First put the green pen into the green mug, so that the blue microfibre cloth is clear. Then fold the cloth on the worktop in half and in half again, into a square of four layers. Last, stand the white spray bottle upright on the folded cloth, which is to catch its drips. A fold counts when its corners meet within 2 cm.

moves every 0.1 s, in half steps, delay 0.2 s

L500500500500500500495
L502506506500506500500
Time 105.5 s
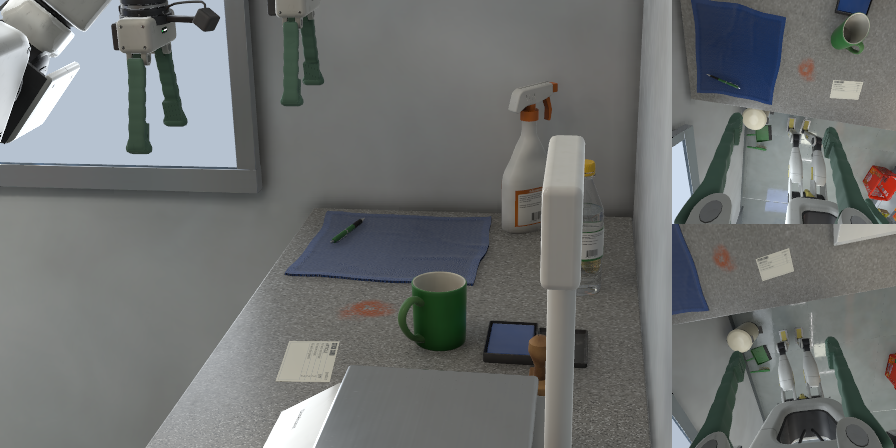C520 R433601622500600500478500402124e394517559 L481601679500600500478500402124e427522727

L504516515500516500488e491494507
L504526525500526500500e488494514
L504532528500532500489e496504524
L506536531500534500500e501510527
L506536533500536500493
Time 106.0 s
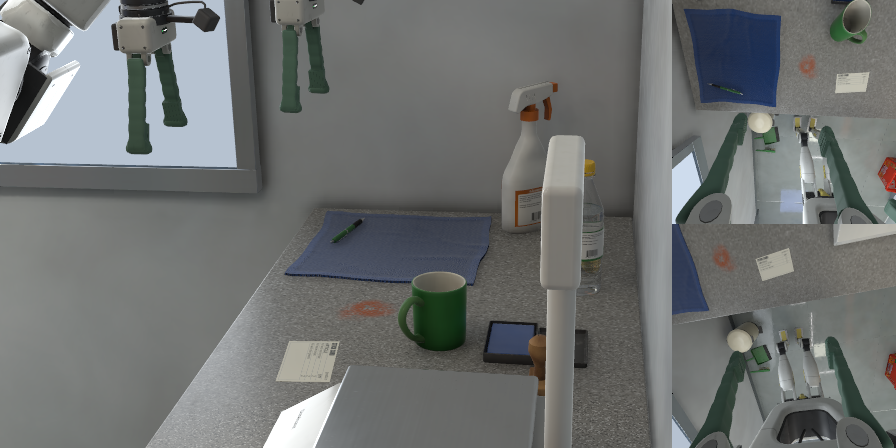C520 R433601622500600500478500402124e394517559 L482606683500600500461500408105e426522731

L506536531500536500500
L506536531500534500492
L505536532500534500500e509526531
L506534531500536500492e513536536
L508534532500536500500
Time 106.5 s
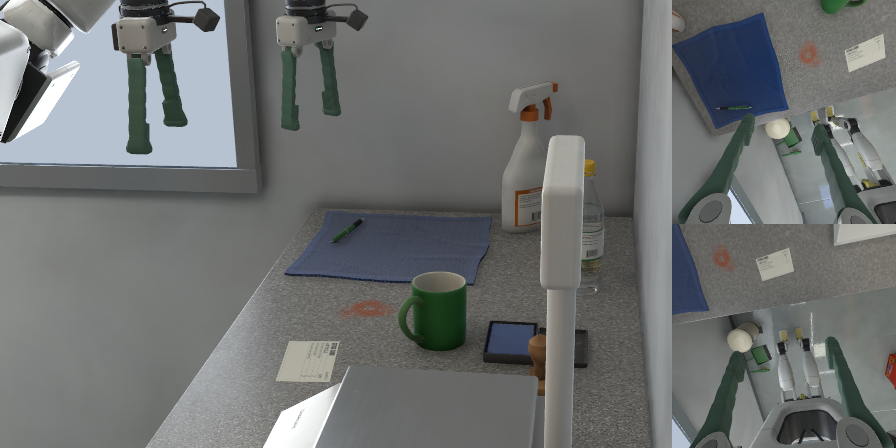C520 R433601622500600500478500402124e395517559 L484617692500600500432500426090e428526738

L508536532500534500493
L506536531500534500500
L504536530500534500493e508530529
L506534531500536497500e506532531
L508536532502536499492
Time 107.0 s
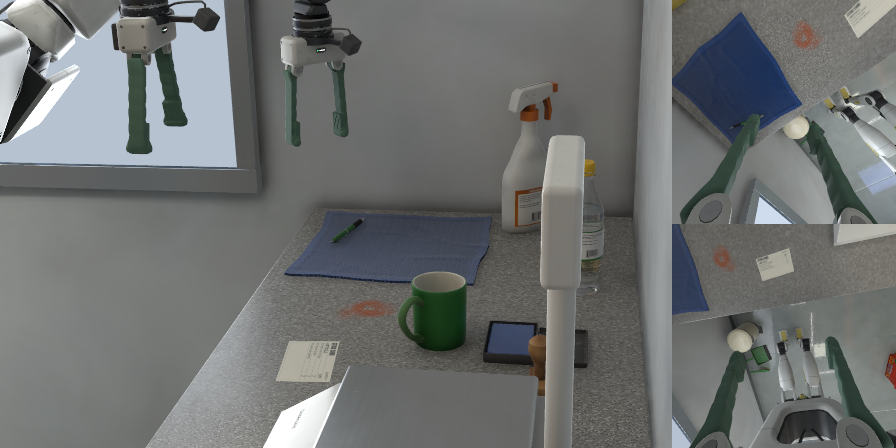C520 R433601622500600500478500402124e394517559 L486627701499600500412499453069e430534746

L505536532500534500500
L505534529500534500492e505530526
L505536529500536500500e505532526
L508536532500536500493
L506536533500534500500
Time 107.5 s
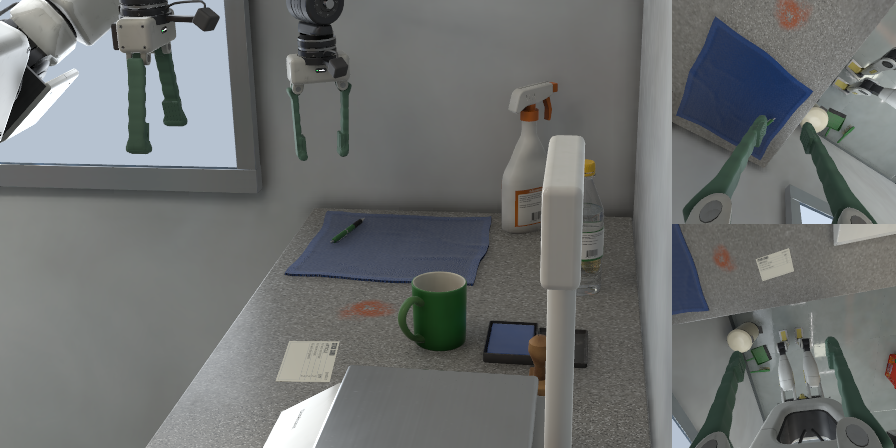C520 R433601622500600500478500402124e394516559 L487637709500600500401500486053e431541752

L506536531500534500493e503532523
L506536531502536499500e503534523
L508536532502536499492e502532522
L507542535500534500500e499528521
L507552538500534500496e499530521
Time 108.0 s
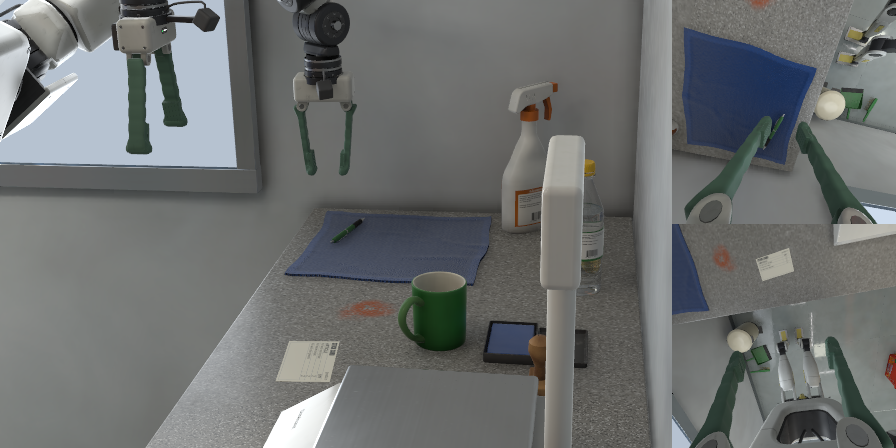C520 R433601622500600500478500402124e394517559 L489647718500600500402500520032e432549758

L508560539500530500500e502538522
L507568538500524500500e504552525
L506560531499514498500e503548520
L503540520500506497500e500528513
L501522512
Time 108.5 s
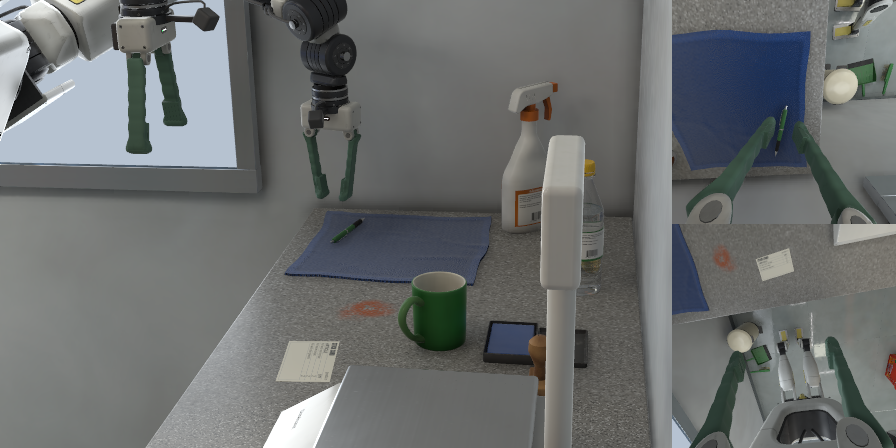C520 R433601622500600500478500402124e394517559 L491663728499600500410500544028e433561763

L501510504
L501506502
hold
L500502500
hold
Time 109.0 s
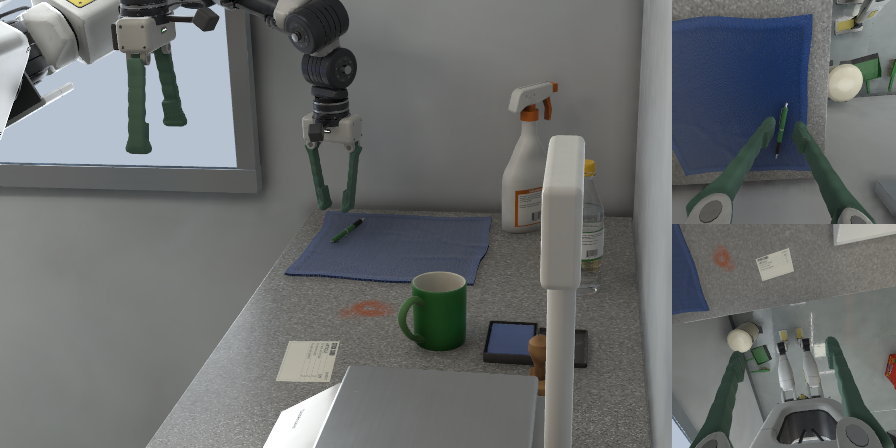C520 R433601622500600500478500402124e394517559 L492667730500600500411500545028e433563764

hold
L500512500
L502526499
L502538499
L503542498e508534501
L502540499e509536498
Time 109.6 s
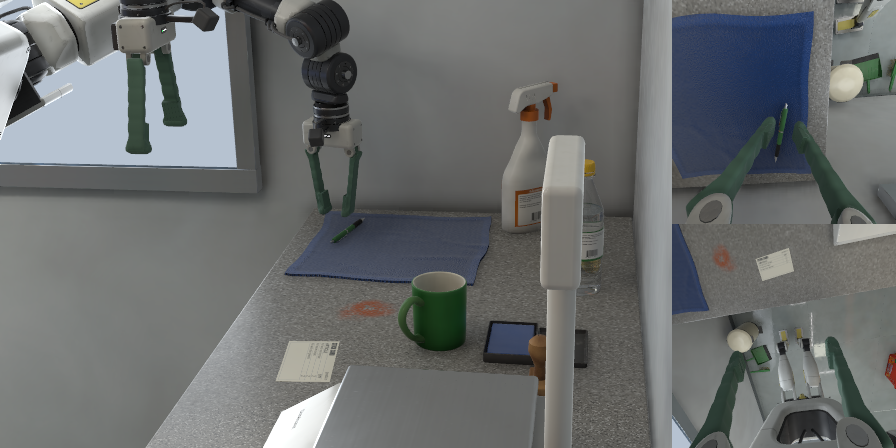C520 R433601622500600500478500402124e395517559 L492670730500600500411500545028e434565764

L500534500500500500500
L500528500
L500524500500500500479
L499514498
L500506500
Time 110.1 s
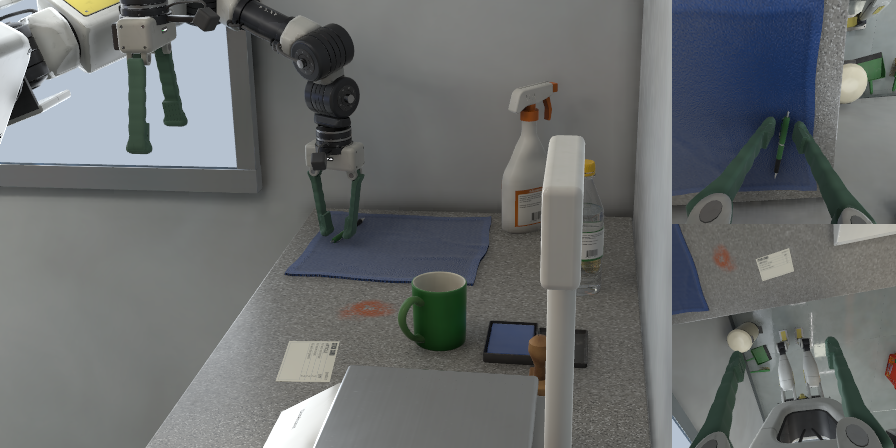C520 R433601622500600500478500402124e394517559 L492680730500600500411500545028e436572763

hold
hold
hold
L500498500500500500497
L500488500
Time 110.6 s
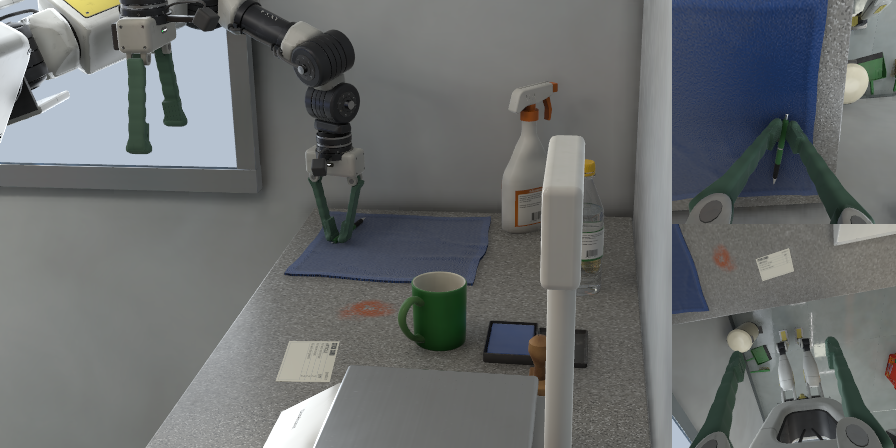C520 R433601622500600500478500402124e394517559 L492682729500600500411500545008e436572763

L500476500
L500470500
L499474498500500500507
L500484500
L500496500
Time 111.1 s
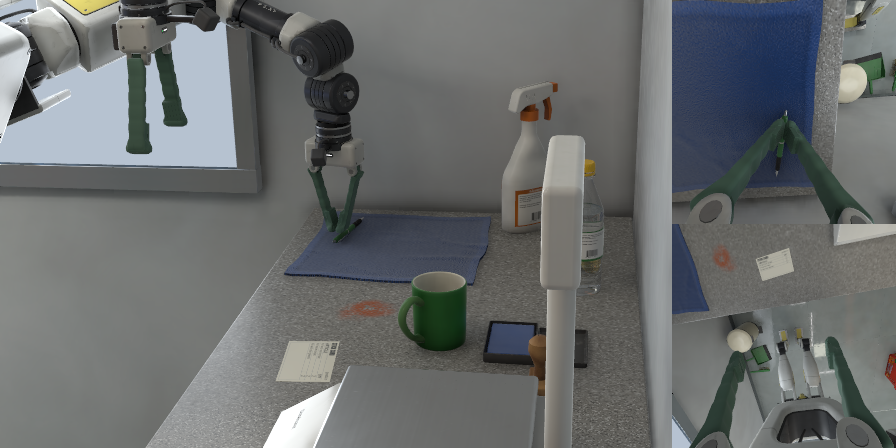C520 R433601622500600500478500402124e394517559 L492676729500600500411500545000e435570764

hold
L500500500
hold
hold
hold
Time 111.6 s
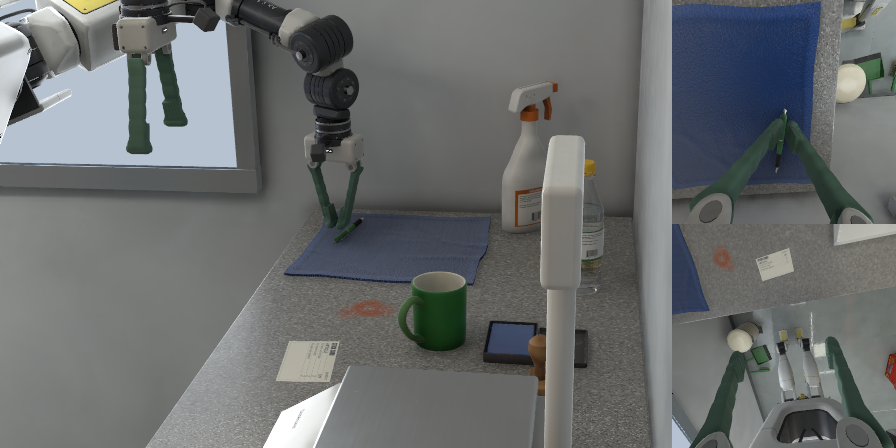C520 R433601622500600500478500402124e394517559 L492675730500600500410500545004e435569764

hold
hold
hold
hold
hold
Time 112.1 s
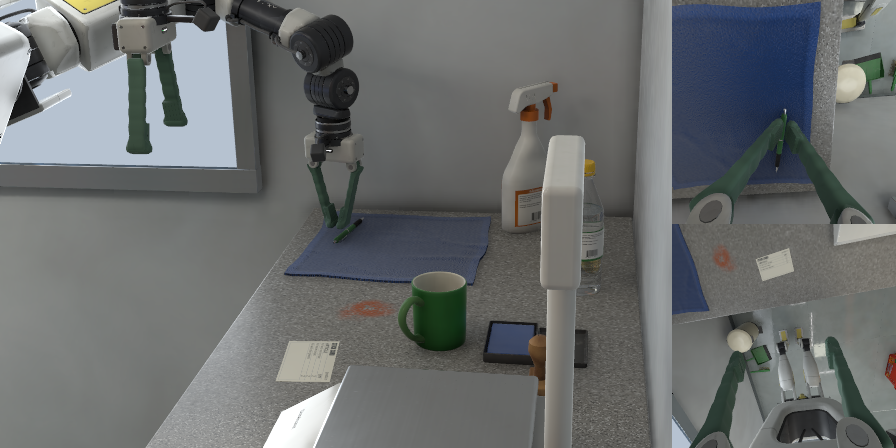C520 R433601622500600500478500402124e394517559 L492675730500600500410500545004e435569764

L500500500500500500524
hold
hold
hold
hold
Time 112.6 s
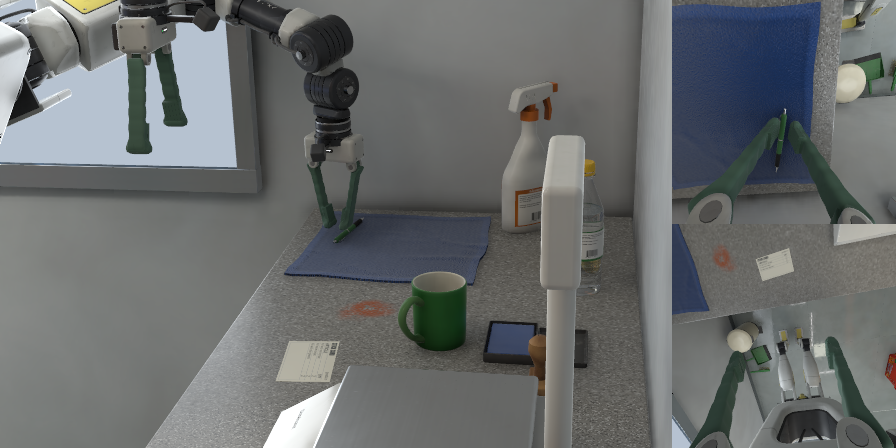C520 R433601622500600500478500402124e394517559 L492675729500600500411500545028e435569764

L501500502500498500500
L503502500500494500500
L503510498
L503520498
L503526500
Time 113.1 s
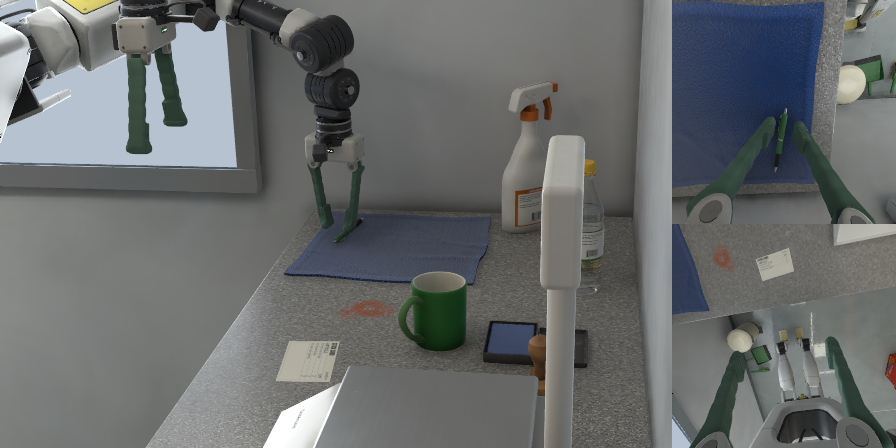C520 R433601622500600500478500402124e394517559 L492676729500600500409500542028e435570764

L501526502
L500520500
hold
hold
L500500500500500500490
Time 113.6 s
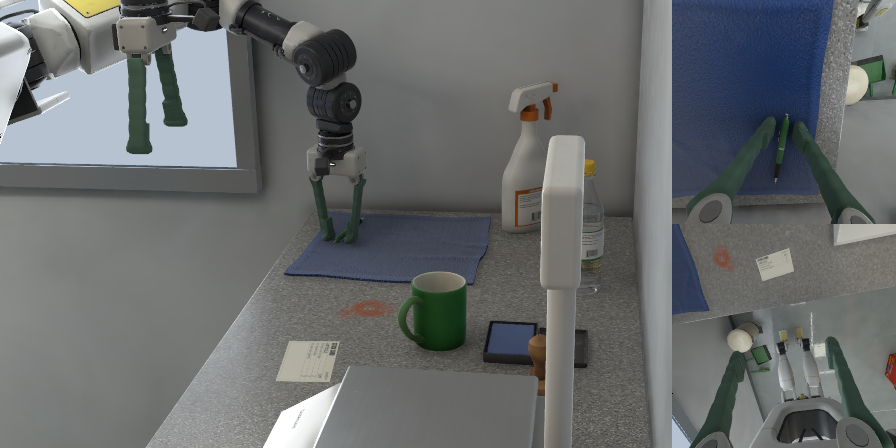C520 R433601622500600500478500402124e394517559 L493681729500600500409500542028e436573763

L500502500500498500490
L500502500500500500490
L500500500
L500500500500500500491
L500500500500500500491
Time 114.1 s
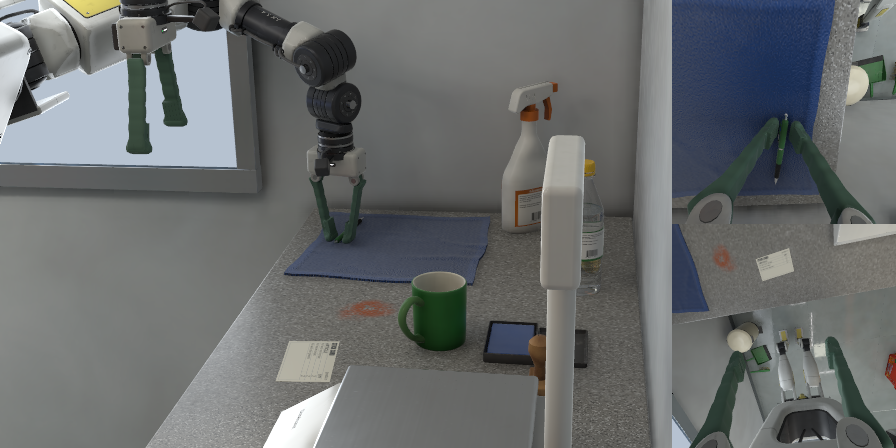C520 R433601622500600500478500402124e394517559 L493682729500600500409500542018e436573763

L500500500500500500491
L500500500500500500492
L500500500500500500497
hold
hold
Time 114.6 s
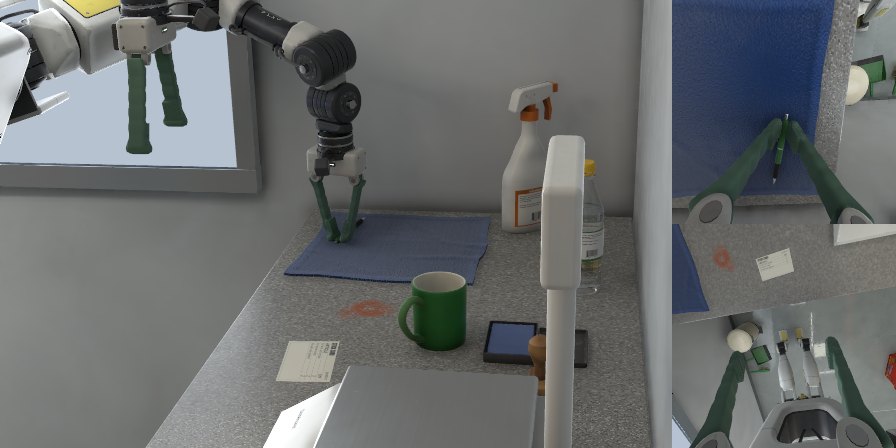C520 R433601622500600500478500402124e394517559 L493681729500600500409500542008e436573763

hold
hold
hold
L500496500
L500486500
L500476500
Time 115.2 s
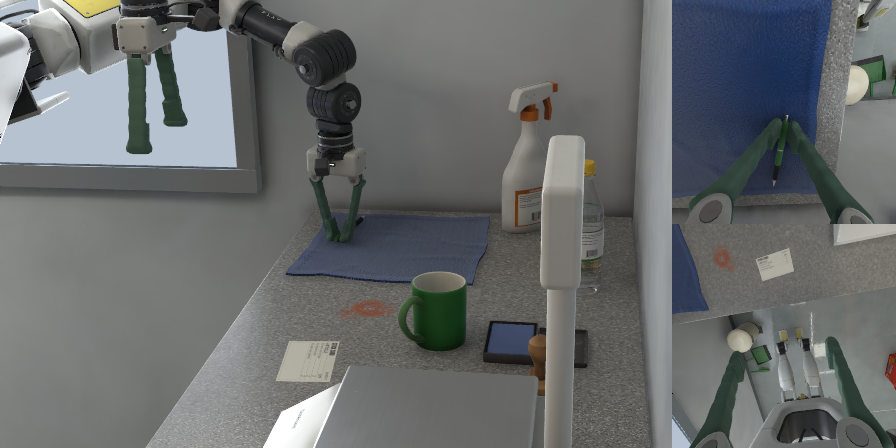C520 R433601622500600500478500402124e394517559 L493681729500600500409500542008e436573763

L500474500
L500478500
L500486500
L500492500
hold
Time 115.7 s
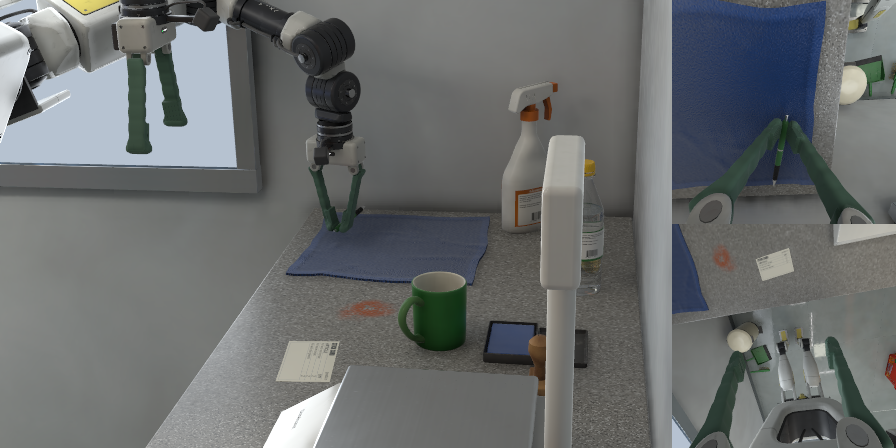C520 R433601622500600500478500402124e394517559 L493676729500600500409500542008e435570764

hold
hold
L504490486496498501500
L509480470491496505500
L516468449487494506500e514486476
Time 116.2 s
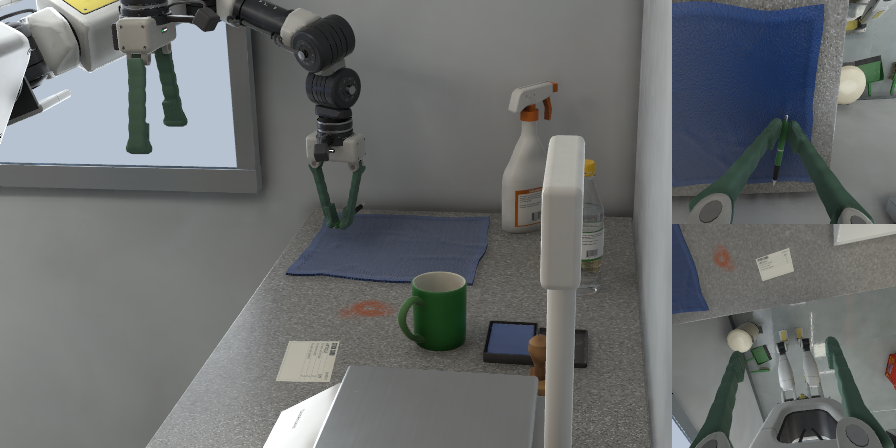C520 R433601622500600500478500402124e394517559 L493674728500600499409500542008e435570763

L521460433482492506500e518484468
L523454423481492508500
L524452417478492507500
L525450416476492509500
L527448415476490509500
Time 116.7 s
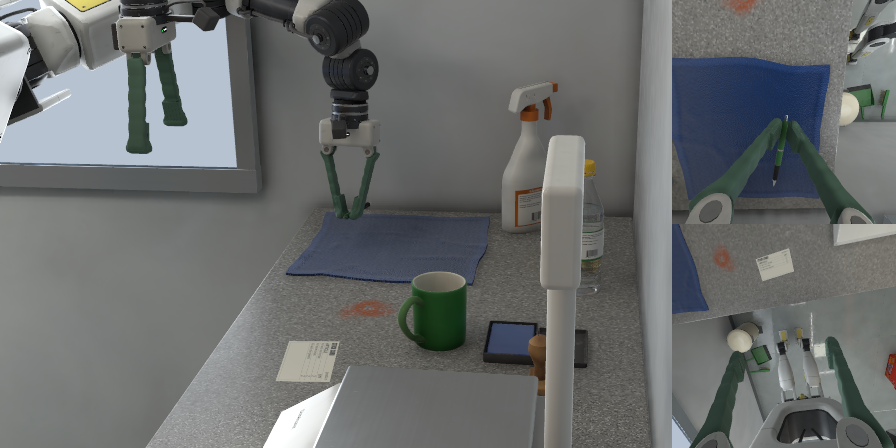C520 R433601622500600500478500402124e394517559 L498663710494598482406501535008e440567755

L526450413476490509500
L527452415475492507500
L529452414474490505500
L530452412474490505500
L530454412472490507500e515504468
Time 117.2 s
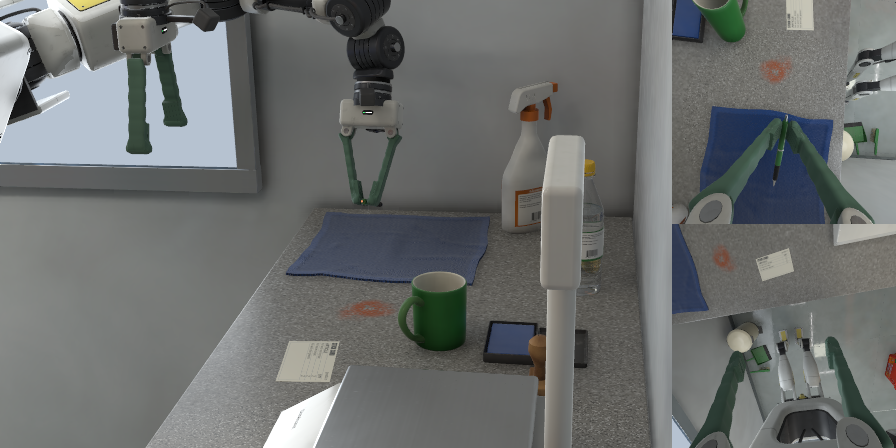C520 R433601622500600500478500402124e394517559 L506649686489591459404500526008e446567744

L530456412471488505500e513510477
L530456412471488505500e514518479
L533456413471488505500
L527468412471490505500
L533460410468488502500
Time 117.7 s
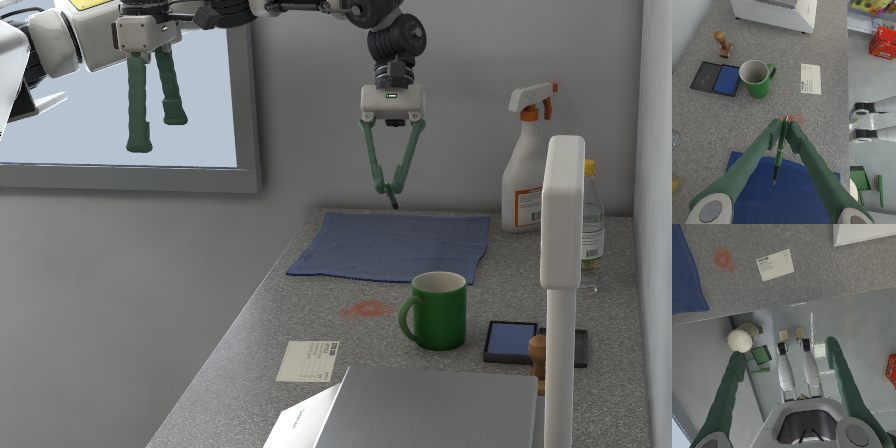C520 R433602622500600500478500402124e395517559 L514637661489576436401500516008e450570735

L531470410467488503500
L532472411466488502500
L532478411467486500500
L530480412467486500500
L527482418467486500500
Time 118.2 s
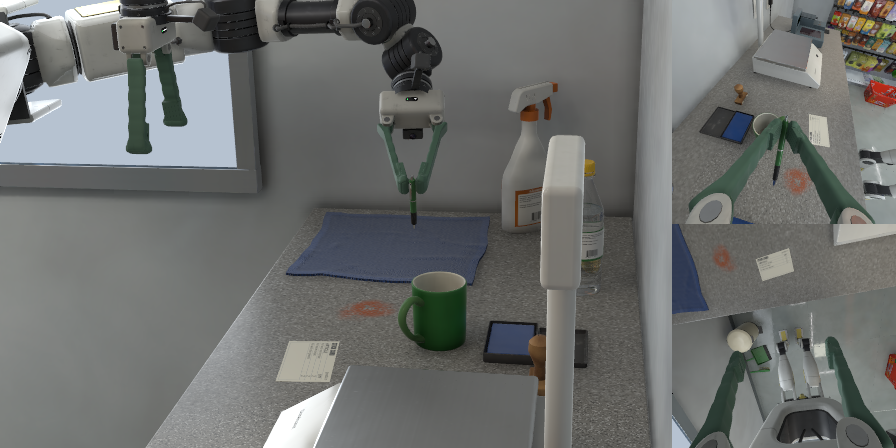C520 R433601622500600500478500402124e394517559 L523628636496553416400500505008e453582730

L526484426470488501500
L521488443477492500500
L515492460484494500500
L507496479492496499500
hold
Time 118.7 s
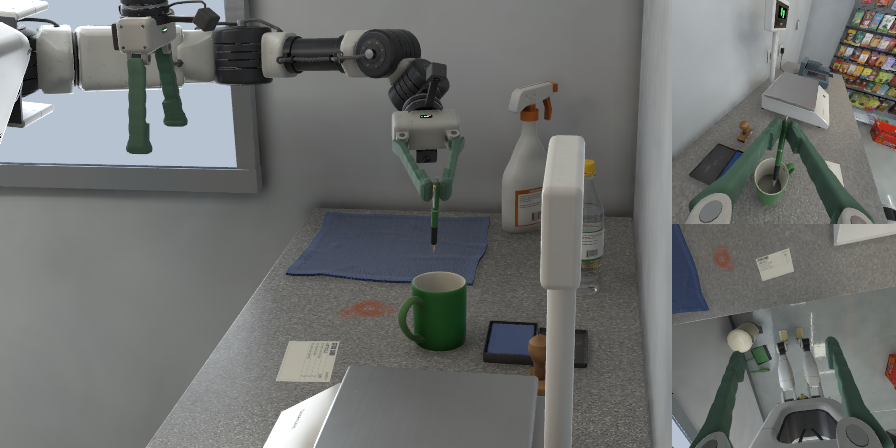C520 R433601622500600500478500402124e394517559 L529624618503532405400499497008e455595723

L501500502499498498500
hold
hold
L501512489
L501524479
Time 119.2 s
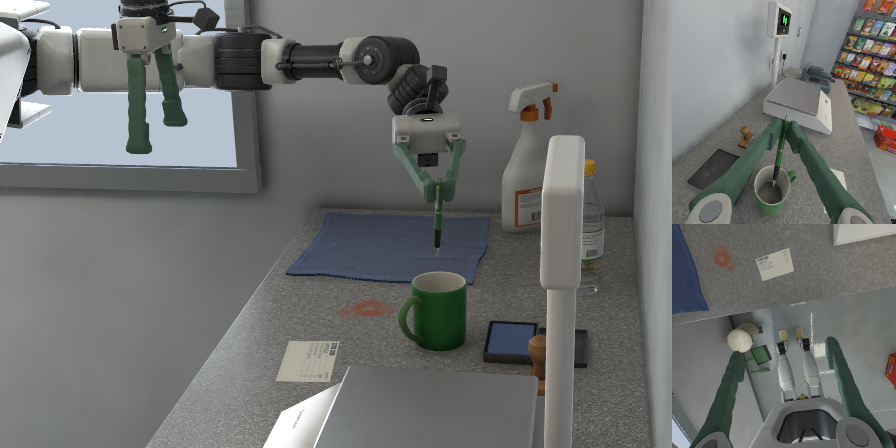C520 R433601622500600500478500402124e394517559 L529624617504531405400500495008e454596724

L503540475
L505552478
L503560490
L500564503
L500566510
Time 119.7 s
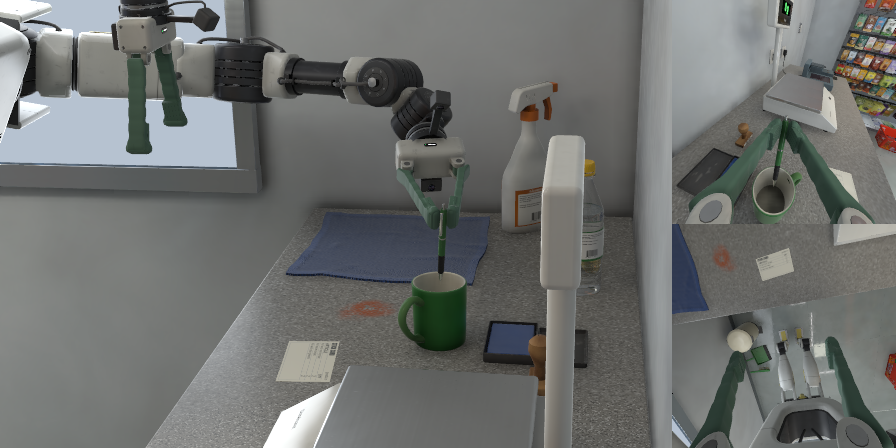C520 R433601622500600500478500402124e394517559 L530635612504531405400500496008e455602718

L500560510
L499548508
L499540508
L501530507
L499524506500500500528
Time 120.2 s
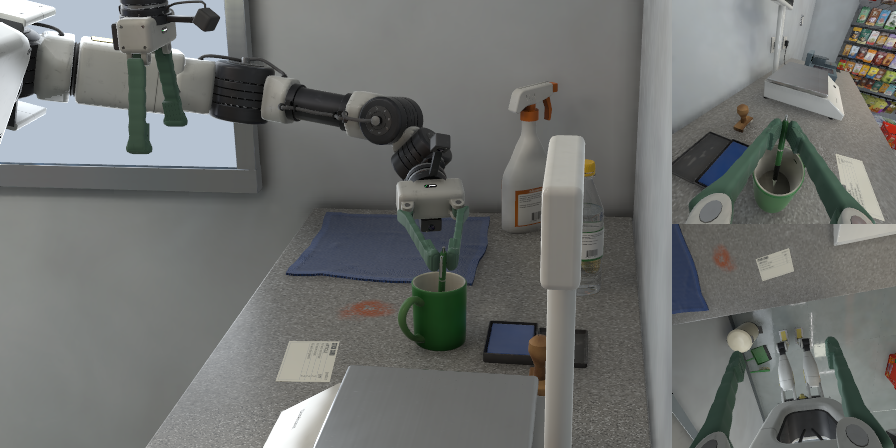C520 R433601622500600500478500402124e394517559 L530650615504531405400500495008e454609716

hold
hold
L500496500
L500496500
L500496500
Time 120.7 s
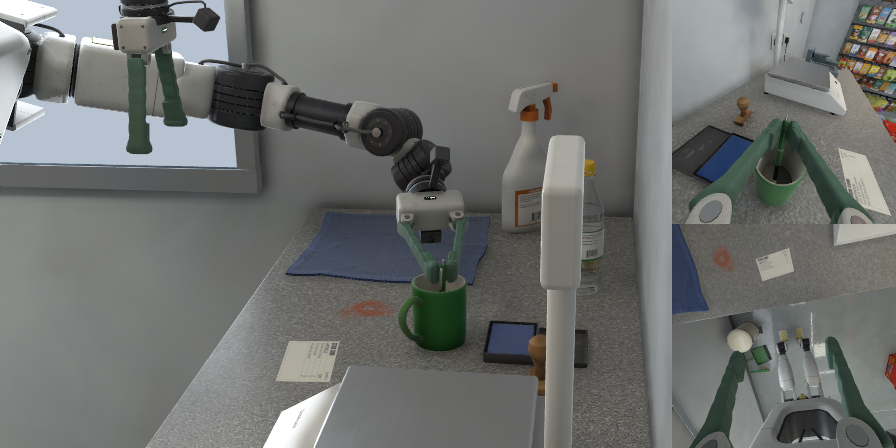C520 R433601622500600500478500402124e394517559 L530653615504531405400500495008e453610716

hold
L500498500
hold
hold
hold
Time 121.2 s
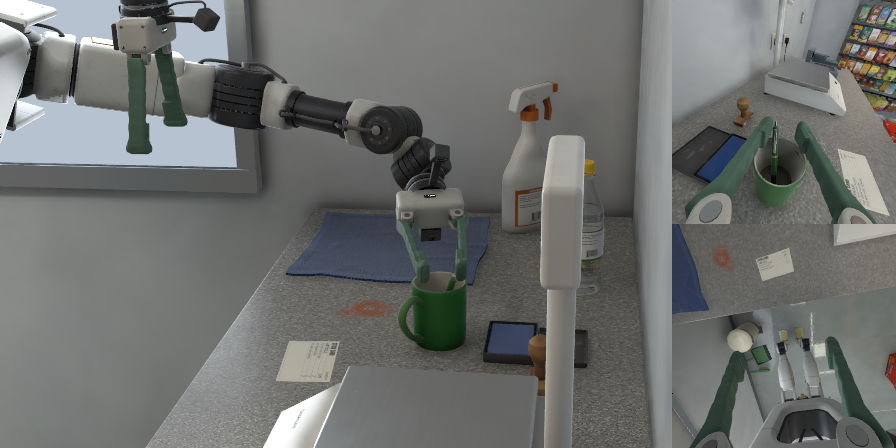C520 R433601622500600500478500402124e394517559 L530653615504531405400500495036e453610716

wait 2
L500490516
L499478534
L492468555504500499500
L482470570510502500500
L466482580519504498500e486460585
L454498580528506496500e479454586
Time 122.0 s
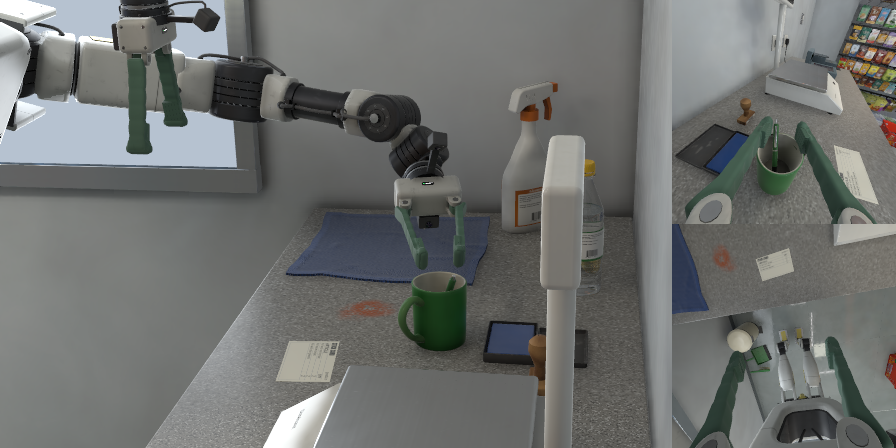C520 R433601622500600500478500402124e394517559 L529648624505533406400501495036e452606728

L446512576532508495500e480454572
L442520572535508496500
L442522572538508496500
L443522573538508496500
L443520573536508497500
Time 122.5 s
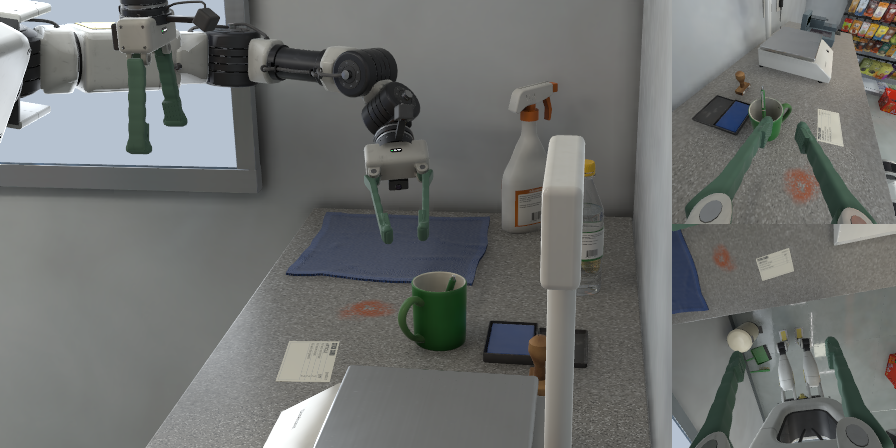C520 R433601622500600500478500402124e394517559 L515649646503558418400506501036e446594749

L442520572538508496500
L442520572538508496500
L443520573538506496500
L443520573538506496500e486466521
L445518572536508497500e485468517
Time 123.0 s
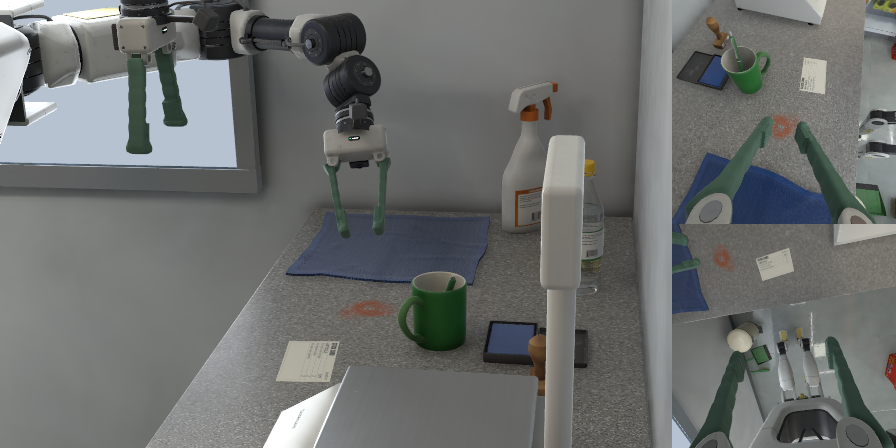C520 R433601622500600500478500402124e394517559 L499655666502582442401509509036e440585759

L443518573536508497500e490470513
L445518572538508496500e489454509
L445518572538506496500e489442506
L445518572538506496500e490440503
L448524569535506496500e492446493
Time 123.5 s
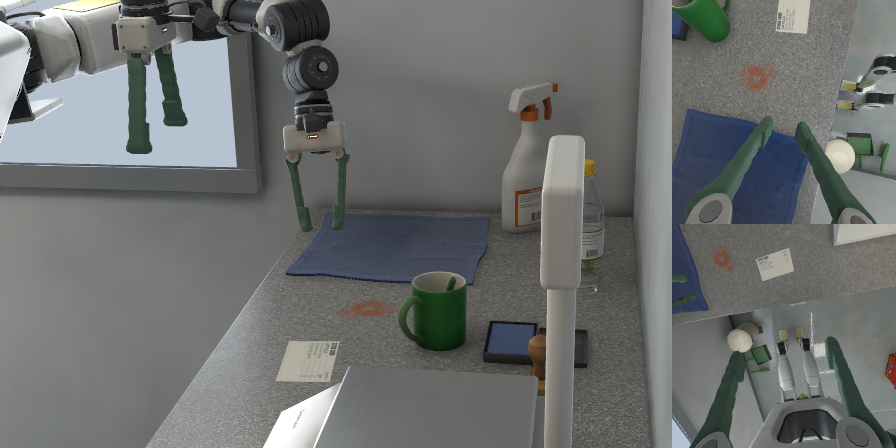C520 R433601622500600500478500402124e394517559 L483660686504596473402509518036e435574764

L455532559529506498500e497458490
L473532537517504499500e502474486
L488528517508500501500e506492488
L497518505e505498491
L498512501503500500500e505500496
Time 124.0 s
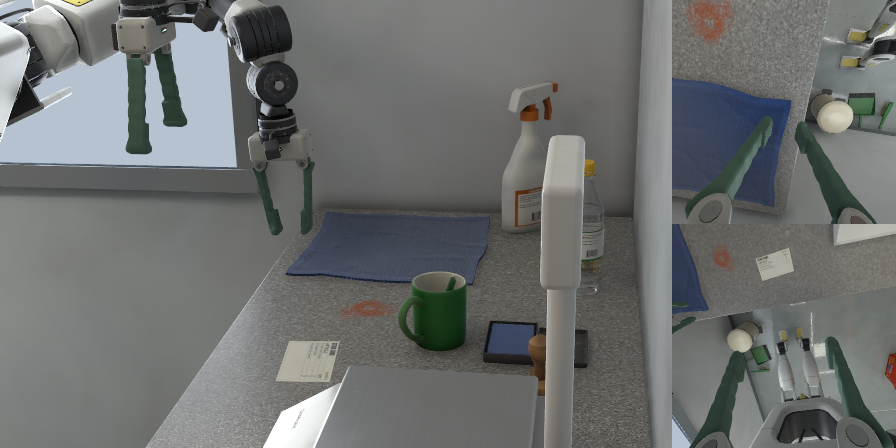C520 R433601622500600500478500402124e394517559 L472667701507600497403507524036e434565763

hold
hold
hold
L503518500
L504536502
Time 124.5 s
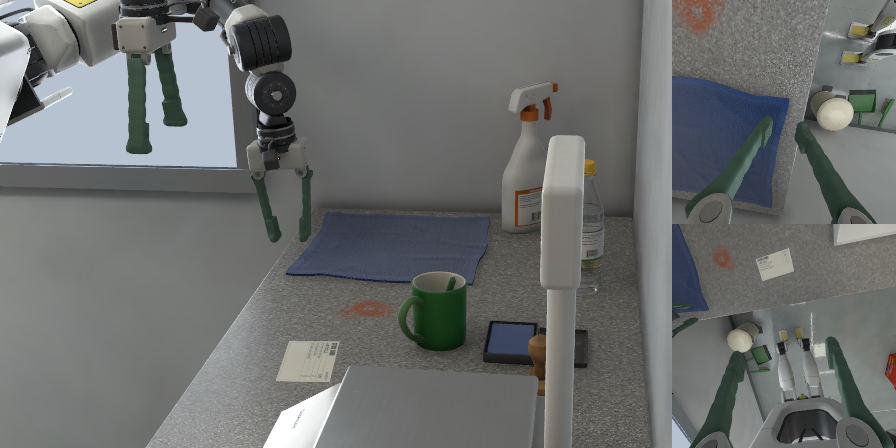C520 R433601622500600500478500402124e394517559 L471669702507600499403507524036e435565762

L504544502
L503542500
L500538500
L500530500499502498492
L501516502
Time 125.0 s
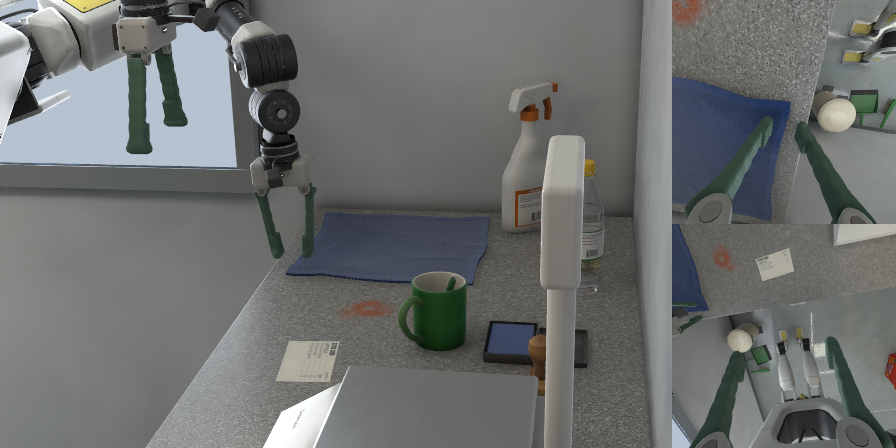C520 R433601622500600500478500402124e394517559 L472679702506600499403506524036e437571761

L503504500498500501483
L506504498500498503500
L506504498502500503490
L509504498502500503500
L510506497501500504494
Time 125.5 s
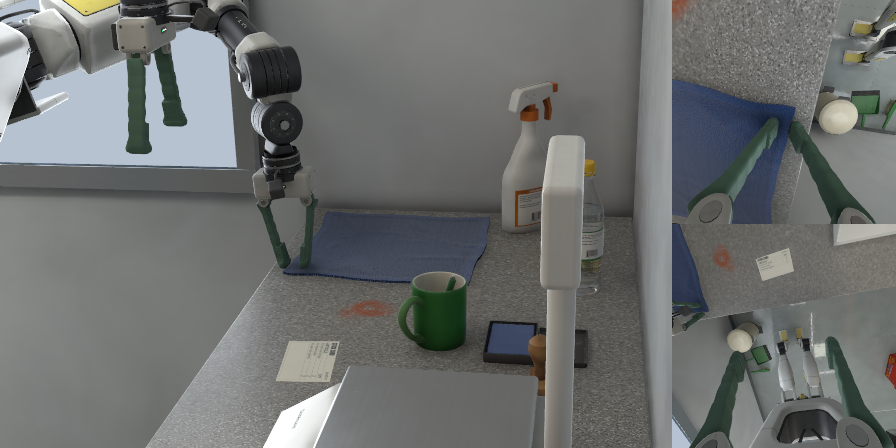C520 R433601622500600500478500402124e394517559 L473682702506600498403506524017e438572760

L510506497501500504495
L509506498501500504500
L512506499501500504500
L512508499501500504500
L507508499501500504500
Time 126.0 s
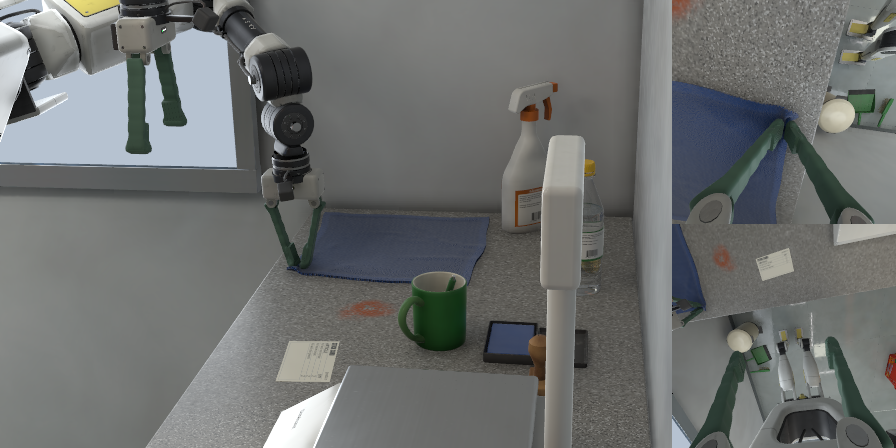C520 R433601622500600500478500402124e394517559 L476683701502600499403502524003e441573756

hold
hold
hold
L507492499e502486496
L513474497
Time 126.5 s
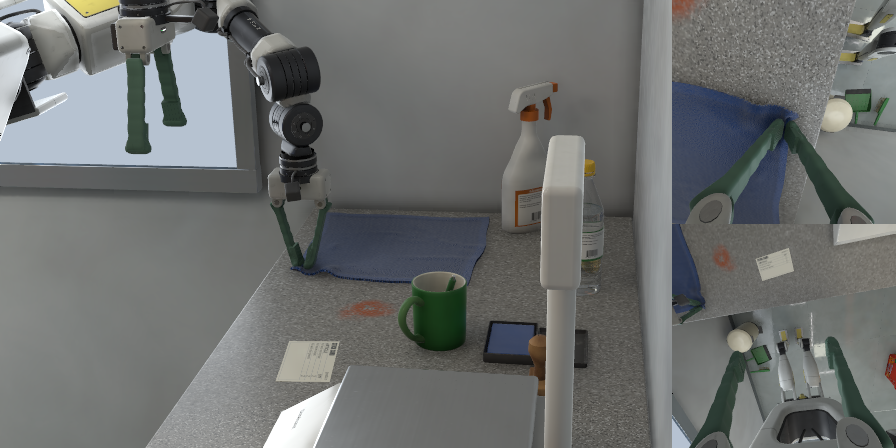C520 R433601622500600500478500402124e394517559 L477683701500600500403500524003e441573755

L521454494
L528438490
L538428490500500497500
L548428487499500496500
L559436484501500494500
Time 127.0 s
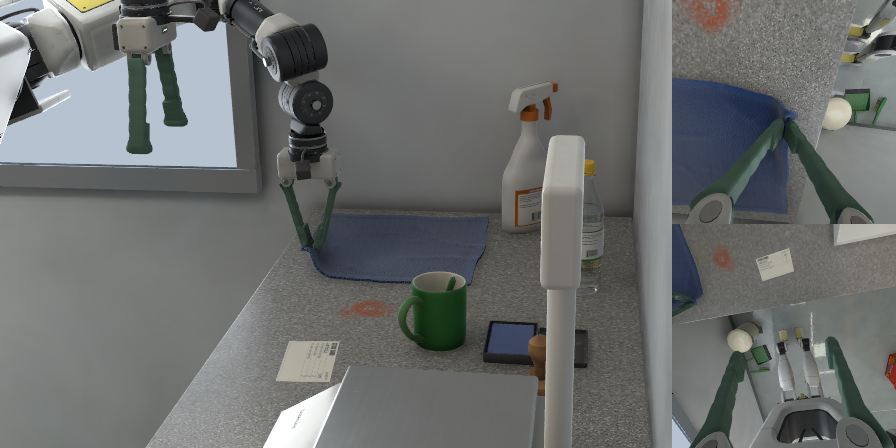C520 R433601622500600500478500402124e394517559 L484669699501600500403501524003e441565752

L569446481501500494500e514470456
L577456478499500493500e516476452
L579466478500500490500e516482452
L585482479500500490500e519492447
L587498477499500488500
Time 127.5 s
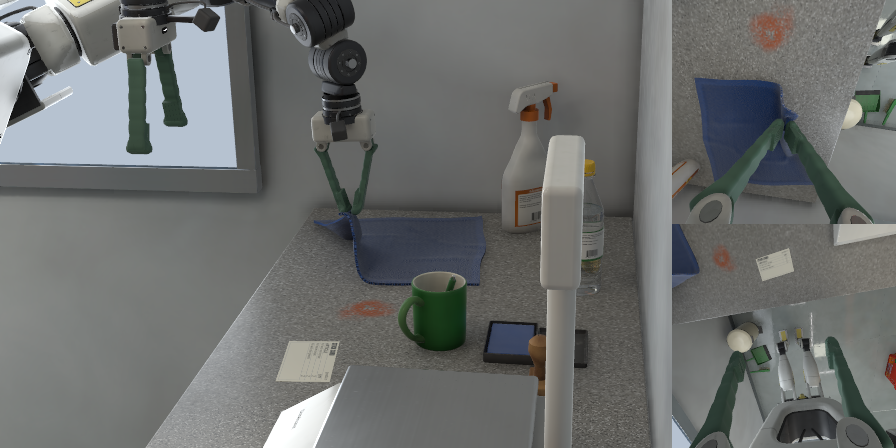C520 R433601622500600500478500402124e394517559 L503655694507600499403507524003e445558741

L584520477499500488500
L581536480500500487500
L575544482500500487500
L569544484500500490500
L560544486499500493500
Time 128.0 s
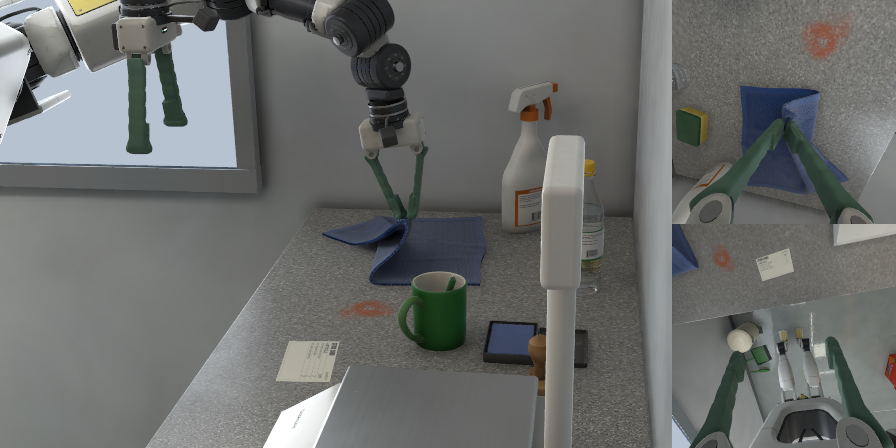C520 R433601622500600500478500402124e394517559 L526660688516599498404516524003e452565725

L553544486
L548546487499500496500
L548544487501500494500
L540536489501500494500
L528526493
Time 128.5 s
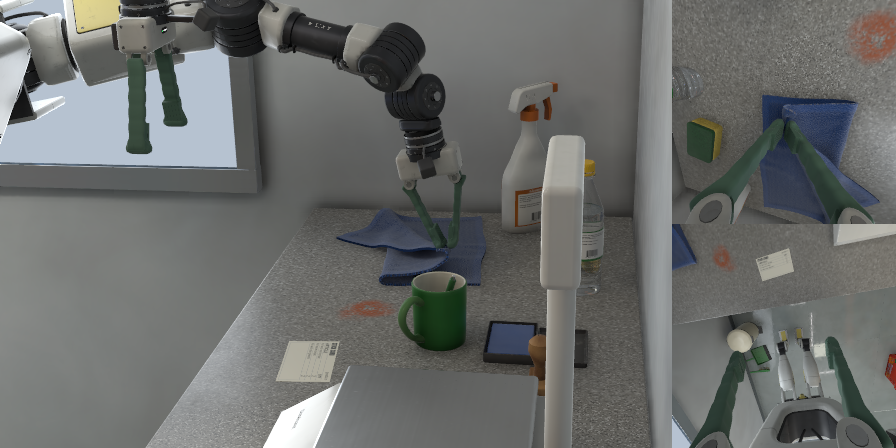C520 R433601622500600500478500402124e394517559 L540672684520598497405520524003e456578707

L516514498
hold
hold
hold
L510506500
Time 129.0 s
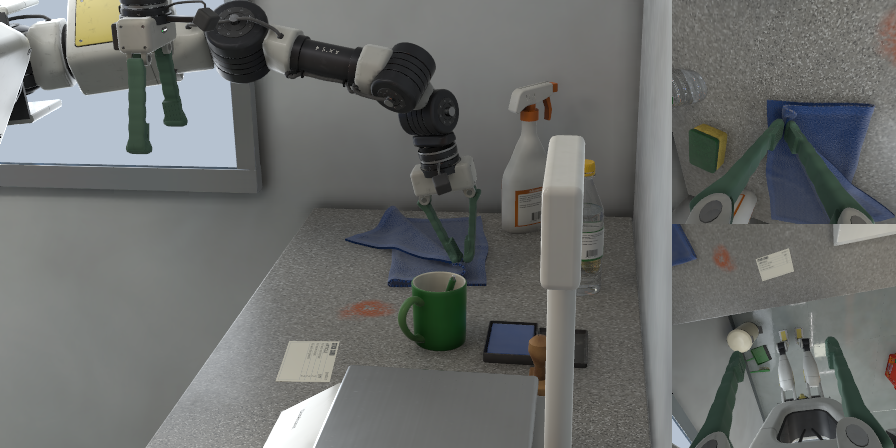C520 R433601622500600500478500402124e394517559 L544676683521598498405521524003e456583700

L522512498499498498500
L526516495
L523510494500500500527
L513502494
L504496499
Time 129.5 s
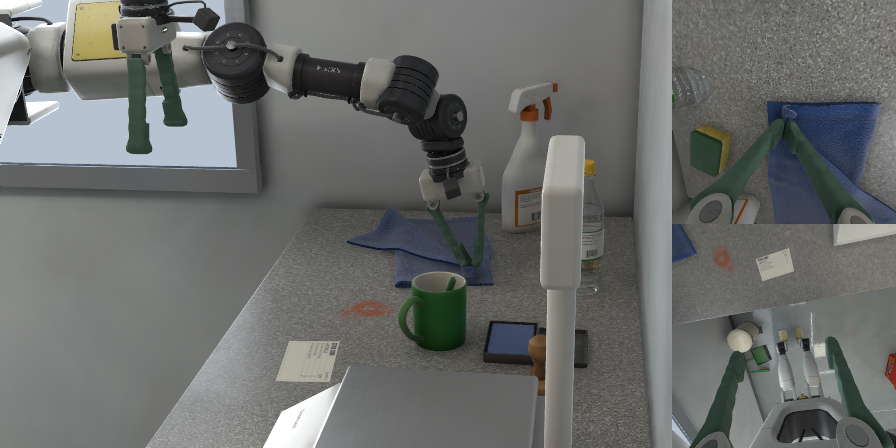C520 R433601622500600500478500402124e394517559 L549678682521598497405521524003e455593690

hold
L500498500
hold
L502498499
L500498500
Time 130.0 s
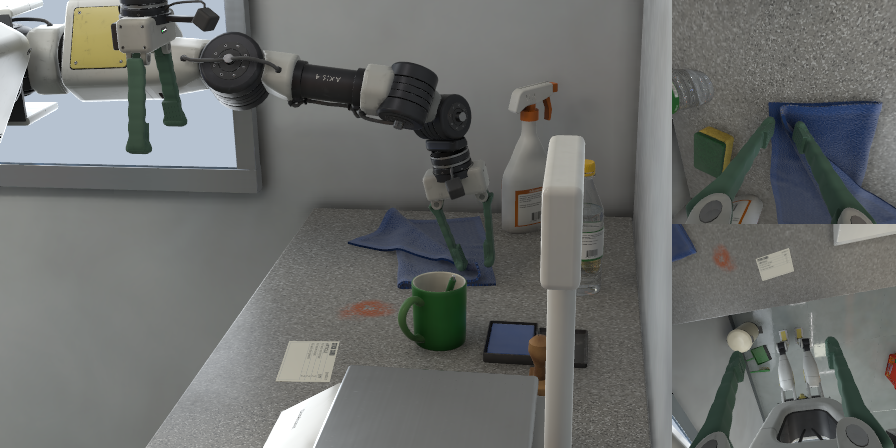C520 R433601622500600500478500402124e394517559 L549677682521598497405521524030e455593689

hold
hold
hold
hold
L497484502
L491468505
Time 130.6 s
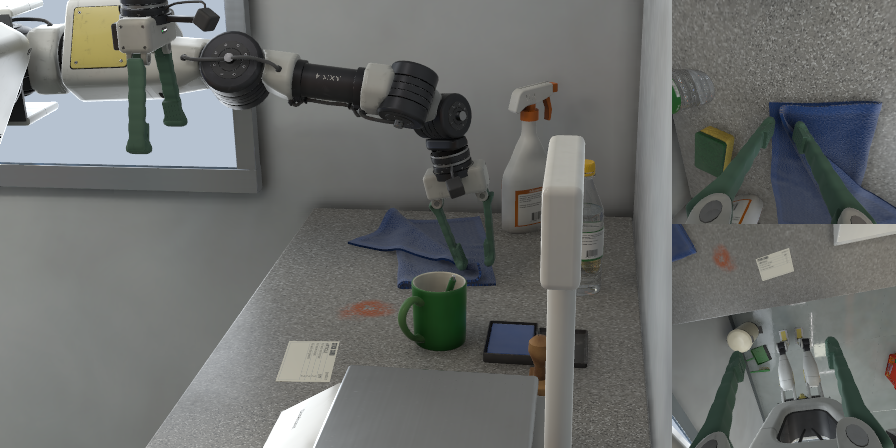C520 R433601622500600500478500402124e394517559 L549677682521598497405521524030e455593689

L482458512500498500500e507444538
L470458516501496502500e506432566
L465458523500496503504e503438584
L455472536499492506500e498456594
L448484547499488506505
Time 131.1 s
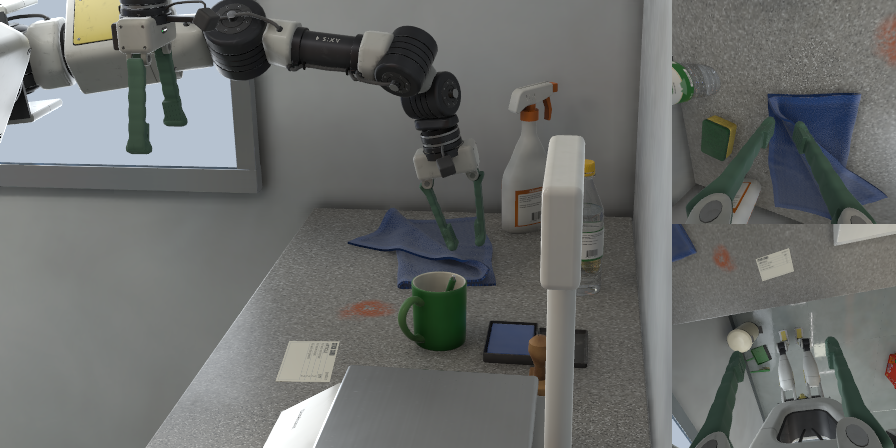C520 R433601622500600500478500402124e394517559 L544667685521598498405521522031e456579703

L441492557499488506500
L434494565499486508500
L429498569499484508500
L428500570499482508505e468482592
L428500570497482510500e466476586
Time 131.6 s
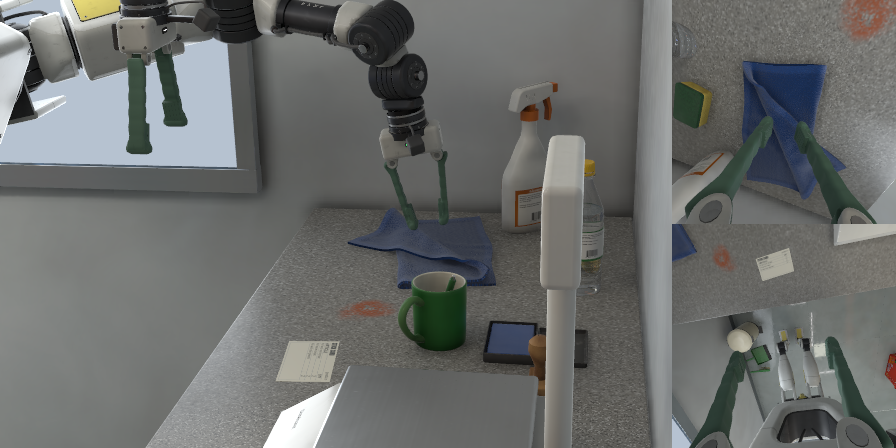C520 R433601622500600500478500402124e394517559 L527664702517599500402517509036e451572733

L428498570497482510500e462482581
L429498569499484508500e460488575
L428502570499484508504e458492569
L436506564499484508500e458494563
L445514556498486507500e464502551
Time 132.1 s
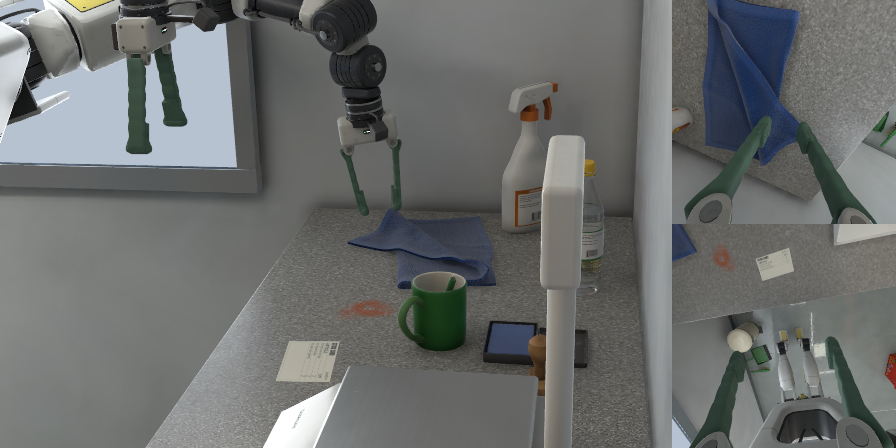C520 R433601622500600500478500402124e394517559 L507663721510599501401510492045e440568756

L463522537499490506500
L482524516
L494522505
L500512500
hold
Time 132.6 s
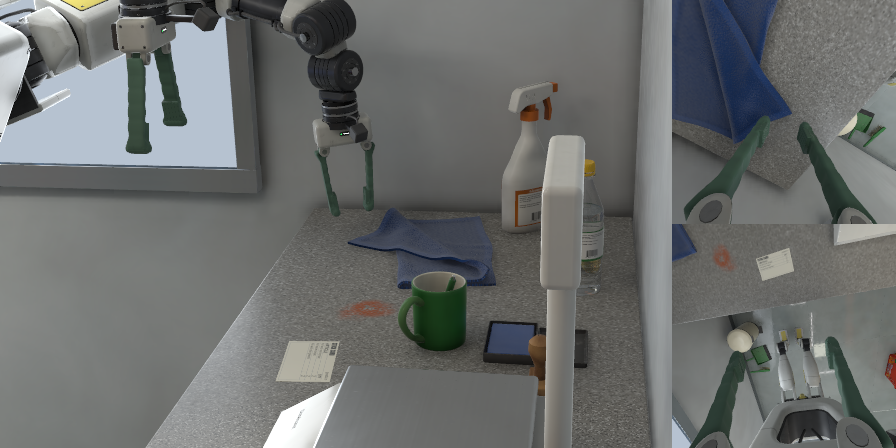C520 R433601622500600500478500402124e394517559 L498669730507600501401507484045e434570765

L500502500
hold
hold
L498516494500510500500
L495534491500518500500
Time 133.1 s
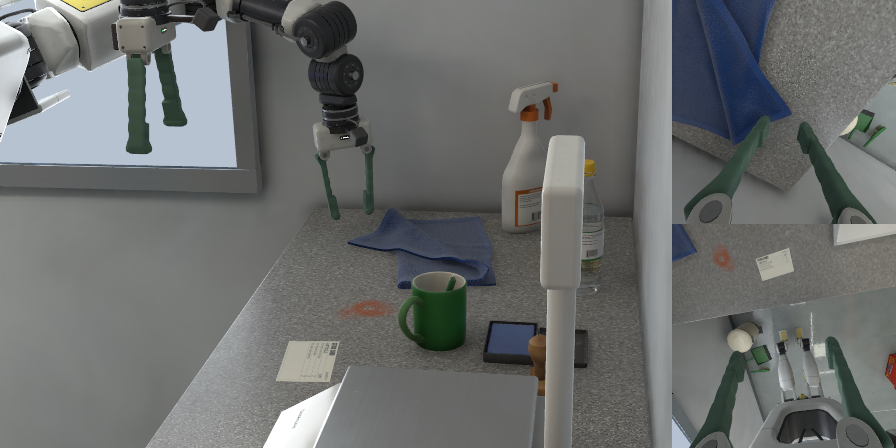C520 R433601622500600500478500402124e394517559 L499669730507600501401507485045e434570765

L494542489500518500500
L497542490500516500500
L499538496500510500500
L500528500500504500489
L500516500
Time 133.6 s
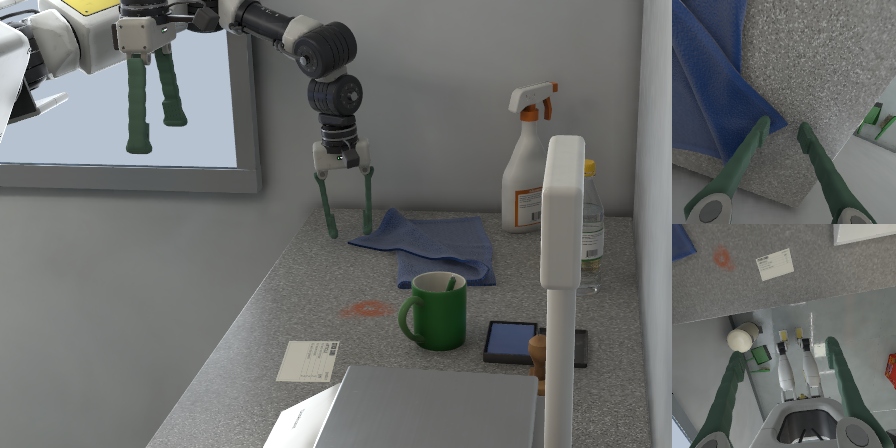C520 R433601622500600500478500402124e394517559 L498680727507600500400507499045e436575764

L502506499500500500478
L506502501
L508502501500500503490
L512502499499500506490
L513504500499500506492
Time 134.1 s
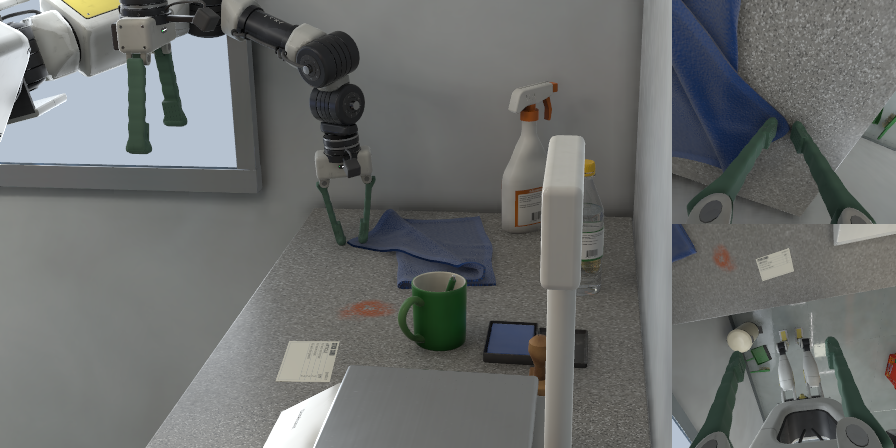C520 R433601622500600500478500402124e394517559 L499682728506600500400506500015e437576762

L513504500500500503494
L513504500501500504500
L513504500501500504495
L513506500501500504500
L508506501
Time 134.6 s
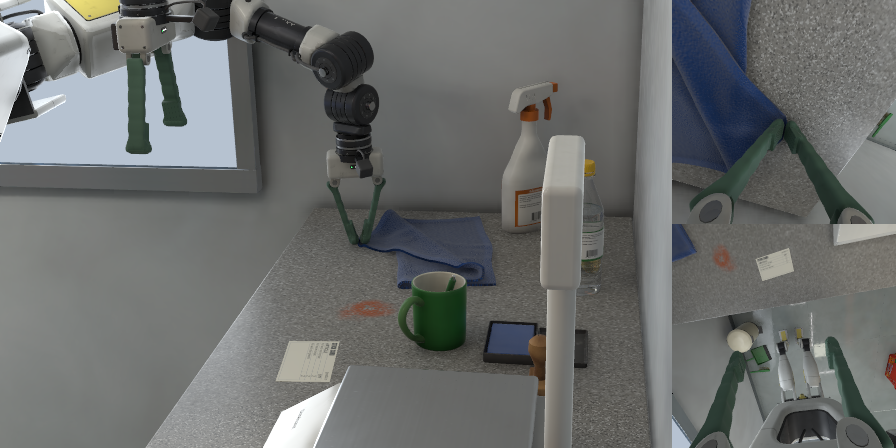C520 R433601622500600500478500402124e394517559 L502682727501600500400501500001e441577757

hold
hold
hold
hold
L505490503
L512472506500498500500
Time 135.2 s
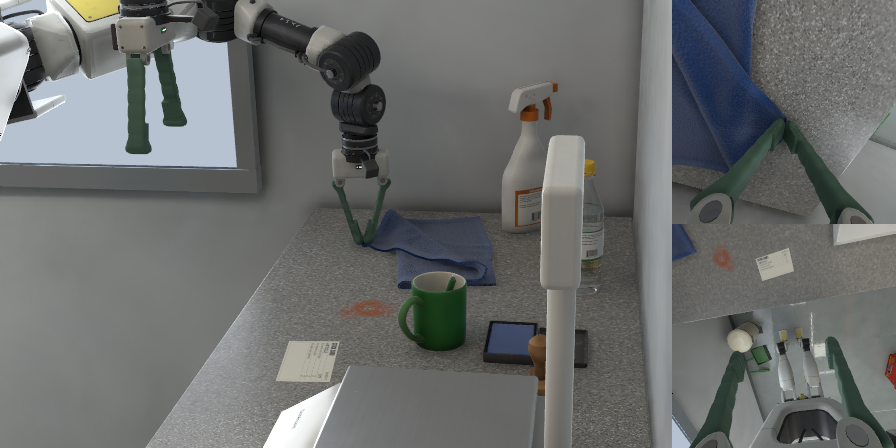C520 R433601622500600500478500402124e394517559 L503683727500600500400500500000e442577755

L522452508499496498500e499474493
L526442513499494496500e499466496
Re500500500 L517460509500494497500
L507486502
hold
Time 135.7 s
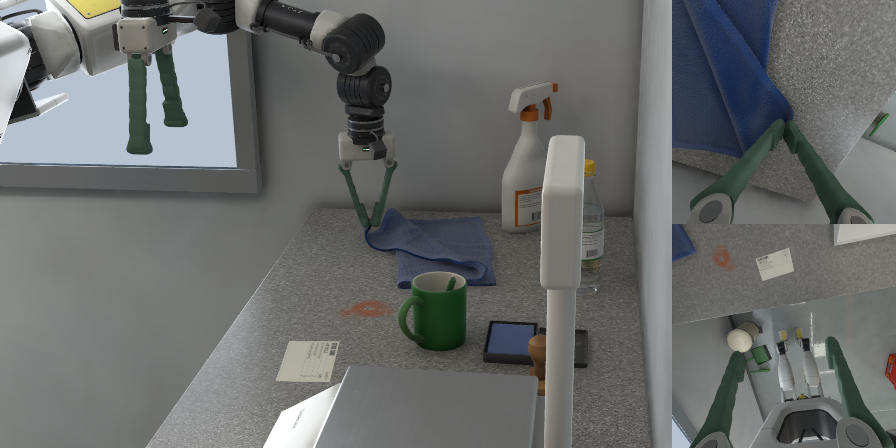C520 R433601622500600500478500402124e394516559 L508671730502600499400502496000e442571754

hold
hold
hold
L523474510501490494500e500484497
L546448520499480488500e496472498
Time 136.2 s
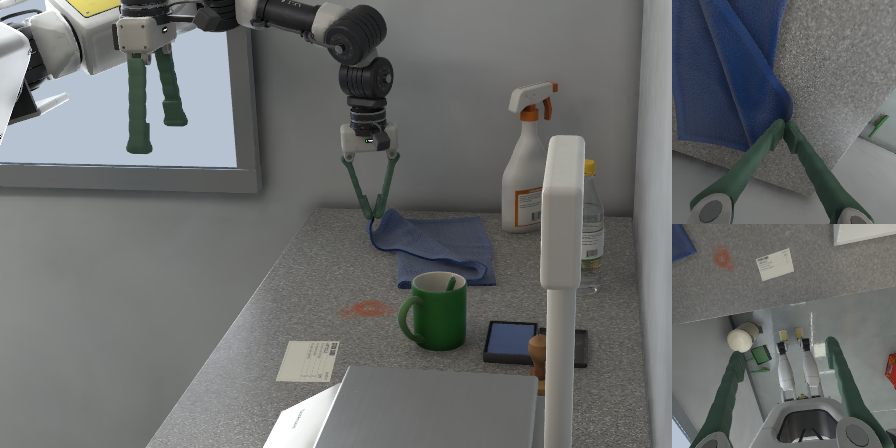C520 R433601622500600500478500402124e394517559 L508671730502600500400502496000e442572754

L554448523496474485500e496484501
L550466524499470486500e498494504
L551474523498470484500
L549482523498470484500
L549490523498470484500
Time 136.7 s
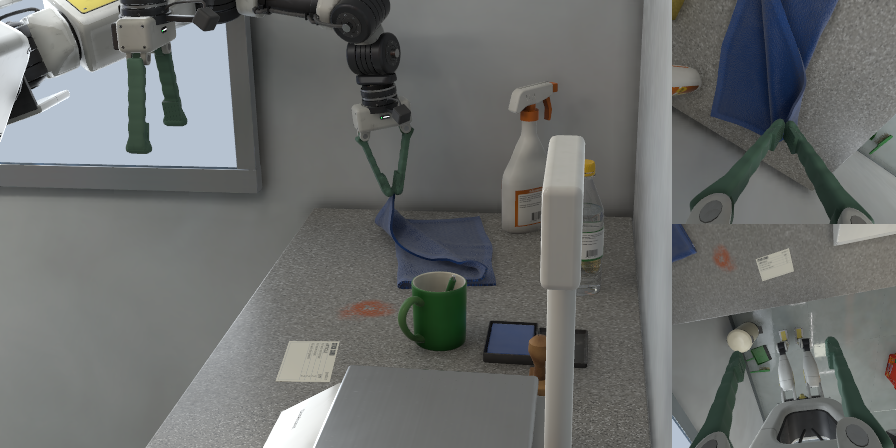C520 R433601622500600500478500402124e394517559 L520661735513599500404513474000e442568753

L547500521499470483500
L546510520499470483500
L543518519496470482500
L543522519496470482500
L545526521498470484500
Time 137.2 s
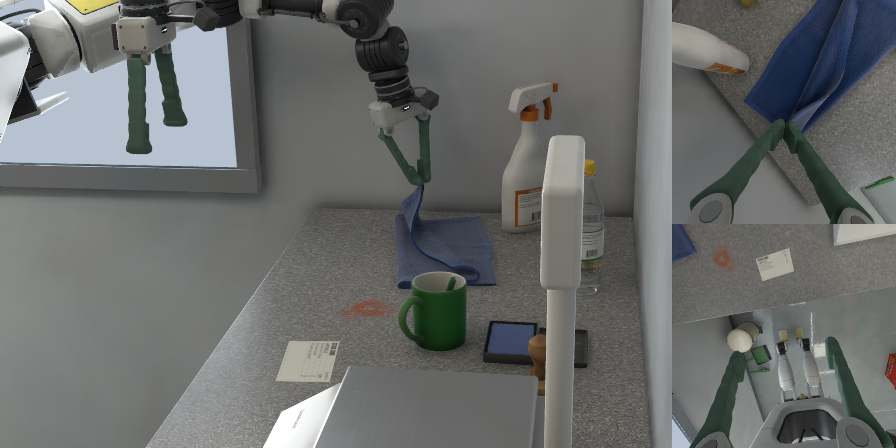C520 R433601622500600500478500402124e394517559 L533660741528596503418525448000e442572754

L549530520498474484500
L550538522499476486500
L550540522500478487500
L546540520500484490500
L532532515499490493500
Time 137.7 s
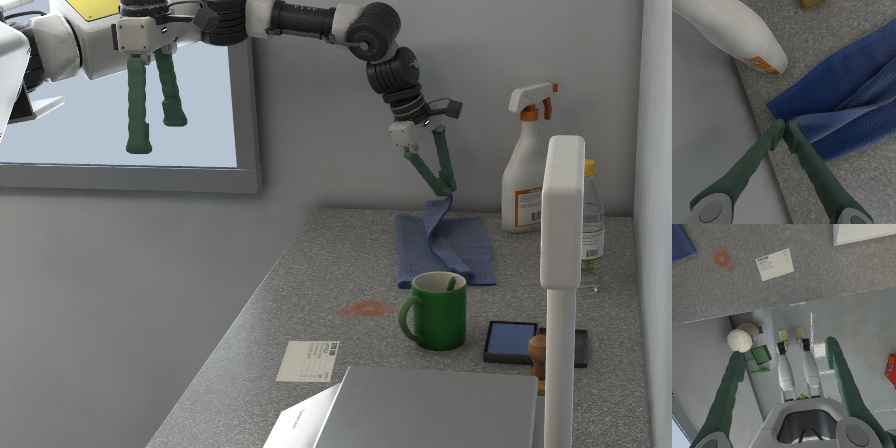C520 R433601622500600500478500402124e394517559 L546669747539592510439533428000e446581748

L520520509501492494500
L514510504
L508506504500498497500
hold
L501502502
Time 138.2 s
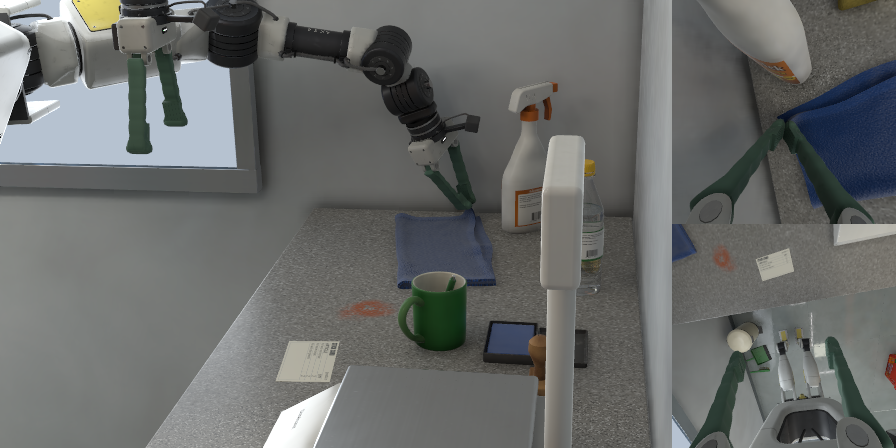C520 R433601622500600500478500402124e394517559 L554675750542590513447536424000e449587742

hold
hold
hold
L510508503
L515514503500498500530
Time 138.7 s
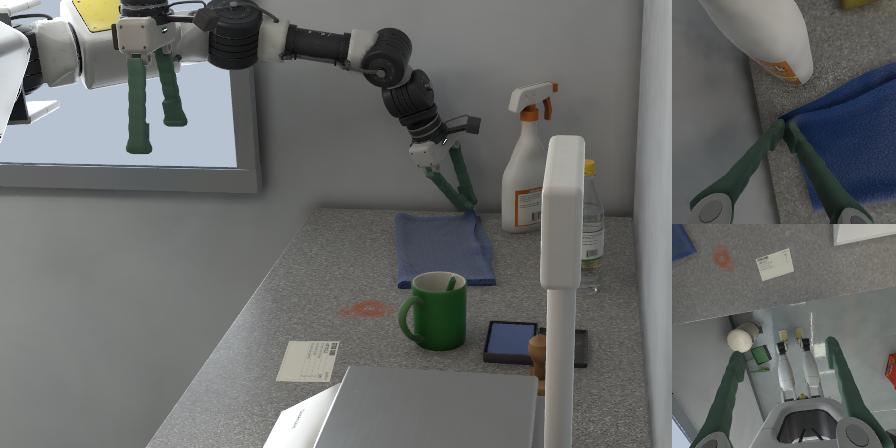C520 R433601622500600500478500402124e394517559 L554676750543589513447537423000e449587743

L510510503
L504500502500500500500
hold
L498496501
hold
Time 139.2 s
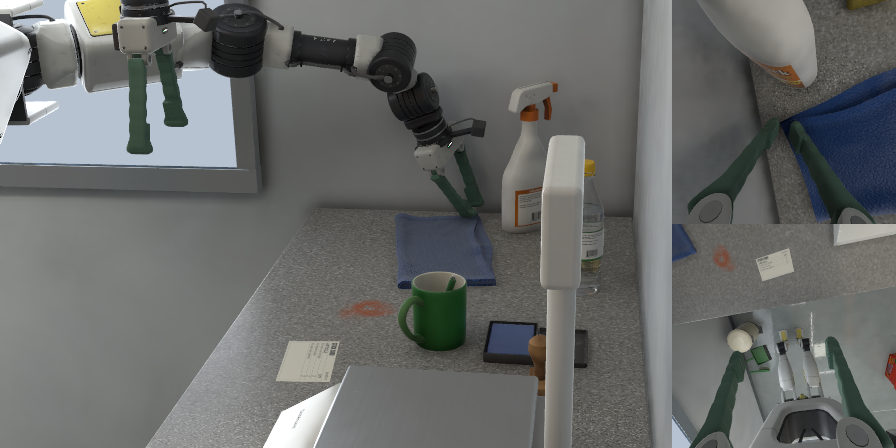C520 R433601622500600500478500402124e394517559 L556677751543589513447536423030e451589738

L500498500
hold
L500498500
hold
hold
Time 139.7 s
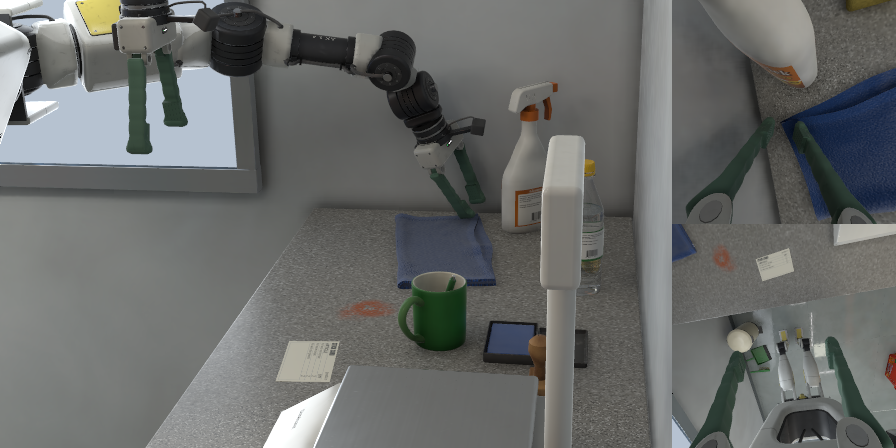C520 R433601622500600500478500402124e394517559 L556677751543589513447536423030e451589738

L495484494
L489466483
L483452465498496501500
L477448445495490504503e495456504
L478462421492484506500e507466477
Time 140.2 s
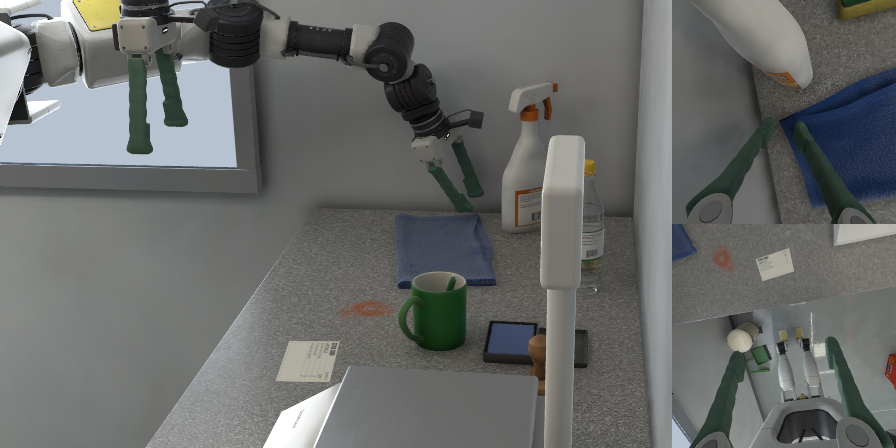C520 R433601622500600500478500402124e394517559 L554670747543590513448536422030e449584742

L480482404492480509505e516482449
L482494397492476509500
L482496394489476509500
L479498396490476510500
L479496396492476509505
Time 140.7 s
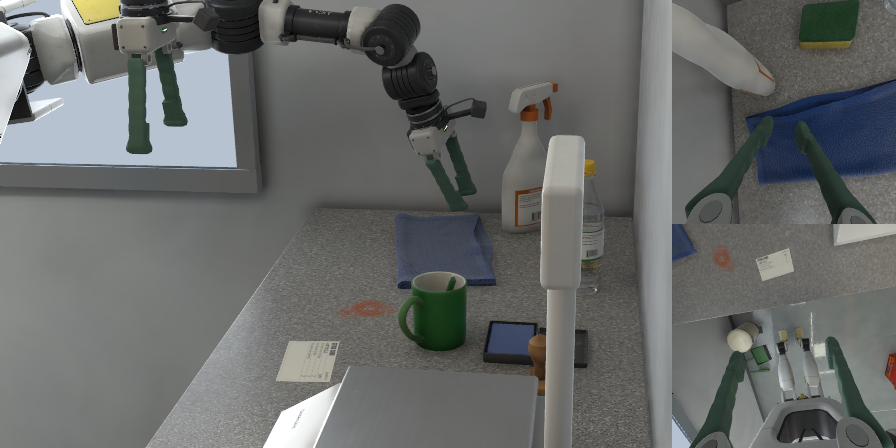C520 R433601622500600500478500402124e394517559 L548665721534593513463526411035e453579730

L481496395491476507500
L482498394489476509500e507494403
L481498395489476509500e506492391
L481496398491478507504e499504386
L483504411493480508500e492510387
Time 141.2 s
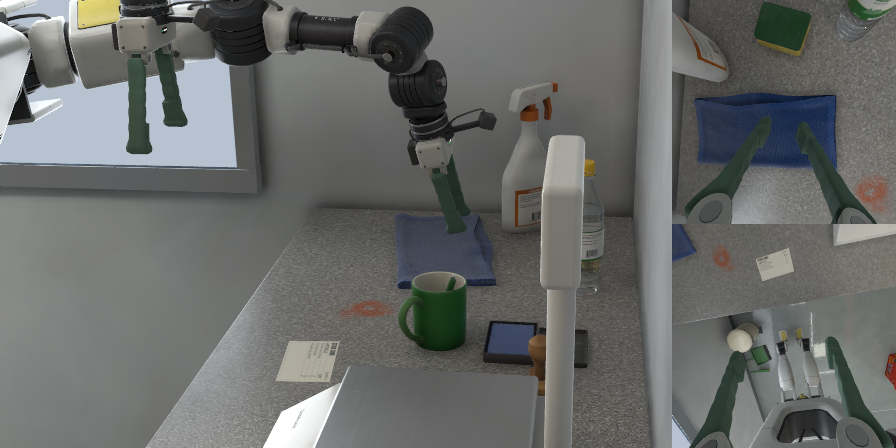C520 R433601622500600500478500402124e394517559 L543664692524597511483515403040e456578705

L487514426493484508500
L494510444494488505500e489522427
L497516467496494501500
L497524492
L500518500500500500500
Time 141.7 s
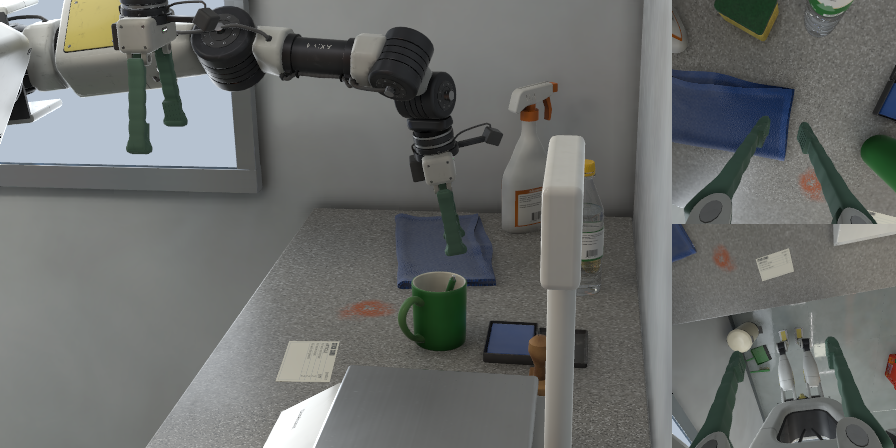C520 R433601622500600500478500402124e394517559 L540666674518598508496509400044e454583683

L500508500
hold
L499502498
hold
hold
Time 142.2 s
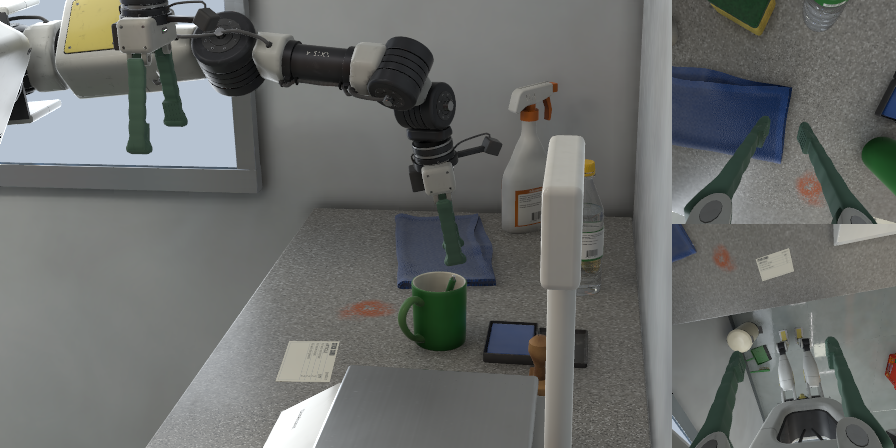C520 R433601622500600500478500402124e394517559 L539669674518598508496509400044e454585683

L501500502
hold
hold
L503516500500498500500
L505534503500496500500
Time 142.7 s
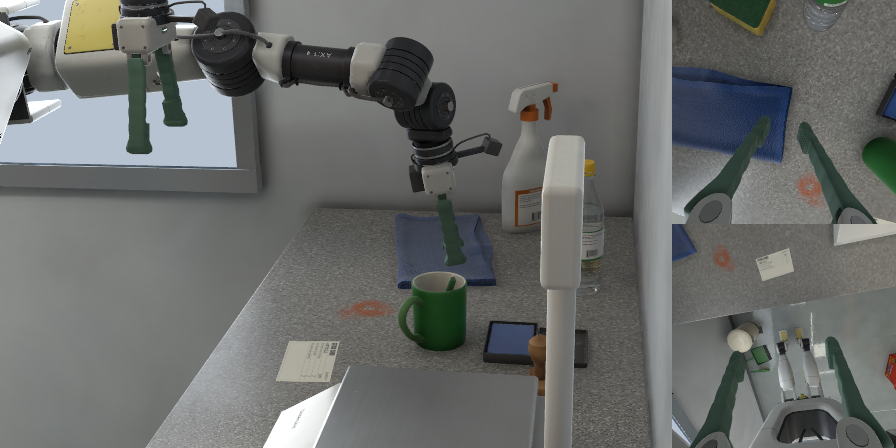C520 R433601622500600500478500402124e394517559 L540669674518598508496509400044e454585683

L507542502500496500500
L507542502
L504538499
L503528500499498498491
L503514500
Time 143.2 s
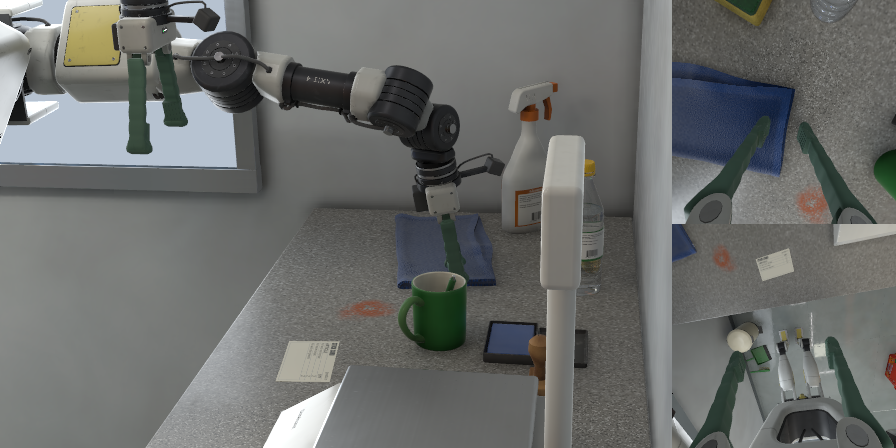C520 R433601622500600500478500402124e394517559 L541679674517598508498509400044e453593680

L502506503500500500482
L501504504
L499504506497500500486
L501504507
L500506510497500500490e506490521
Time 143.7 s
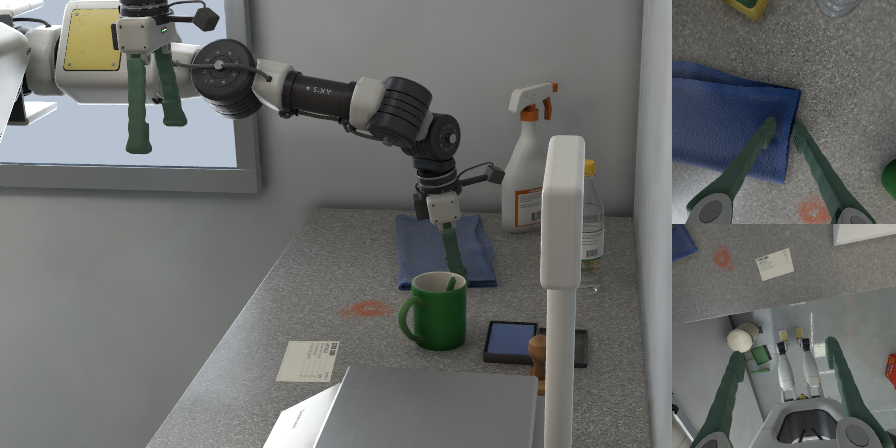C520 R433601622500600500478500402124e394517559 L541681675518598508499508400019e453594681

L500506510e507486525
L500506510496500501495e506494521
L501506512
L501508512497500500500
L500508513497500500500
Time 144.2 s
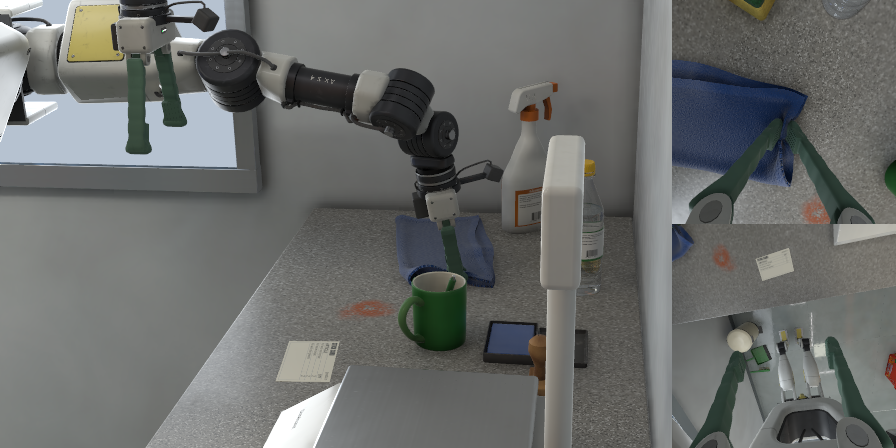C520 R433601622500600500478500402124e394517559 L541682678518598505499505400006e455592686

L501510514497500502500
hold
L501508504500500500500
L500510503
hold
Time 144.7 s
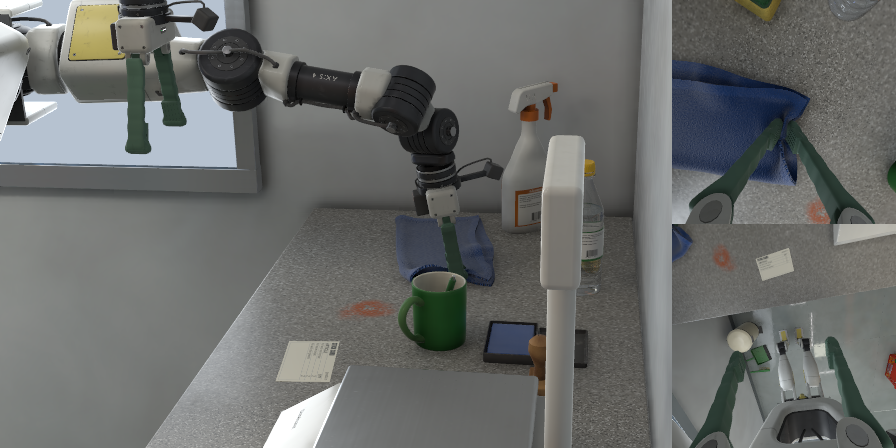C520 R433601622500600500478500402124e394517559 L541682679517598503499504400006e455592688

hold
L500494513
L501476524
L504456543
L501444556502500499500e505448565
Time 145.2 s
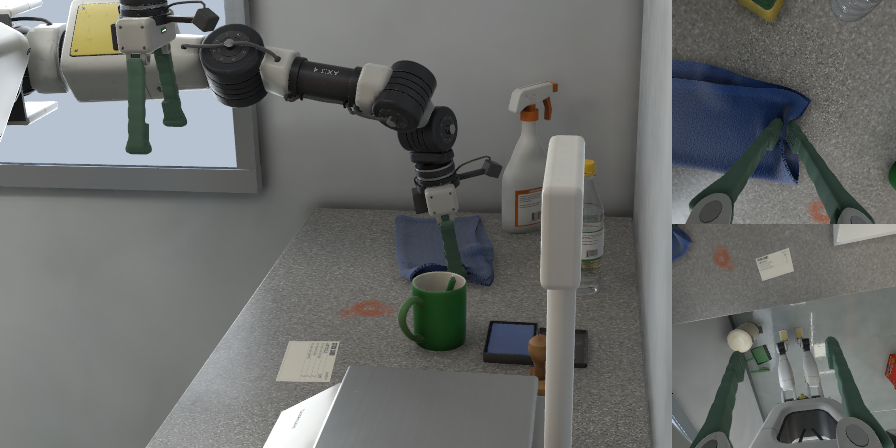C520 R433601622500600500478500402124e394517559 L541679682517598503499504400006e456589691

L500446571505500496500e504448576
L502458583506500498500e497456571
L505470590506500498500e496468567
L502484593508498497500e494480566
L505496593508498494500
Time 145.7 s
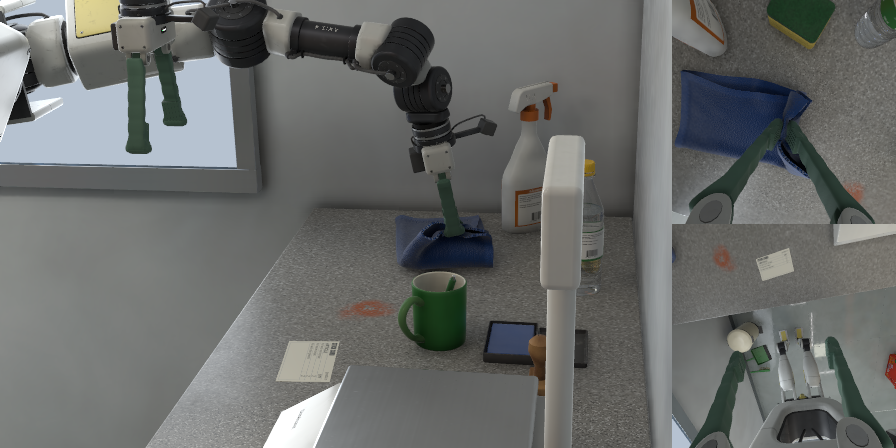C520 R433601622500600500478500402124e394517559 L542667702520598508499508400006e456577711

L504516592509500495500
L501528588509500495500
L503524582506500495500
L506522575505498496500
L502520567
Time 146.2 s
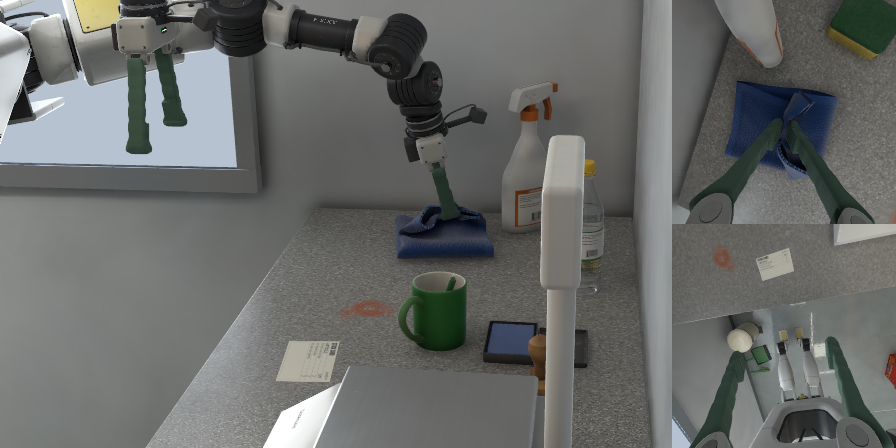C520 R433601622500600500478500402124e394517559 L543671727524596515500515401006e454578727

L501516553503500498500
L501512540
L502506522502500499500
hold
hold
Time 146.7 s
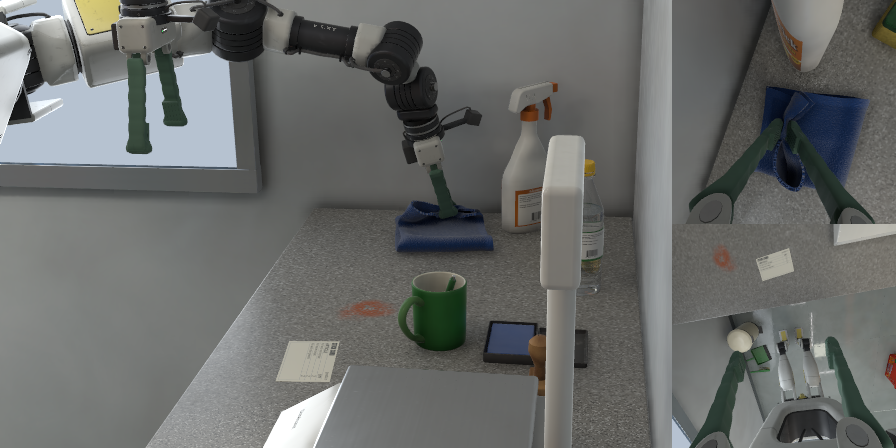C520 R433601622500600500478500402124e394517559 L543675740526595517501517401006e453581732

hold
hold
hold
Le502512499
hold
Le503518500
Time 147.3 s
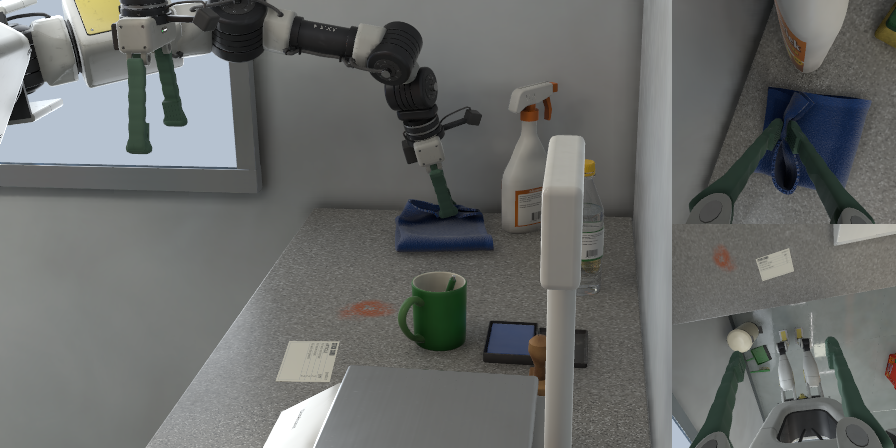C520 R433601622500600500478500402124e394517559 L544674740526595517501517402006e453582732

hold
Le501518502
hold
Le502518499
hold
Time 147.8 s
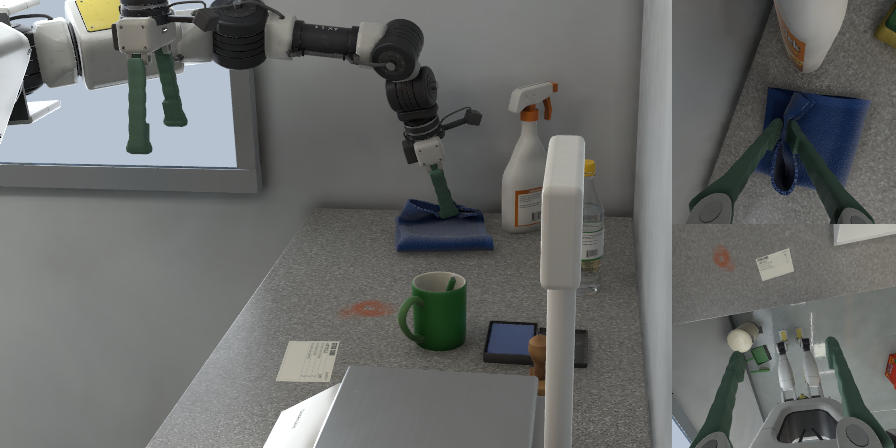C520 R433601622500600500478500402124e394517559 L544674740526595517501517401006e453586732

Le502516499
hold
Le500514500
hold
Le500514500
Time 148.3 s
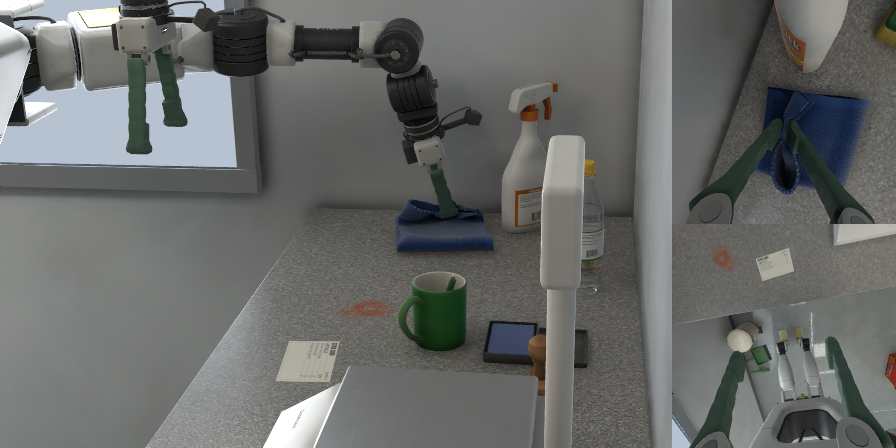C520 R433601622500600500478500402124e394517559 L544674740526595517501517402006e453590732

hold
Le500514500
hold
Le498514504
hold
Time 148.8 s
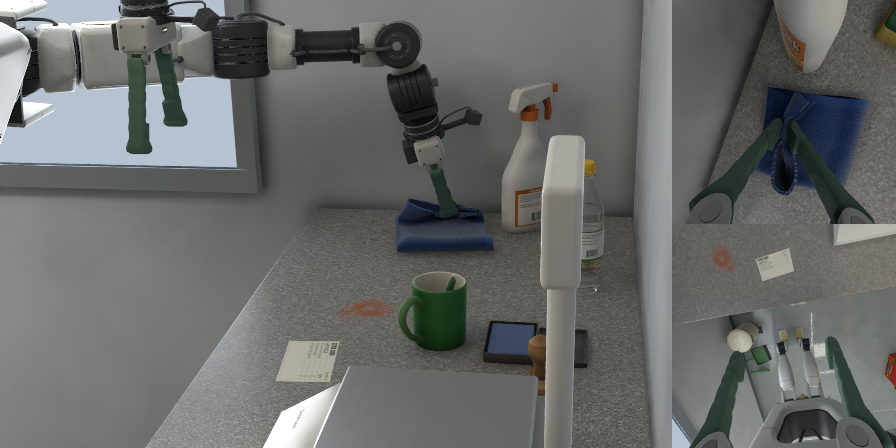C520 R433601622500600500478500402124e394517559 L543675740526595517501517401006e453593732

Le498514504
hold
Le497516505
hold
Le497516505
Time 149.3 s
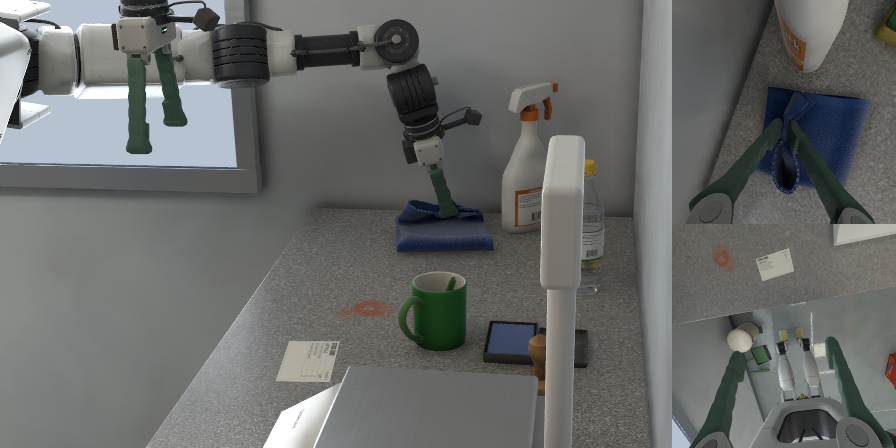C520 R433601622500600500478500402124e394517559 L543674740526595517501517402006e452597733

Le497520505
L500500500e497518502
Le497518502
Le495520504
Le495522504
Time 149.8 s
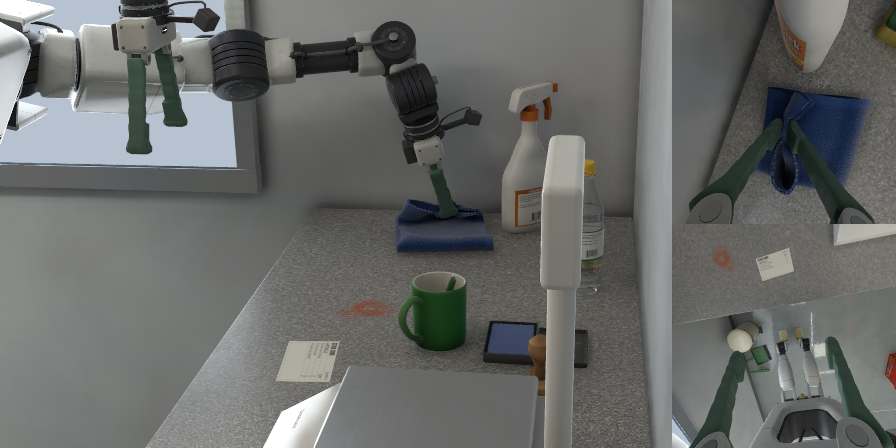C520 R433601622500600500478500402124e394517559 L544674740526595517501517401006e451601734

Le496520501
Le496522501
Le496522498
Le496524498
Le494524499
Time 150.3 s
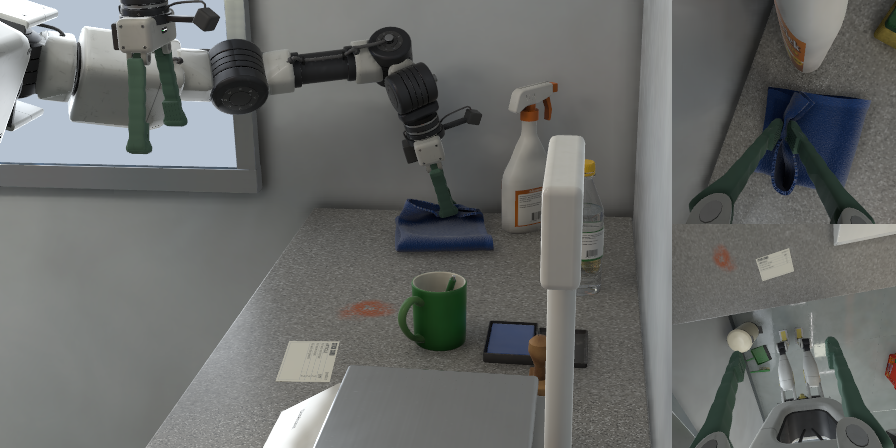C520 R433601622500600500478500402124e394517559 L543674740526595517501517401006e450607735

Le495526497
Le495526494
Le495528494
Le494528492
Le493528491
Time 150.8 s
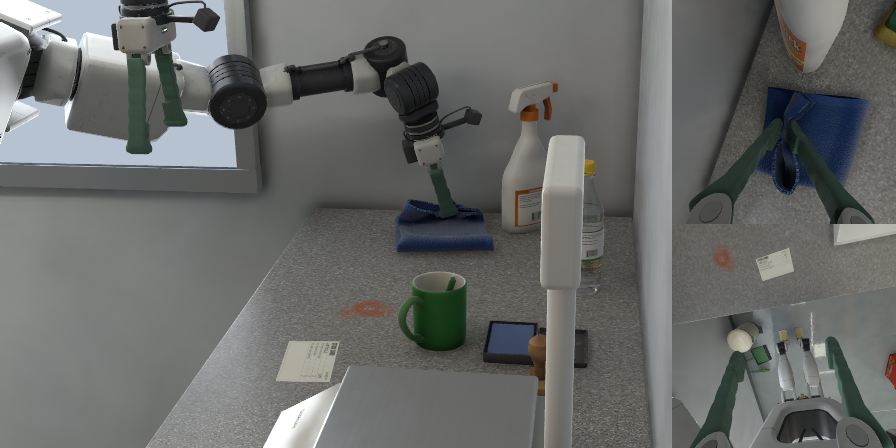C520 R433601622500600500478500402124e394517559 L543674740526595517501517401006e449614734

L501500504500500503500
L500504510495502509500
L502504516490502513500e514452502
L502504519487502516500e516442498
L502504519485504517500e515436493
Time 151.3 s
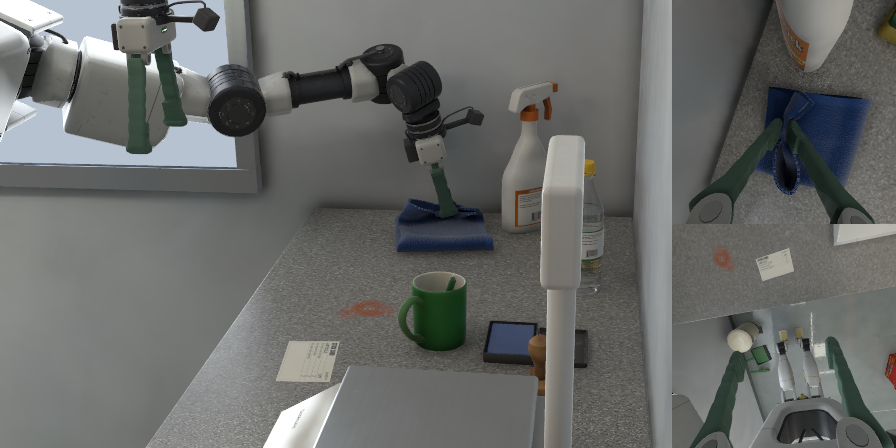C520 R433601622500600500478500402124e394517559 L544675742521597514500514401006e450610733

L505500516490502513500e511450489
L503502513493502511500e508470484
L499504508495502507539
L500500503
L501500502501500502500e499510496
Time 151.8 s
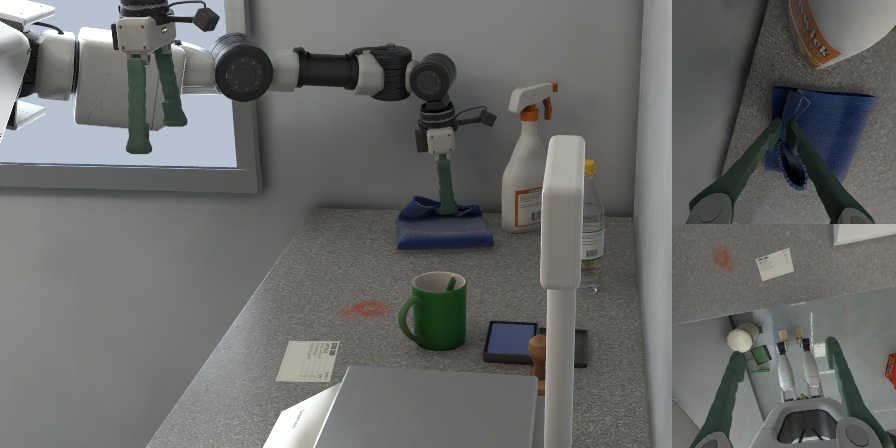C520 R433601622500600500478500402124e394517559 L543676746508600501496502400006e453599730

hold
hold
hold
hold
hold
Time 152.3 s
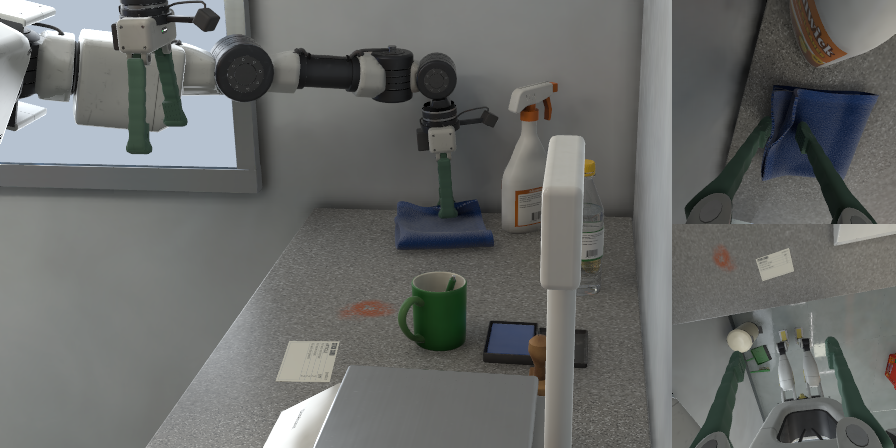C520 R433601622500600500478500402124e394517559 L543676746507600501496502400045e453600729

L501500504
L500498510
L500496513
L501496514
L500498510e496510501
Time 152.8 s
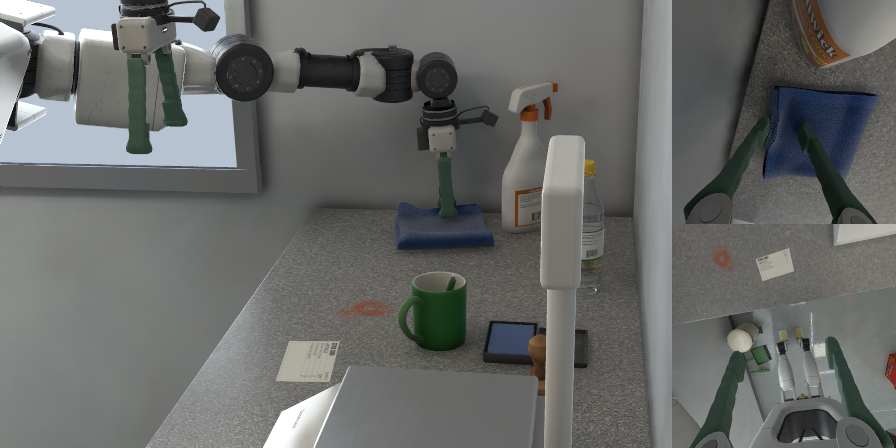C520 R433601622500600500478500402124e394517559 L543675747507600501496502400045e453599730

L501498504e496512501
Le497508500
hold
hold
hold
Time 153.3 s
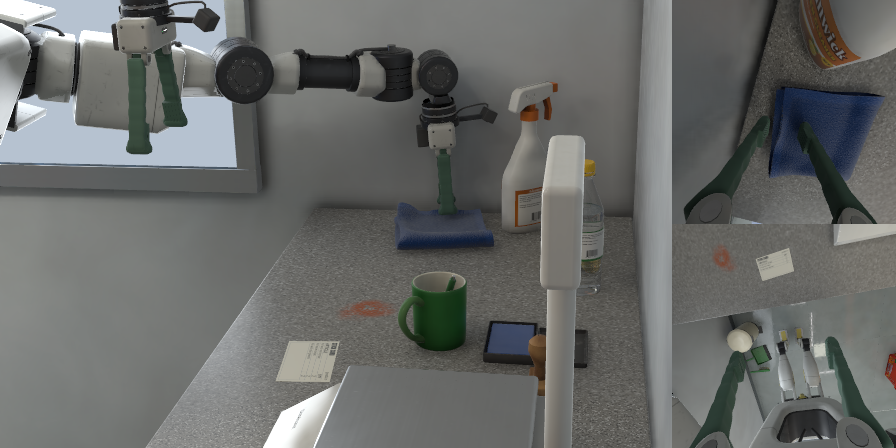C520 R433601622500600500478500402124e394517559 L544675749507600501496502400045e453601730

L500492490499500496500
L494482487501500492500e482572512
L489478493503500490500e482564506
L493468488502500486500e482560496
L491464479501498482500e483564485
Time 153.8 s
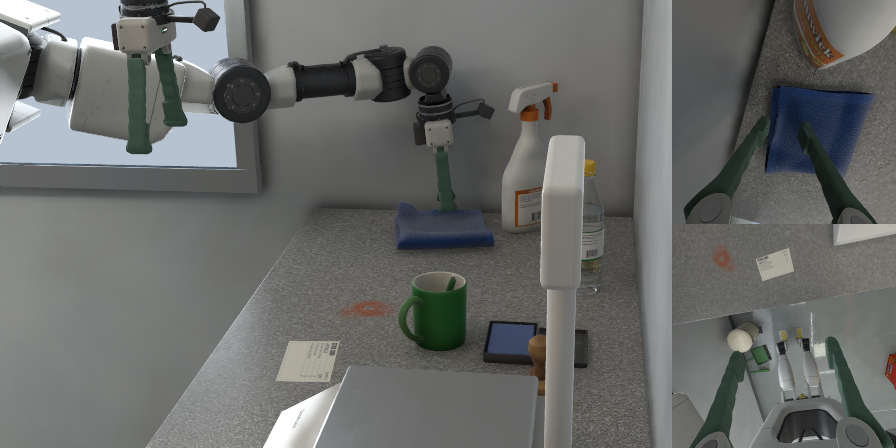C520 R433601622500600500478500402124e394517559 L543671747512599503496503400045e450613731

L494458479501498476505e484560477
L502460483502498473500
L510462487501496469508
L514464489500494467500
L515468490500496467504
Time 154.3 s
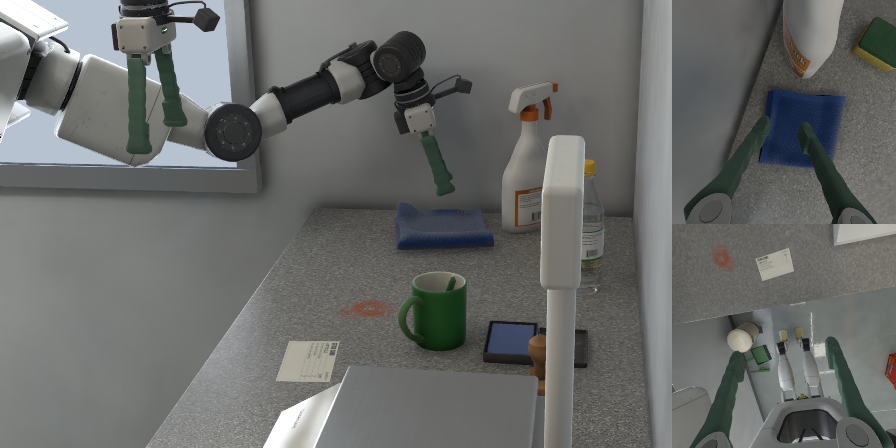C520 R433601622500600500478500402124e394517559 L543660742536593506499506400053e444630725

L515472490499496470500
L512476493500496474500
L508484494500498484500
L503492498501500492500
L503496500499500496500
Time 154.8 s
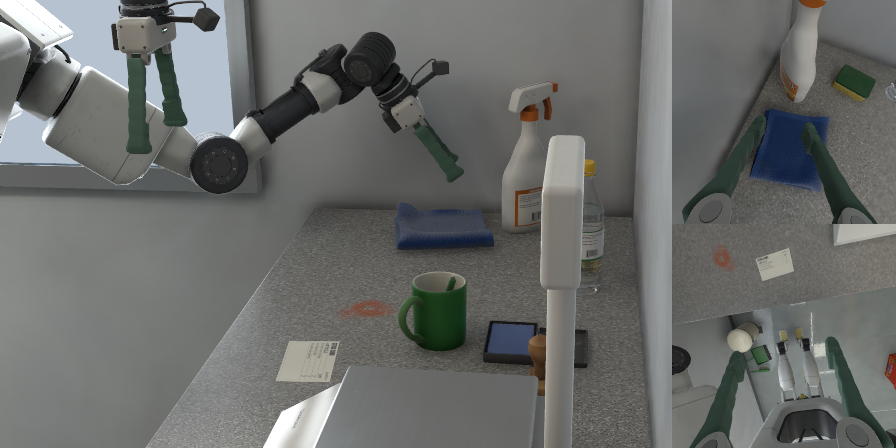C520 R433601622500600500478500402124e394517559 L546653740558581508505506400057e438641724

hold
hold
L506492498501498492503
L513482494501496482506
L518476494500496474500
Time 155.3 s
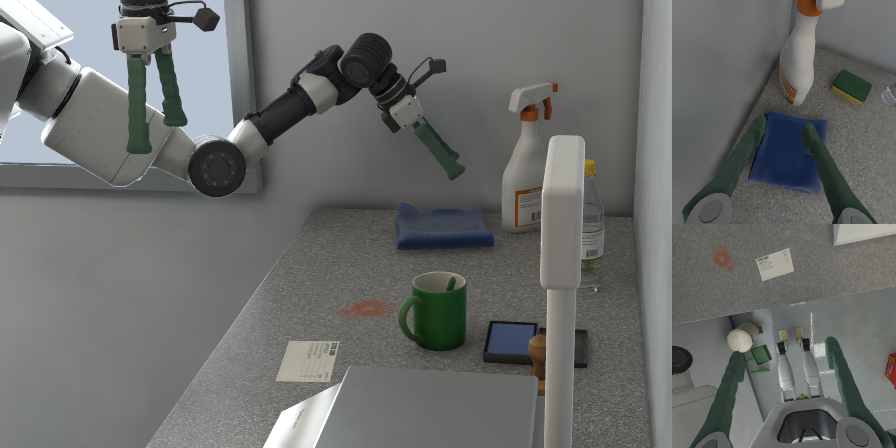C520 R433601622500600500478500402124e394517559 L547652740561579508506506400057e437643725

L522472493500496472504
L522468493501496469500
L522468493501494469503
L523468490501494469500
L523468490500496467504
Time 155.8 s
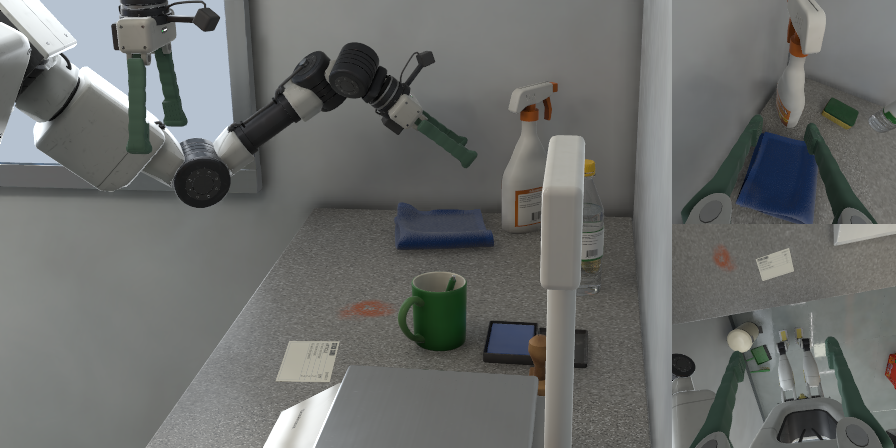C520 R433601622500600500478500402124e394517559 L553644738579560512512504401069e428649737

L521470491501496466500
L519470492501496469500
L515476493501496476500
L510484497502498483500
L506492498500500490500
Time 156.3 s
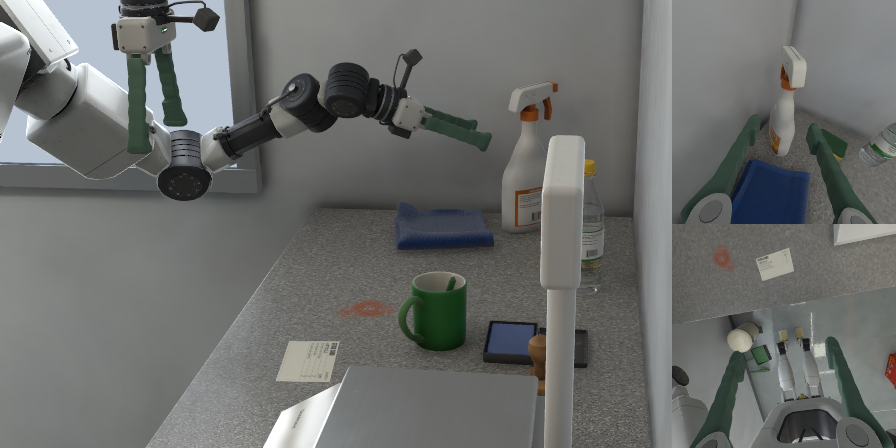C520 R433601622500600500478500402124e394517559 L558636735592536517518501402073e421648749

L503494500499500493500
hold
L500498500
hold
hold
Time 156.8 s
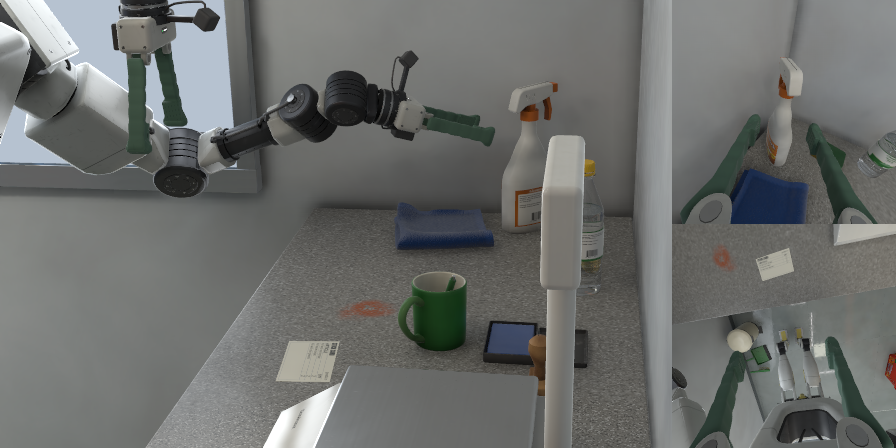C520 R433601622500600500478500402124e394517559 L559634735594531517518500402073e420648751

hold
L515500503
L533500507
L549502510
L557502511
L556500509
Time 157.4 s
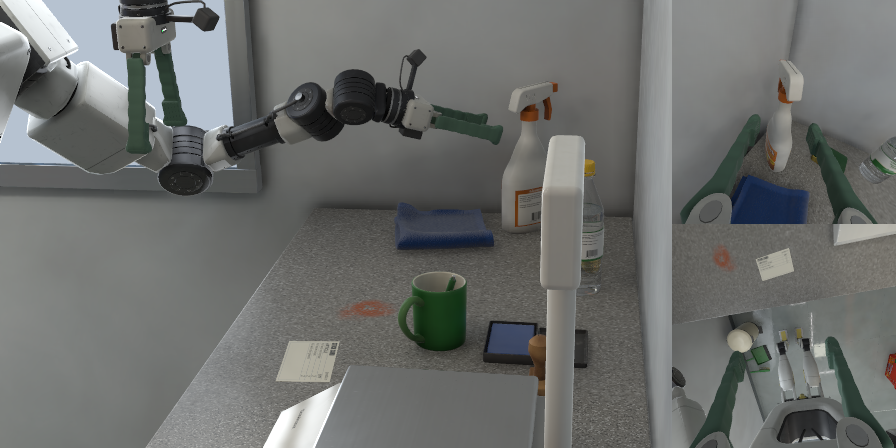C520 R433601622500600500478500402124e394517559 L566634737594531517518500402073e424645748

L550498509
L546500510
L545500508
L541500506
L532500505
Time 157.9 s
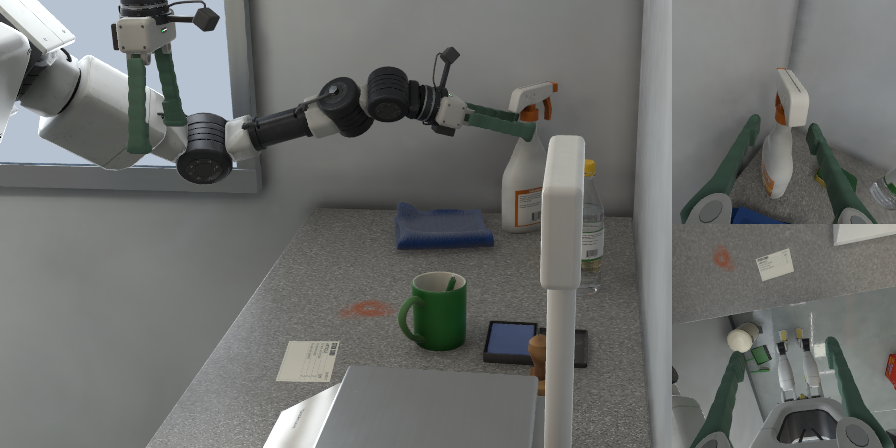C520 R433601622500600500478500402124e394517559 L580634739594531517518500402073e434638742

L517500505
hold
hold
L500500500500498500460
L502500499500498500460
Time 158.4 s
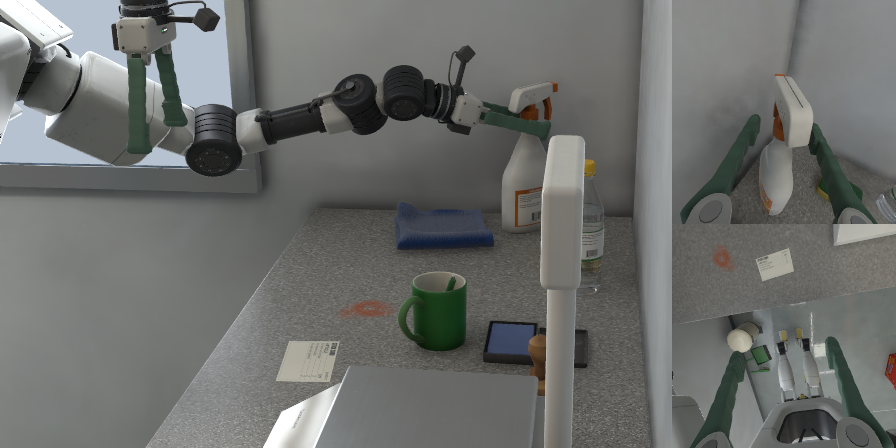C520 R433601622500600500478500402124e394517559 L584634740594531517518500402073e437635739

L500500497500500500460
L500500500500500500460
L498500501500500500460
L500500500500500500473
hold
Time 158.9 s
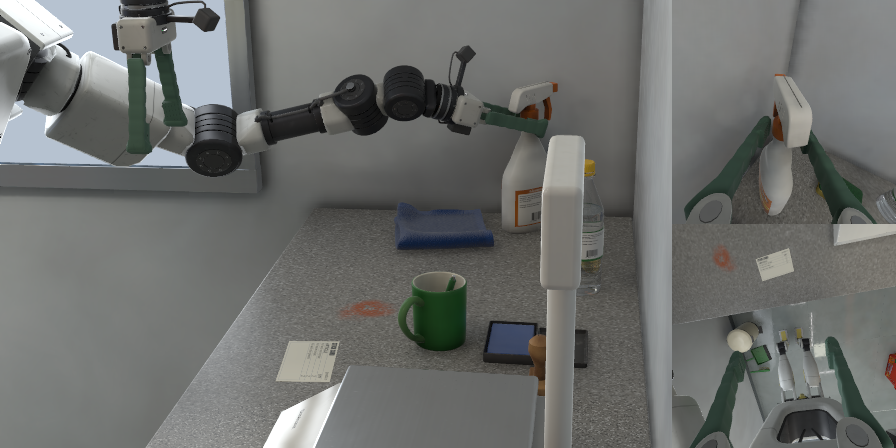C520 R433601622500600500478500402124e394517559 L584634740593531518519500402028e437635739

hold
hold
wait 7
L499498498
L494484499e499494511
L490466500
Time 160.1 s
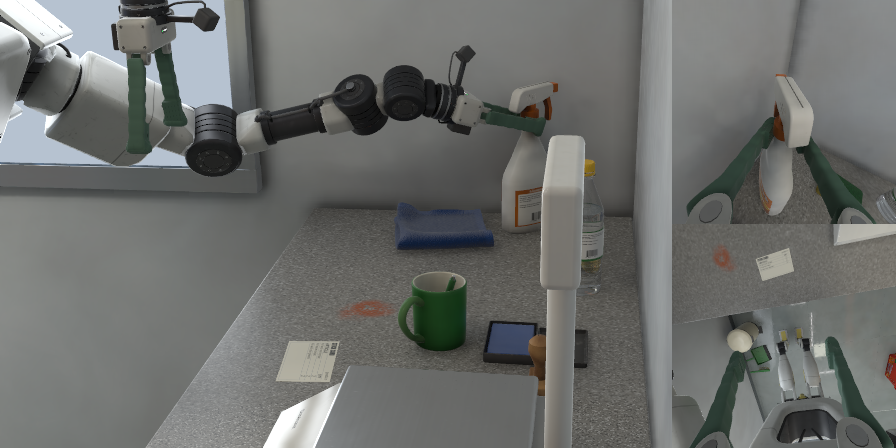C520 R433601622500600500478500402124e394517559 L584634740593531518519500402024e437635739

L482442499
L472436497
L468444495
L472458497
L484474500
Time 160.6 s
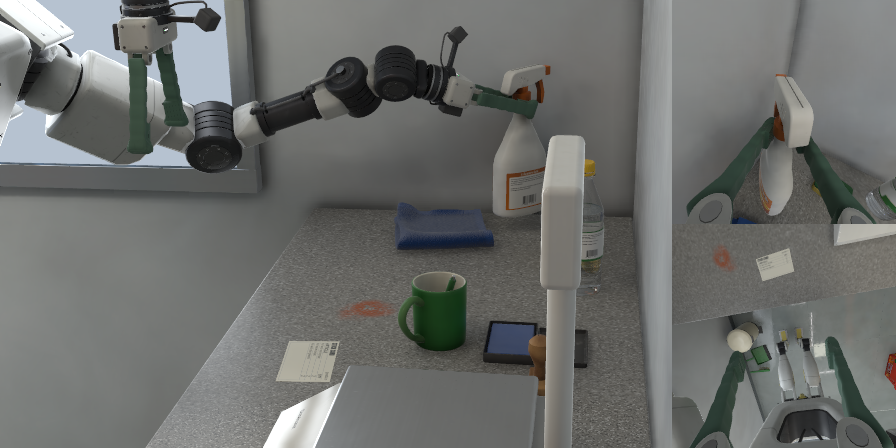C520 R433601622500600500478500402124e394517559 L579623739593532518519500402024e436634743

hold
hold
hold
hold
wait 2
L496492498
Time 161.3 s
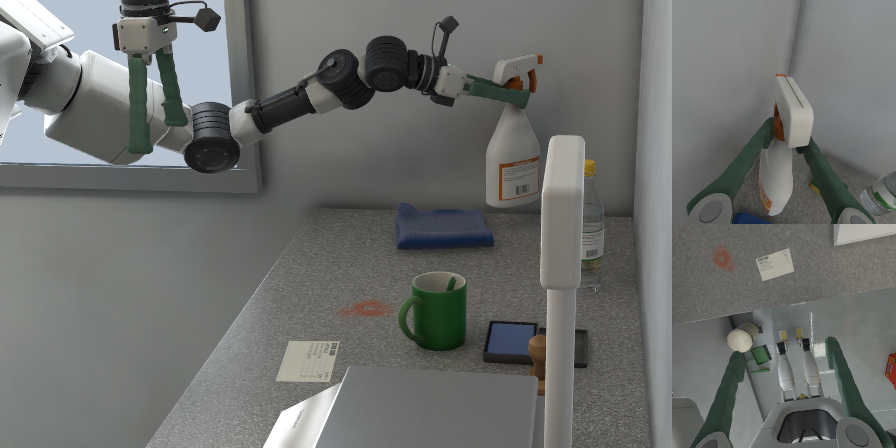C520 R433601622500600500478500402124e394517559 L577621739593531518519500402024e435635743

hold
hold
hold
L480496498
L458496495
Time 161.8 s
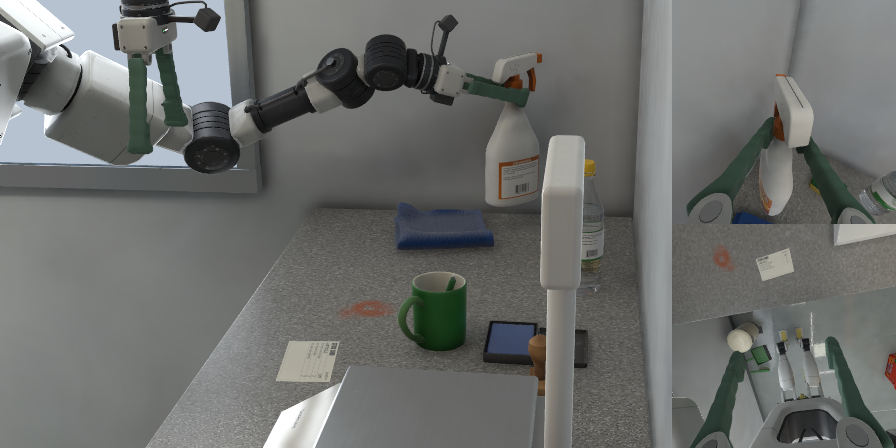C520 R433601622500600500478500402124e394517559 L577620739593531518519500402024e435635744

L435494492
L416492490
L406492488
L407496489e445540528
L419508490e447536524
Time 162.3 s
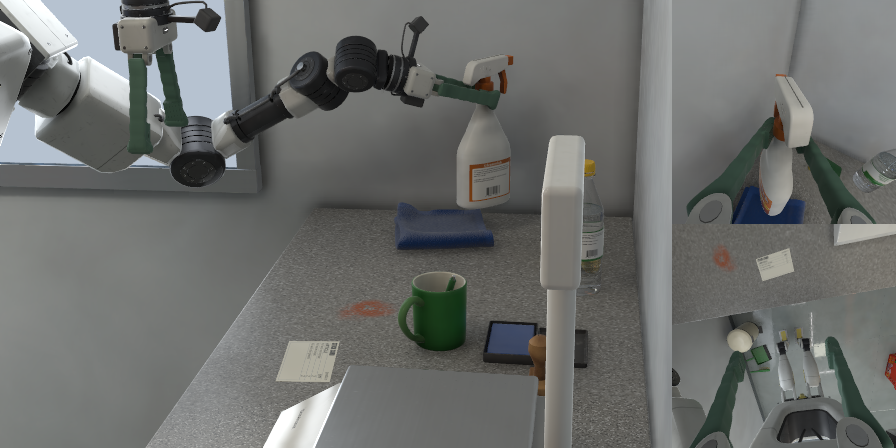C520 R433601622500600500478500402124e394517559 L558620737593531518519500402024e425645749

L435520492e452530520
L463530496e462518523
L487536500
L497532500
L498524501500500500540
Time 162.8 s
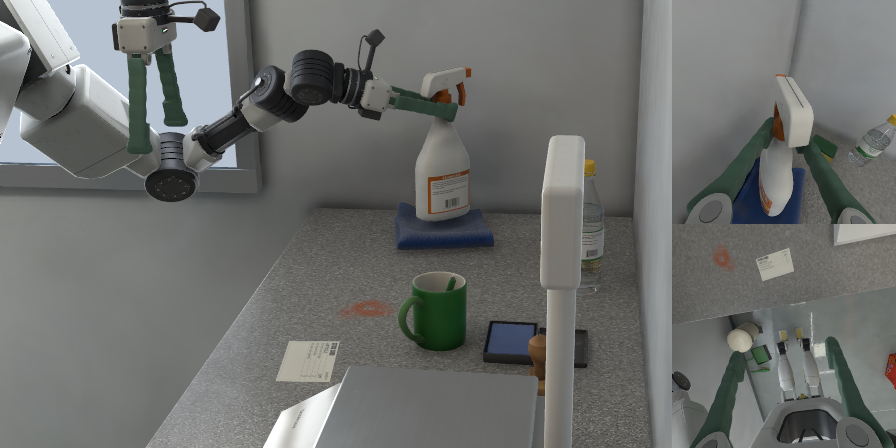C520 R433601622500600500478500402124e394517559 L545627735594531518519500402024e413651755

L497512500500500500540
L498504497501500502540
L499504498500500503540
L500506500498500501538
hold
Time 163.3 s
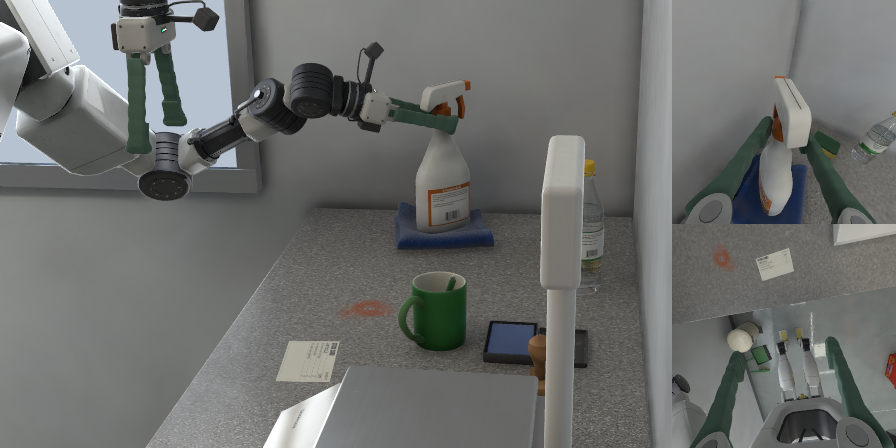C520 R433601622500600500478500402124e394517559 L544630735594531518519500402050e412651756

hold
hold
hold
hold
L503502500
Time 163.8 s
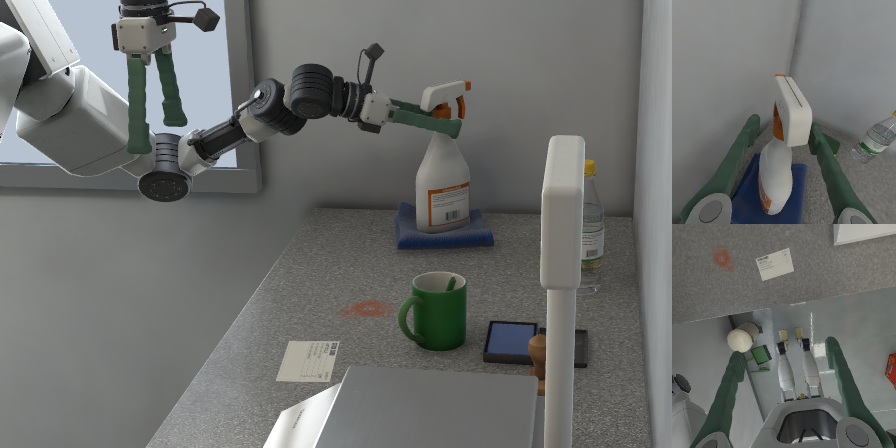C520 R433601622500600500478500402124e394517559 L544630735594531518519500402075e411652756

L503504500
hold
hold
hold
L485500497501500504500
L467500493499500508500
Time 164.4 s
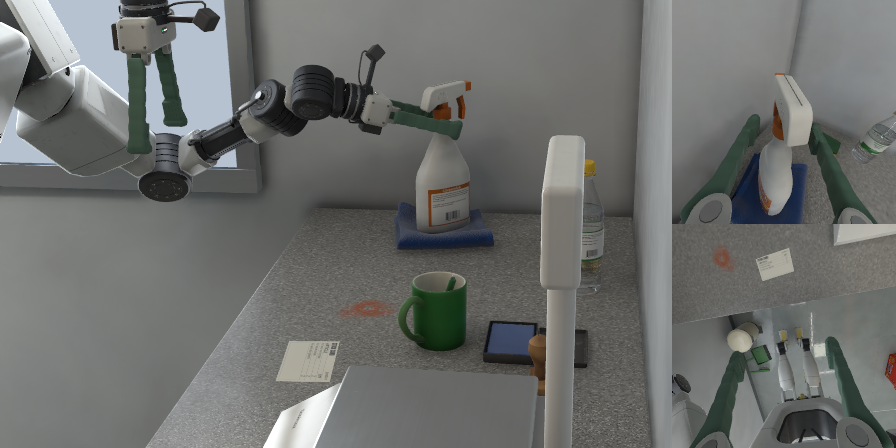C520 R433601622500600500478500402124e394517559 L545631735594531518519500402075e411652756

L451502490497500510500
L446500489497500512500
L450498491498500514500
L458498492498500514500e521536410
L464498493497500512500
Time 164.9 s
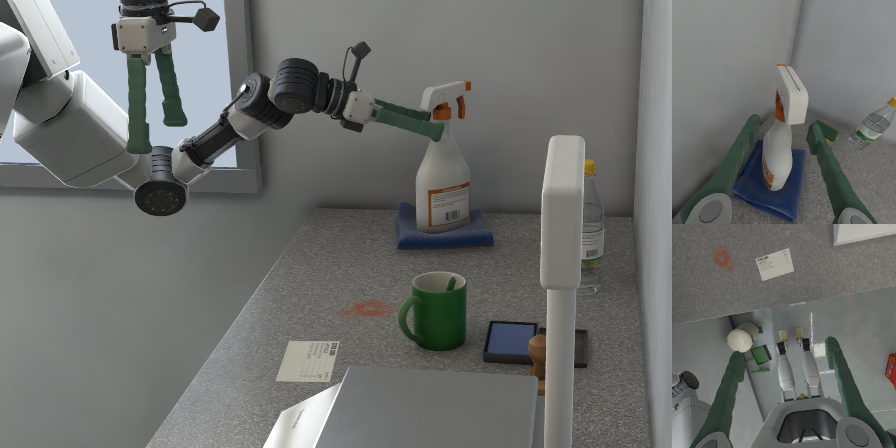C520 R433601622500600500478500402124e394517559 L534631733591539517518500402075e410661744

L465496494497498512500
L467496493498498514500
L469494494500498516500
L470494491497500515500e538476383
L468492492497500515500e529474411
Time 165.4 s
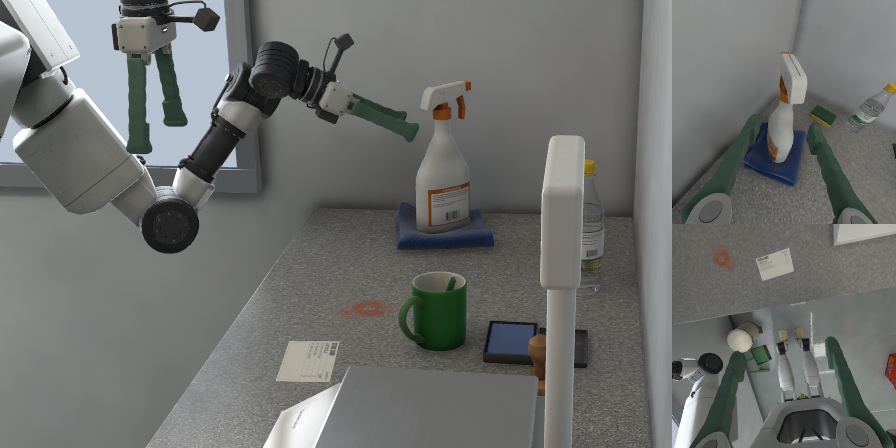C520 R433601622500600500478500402124e394517559 L523630732586549516518500402075e419664709

L467492493498498517500
L469492494498498517500
L481494495
hold
hold
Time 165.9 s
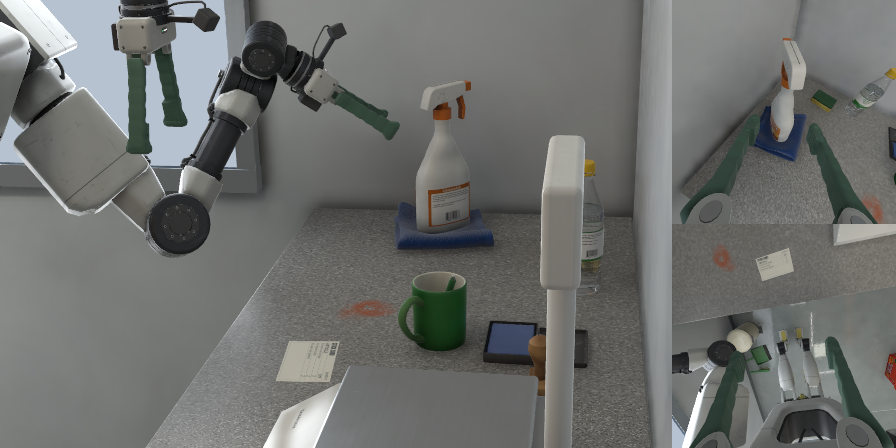C520 R433601622500600500478500402124e394517559 L515628730578561514518500402075e425657691

hold
hold
hold
L500500500
hold
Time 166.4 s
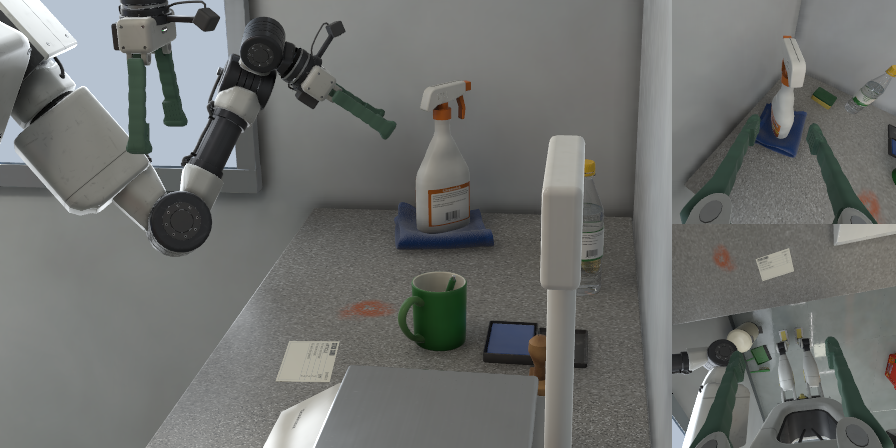C520 R433601622500600500478500402124e394517559 L515628730578561515518500402075e425657691

hold
hold
hold
hold
hold
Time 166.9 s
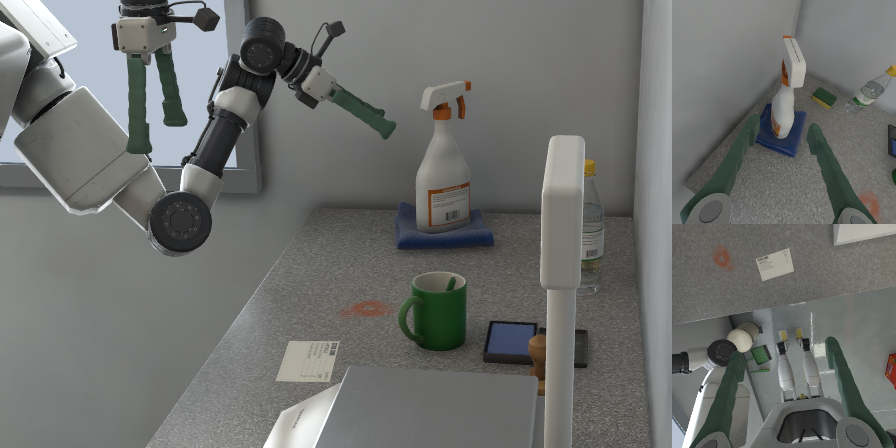C520 R433601622500600500478500402124e394517559 L515628730578561515519500402075e425657691

done
